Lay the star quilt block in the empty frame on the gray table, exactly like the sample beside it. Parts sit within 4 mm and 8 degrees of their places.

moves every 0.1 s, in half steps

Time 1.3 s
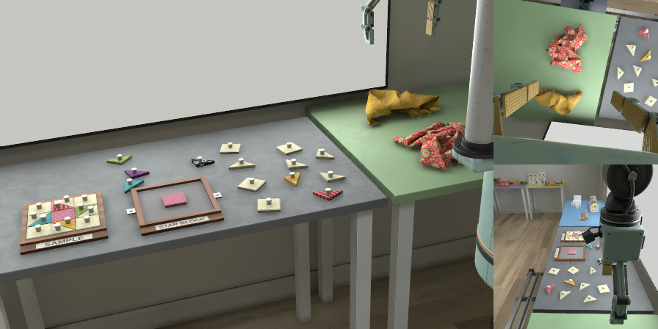C527 R602634700500600500403500475176e621455631

hold
B500502505
B500509518
B500518535
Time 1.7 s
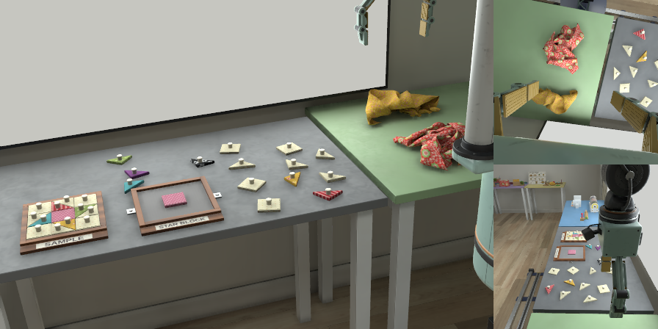C527 R598634699499600500404499473176e618456631

B500525550
B502530560
B504532565
B504532564
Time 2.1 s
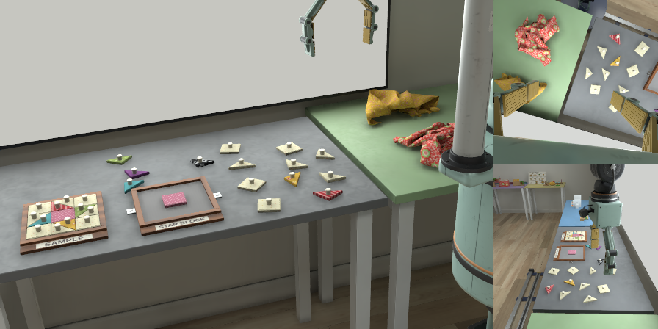C527 R552634682500600500411500454176e589456621

B505528558
B506522547
B504515532
B502507514
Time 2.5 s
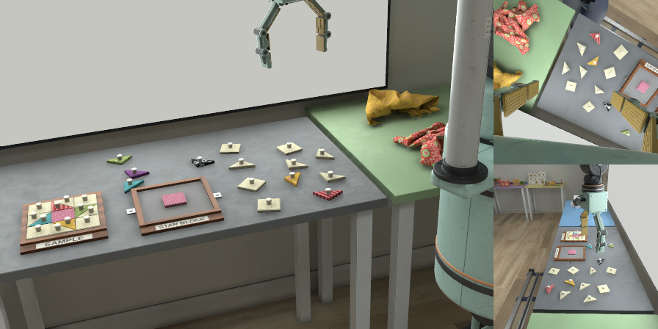C527 R524634668502600501418502443176e566456610

hold
hold
hold
hold
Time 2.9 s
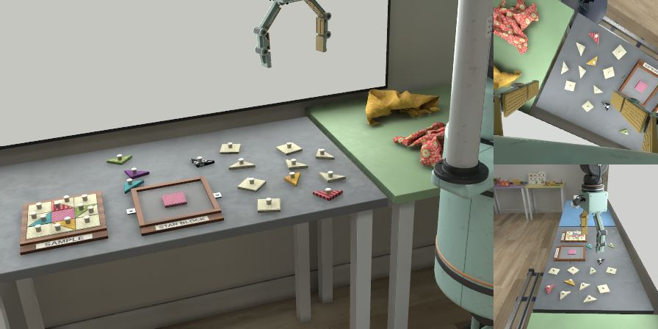C527 R525634669500600500418500443176e566455610

hold
hold
hold
hold
R497478481500488500460
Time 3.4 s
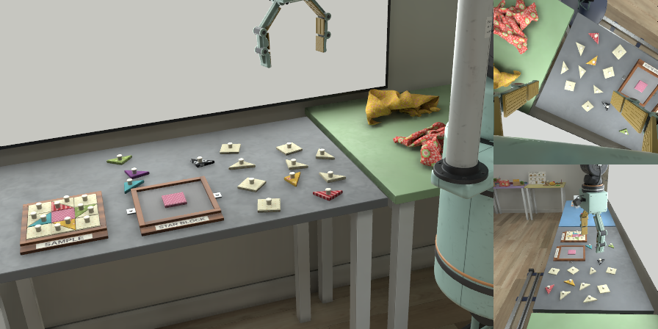C527 R525634669500600500418500443176e566456610

R491458459500474500460
R489460433500462500460
R483482418500454500460
R481496410499450498460
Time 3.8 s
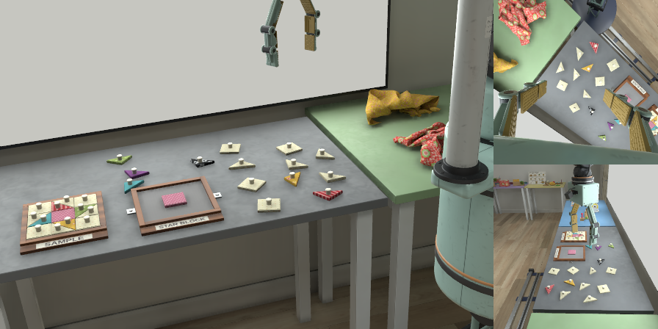C527 R522627656500600501436501423139e568449599

R483498409497452499460
R486500424496460500460
R492500443496468500460
R494500469496482500460
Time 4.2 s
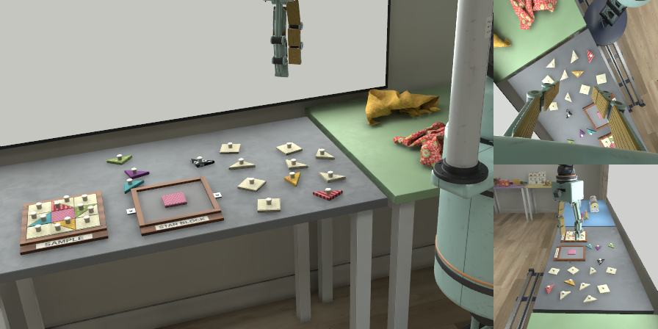C527 R519627639500600501463501407081e566446589

R499502489496496500460
R500502500498500501465
R501500502498500501500
hold
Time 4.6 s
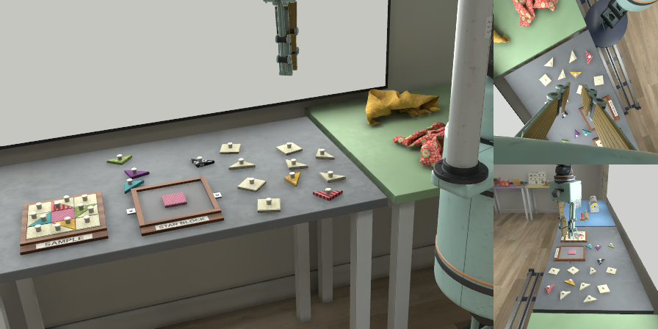C527 R519627637500600501466500406032e566445589

hold
R499502498
R499506498
R500514500e500514500
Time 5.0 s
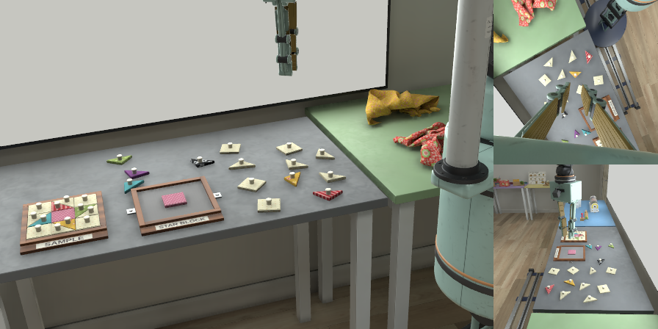C527 R519627637500600500466500406032e566446590

R500524500e502526499
R500534500e502536499
R500540500e500540500
R500548500e496544505
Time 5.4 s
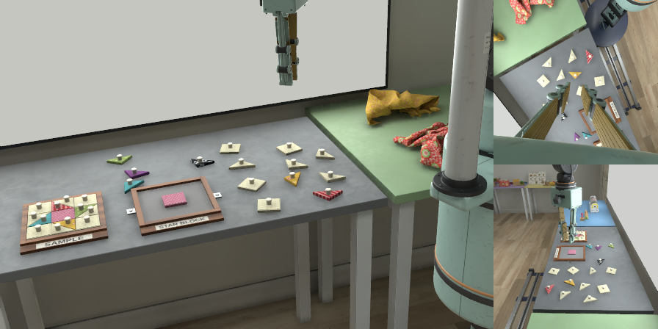C527 R519635637500600500466500406032e566453590

R500548500e496544505
R500546500e496542502
R500540500e500540500
R500540500e500540500
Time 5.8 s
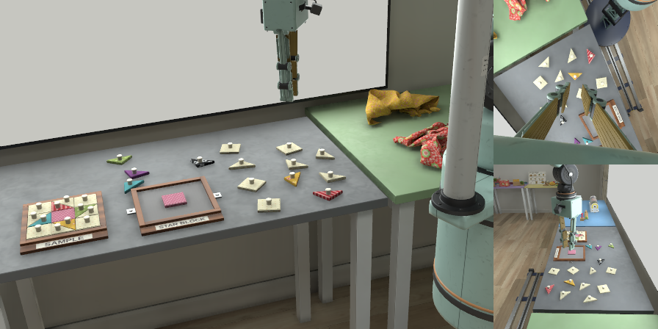C527 R519645638500600500466500406032e565463590

R500538500e502538499
R500538500e500538500
R500538500e500538500
R500538500e502538499
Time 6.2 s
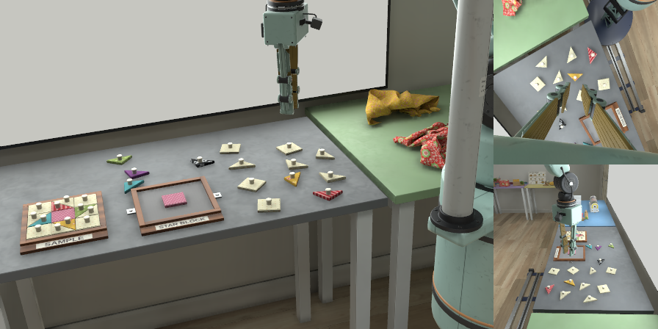C527 R519654638500600500466500406032e565471591

R500536500e503538496
R500538500e502540499
R500542500e498542501
R500540500e500540500
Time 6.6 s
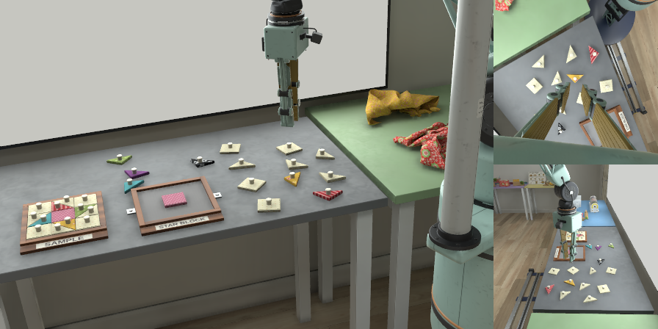C527 R519663638500600500466500406032e565480590

R500538500e502540499
R500538500e502540499
R500542500e500540500
R500540500e500540500
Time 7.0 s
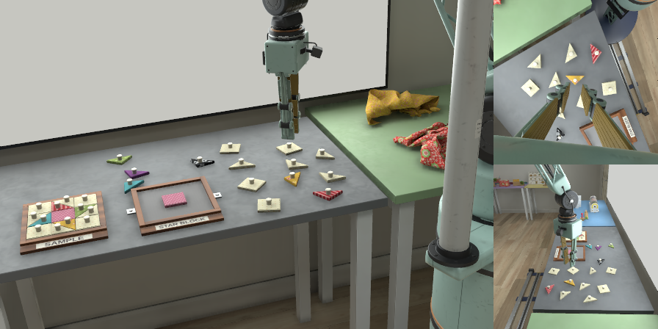C527 R519670638500600500466500406032e565489590

R500540500e500540500
R500538500e500540500
R500538500e502540499
R500536500e503538496
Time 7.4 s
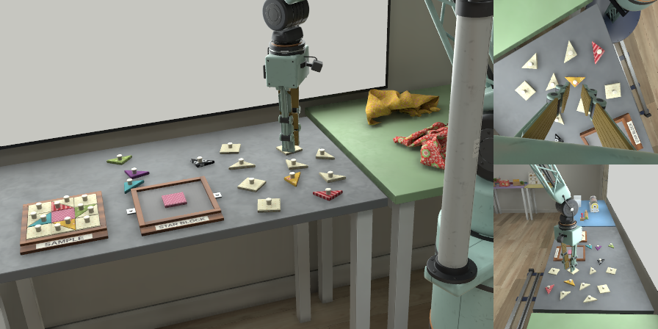C527 R519680638500600500466500406032e565498590

R500530500e506536494
R500520500e506526494
Re503512496
R500502500
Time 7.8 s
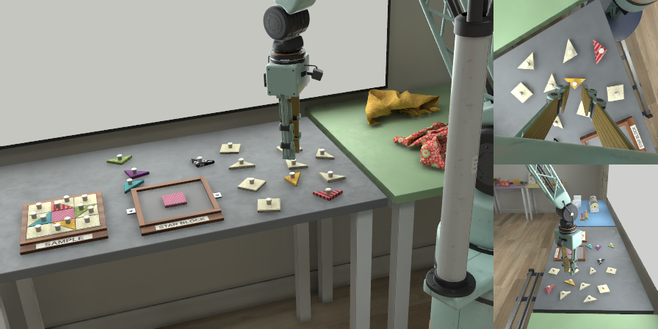C527 R519684638500600500466500406032e567503589

hold
hold
hold
R502532504
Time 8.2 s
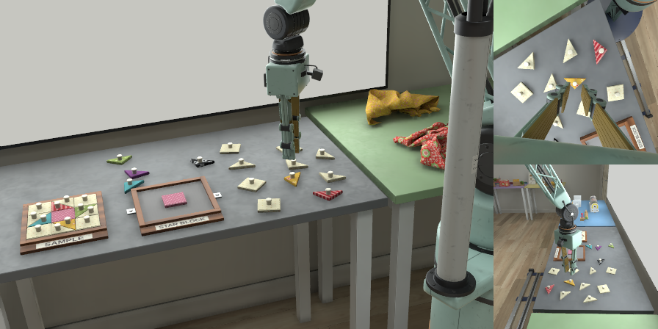C527 R519685637500600500466500406032e566503589

R503560505
R502566504
R502548499
R500534500
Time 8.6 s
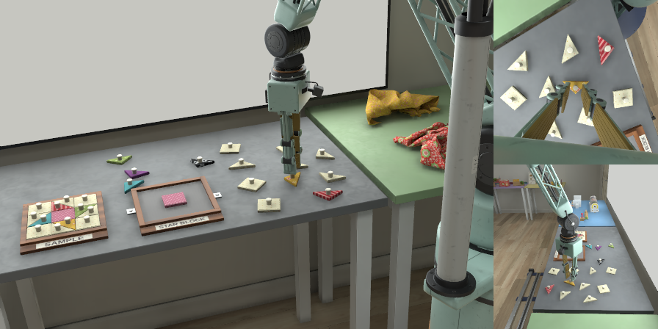C527 R519696638500600500466500406032e559509597

R500524500
hold
R500502500
hold
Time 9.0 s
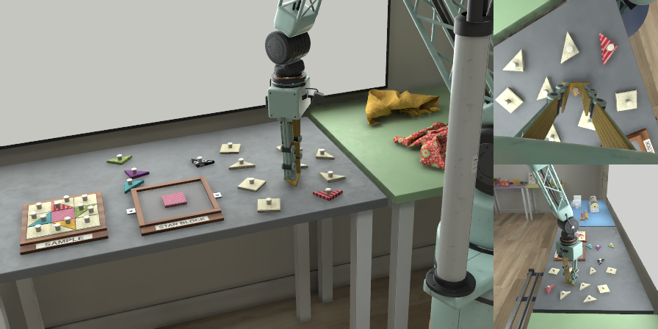C527 R519700638500600500466500406032e558511599

hold
R500500500500500500479
hold
hold
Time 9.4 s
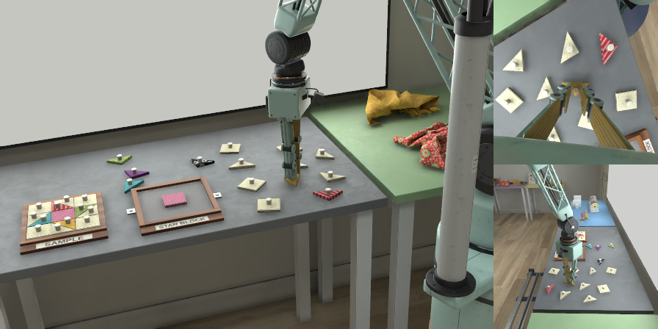C527 R519700638500600500466500406016e558511599

hold
hold
hold
R500496500
R500476500
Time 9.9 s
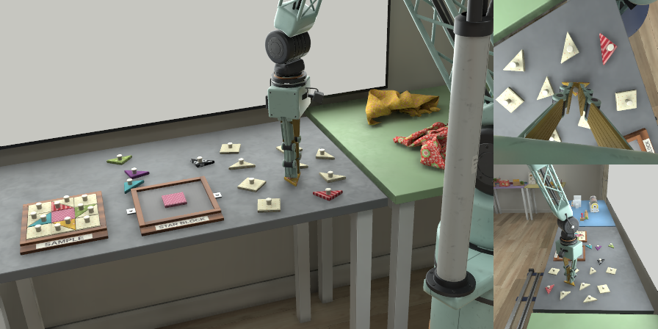C527 R519699638500600500466500406014e558511599

R495454498500504500500
R468446483500520500500
R436454471499538498500
R421470463499552498500
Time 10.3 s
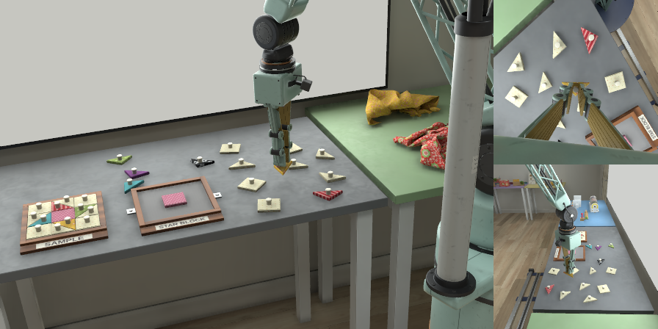C527 R510688634501600501447501415014e560506590

R419488464498560501500
R418498463499562503500
R417500461497564504500
R414500460497564504500
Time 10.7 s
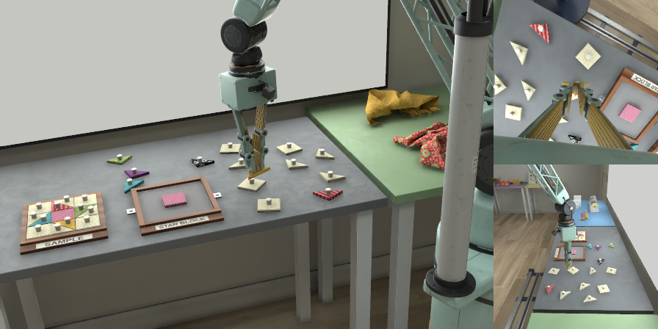C527 R492687626501600501413502450014e551508585

R415500462497564504500
R415502462499564503500
R417504461499566503500
R417502461500566504500
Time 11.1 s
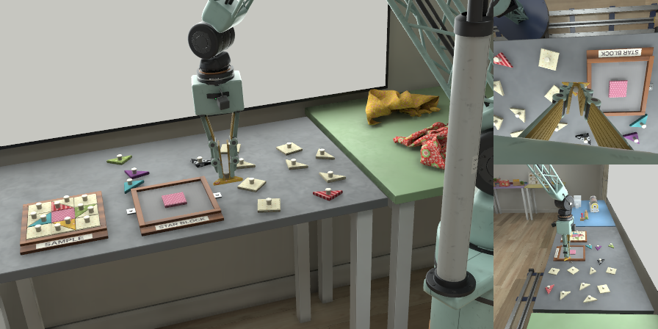C527 R474687617502600501400502499014e541512580

R415504462500564504500
R413504461500566504500
R412508459499566503500
R417516461497558504500
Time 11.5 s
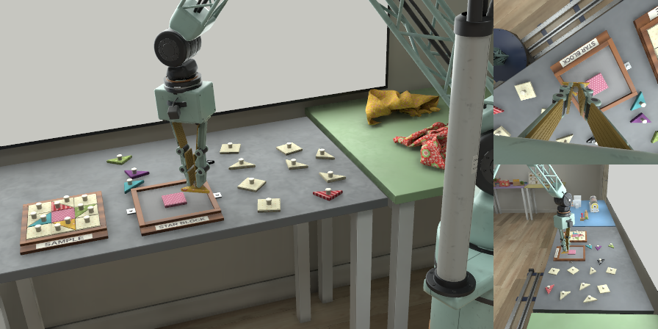C527 R455688609502600501411501546014e530518575

R425526466498546505500
R455532481498526505500
R485532494
R500520500
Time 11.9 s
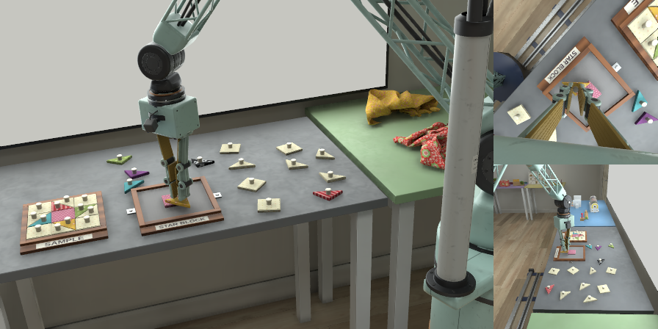C527 R447694605501600500420501560014e521524574

R503508501499500503500
R501500502
hold
hold
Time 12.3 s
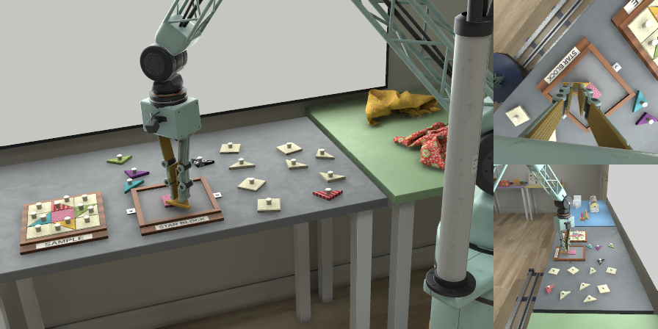C527 R447694605500600500421500561014e522524575

R501502497
R500506496
R499510498
R500512500
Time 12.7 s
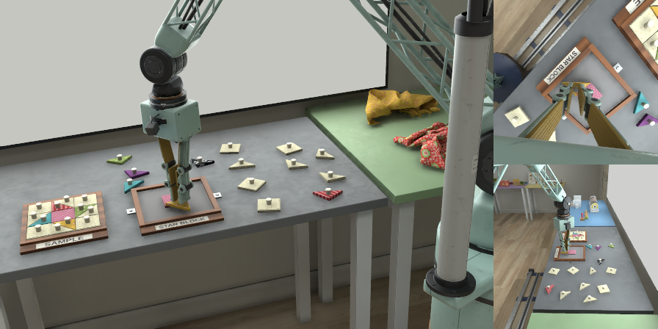C527 R447696605500600500420500561014e521524575

R500514500
R500512500
R500508500
hold
hold
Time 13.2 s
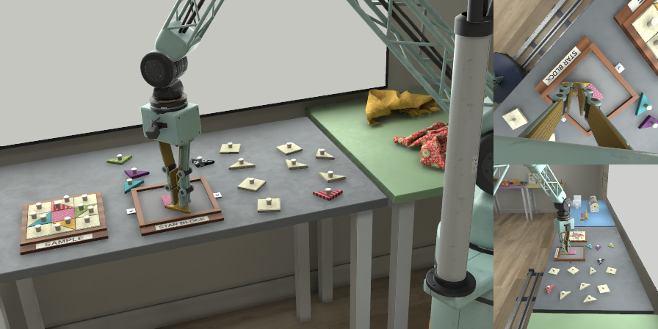C527 R447698605500600500420500561014e520525575

R500500500500500500518
hold
hold
hold
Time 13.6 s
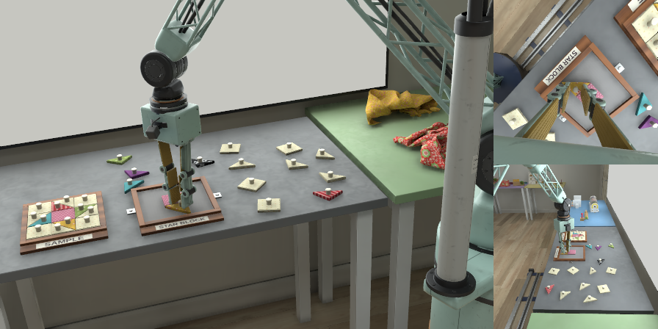C527 R447698605500600500420500561030e520525575

hold
hold
R500488500
R500466500
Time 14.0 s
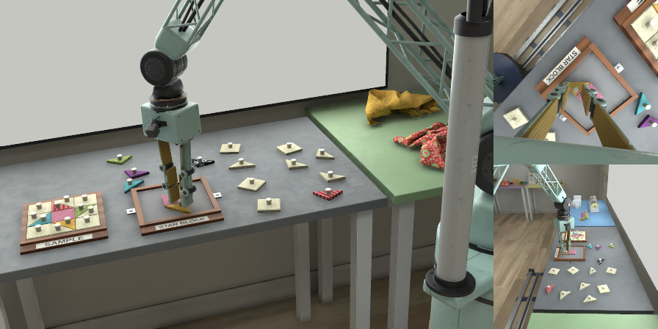C527 R447696605500600500420500561033e520525575

R519452501500494500500
R555458504500482500500
R583470507500472500500
R598482508499464498500
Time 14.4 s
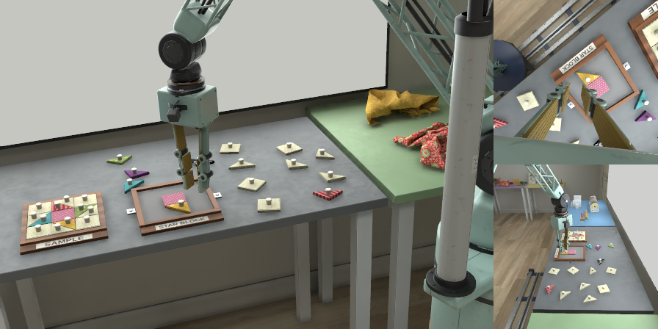C527 R460688606499600500412499547033e531516574

R601492509499458498500
R603498510501456497500
R605500509500456496500
R603500510500456496500
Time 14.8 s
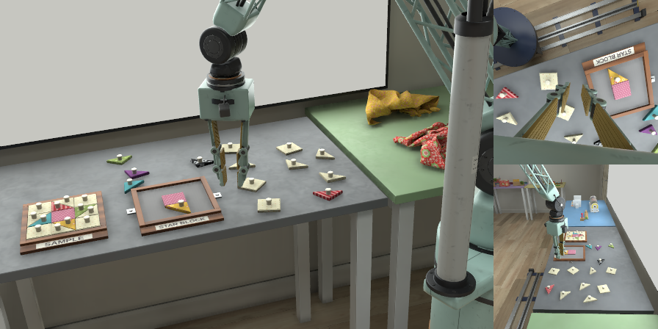C527 R483687608498600500401498515033e544508574

R603500510500456496500
R602500508500456496500
R603500510500456496500
R603500510500456496500
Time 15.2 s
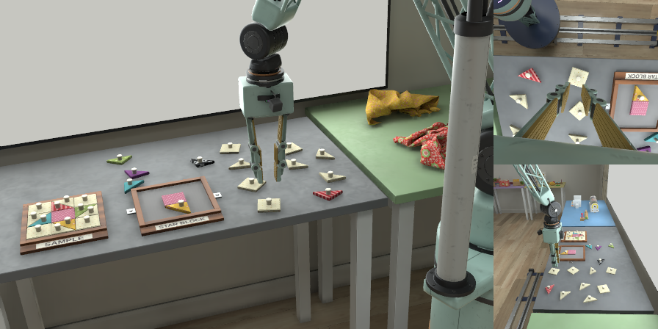C527 R506687610498600500402498481033e557503576

R602500508502456495500
R602504508502456495500
R603506510500456496500
R603514510500456496500
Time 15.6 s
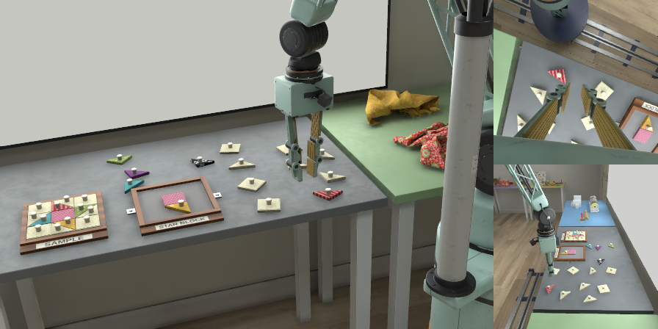C527 R528688612498600499414498449033e569498577

R588522507502460495500
R562532505503468496500
R536530503502478495500
R515516503
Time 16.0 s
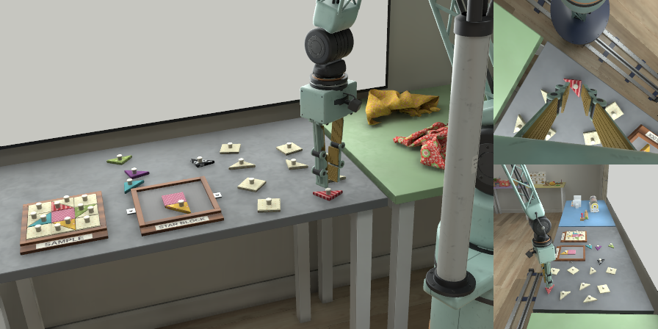C527 R541694613499600500427499432033e572499582

hold
R498500501501500497500
hold
hold
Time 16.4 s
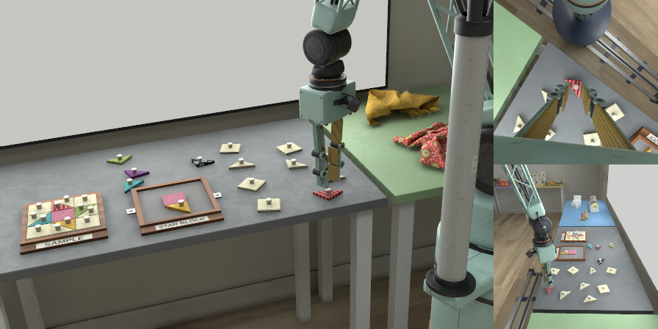C527 R540694613500600500427500432033e571499583

R499516498
R501530497
R500532500
R502520499
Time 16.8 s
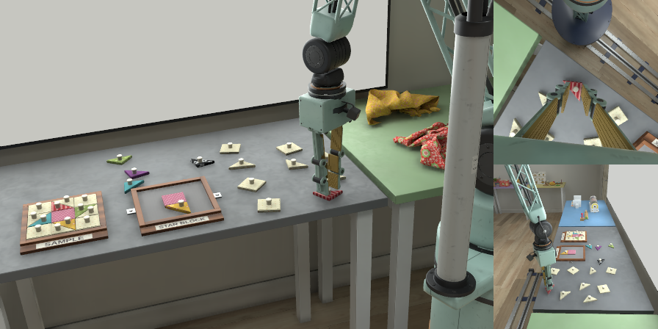C527 R540699612500600500427500432033e567502587

R500510500
hold
hold
R500500500500500500478
hold
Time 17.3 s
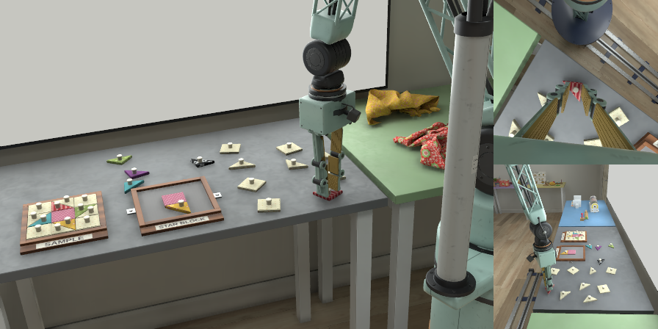C527 R540700612500600500427500432033e566503588

hold
hold
hold
hold
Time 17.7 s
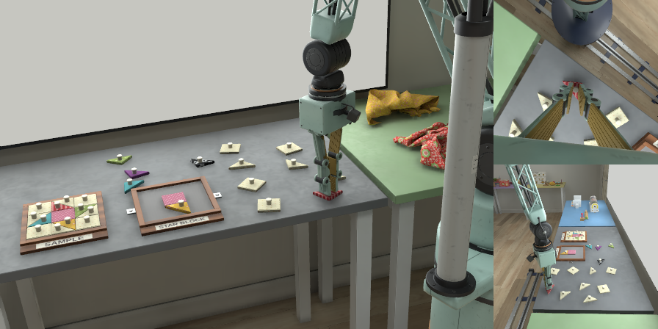C527 R540700612500600500427500432014e566503588

R500488500
R500464500
R482446501500504500500
R453448505500508500500
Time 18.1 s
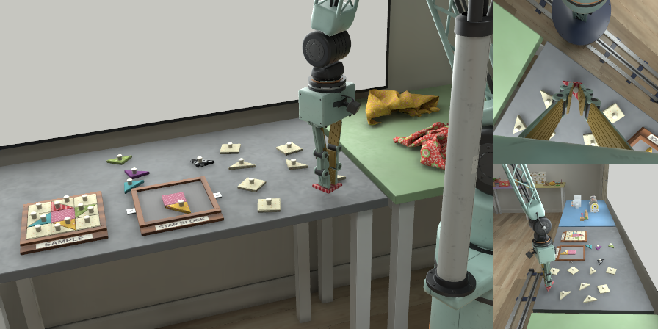C527 R539693613500600501426500433014e571499582

R423462510499512498500
R406478512498512501500
R398492513499512503500
R398498512499514503500
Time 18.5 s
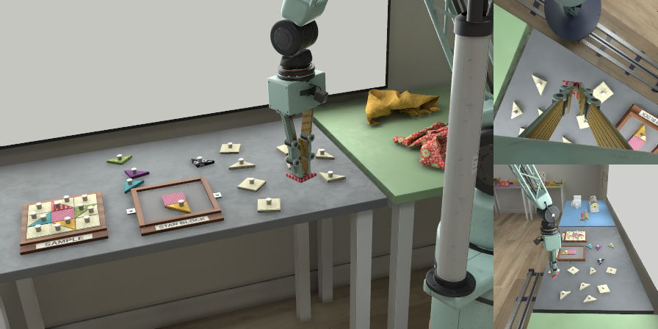C527 R520687615502600500420502440014e565500578

R397500511499514503500
R398500513500512504500
R396502513501512506500
R398502513500514504500
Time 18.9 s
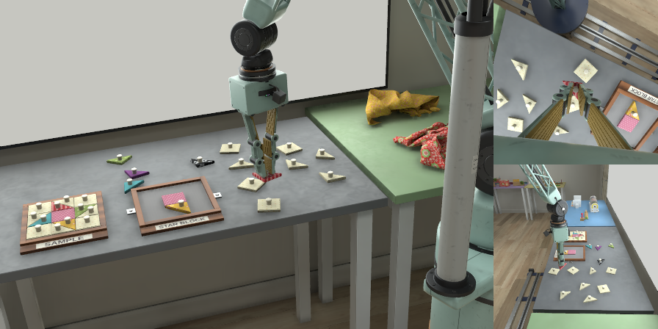C527 R498687618502600500414502448014e553506580

R397502511500514504500
R398504513500514504500
R398502513500512504500
R396502513500512504500
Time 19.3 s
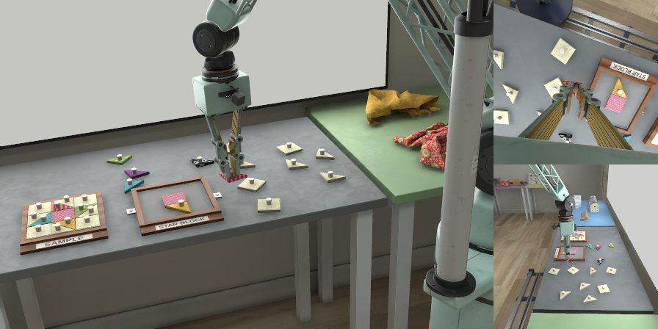C527 R479687620502600500410502457014e540513582

R398502513500512504500
R399504512501514506500
R399504512501514506500
R398506513502512504500
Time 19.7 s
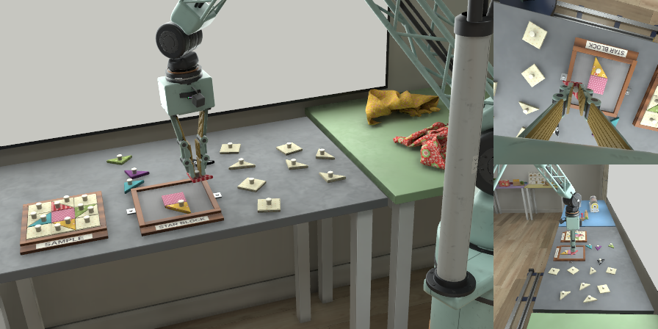C527 R454687623501600499406501467014e528521583

R404512511502512504500
R414522510500514504500
R440528507501510506500
R472532504
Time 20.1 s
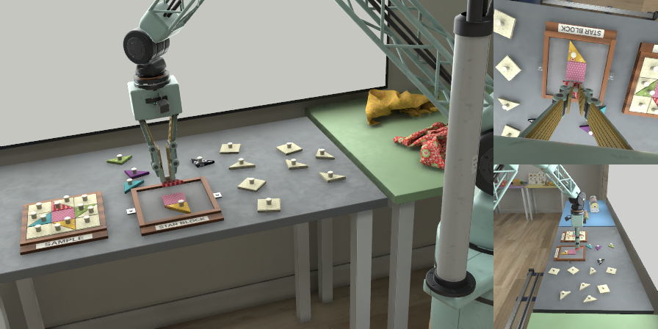C527 R436691625502600499403502476014e516532585

R496524500
hold
R502502499
R500500500
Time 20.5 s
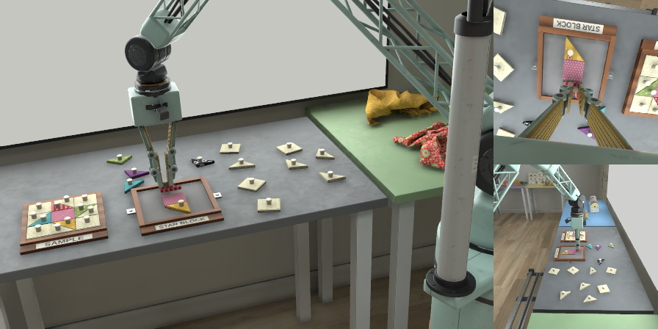C527 R435694625499600500403500476014e516533586

hold
hold
R500504500
R502510499
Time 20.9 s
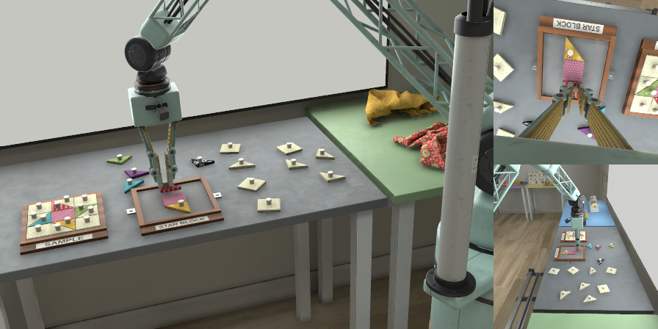C527 R435695625500600500403500476014e516533586

R502512499
R502512499
R500512500
R500512500
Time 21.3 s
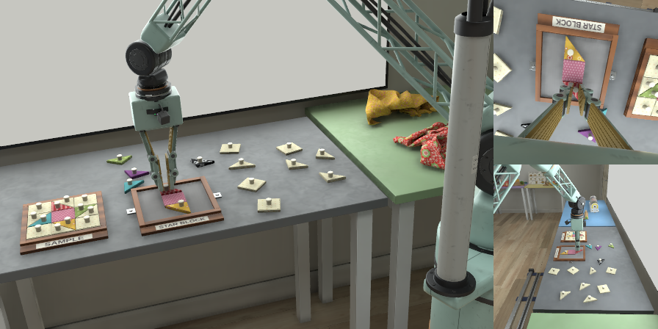C527 R435697625500600500403500476014e515534586

R500508500
hold
hold
R500502500500502500518
hold
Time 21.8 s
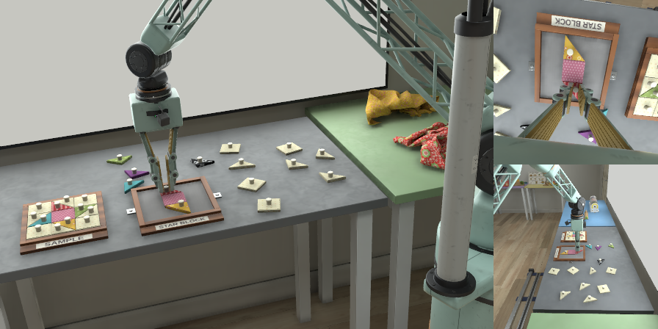C527 R435698625500600500403500477016e514534587

hold
hold
hold
hold
R500488500
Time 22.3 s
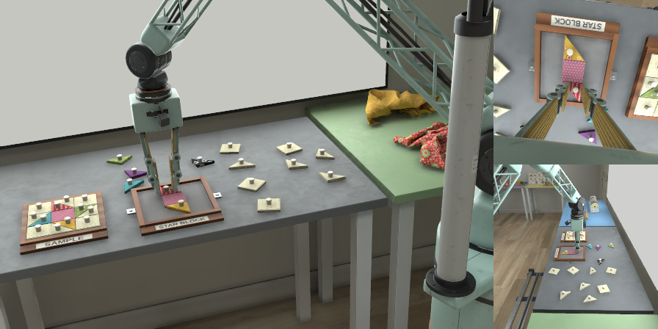C527 R435698625500600500403500477032e514535587

R500466500
R487450509500502500500
R462452525500506500500
R438468541499510498500
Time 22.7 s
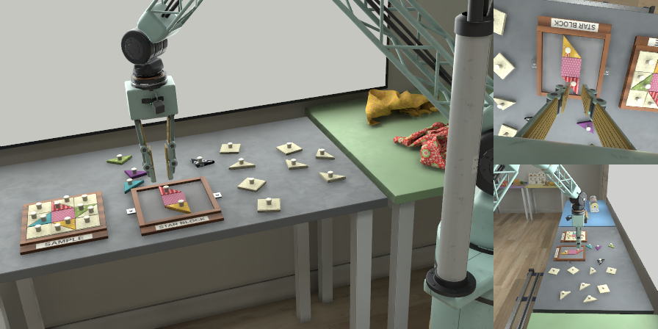C527 R432689628499600500402499479032e516533586

R424486548499512498500
R420502553500512500500
R418512554501512502500
R429524545502510504500
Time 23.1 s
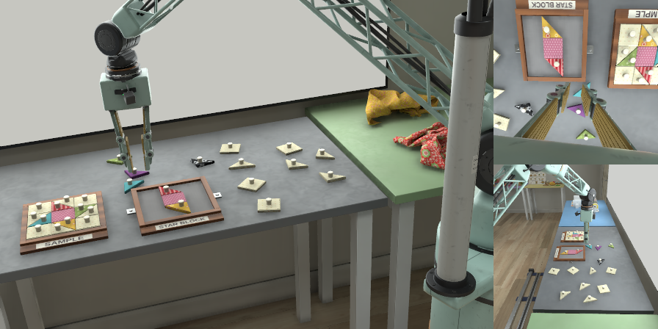C527 R415688639501600499401501488032e506546593

R450538529502510504500
R472534515502508504500
R488518507
R496504502502502504500
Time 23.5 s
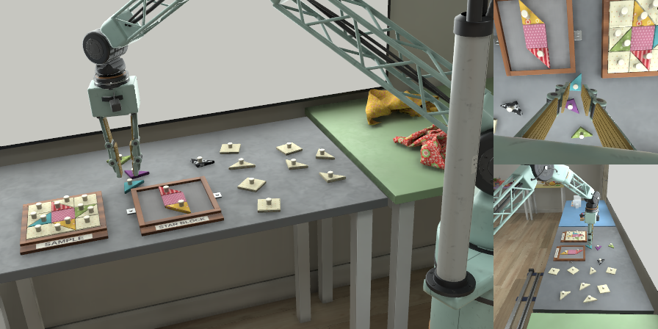C527 R408694643501600499400501493032e500555596

hold
hold
R501516497
R503530496
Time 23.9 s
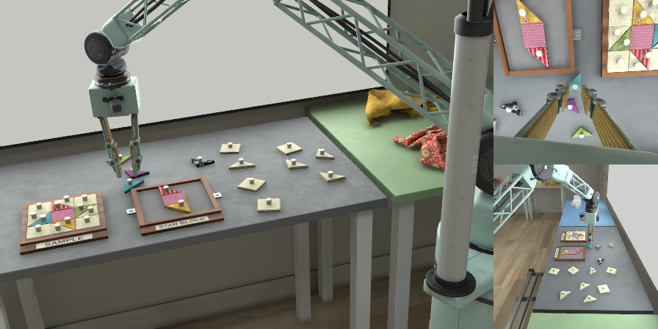C527 R408694643500600499400500494032e500555596

R503532496
R502520499
R500510500
hold
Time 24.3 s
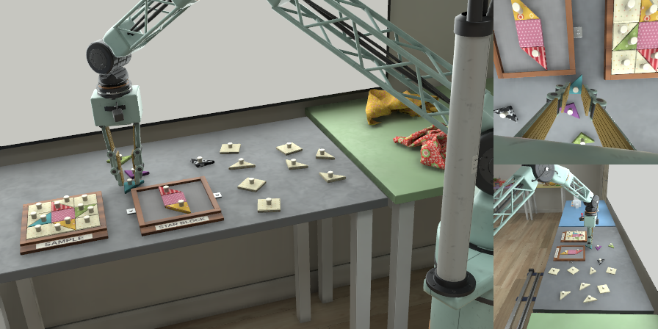C527 R408700642500600499400500494032e499557596

hold
hold
R500500500500500500478
hold
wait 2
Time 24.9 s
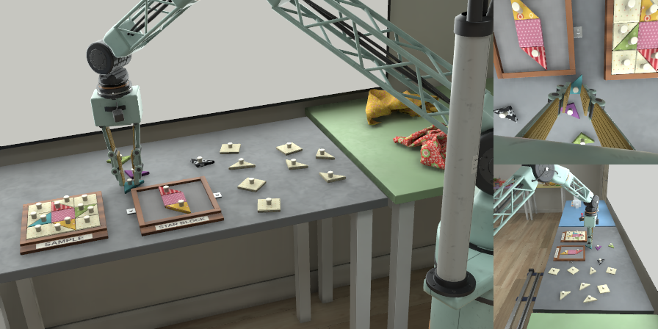C527 R408700642500600500400500494022e499557596

hold
hold
R500494500
R498474501
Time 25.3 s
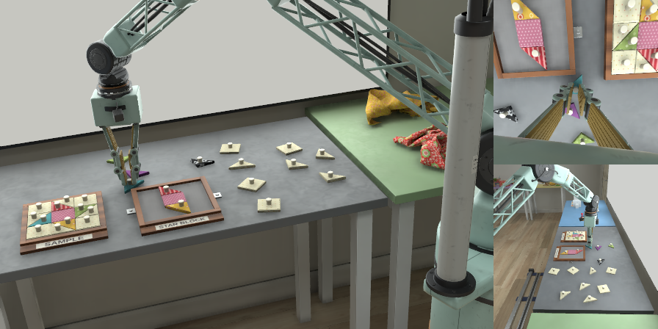C527 R408700642500600499400500494014e499557596

R499454498500496500500
R503454494500478500500
R508468489500458500500
R513478482500440500500
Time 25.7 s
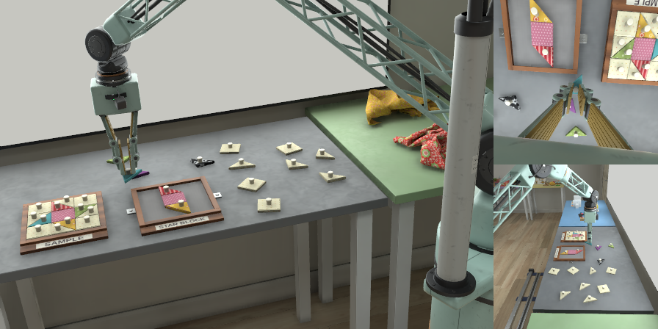C527 R409691641500600500403499477014e502551594

R518482474500426500500
R520488471501420497500
R522490470501418497500
R521492468499418498500
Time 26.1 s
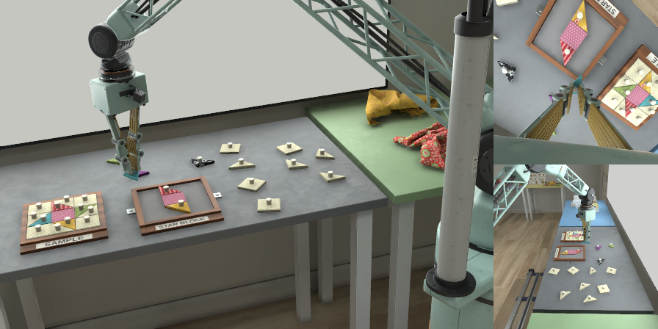C527 R413688635500600501433500426014e506545590

R522496470499420498500
R522498470499420498500
R521498468499418498500
R521498468499418498500
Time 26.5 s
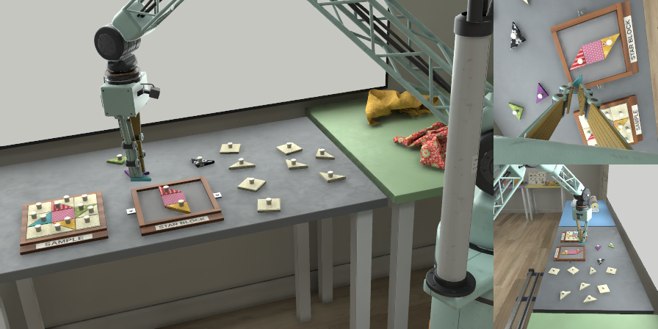C527 R418688628499600501490501401014e509540586

R521498468499420498500
R520500469499420498500
R522500470499418498500
R522500470499418498500
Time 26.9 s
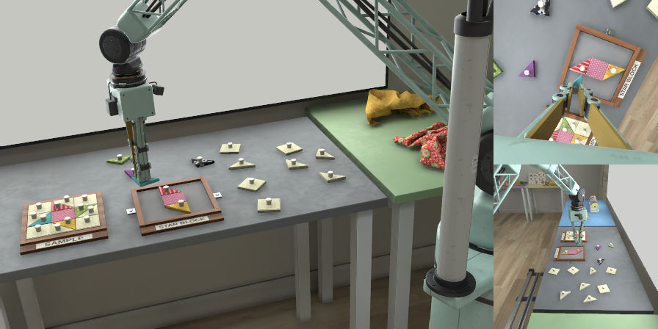C527 R422687621500600501551501414014e511535582

R521502468497420499500
R521504468499420498500
R521502468499418498500
R520504471499418498500
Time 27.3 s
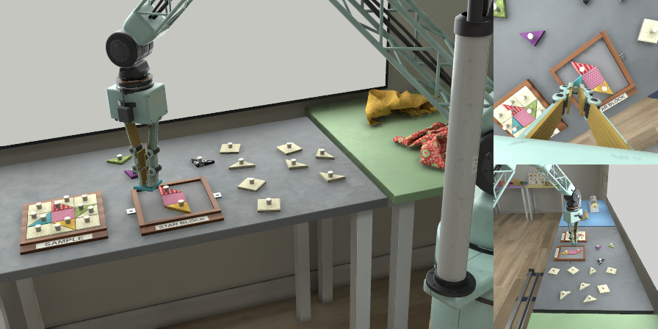C527 R427688614499600501592501460014e514531578

R520510473499422498500
R514514479497434499500
R510516485499448498500
R505522493499472498500
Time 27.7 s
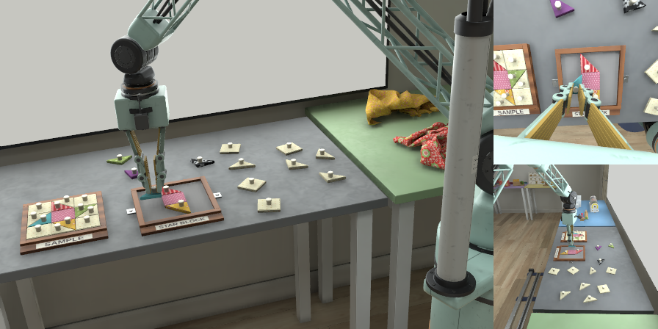C527 R430690610500600500600500506014e514530576

R503526496500492500500
R500520500
hold
hold
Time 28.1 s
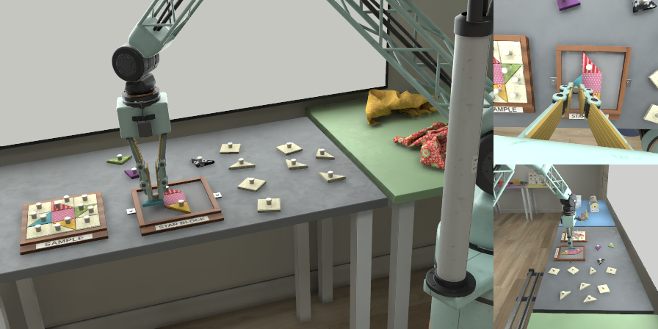C527 R431695609500600500599500514014e513532577

hold
hold
R500504500
R500508500
R500512500
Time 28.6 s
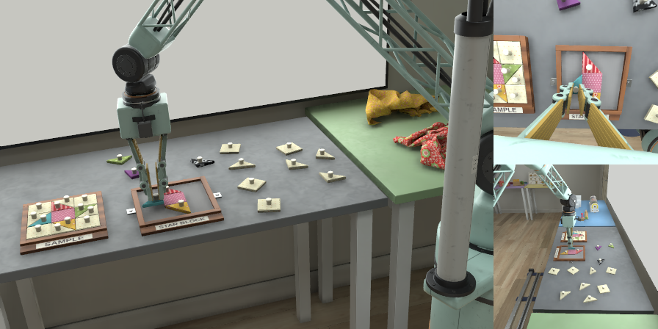C527 R431695609500600500599500514014e512532577

R500514500
R500514500
R500510500
R500506500
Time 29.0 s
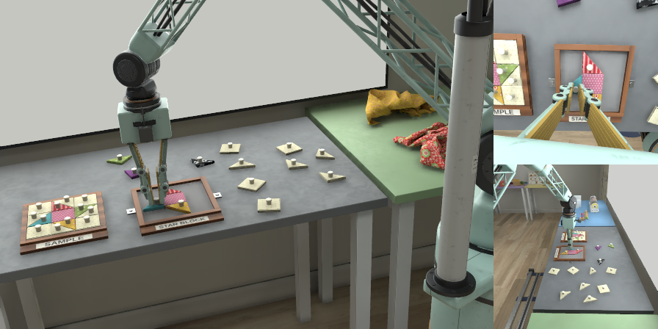C527 R431698609500600500599500514014e511533577

hold
hold
R500500500500500500518
hold
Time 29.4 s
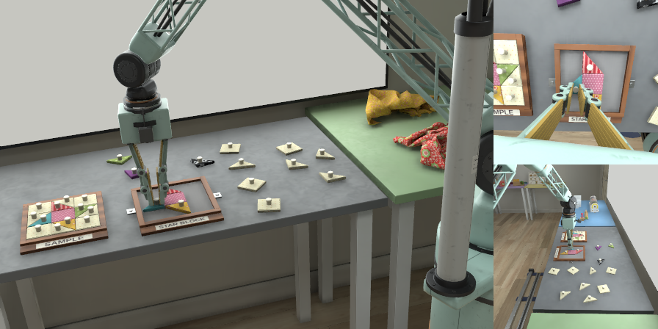C527 R431698609500600500599500514020e511533577

hold
hold
hold
hold
R500488500
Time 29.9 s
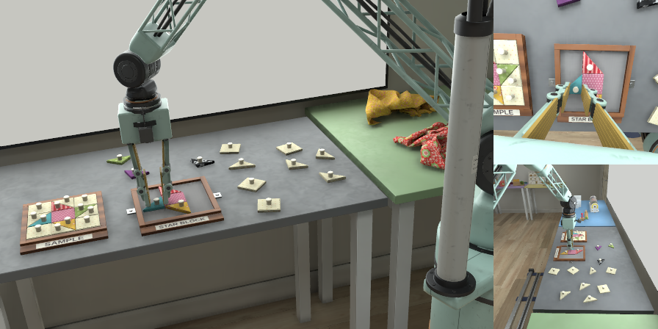C527 R431698609500600500599500514032e511533577

R500466500
R492452518
R477454549
R463472575
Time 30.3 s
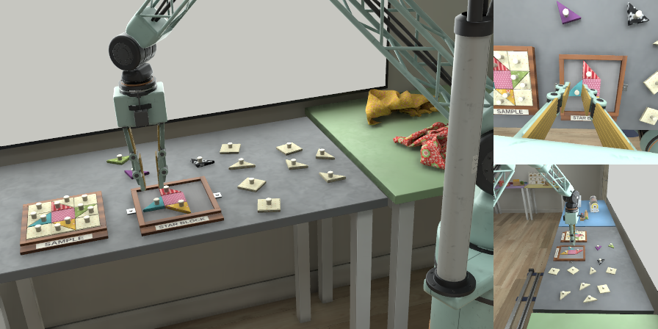C527 R427689616500600500599500514032e514531578

R457486589
R454496596
R454500596
R452502597
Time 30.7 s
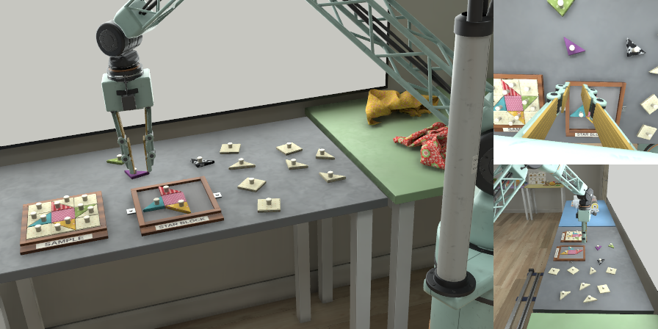C527 R418687636501600499599499514032e509541590

R454502596
R454504596
R454504596
R452506597
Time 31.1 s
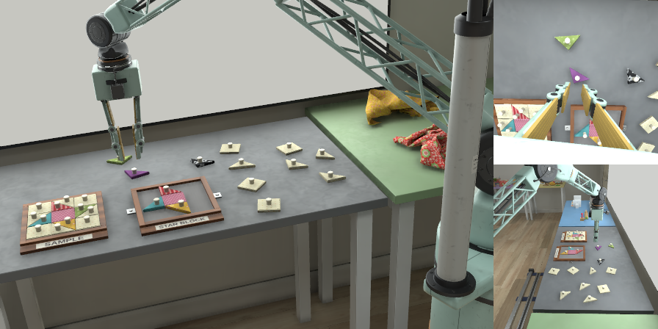C527 R407687657501600499599499514032e502556601

R454506596
R456510595
R455516593
R460526581
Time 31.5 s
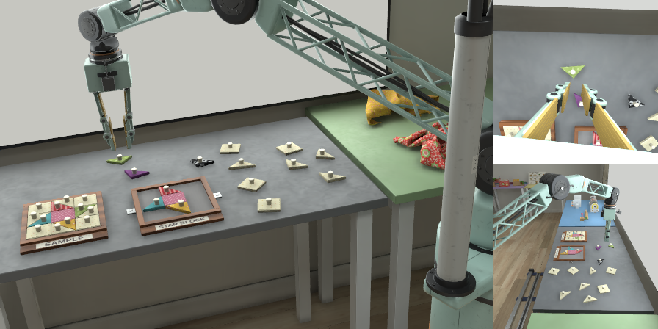C527 R398688677501600499599499514032e495578614

R469538560
R480536538
R492522518
R498506505
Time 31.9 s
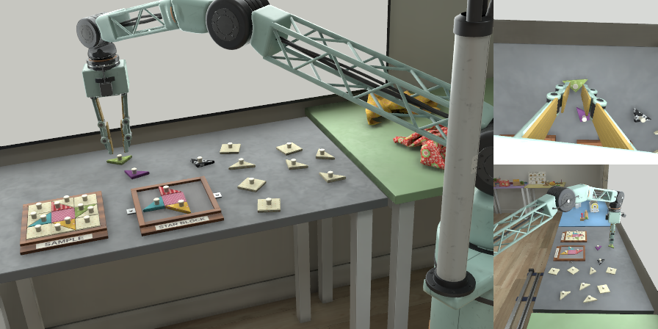C527 R394694683501600499599499514032e491593619

hold
hold
R498516501
R497528504
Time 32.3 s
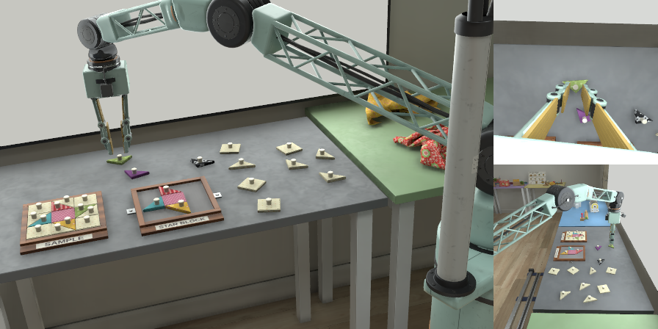C527 R394696684500600500599500514032e492592619

R497532504
R500520500
R500510500
R500506500
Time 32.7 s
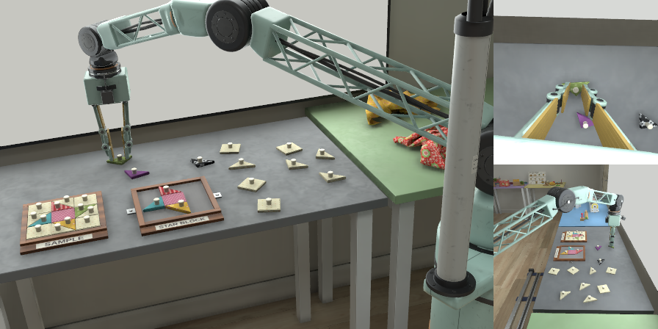C527 R394700684500600500599500514032e491595620

hold
hold
R500498500500500500478
hold
hold
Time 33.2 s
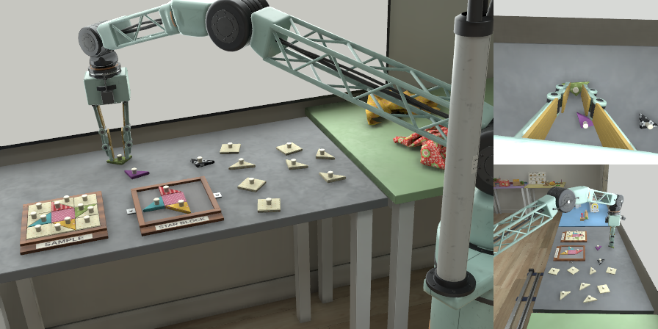C527 R394700684500600500599500514027e491594620

hold
hold
hold
R500496500
R500476500
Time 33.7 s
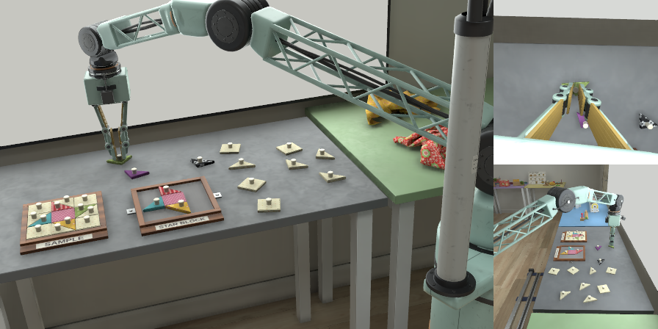C527 R394700684500600500599500514014e491594620

R503452496500504500500
R518444479500520500500
R539454458500540500500
R553468442500558500500
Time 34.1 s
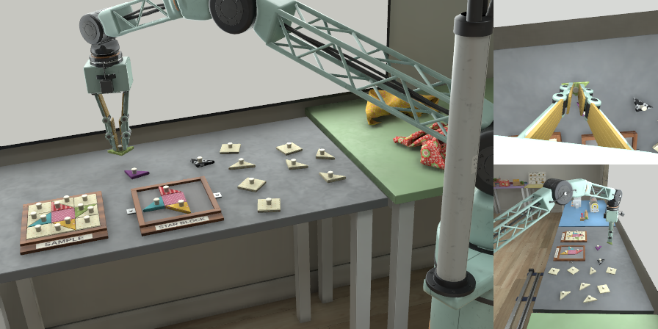C527 R398690679500600501600501498014e495580616

R559480436499570498500
R561492433496576497500
R561496433496576497500
R563496432496576497500
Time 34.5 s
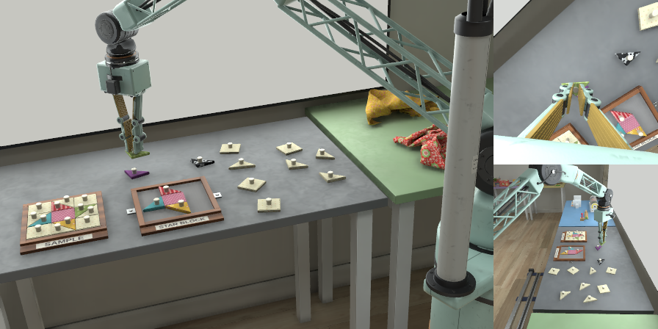C527 R411688665498600501583502445014e505556606

R560496431496576497500
R561498433495578496500
R561500433495578496500
R561500433495576496500
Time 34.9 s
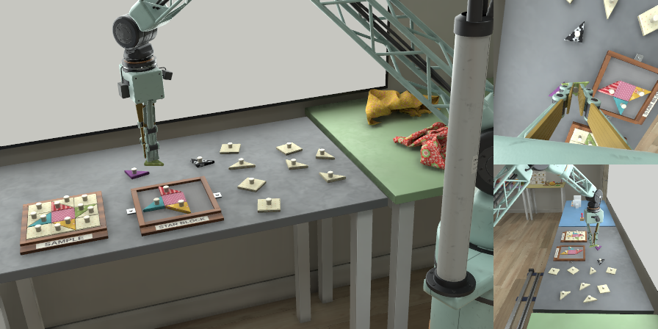C527 R424687652498600501544502410014e513541598

R559498433498576496500
R559500434498576496500
R559500433496576497500
R560502435496574497500
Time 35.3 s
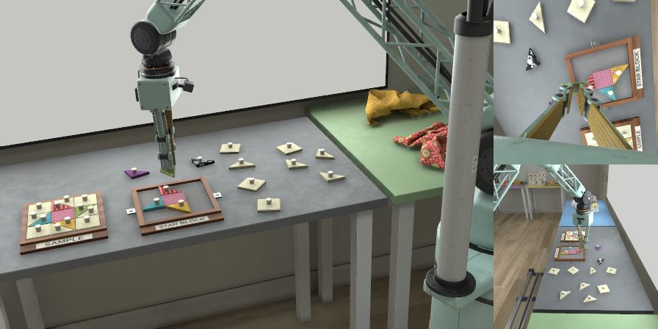C527 R437687637498600502486501401014e521529589

R559506436496572497500
R550514441496562497500
R544520451496550497500
R526528472496530497500
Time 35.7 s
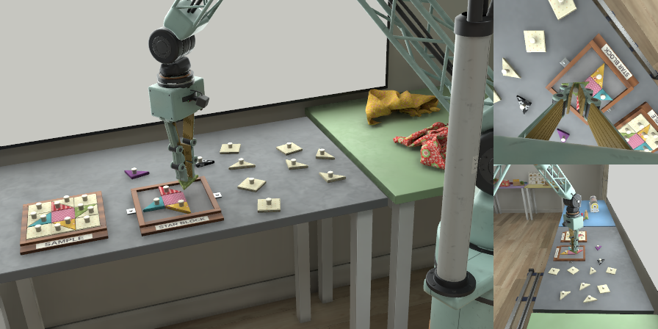C527 R450690622499600501436500423014e526523583

R509528491
R500520500498500496500
R498506501
hold
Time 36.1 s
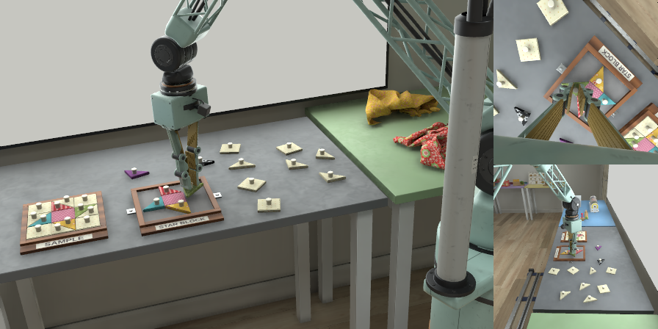C527 R452694621500600500433500426014e524525584

hold
R500506500
R499512498
R499514498
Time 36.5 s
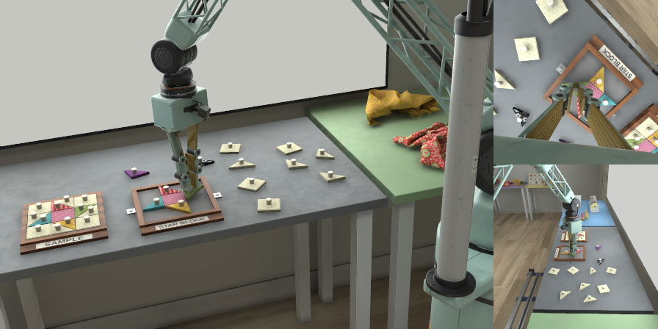C527 R451696621500600500433500426014e524525584

R502512499
R500512500
R500512500
hold
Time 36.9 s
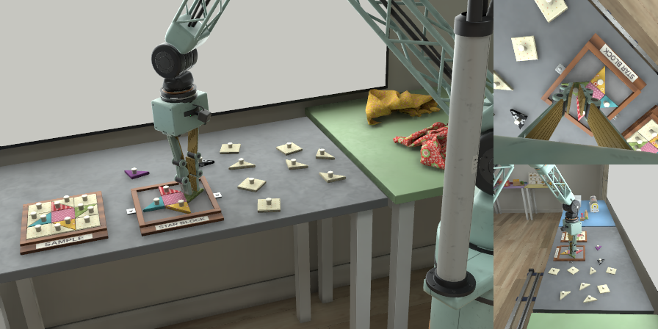C527 R451698620500600500433500426014e522526584

hold
R500502500500500500518
hold
hold
hold
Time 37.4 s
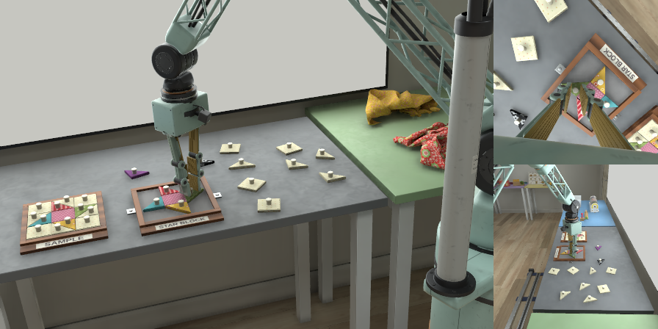C527 R452699620500600500433500426030e522526584

hold
R500500500
R500496500
R500478500
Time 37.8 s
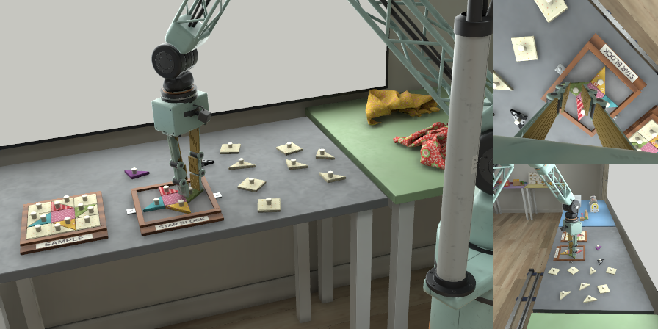C527 R452698620500600500433500426032e522526584

R504456503500498500500
R529450516500488500500
R558460532500474500500
R577476545498462501500
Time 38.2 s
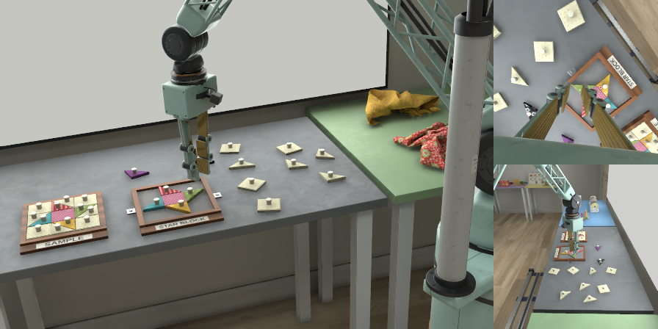C527 R460688625499600500444500417032e531520584

R585488547499454498500
R586496549501452497500
R587498546501450497500
R588500548501450497500
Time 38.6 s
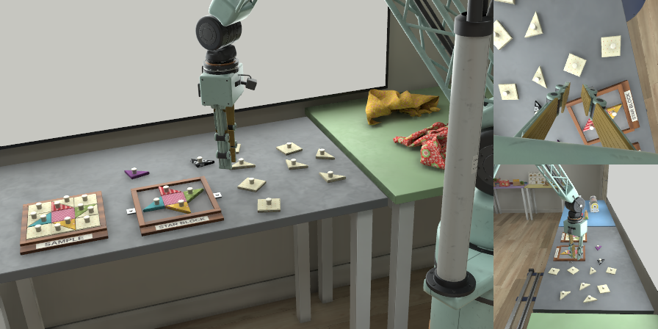C527 R477687635498600500474499403032e542515589

R588500548501450497500
R586500549501450497500
R588500548503450496500
R588502548503452496500
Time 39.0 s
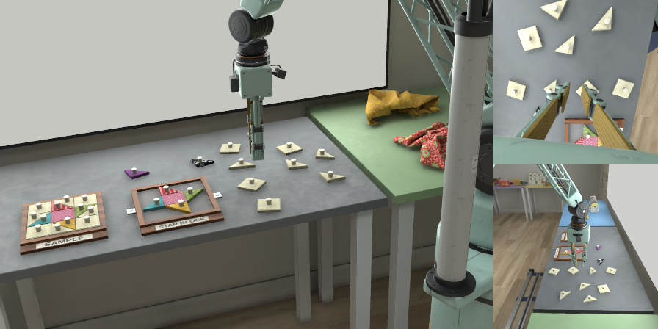C527 R498687646498600500517500402032e553511595

R588504548503450496500
R586512549502450495500
R581518545503452496500
R565528535501460497500
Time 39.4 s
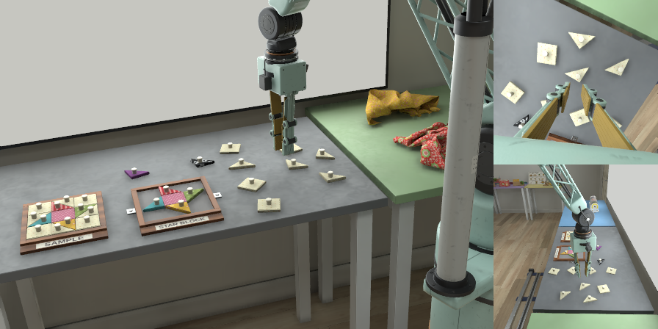C527 R517690656498600499552500415032e562511602

R542532523503470496500
R517524511503482496500
R505508502
hold
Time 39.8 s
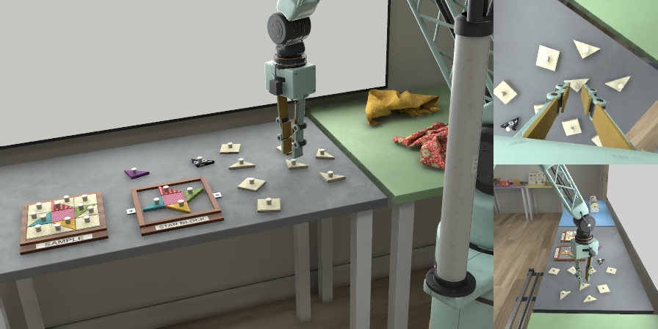C527 R521694659499600500562500421032e563512606

hold
R503516501
R506530499
R504530500
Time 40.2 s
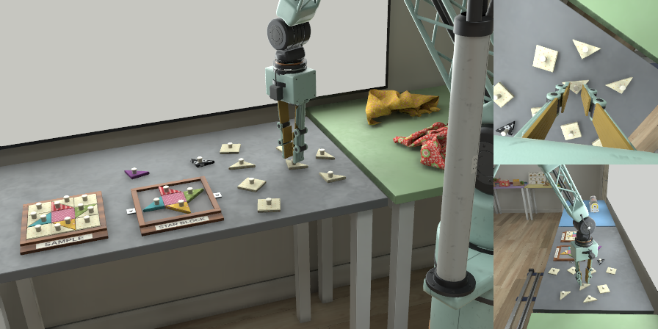C527 R521698658500600500561500421032e562514608

R502520499
R500512500
R500504500
hold
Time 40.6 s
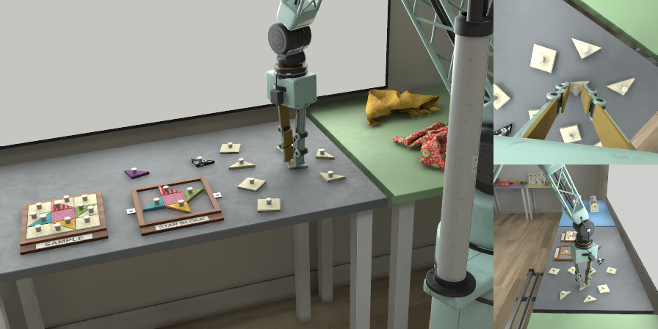C527 R521700658500600500561500421032e560515610

hold
R500500500500500500479
hold
hold
hold
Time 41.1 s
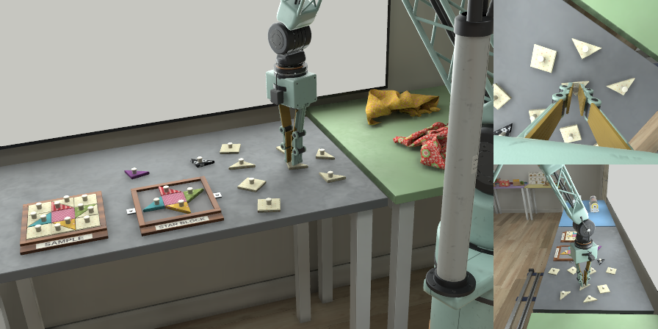C527 R521700658500600500561500421015e560515610

hold
hold
R500496500
R500476500
R495452496
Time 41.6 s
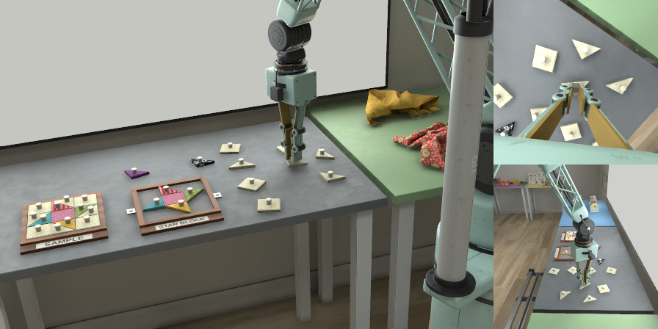C527 R521696658500600500561500421014e561514608

R472446479499498498500
R446454459499496498500
R428472443499496498500
R420484437500496500500
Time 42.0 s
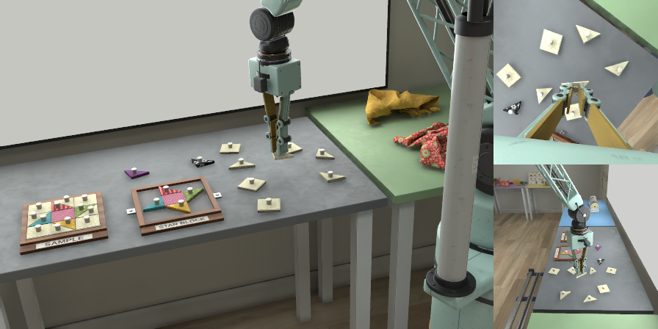C527 R509688649501600501563500422014e560510598

R415496435498496501500
R415500432496496502500
R416502434496494505500
R417500436
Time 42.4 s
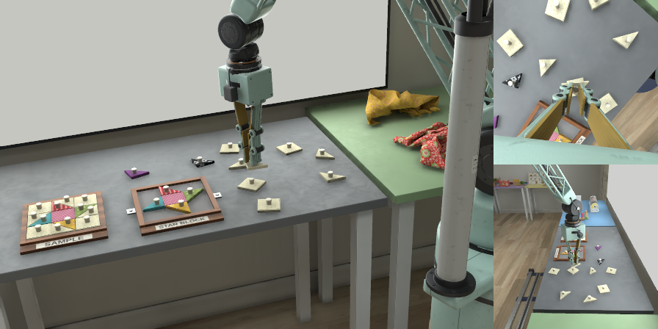C527 R491687634502600501566500425014e550511590

R417500436497496504500
R416502434497496504500
R414502435497496504500
R416502434497494504500
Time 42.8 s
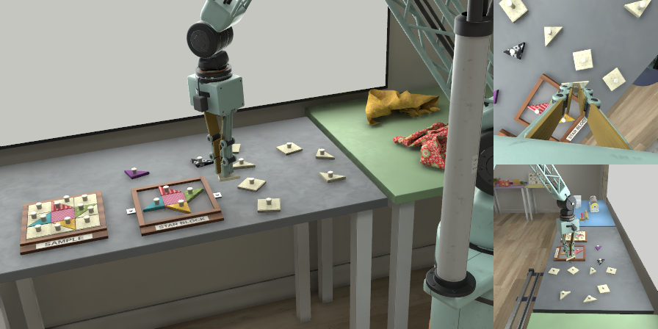C527 R472687620501600501568500427014e540513582

R415502432
R415502435497496504500
R415506435496494502500
R417508436
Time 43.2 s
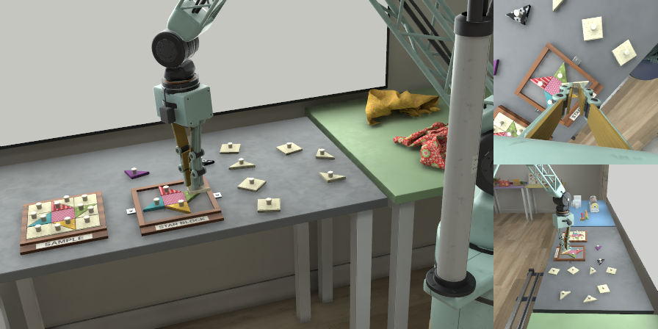C527 R454687606502600501571499430014e529518574

R425516441497496504500
R437526450
R461532471497498504500
R486532492497498504500
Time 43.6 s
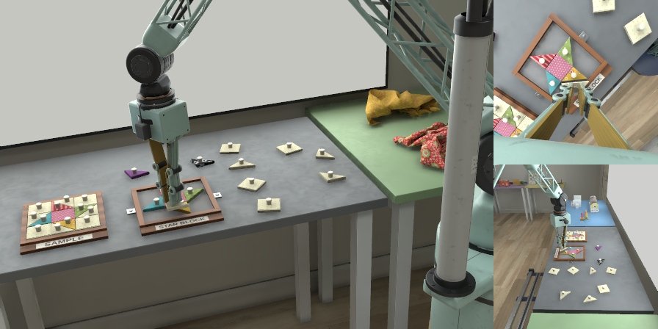C527 R442693597502600501572499431014e520523569

R501518502
R504508503
hold
hold
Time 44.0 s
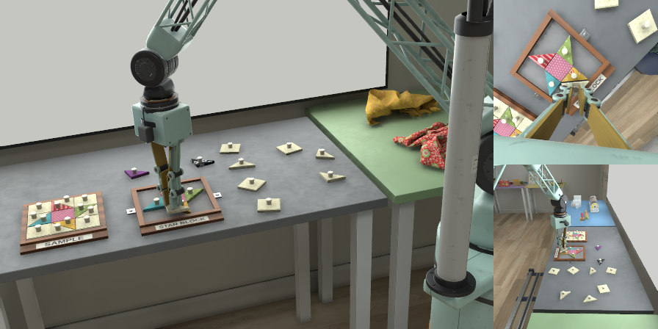C527 R443694597500600500572500431014e519524570

R498504501
R499508503
R499512503
R500512500
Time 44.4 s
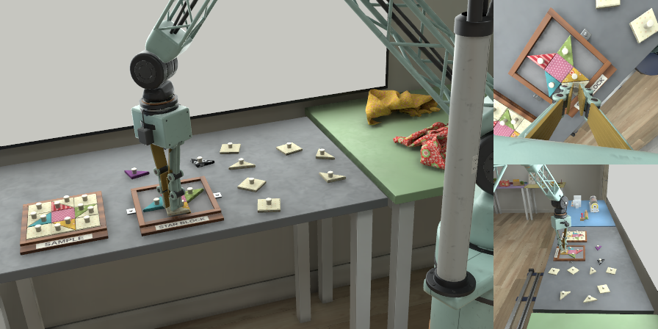C527 R442696597500600500573500431014e518525571

R500512500
R500510500
R500506500
hold
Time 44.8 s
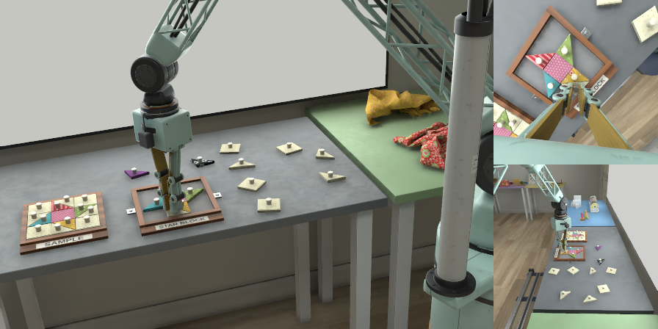C527 R443698597500600500573500431014e517526571

hold
R500502500500500500518
hold
hold
hold
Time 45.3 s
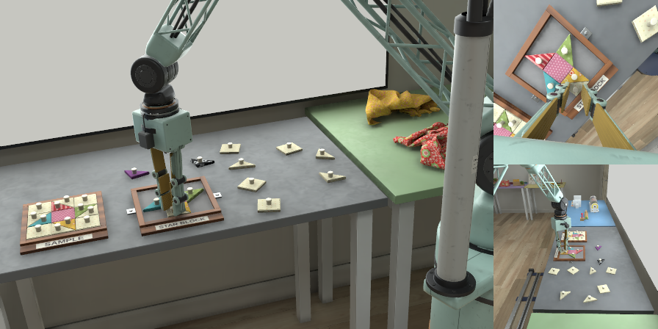C527 R443698597500600500573500431033e517526571

hold
hold
R500486500
R500464500
R520452507
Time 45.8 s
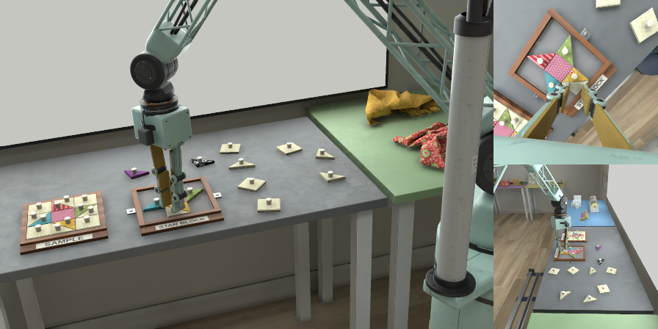C527 R443695597500600500573500431033e519524570

R552456520
R581470531500502500500
R597482536
R600492537499502498500
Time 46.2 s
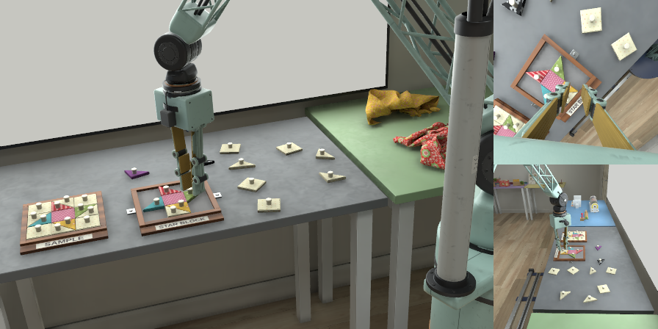C527 R458688603499600500572501431033e532515572

R601498539499504498500
R601500539
R601500539500502496500
R601500539502502495500
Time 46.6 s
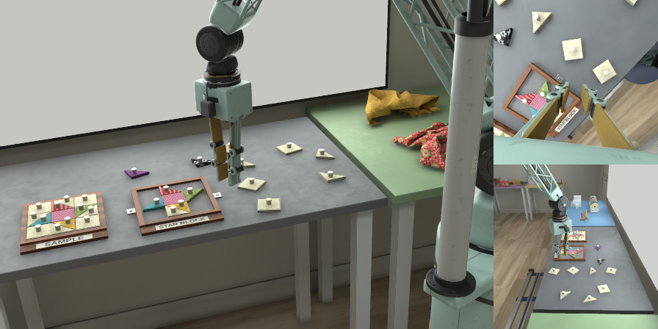C527 R480687612498600499571501429033e545509577

R601502539502502495500
R600500537
R601500539500504496500
R601500539
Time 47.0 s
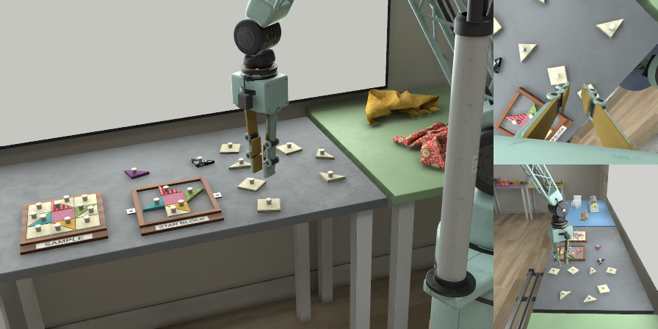C527 R502687620498600499569501428033e557505582

R601502539503502496500
R601502539503502496500
R601502539502502495500
R601506539502502495500
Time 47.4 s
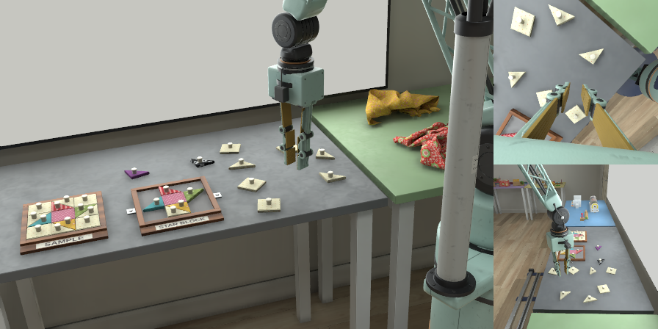C527 R524687629498600499568501427033e569501586

R601514539502502495500
R587522535502502495500
R564534525502504495500
R536532512
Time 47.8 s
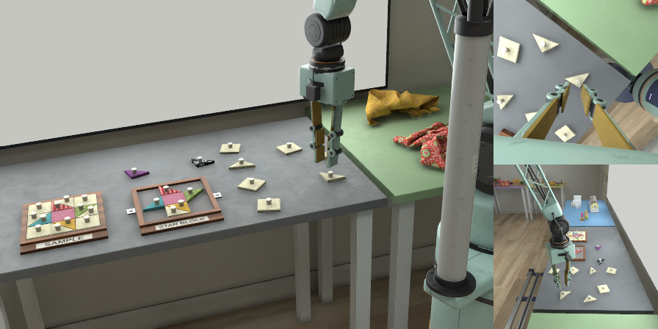C527 R543692636498600499566501425033e576502594

R515516506
R503502501
hold
hold
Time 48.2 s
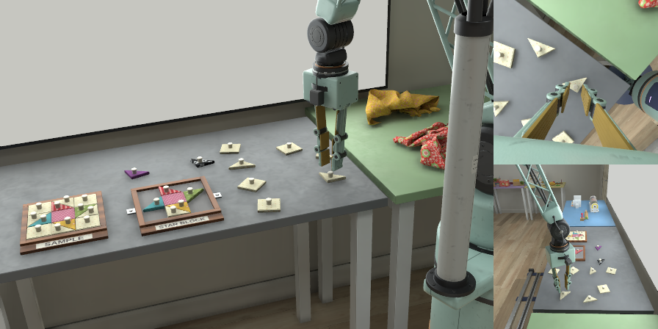C527 R545694636500600500566500425033e575503596

R500516500
R500530500
R500530500
R500520500
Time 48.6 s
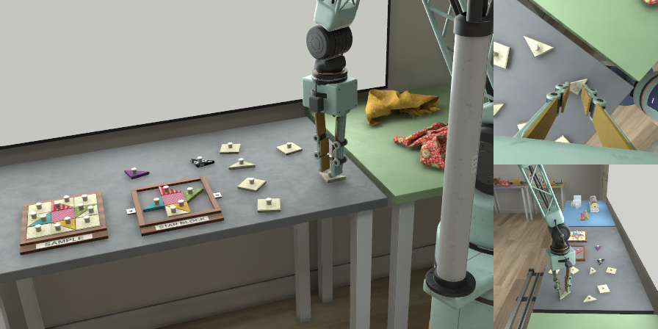C527 R545699636500600500566500425033e572506599

R500510500
hold
hold
R500502500
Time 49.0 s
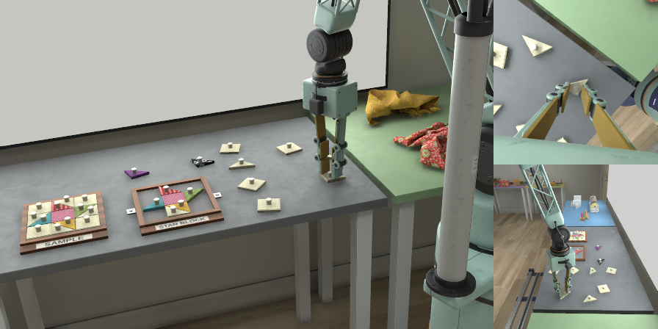C527 R545700636500600500566500425033e571506600

R500502500500500500478
R500500500
hold
hold
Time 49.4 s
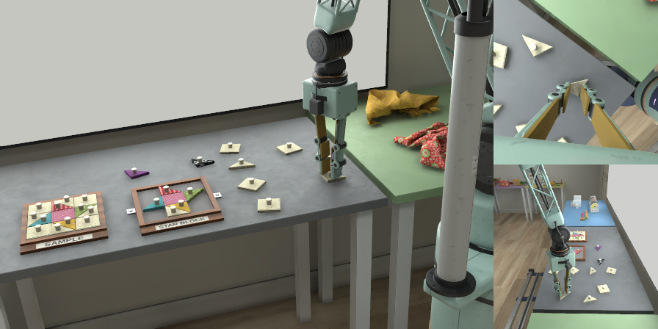C527 R545700636500600500566500425022e571506600

hold
hold
R500496500
R500476500
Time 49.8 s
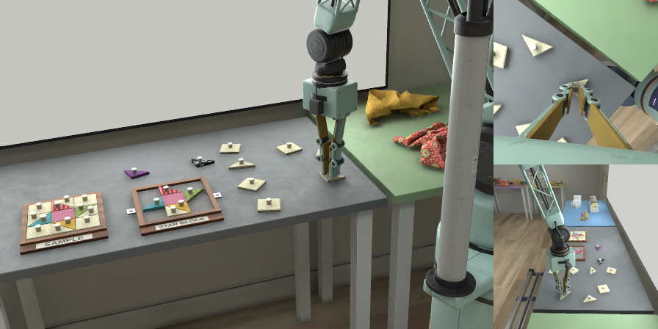C527 R545700636500600500566500425014e571506600

R495452498500498500500
R467444490500486500500
R435454485500472500500
R410472481499458498500
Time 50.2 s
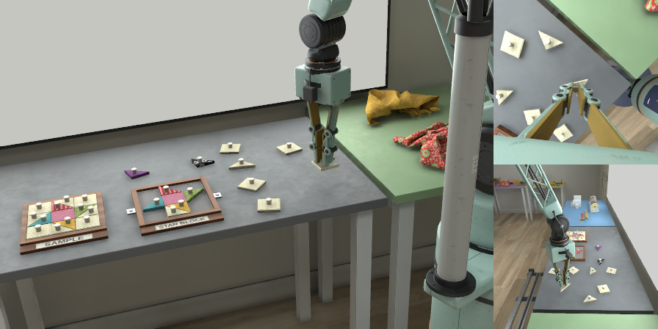C527 R538689635500600501574500433014e574501590

R399486478498448501500
R394496476496446502500
R395498475497446504500
R394502476498446505500
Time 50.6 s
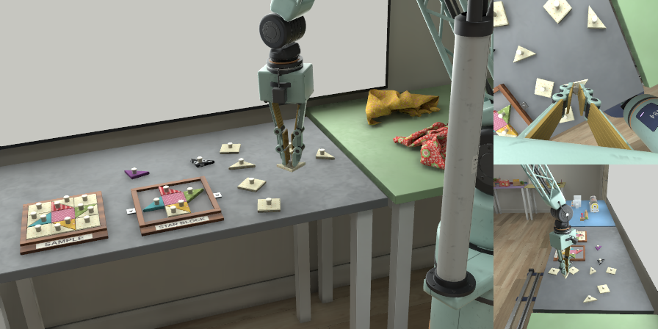C527 R515687630502600501594498467014e562504586

R395502475498446505500
R394502476497444504500
R395500475497444504500
R394502476498446505500
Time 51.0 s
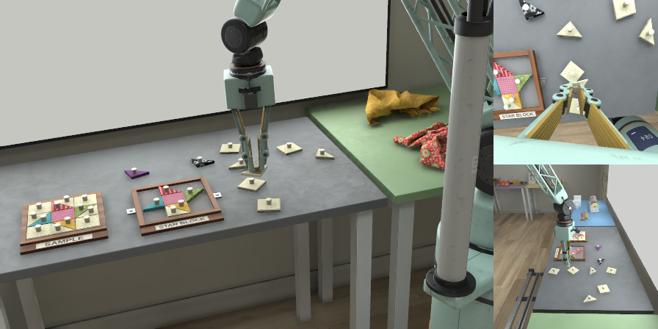C527 R492687624502600501600498508014e549508583

R396504477498446505500
R395506475497446504500
R396508477497446504500
R404516479497454504500
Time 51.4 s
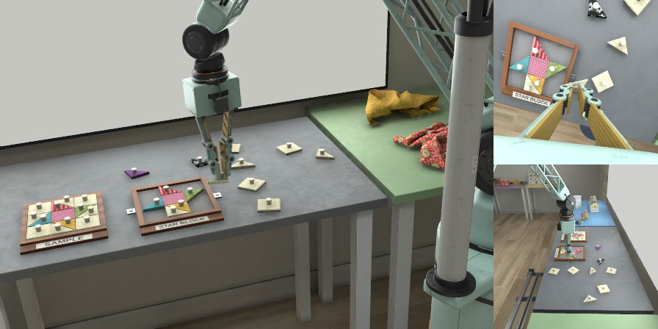C527 R470688619502600500588498547014e537515581

R420526482498466505500
R453532489500480504500
R485530497
R497520499
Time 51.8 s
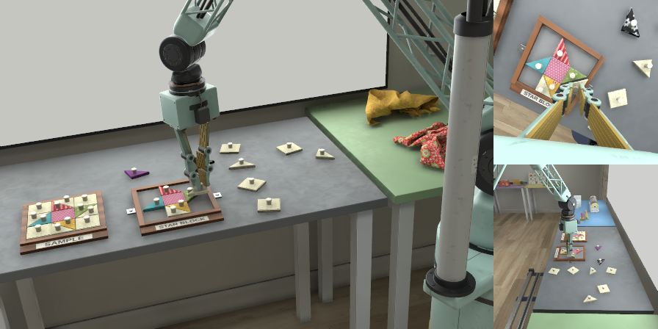C527 R459693616502600500579499562014e528521581

hold
R500500500
hold
R500502500
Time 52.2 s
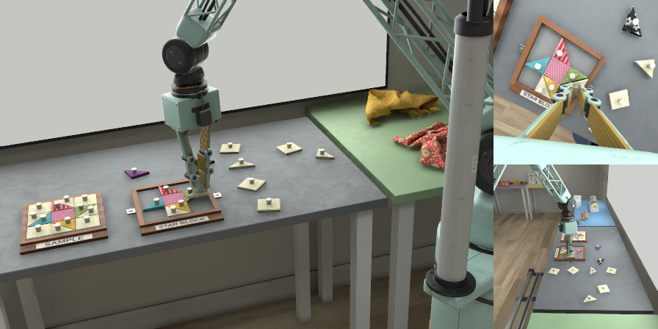C527 R459694616500600500579500561014e528521581

R500504500
R498506501
R498510501500498500500
R500512500
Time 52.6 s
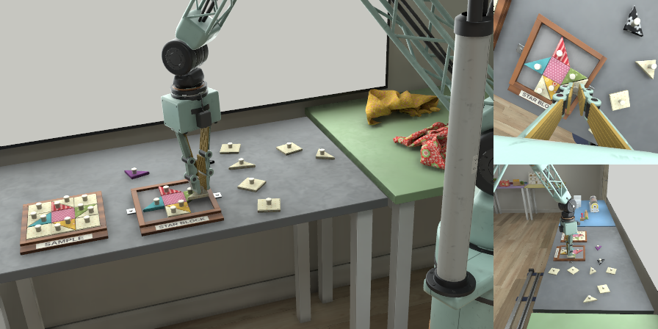C527 R459696617501600500579499562014e527522582

R500512500
R500512500
hold
hold
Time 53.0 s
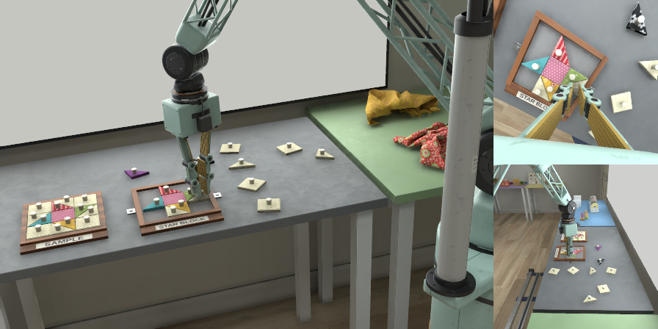C527 R459698617501600500578499562014e526523582

hold
hold
R500500500500500500518
hold
hold
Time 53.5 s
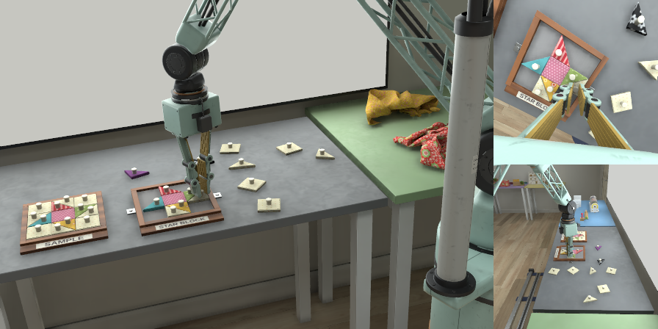C527 R459698617501600500578500562018e526523582

hold
hold
hold
R500488500
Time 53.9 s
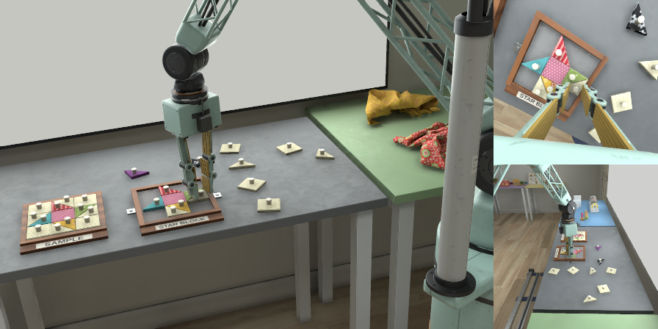C527 R459698617501600500578500562032e526523582

R500464500
R517452511500508500500
R549456532500520500500
R576470552498532501500
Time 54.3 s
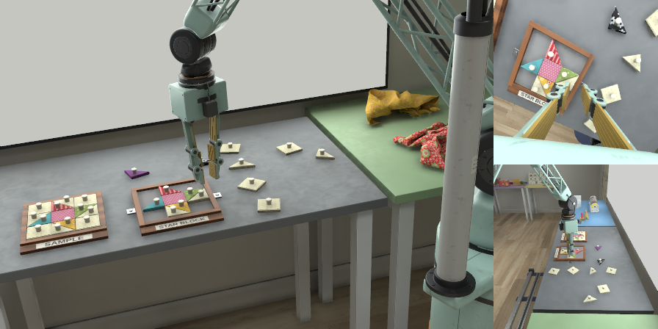C527 R466689621500600500584500554032e533517582

R589482559498542501500
R591494562499548498500
R594500560501550497500
R594500560501550497500
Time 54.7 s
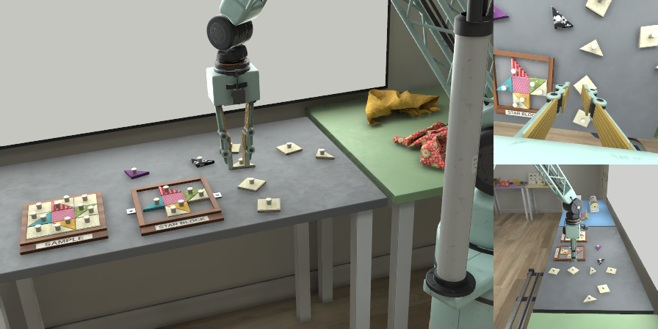C527 R486687635498600499598502520032e546512589

R594500560501550497500
R593502563502550495500
R593502563502550495500
R593500561503550496500
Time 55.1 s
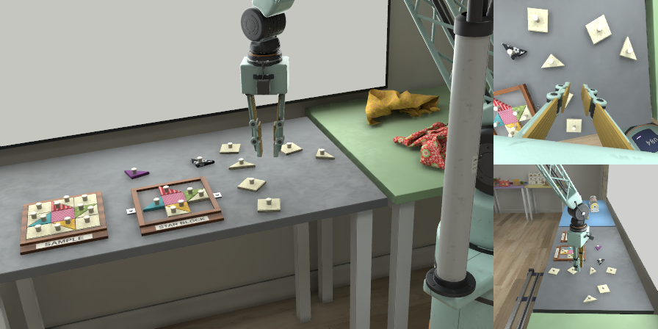C527 R506687648498600499598502482032e557510596

R593500561503550496500
R594502560502550495500
R593504563500550496500
R593506561500550496500
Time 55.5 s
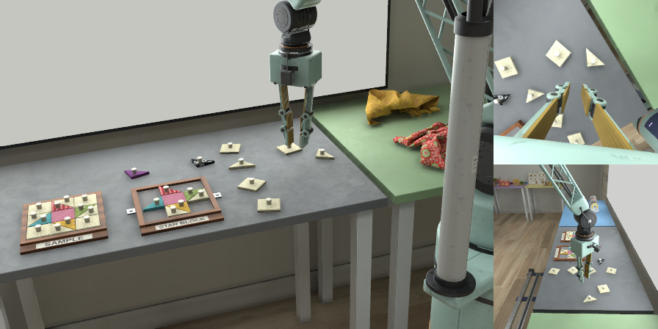C527 R524687660498600499587501450032e569509604

R593512561502548495500
R581524552503544496500
R560536540503538496500
R536532524503524494500
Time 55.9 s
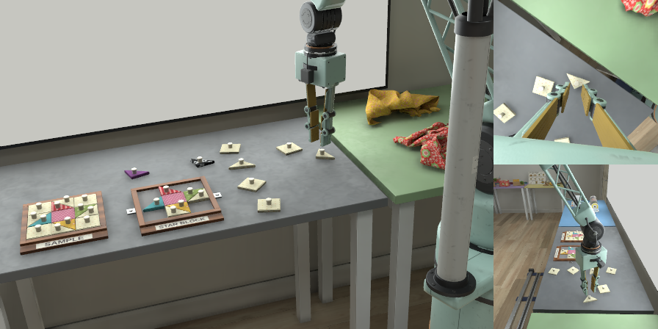C527 R542693672498600499564500423032e576511613

R515516510502510495500
R503504501503502496500
hold
hold
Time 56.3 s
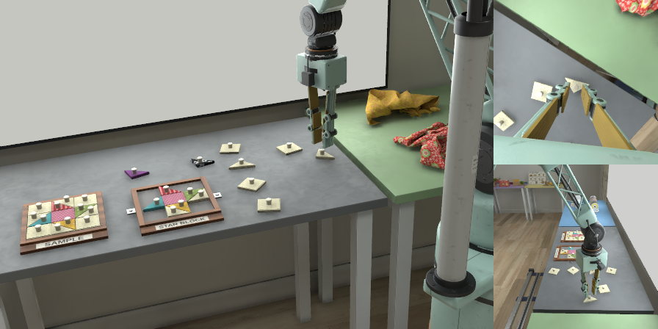C527 R543694673500600500562500421032e576512614

hold
R499516498
R499530498
R499530498
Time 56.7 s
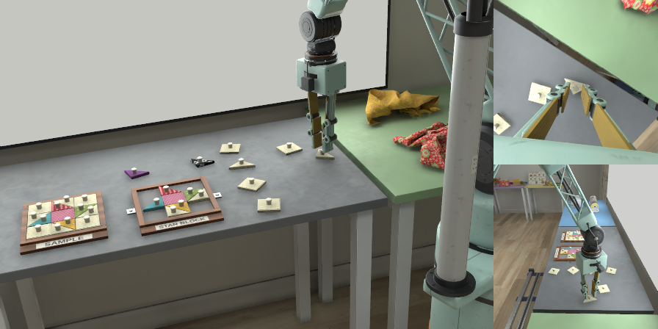C527 R543698672500600500562499421032e574514616

R500518500
R500510500
hold
hold
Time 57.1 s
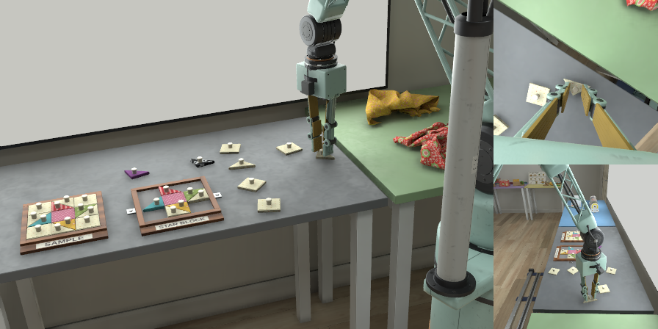C527 R543700672500600500562500421032e573515618

hold
R500500500500500500478
hold
hold
hold
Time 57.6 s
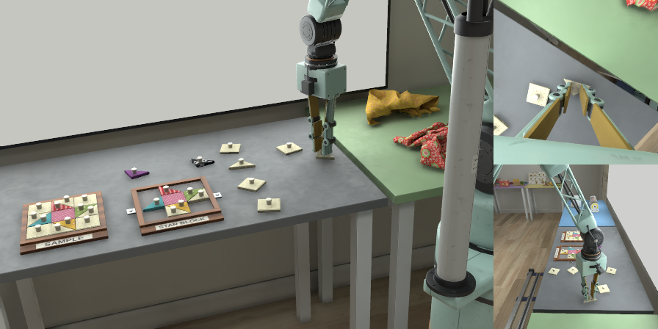C527 R543700672500600500562500421018e573515618

hold
hold
R500496500
R500476500
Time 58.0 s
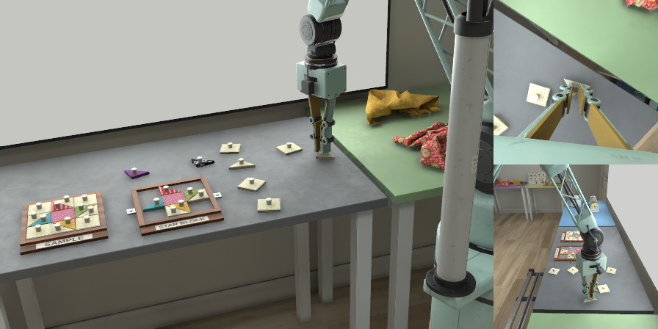C527 R543699672500600500562500421014e573515618

R495454498500502500500
R469446485500510500500
R439454472500518500500
R419470460499522498500
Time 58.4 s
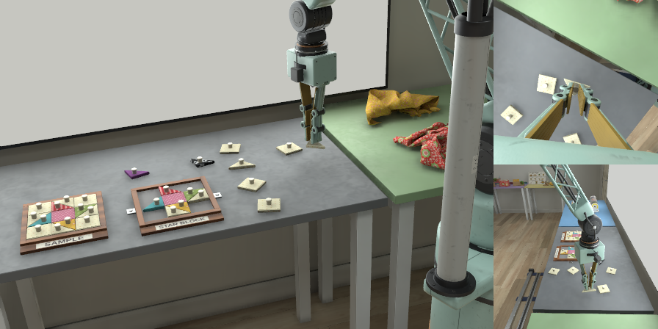C527 R534688668501600501554500416014e573510609

R409484454498522501500
R404496454499522503500
R406500453497522504500
R406502453497522504500
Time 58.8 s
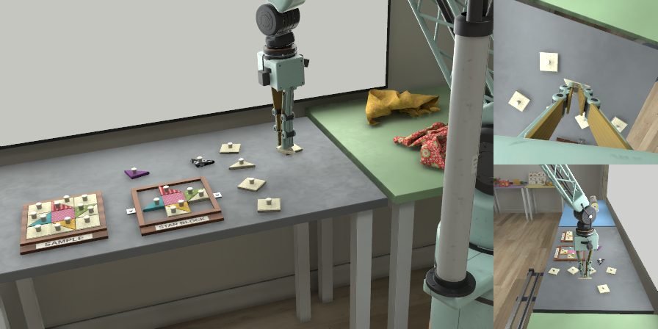C527 R516687659502600501541500409014e562510602

R404500454497522504500
R404500454497522504500
R404502454497522504500
R406502453497522504500
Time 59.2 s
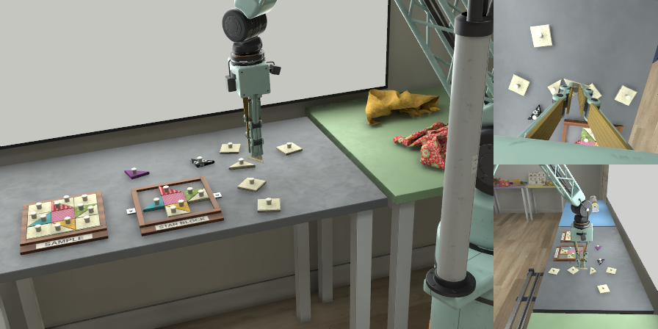C527 R493687648502600501522500403014e551513597

R406502453498522505500
R406502453498522505500
R406502453499522503500
R404502454499522503500
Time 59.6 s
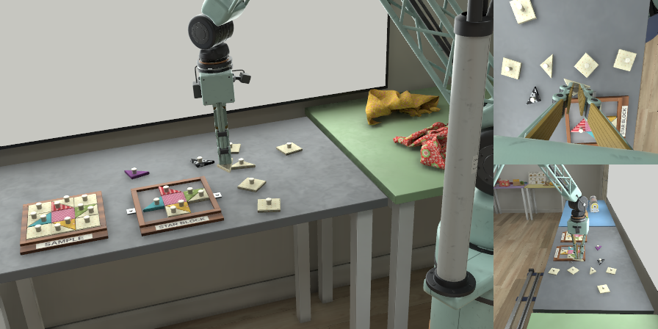C527 R475687638502600501507501400014e540517591

R404502454497522504500
R404502454498522505500
R404502454498522505500
R406502453499522503500
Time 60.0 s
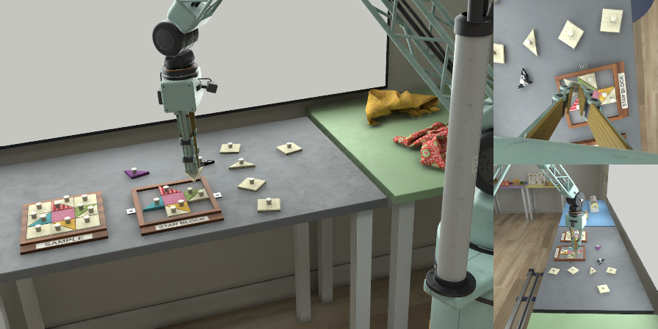C527 R451687627501600501488501401014e528522586

R405504456499522503500
R405504456499520503500
R407508455498520505500
R416518459498522505500
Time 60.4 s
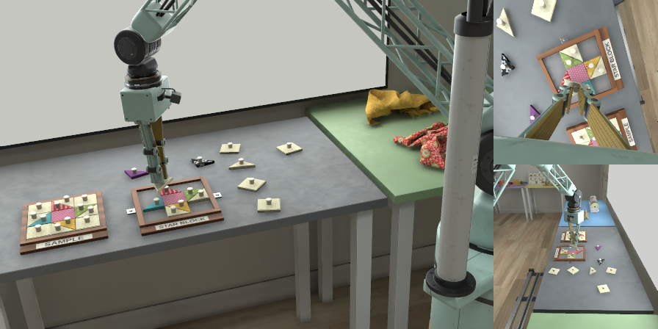C527 R431688617502600500472501404014e516530581

R430526468500522504500
R458532482
R485530494
R501518502
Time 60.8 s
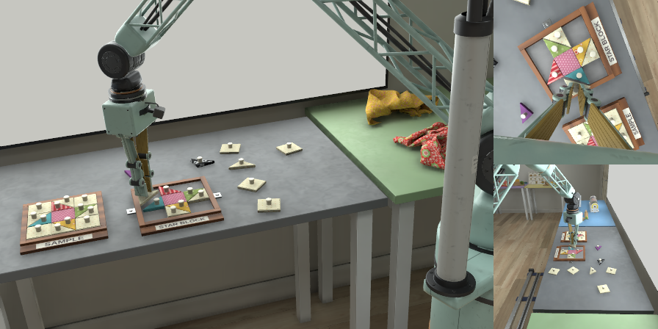C527 R423694613501600500465501406014e508537579

hold
hold
R500500500500502500500
hold
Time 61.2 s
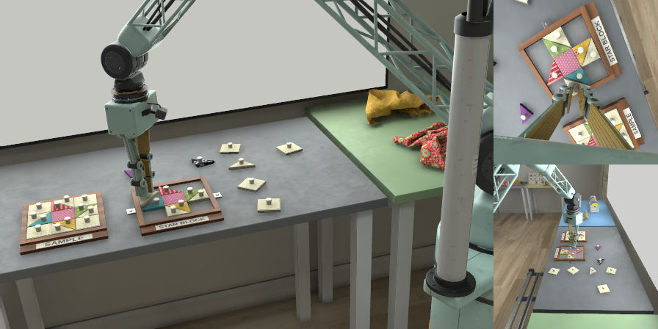C527 R423694613500600500464500407014e509536579

hold
R502504499
R503508501
R503512501
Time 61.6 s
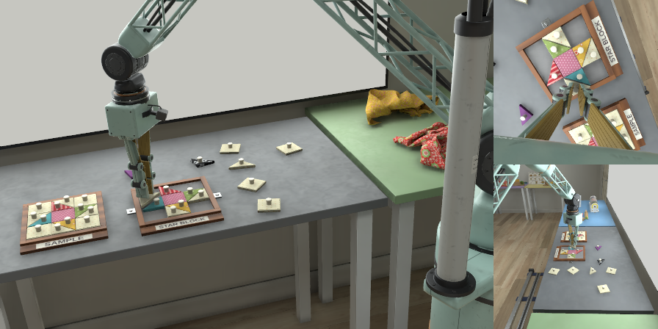C527 R424695613500600500464500407014e509536579

R500512500
R500512500
R500512500
hold
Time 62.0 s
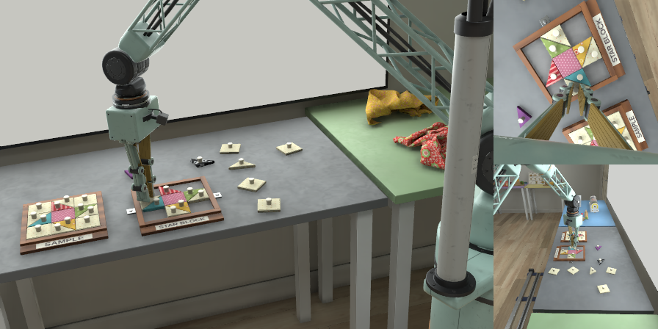C527 R424698613500600500464500407014e508538580

hold
hold
R502502499500500500518
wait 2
R500502500
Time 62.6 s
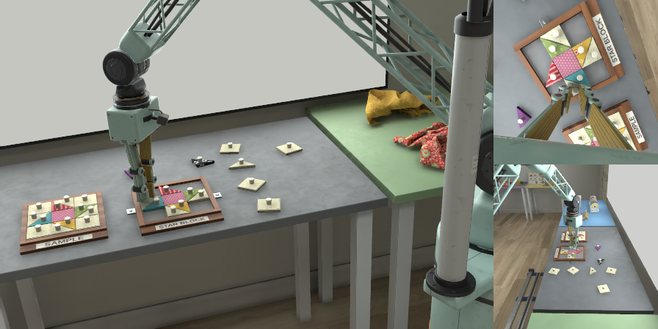C527 R424698613500600500464500407025e508538580

hold
hold
R500486500
R500464500
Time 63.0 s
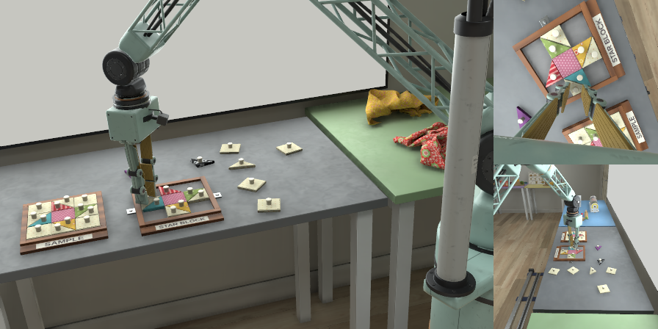C527 R424698613500600500464500407032e508537580

R514452513500506500500
R539456534500514500500
R563470552499522498500
R572482561499530498500
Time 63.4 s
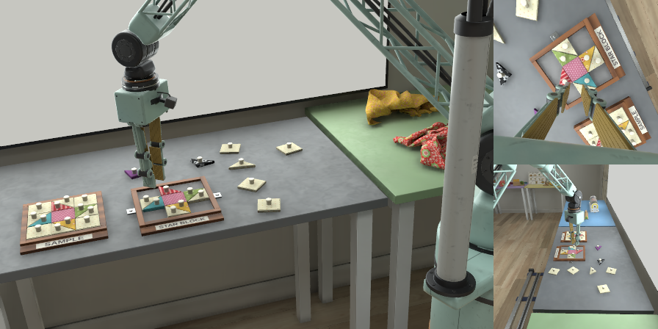C527 R430689618500600500457500410032e516530582

R574494565499534498500
R577498565500534500500
R578498564499534498500
R577500565501534497500
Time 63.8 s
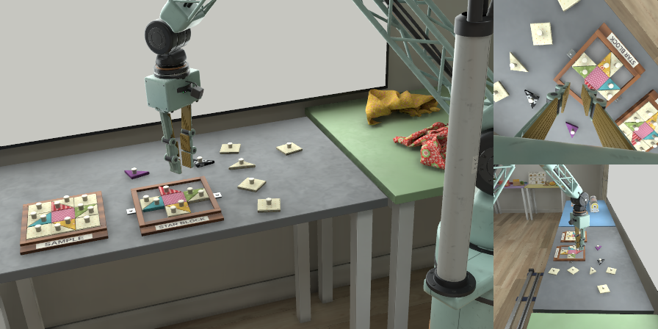C527 R446687632499600499435499424032e526526590

R575500566503534496500
R577498563501534497500
R577500565501534497500
R577504565501534497500
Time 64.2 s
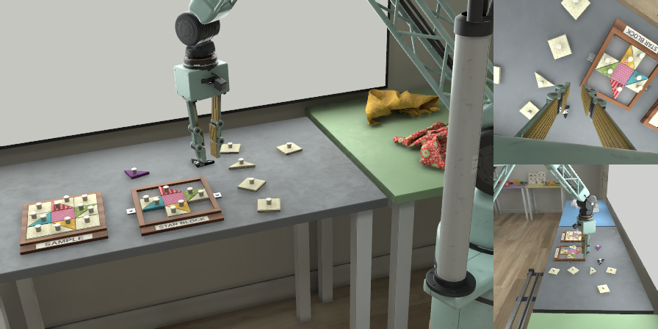C527 R463687647499600499418498443032e536523598

R576506564503534496500
R576512564503534496500
R564522554501530497500
R547532540501526497500
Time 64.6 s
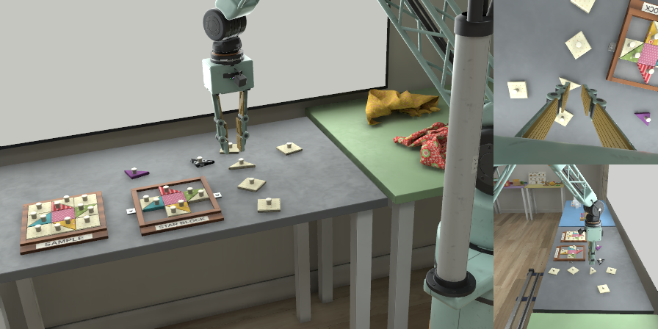C527 R481690662499600499405499469032e543522606

R526528522503516496500
R509514509504506498500
hold
R499500498
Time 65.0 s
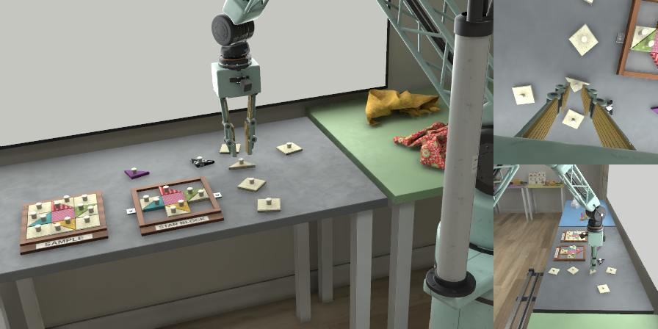C527 R485694665499600499403499477032e544524609

hold
R499508498
R498522496
R497530495
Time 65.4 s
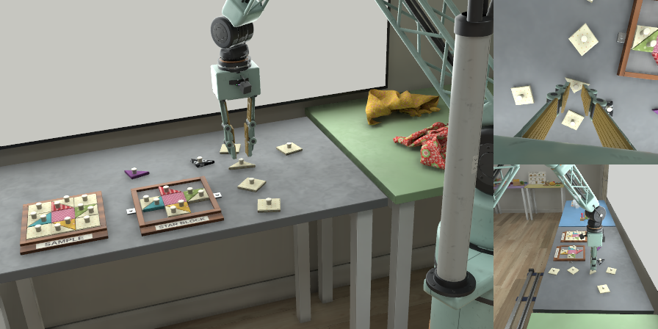C527 R485696665500600500403500476032e542525609

R498526496
R500516500
hold
hold
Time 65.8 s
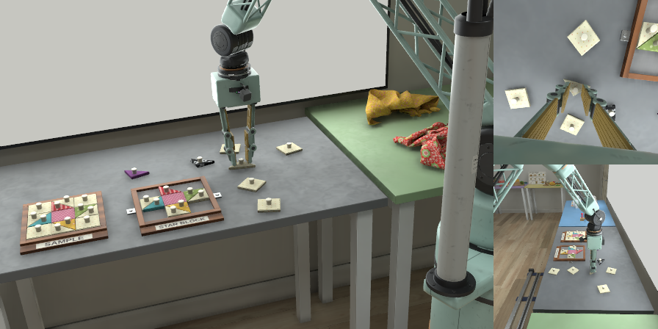C527 R484700664500600500403500476032e541527611

hold
R500500500500500500478
hold
hold
hold
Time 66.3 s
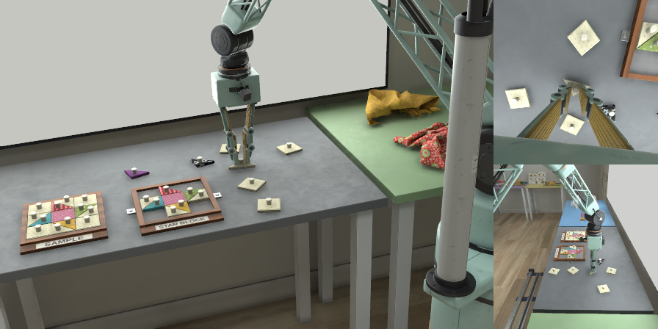C527 R484700664500600500403500476015e541527611

hold
hold
R500486500
R500462500
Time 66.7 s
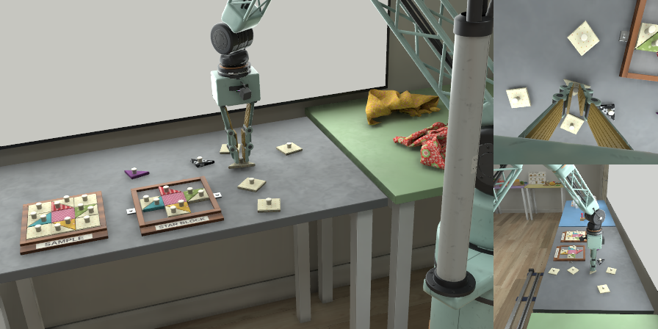C527 R485698664500600500403500476014e541526610

R484446488500506500500
R456448469499516498500
R430462451499524498500
R416478441499532498500
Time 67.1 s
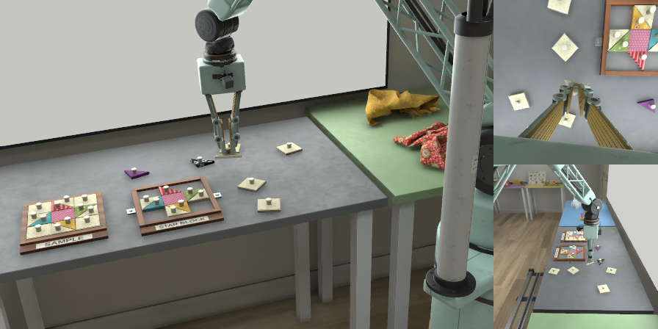C527 R474688657500600500400500491014e541522603

R411492437500536500500
R408500436499538503500
R410500435499538503500
R411504437499538503500
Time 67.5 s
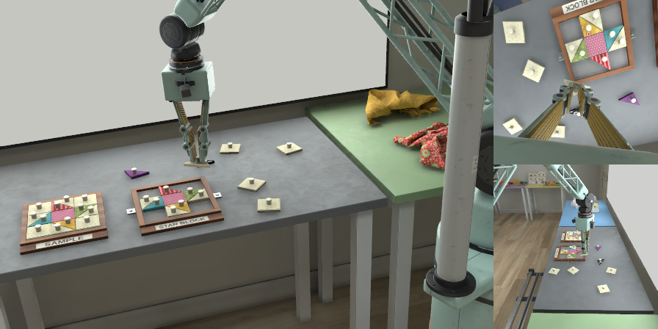C527 R454687643502600501402502520014e530525594

R415512439497534504500
R422522445497528504500
R445530462497518504500
R475532484
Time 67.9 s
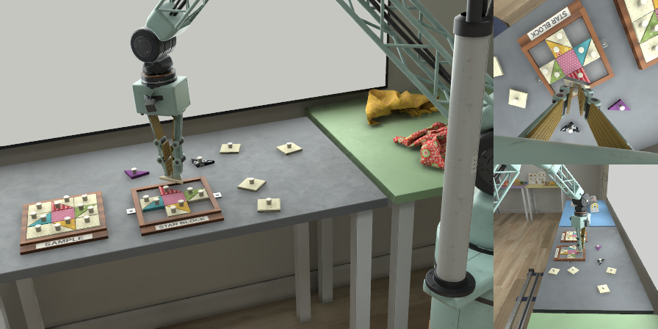C527 R440691633502600500407502537014e519532589

R496524497
R501512502500500504500
hold
R500500500500500500500
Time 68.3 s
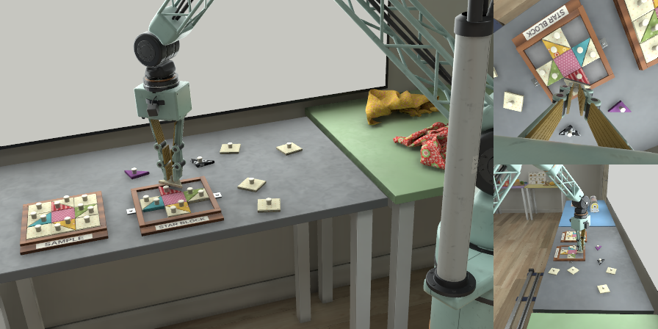C527 R440694633500600500407500537014e518532590

hold
R500500500
R500500500
R500506500
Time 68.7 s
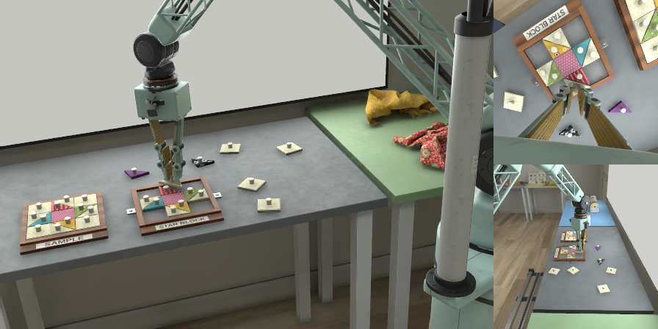C527 R440695632500600500407500537014e518533590

R499512498
R499514498
R500514500
R500512500
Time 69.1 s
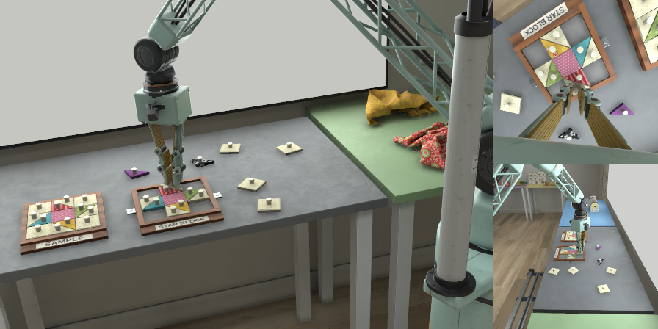C527 R439698632500600500407500537014e517534591

R502510499
hold
hold
hold
R500502500500502500518
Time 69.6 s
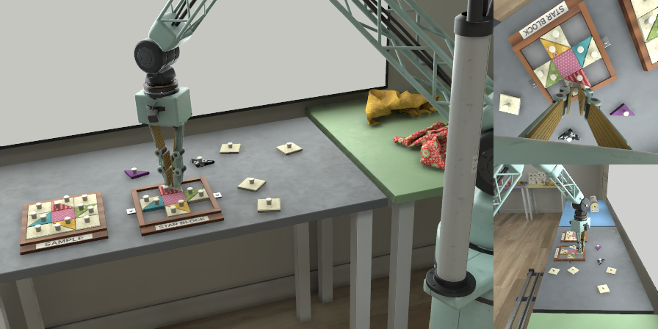C527 R440698632500600500407500538014e516534591

hold
R500502500500500500500
hold
hold
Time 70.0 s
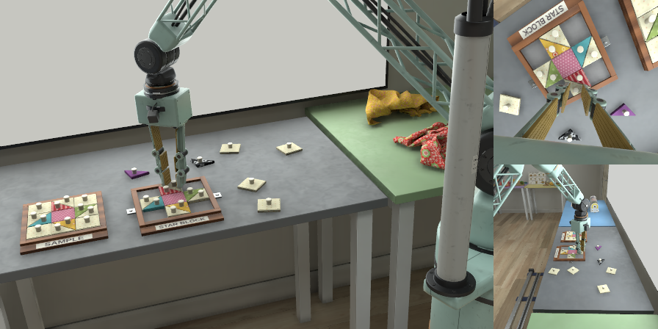C527 R440698632500600500407500538032e516535591

hold
R500488500
R500466500
R517452511
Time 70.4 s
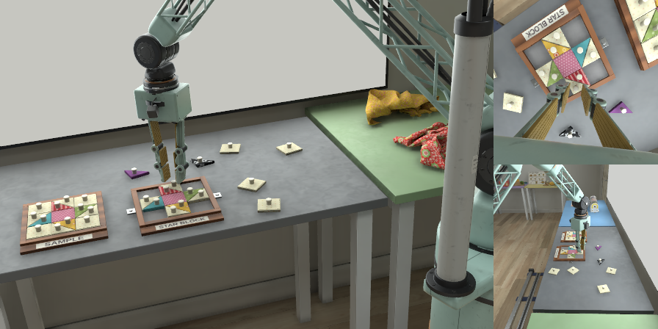C527 R440694632500600500407500538032e518533590

R547454531
R570466549
R583480557
R589492559
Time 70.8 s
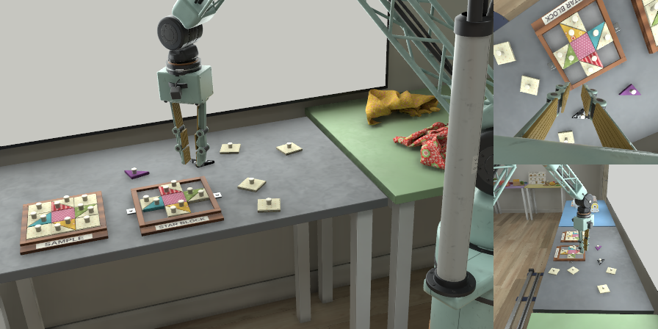C527 R456687643499600500407499538032e529525593

R588498561
R587500560
R590500560
R589498559
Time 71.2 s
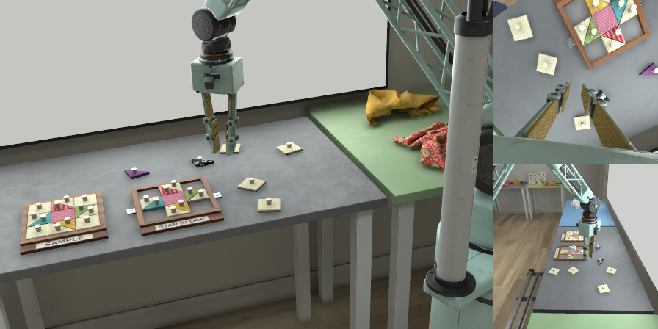C527 R476687656499600499407499538032e540521601

R587500560
R588502561
R588500561
R587500560
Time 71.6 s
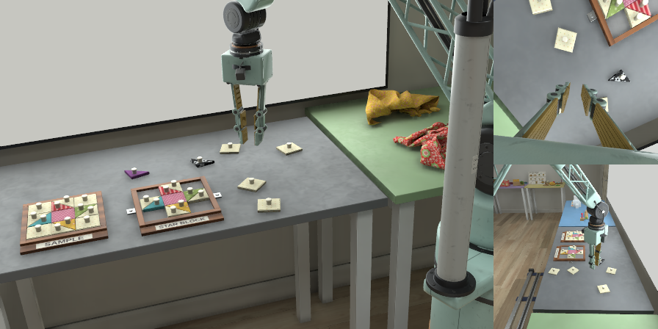C527 R495687670499600499407499538032e551519608

R589502559
R589506559
R587512560
R574522553
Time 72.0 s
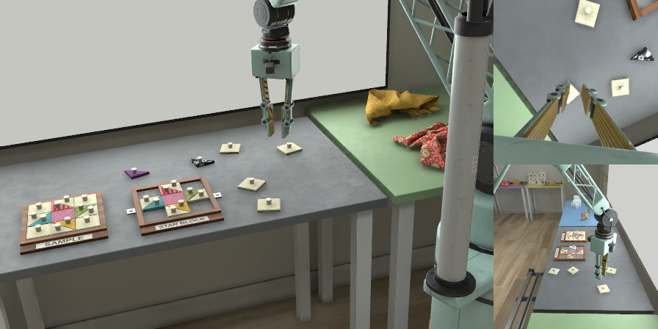C527 R514689683499600499407499538032e561519616

R555534538
R532530521
R513516507
hold
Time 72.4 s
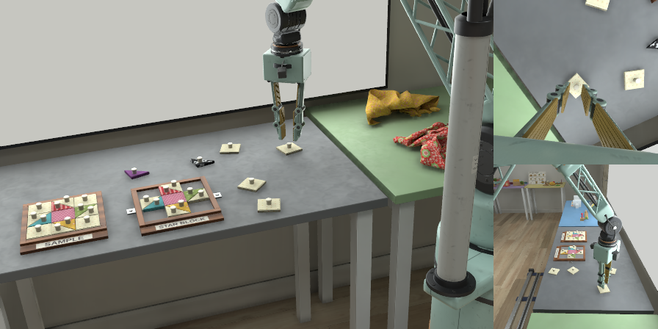C527 R521694687499600499408500538032e564521622

R497500499
hold
R498508501
R498524501
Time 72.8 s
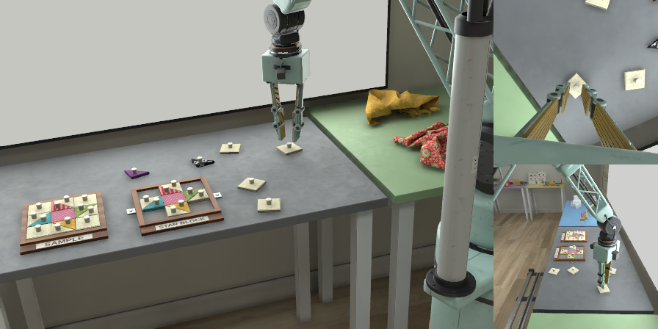C527 R520695687500600500407500538032e563521621

R498530501
R498526501
R500514500
R500508500
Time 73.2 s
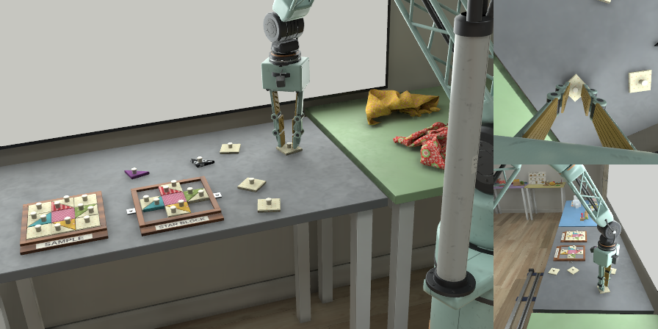C527 R520700687500600500407500538032e561524624

hold
hold
R500498500500500500478
hold
hold
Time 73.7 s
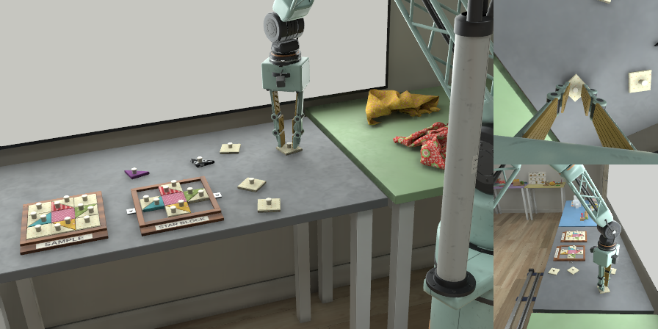C527 R520700687500600500407500538032e561524624

hold
hold
hold
R500488500
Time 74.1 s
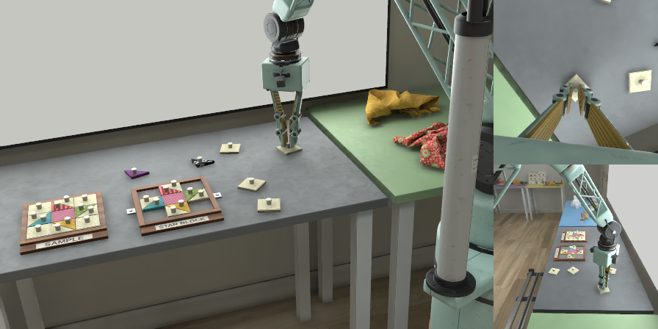C527 R520700687500600500407500538014e561524624

R500464500
R489448492500488500500
R470450478500468500500
R452464462499448498500
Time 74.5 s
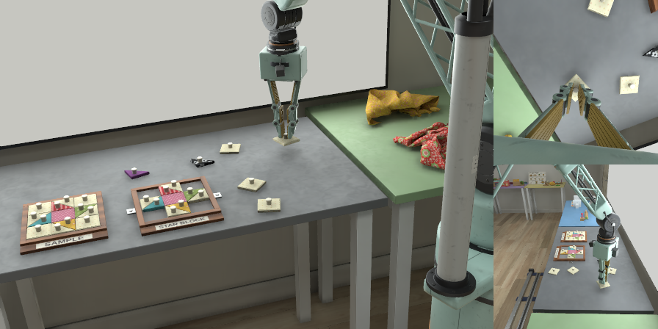C527 R517691685500600500404500527014e563520618

R440478453499430498500
R436488449498422501500
R435494447498420501500
R435498447496418502500
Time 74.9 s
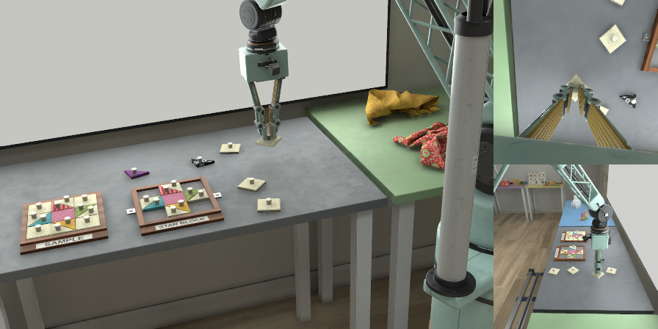C527 R503687674501600501405501470014e556518610

R433500448496420502500
R434502449497420504500
R434500449499418503500
R436500449499418503500
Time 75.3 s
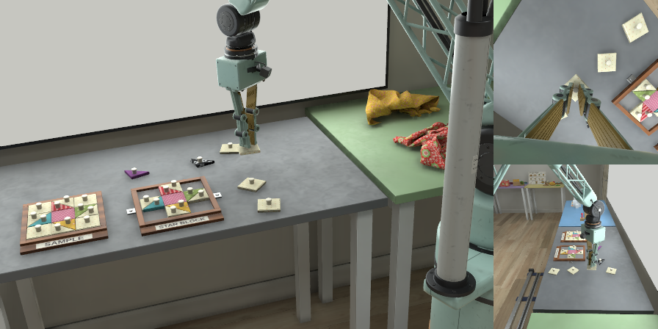C527 R489687662501600501441501419014e548519604

R435500447498420501500
R435500447498420501500
R433500448496418502500
R434500449496418502500
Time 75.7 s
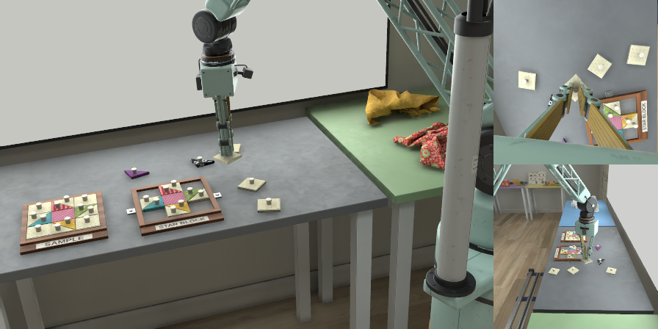C527 R474687650501600501500501400014e539520598

R434502449496420502500
R435504447499420503500
R436506449499420503500
R439510451497426504500
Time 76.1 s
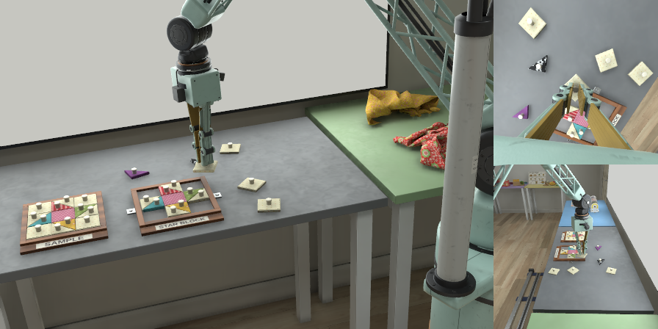C527 R459688639501600501559500419014e531523592

R446518459497440504500
R464526472499460503500
R484530488
R497522499
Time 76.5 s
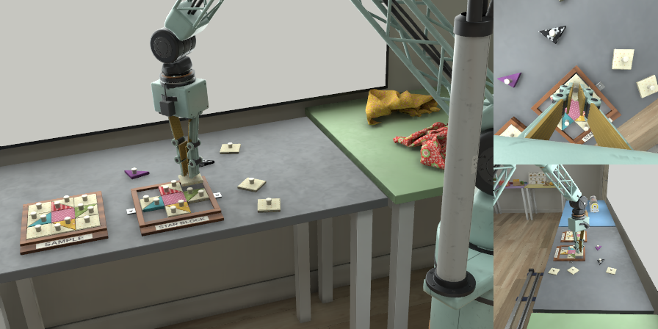C527 R451693632501600501581500442014e524527589

R503510501498500501500
R503502501498500501500
hold
hold
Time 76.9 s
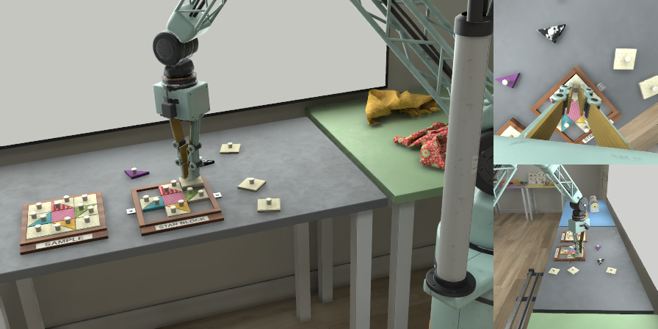C527 R451694633500600500581500441014e524527590

R500506500
R500510500
R500512500
R500512500
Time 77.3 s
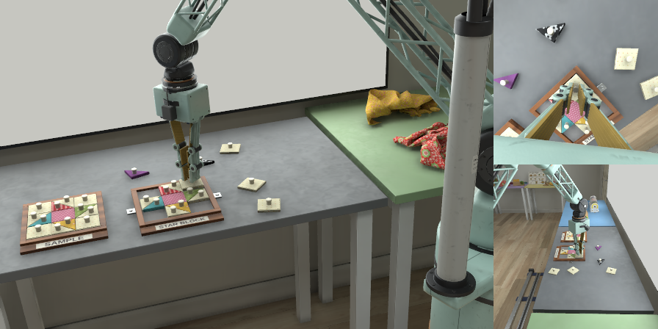C527 R451696632500600500581500441014e524528591

R500512500
R500512500
hold
R500502500
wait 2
R500502500500500500518
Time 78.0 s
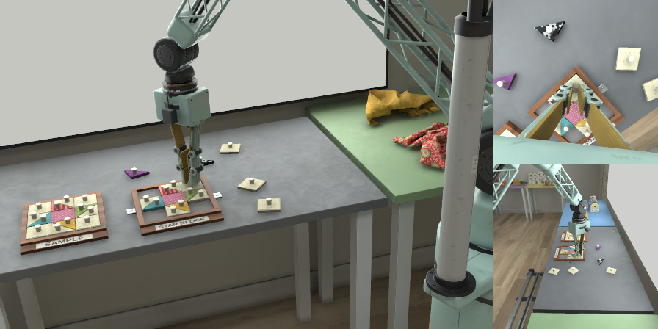C527 R451698633500600500581500441014e523529591

hold
hold
hold
hold
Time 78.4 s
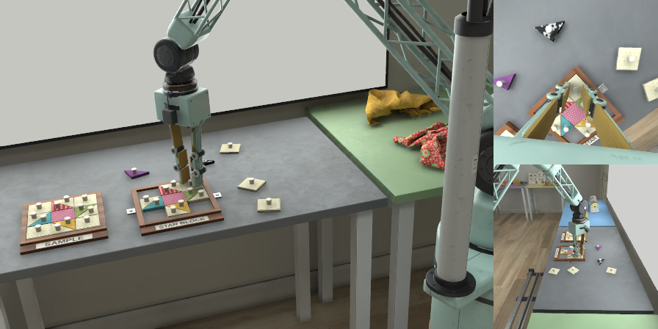C527 R451698632500600500581500441032e522529591

hold
R500486500
R500464500
R507452517
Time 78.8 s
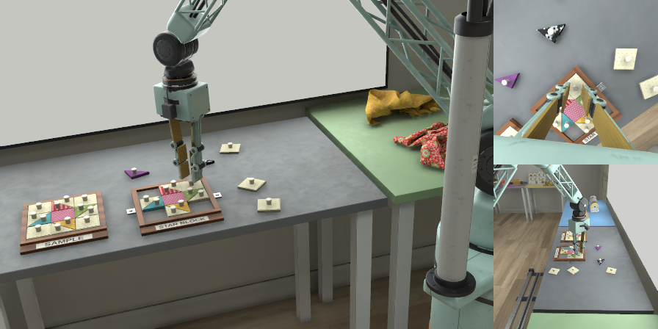C527 R451693633500600500581500441032e524527590

R518458545
R529472571
R534482584
R536492587
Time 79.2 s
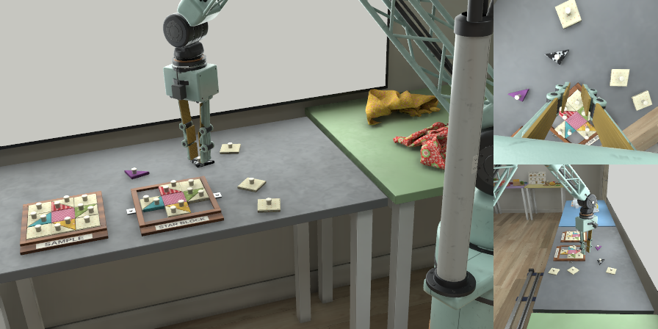C527 R458687649500600499581500441032e530526596

R537498589
R537498589
R537502589
R534504588
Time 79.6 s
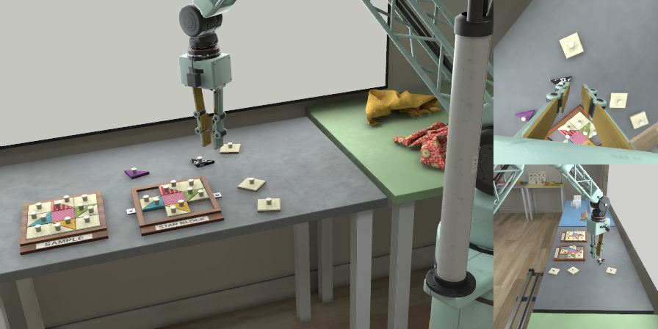C527 R465687666500600499581499441032e535528607

R536504587
R536506587
R536514587
R531526574
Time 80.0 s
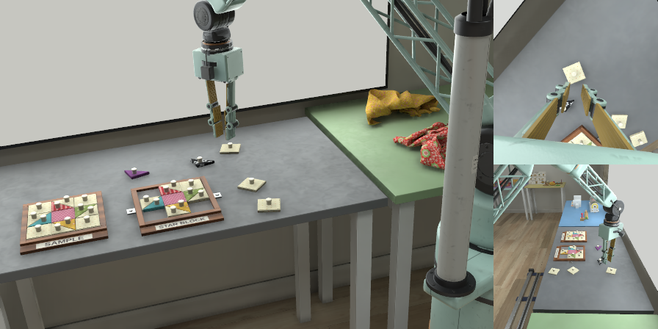C527 R474690687500600498581499441032e539533619

R522532554
R511528528
R504514511
hold
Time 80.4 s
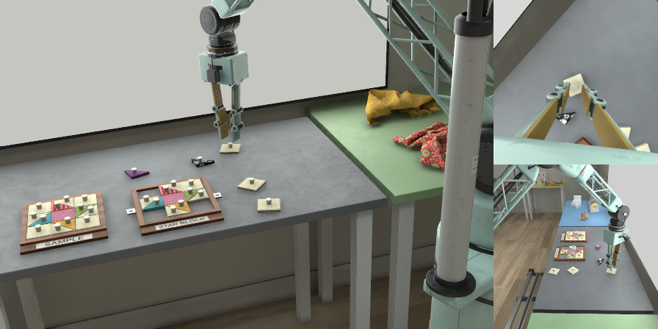C527 R476694693500600499581499441032e539538625

hold
hold
R498514501
R499530503
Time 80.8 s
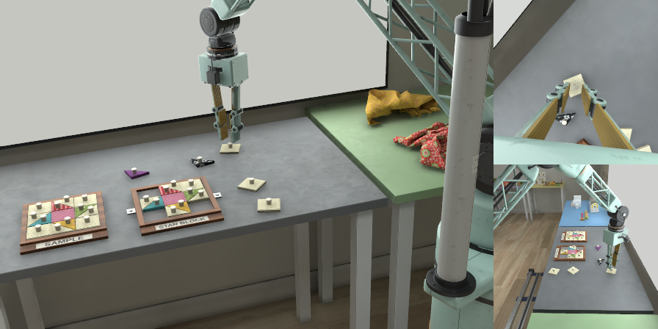C527 R476696693500600500581500441032e539538624

R498532501
R500522500
hold
hold
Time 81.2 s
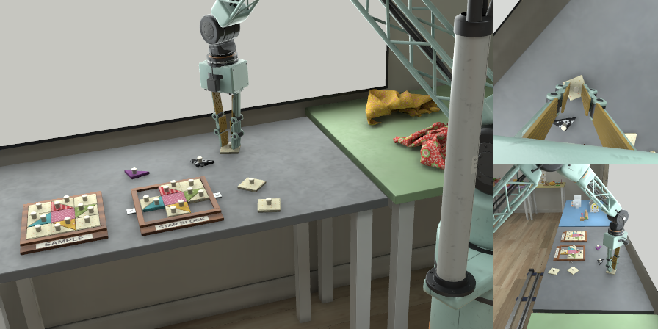C527 R476700693500600500581500441032e537541626

hold
R500500500
R500502500500500500478
hold
R500500500
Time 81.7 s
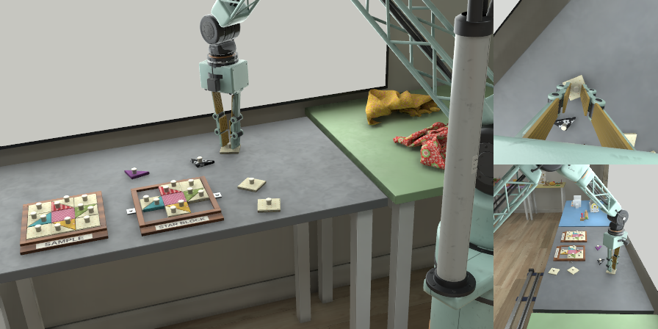C527 R476700693500600500581500441022e537541626

hold
hold
hold
R500496500
R500474500
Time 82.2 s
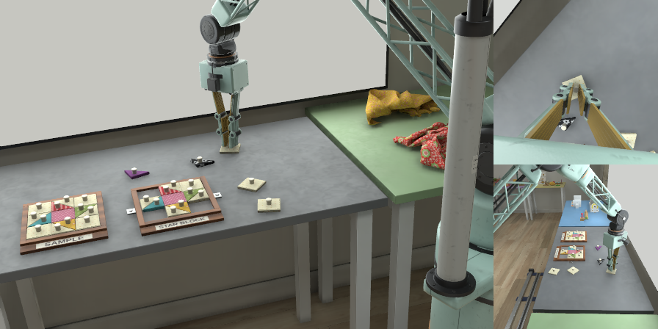C527 R476700693500600500581500441014e537540626

R498452496500504500500
R484446479500520500500
R470458462500540500500
R461472449499556498500
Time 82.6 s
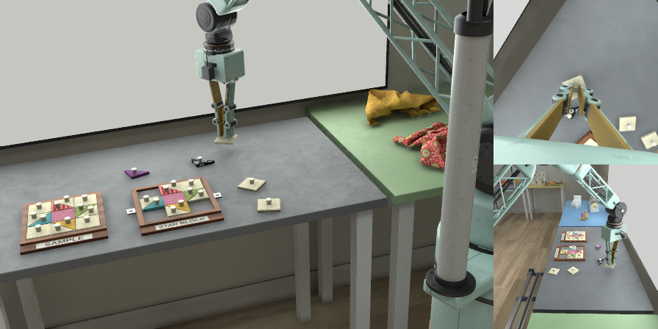C527 R473690689500600500570501429014e539535620

R455486442499566498500
R454496441499570498500
R454496441498570501500
R454496441499570503500
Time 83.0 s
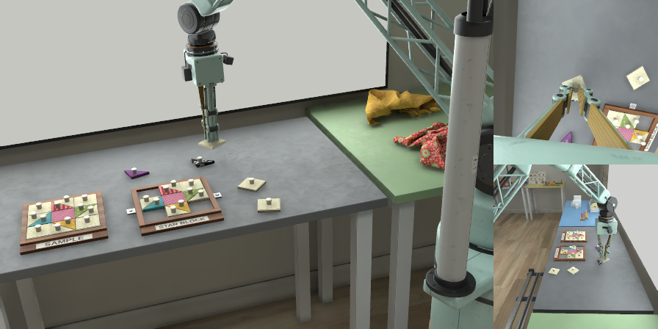C527 R463687676501600501525501403014e533533612

R454498441498570501500
R454498441498570501500
R455500442498570501500
R454500441498572501500
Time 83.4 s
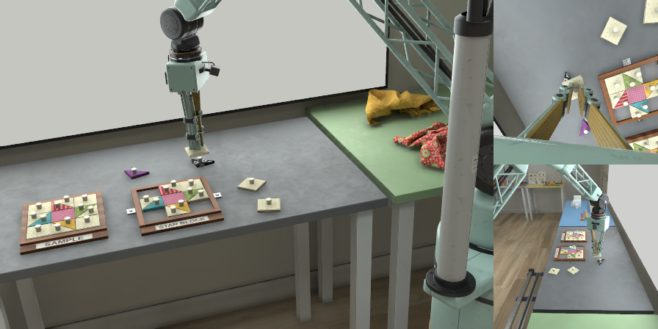C527 R453687663501600501471501404014e528533605

R454500441498572501500
R454500441498570501500
R454500441499570503500
R454502441499570503500
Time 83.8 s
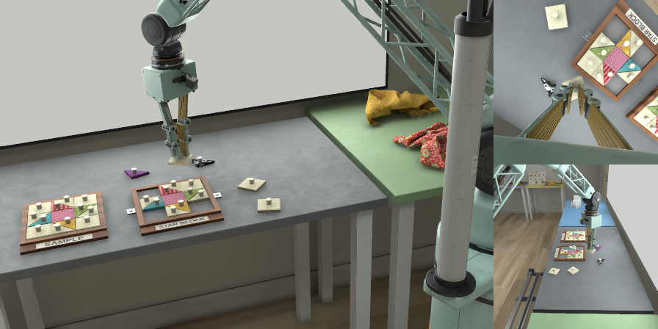C527 R442687650501600501425501434014e522533598

R454502441498570501500
R454502441498570501500
R454502441498570501500
R455504442499570503500
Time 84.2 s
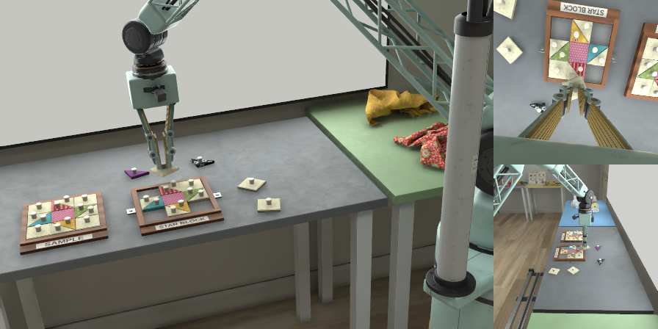C527 R432687637501600500402501482014e516534591

R456510444499566503500
R461518449498556501500
R471526463498540501500
R486530483499520503500
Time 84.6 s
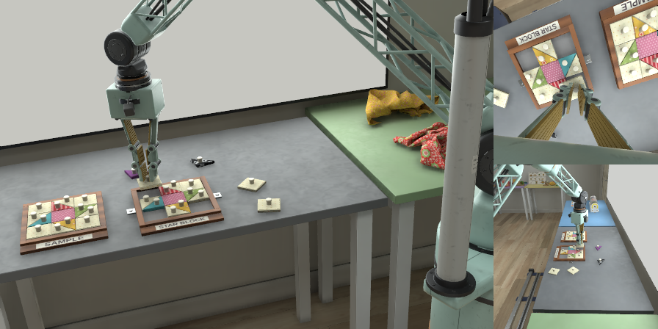C527 R424691626501600500403501524014e510538585

R496524497
R501512502
hold
hold
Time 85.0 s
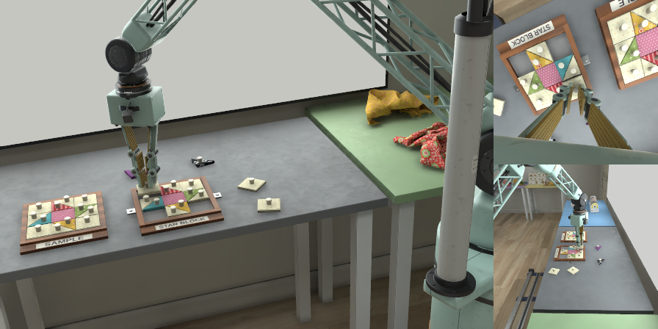C527 R423694625500600500404500526014e509539586

hold
R501502497
R500506496
R501510497
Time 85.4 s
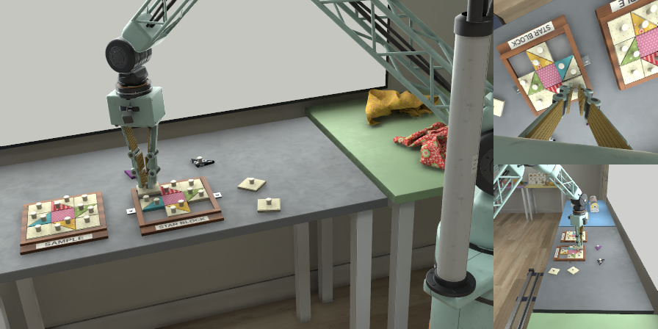C527 R423695625500600500404500526014e509539586

R500514500
R500512500
R500510500
R502506499
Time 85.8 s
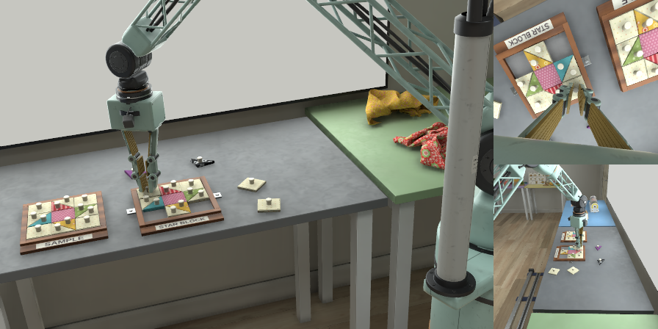C527 R423698625500600500404500526014e508540586

hold
hold
hold
R498500501499500498518
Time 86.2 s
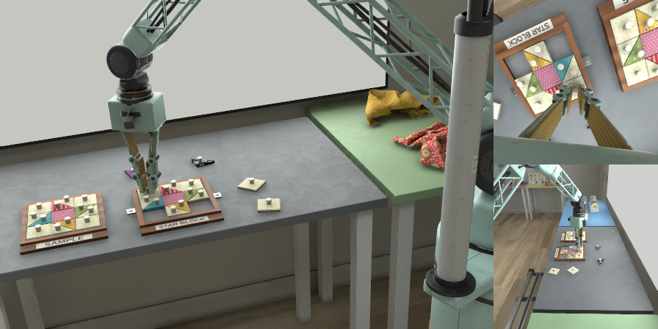C527 R424698625500600500404500526014e508540586

hold
hold
hold
R500496500
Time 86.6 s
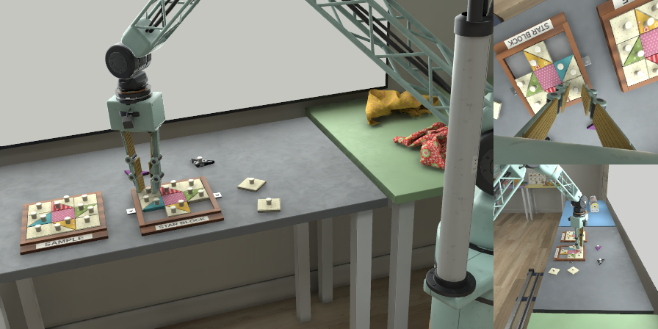C527 R423698625500600500404500526032e508541586

R500476500
R506456499
R535452490
R567464482
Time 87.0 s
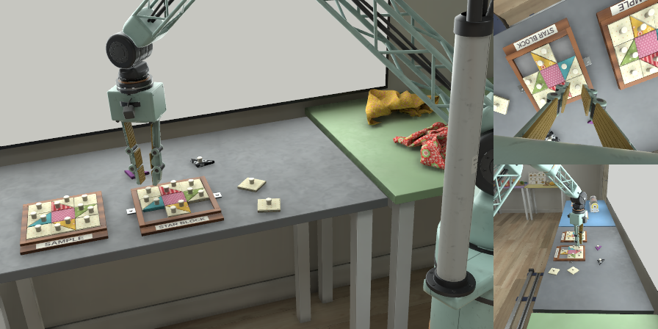C527 R427691624500600500404500526032e512535585

R588476477
R596488475
R598494474
R598496474
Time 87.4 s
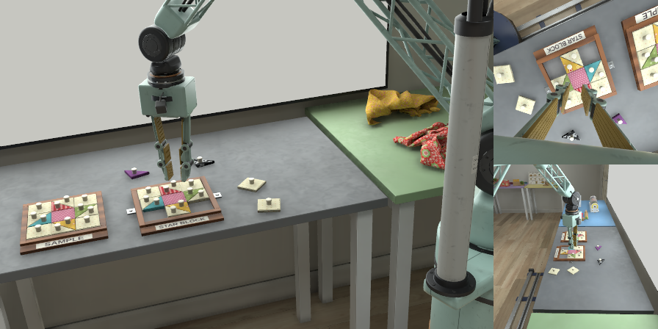C527 R447687619498600500404498526032e526522581

R600500475
R600500475
R599500473
R599500473
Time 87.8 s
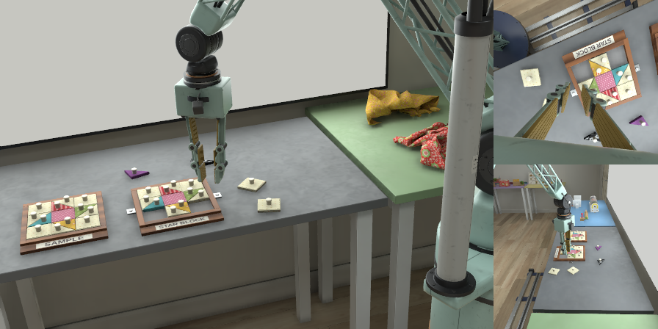C527 R469687613498600500404498526032e538513577

R599502473
R598504474
R596508475
R594516476
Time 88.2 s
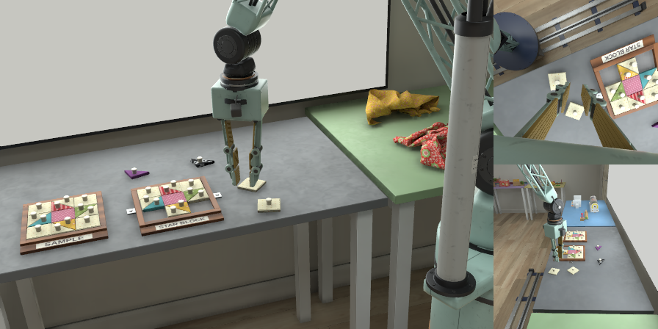C527 R490688607498600500404498526032e549506575

R574528480
R548534488
R522522495500500496500
R506506499
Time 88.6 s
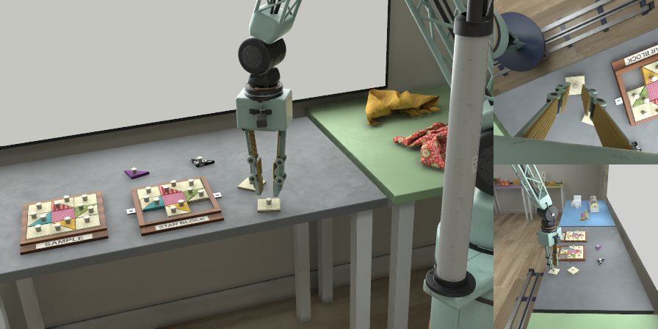C527 R502694604499600500404499527032e551505576

hold
hold
R499516498
R498532496
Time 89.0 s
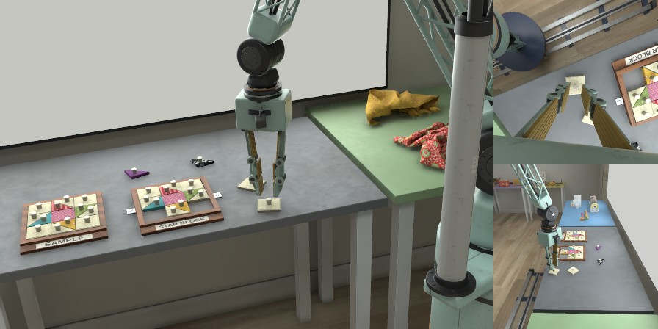C527 R502695604500600500404500526032e550506576

R496534497
R499522498
hold
hold
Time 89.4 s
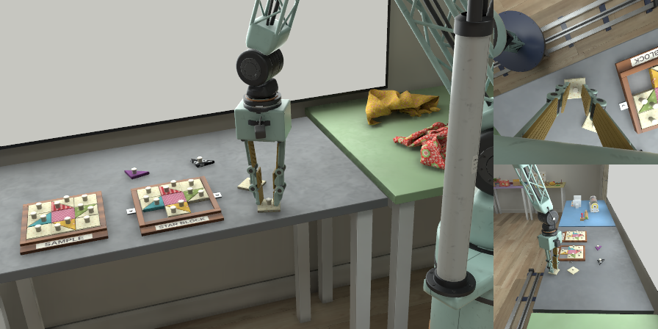C527 R502700604500600500404500527032e545509578

hold
R501502502500500500478
hold
R500500500
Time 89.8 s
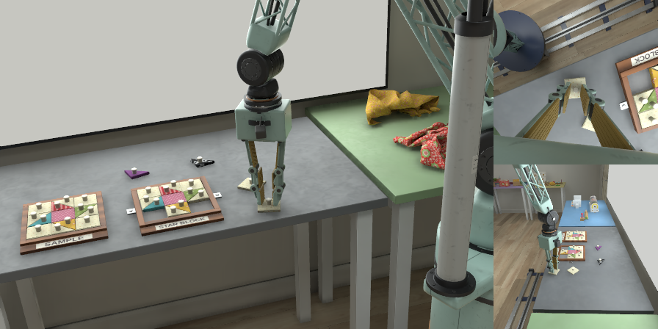C527 R502700604500600500404500526021e545509578

hold
hold
hold
R500486500
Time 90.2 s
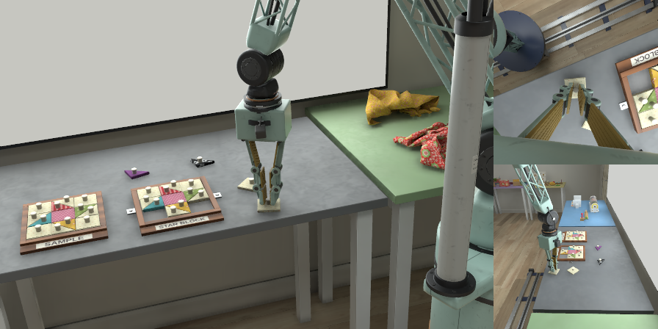C527 R502700604500600500404500526014e545509578

R500462500
R491448500500490500500
R478454501500470500500
R462468500499450498500
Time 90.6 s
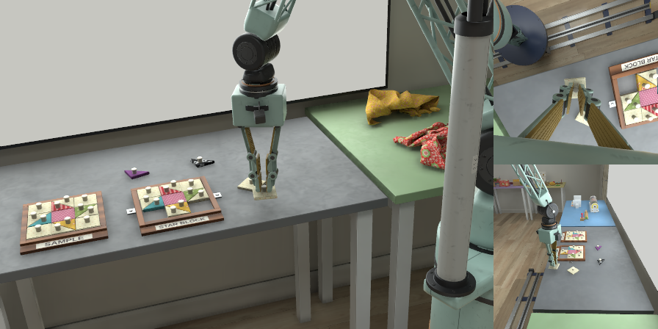C527 R500691604500600500401500516014e552505574

R446478502499434498500
R437488502498426501500
R436494500499422503500
R436496500499422503500
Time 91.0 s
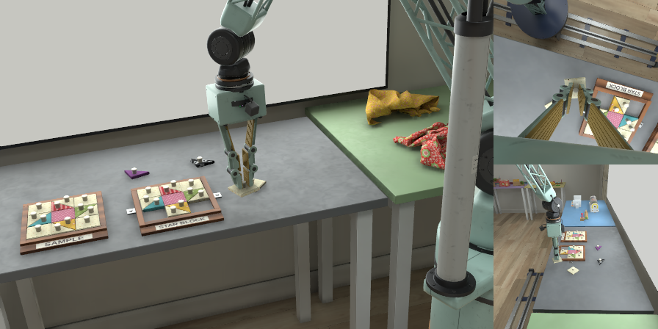C527 R485687604501600500411501455014e547507573

R436498500499424503500
R436500500499424503500
R438502499499422503500
R437506502499422503500
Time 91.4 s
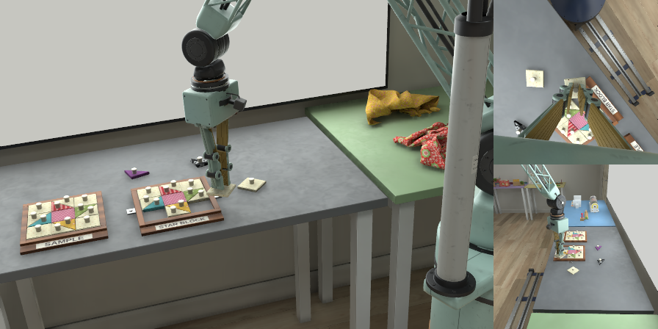C527 R471687604502600500452500412014e539511573

R437506502499424503500
R444512501500430504500
R454518500500442504500
R469524501502462504500
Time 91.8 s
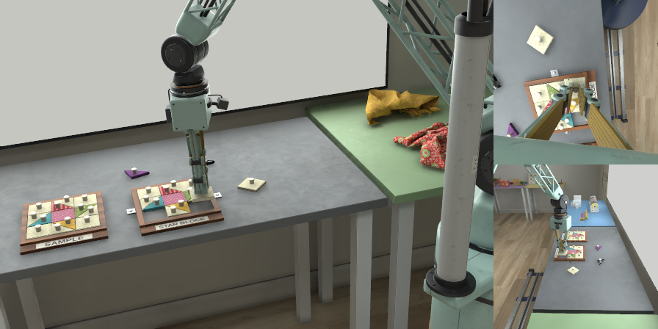C527 R460691604501600500499500400014e531516574

R487528500
R497524499
R502512499499500503500
hold
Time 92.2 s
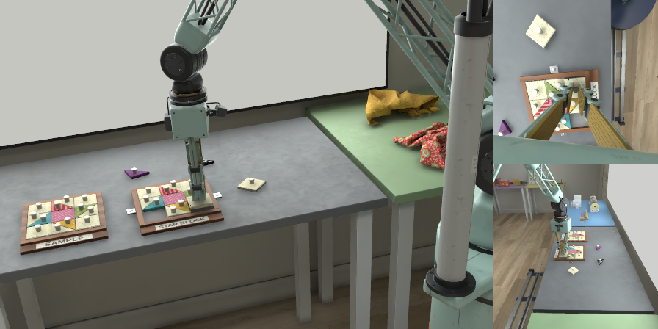C527 R459694604500600500502500400014e528519575

hold
hold
R501504502
R499510503
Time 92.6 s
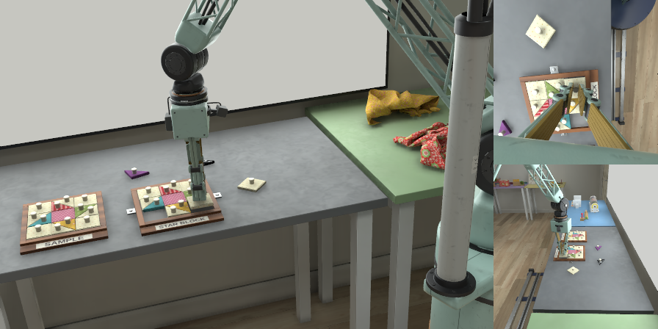C527 R459695605500600500502500400014e528519575

R499512503
R500512500
R500512500
R500512500
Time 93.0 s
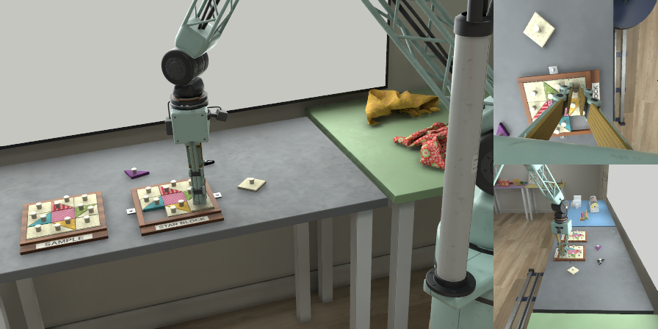C527 R459698605500600500502500400014e526520576

R500508500
hold
hold
R500500500500500500518
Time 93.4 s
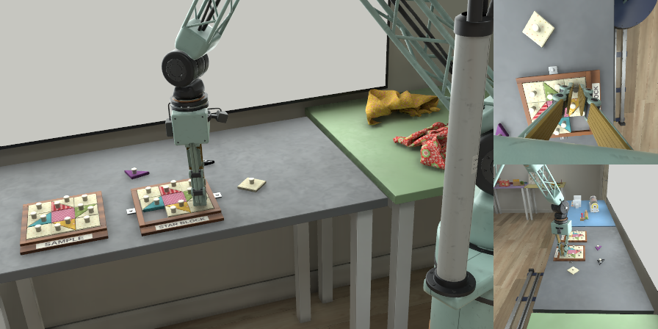C527 R459698605500600500502500400014e526521576

hold
hold
hold
R500496500
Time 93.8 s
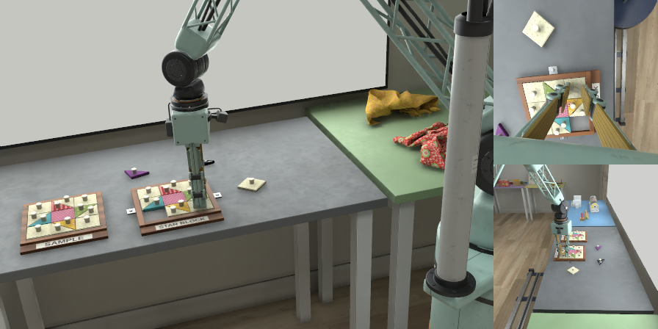C527 R459698605500600500502500400032e526521576

R500476500
R504456503
R523452522
R547460540
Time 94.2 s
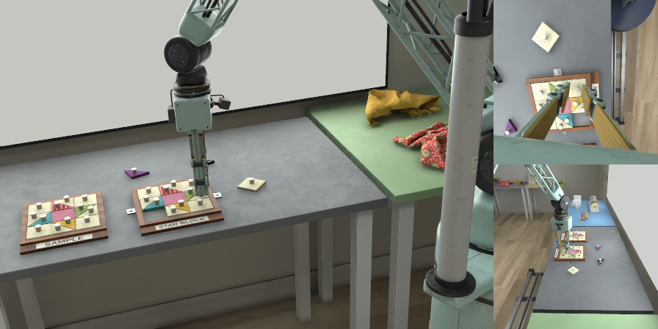C527 R462690608500600500502500400032e531516575

R562476555
R568488558
R573500563
R573500563
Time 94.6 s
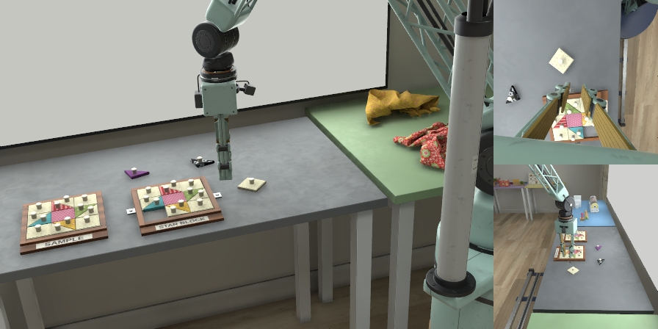C527 R478687621499600499502499400032e542512581

R572508561
R568518558
R552530545
R533534527
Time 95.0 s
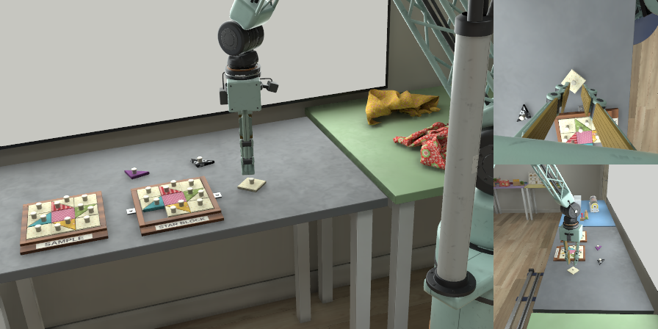C527 R490692632499600499502499400032e547512590

R516524512
hold
R500500500
hold
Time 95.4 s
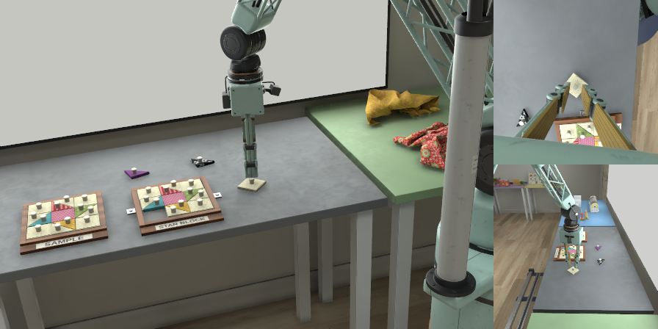C527 R492694633500600500502500400032e546513591

hold
hold
R500516500
R498530501
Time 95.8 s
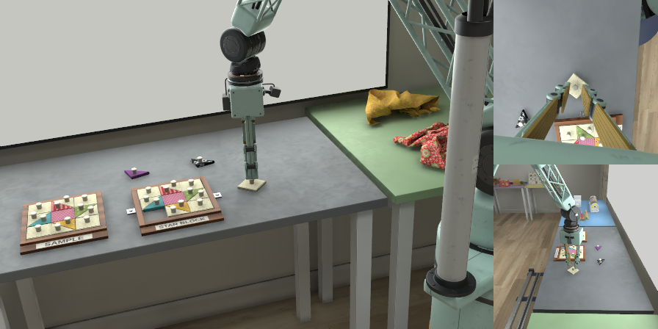C527 R492696633500600500502500400032e546514592

R499532503
R500520500
R500510500
hold
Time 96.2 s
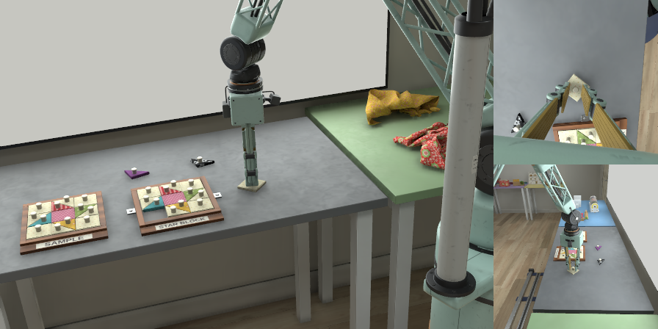C527 R492700633500600500502500400032e543517594

hold
hold
R500500500500500500478
hold
hold
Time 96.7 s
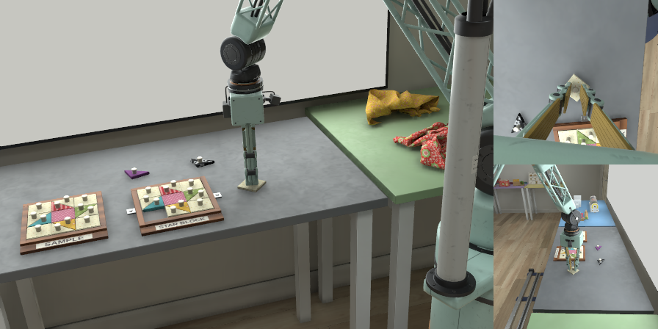C527 R492700633500600500502500400018e543517594

hold
hold
hold
R500486500
R500462500
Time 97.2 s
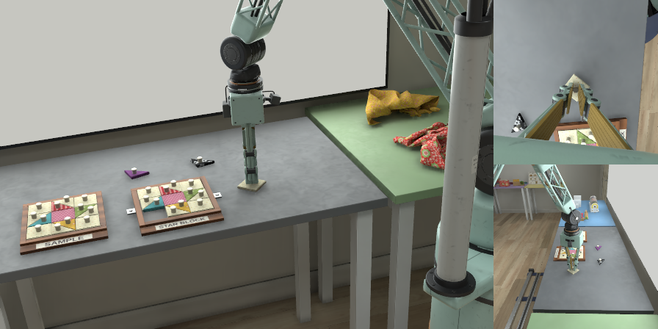C527 R492699633500600500502500400014e543516594

R486446492500496500500
R460450476499488498500
R436464462499480498500
R422478453500472500500
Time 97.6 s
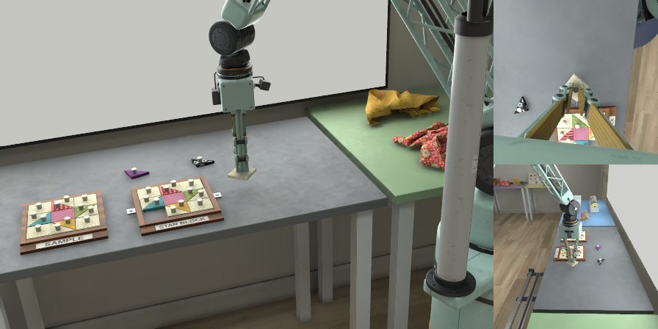C527 R484688629500600500511500401014e545512586

R416490450500468500500
R415498448498468501500
R415500448497468504500
R415502448497468504500
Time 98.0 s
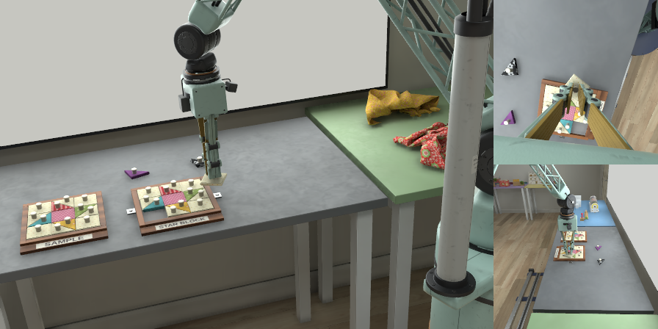C527 R465687618502600501535500406014e535516580

R414502451497468504500
R414502451497468504500
R416504450497468504500
R415506448499468503500
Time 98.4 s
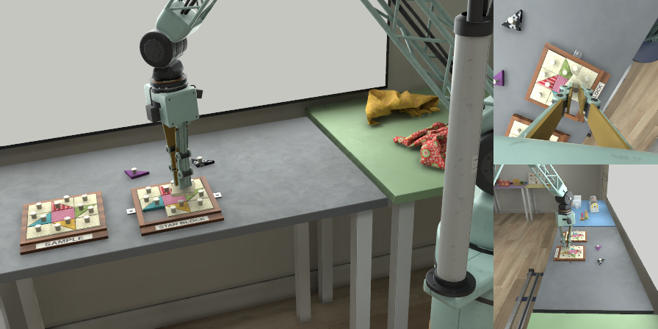C527 R446687607501600500557499418014e524521574

R421512452499472503500
R429520457499476503500
R450528470497484504500
R477532487
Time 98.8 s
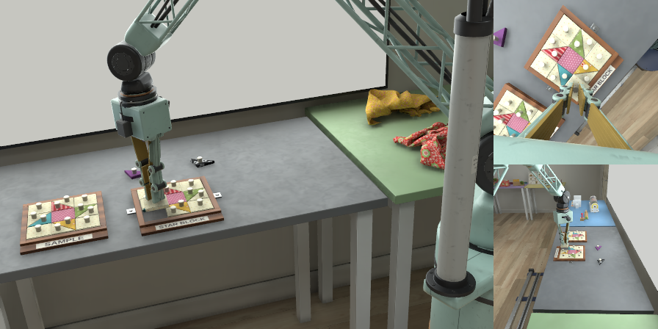C527 R431691597502600501571499429014e514528569

R497526499
hold
hold
hold
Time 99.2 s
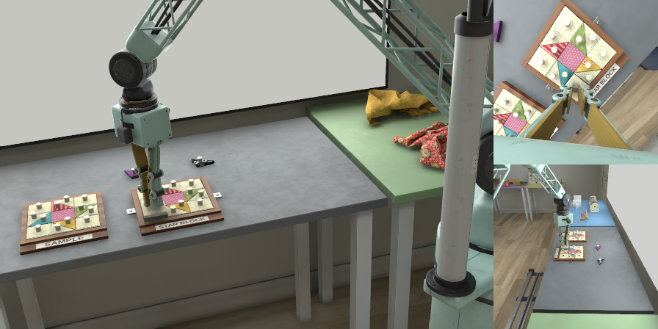C527 R431694597500600500571500429014e513529570

hold
R501504502
R501510502500498500500
R501514502
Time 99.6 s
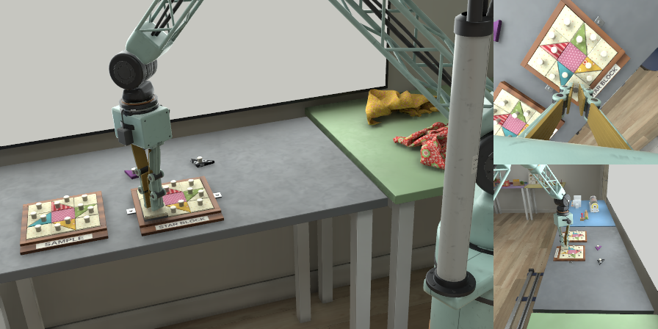C527 R431696597500600500571499430014e512530571

R500512500
R500512500
R500512500
R500508500
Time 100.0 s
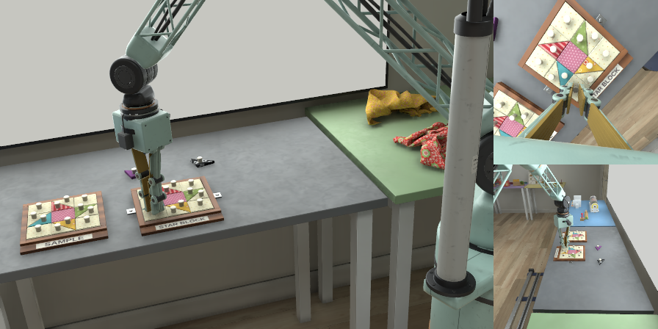C527 R431698597500600500571499430014e511531571

hold
hold
R500502500500500500518
hold
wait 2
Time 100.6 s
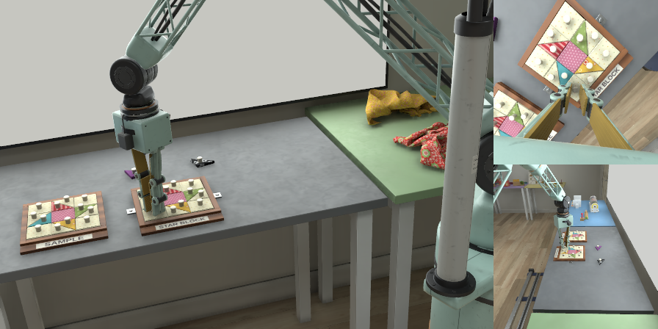C527 R431698597500600500571499430029e511532571

hold
hold
R500486500
R500464500
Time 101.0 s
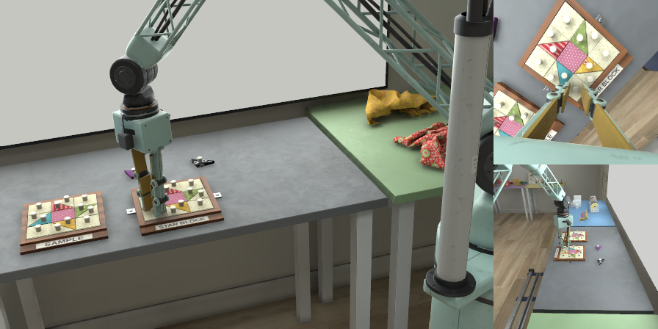C527 R431698597500600500571499430032e511531571

R500442500
R500430500
R498420501
R496416500
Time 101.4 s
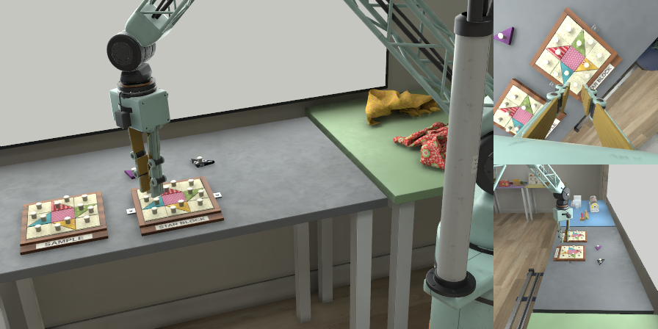C527 R431682597500600500571500430032e519524569

R493416499
R488416500
R479434500
R463464499
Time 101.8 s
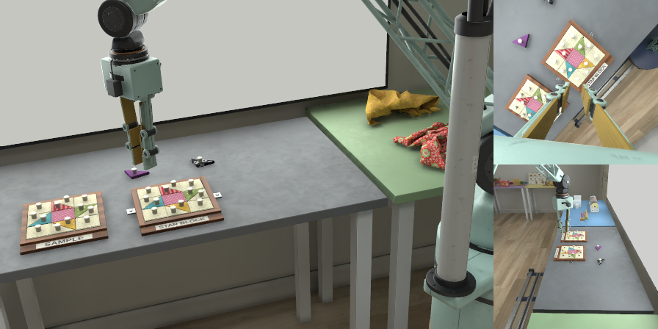C527 R428665597500600500571500430032e524519566

R463490499
R481502499
hold
R500502500501500502500
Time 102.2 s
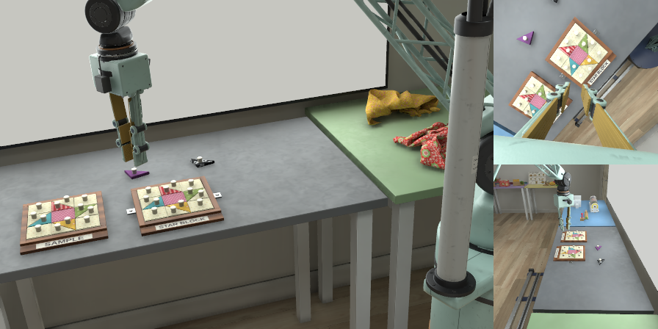C527 R424663597501600500571499430032e521521566

R500500500
hold
hold
hold
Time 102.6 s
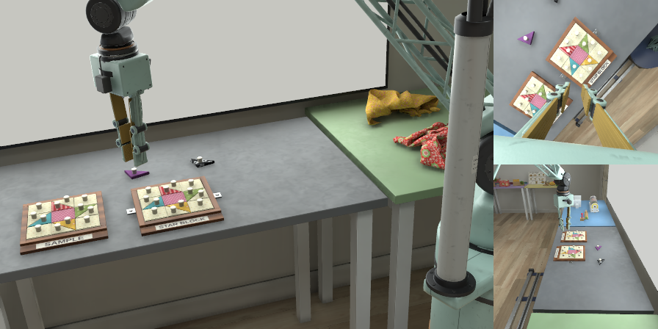C527 R424663597500600500571500430032e522521566

hold
hold
hold
hold
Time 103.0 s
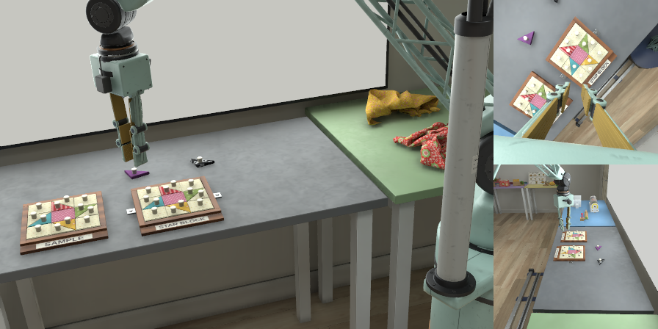C527 R424663597500600500571500430032e522521566

hold
hold
hold
hold
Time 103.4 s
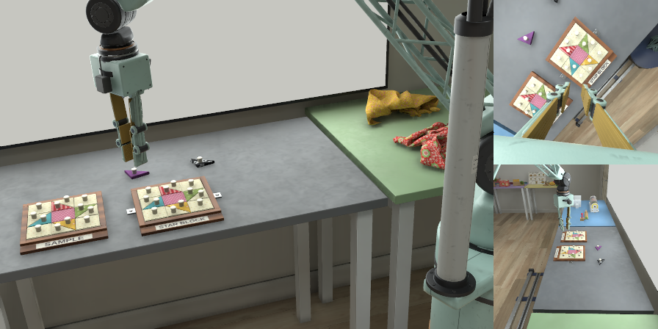C527 R424663597500600500571500430032e522521566

done
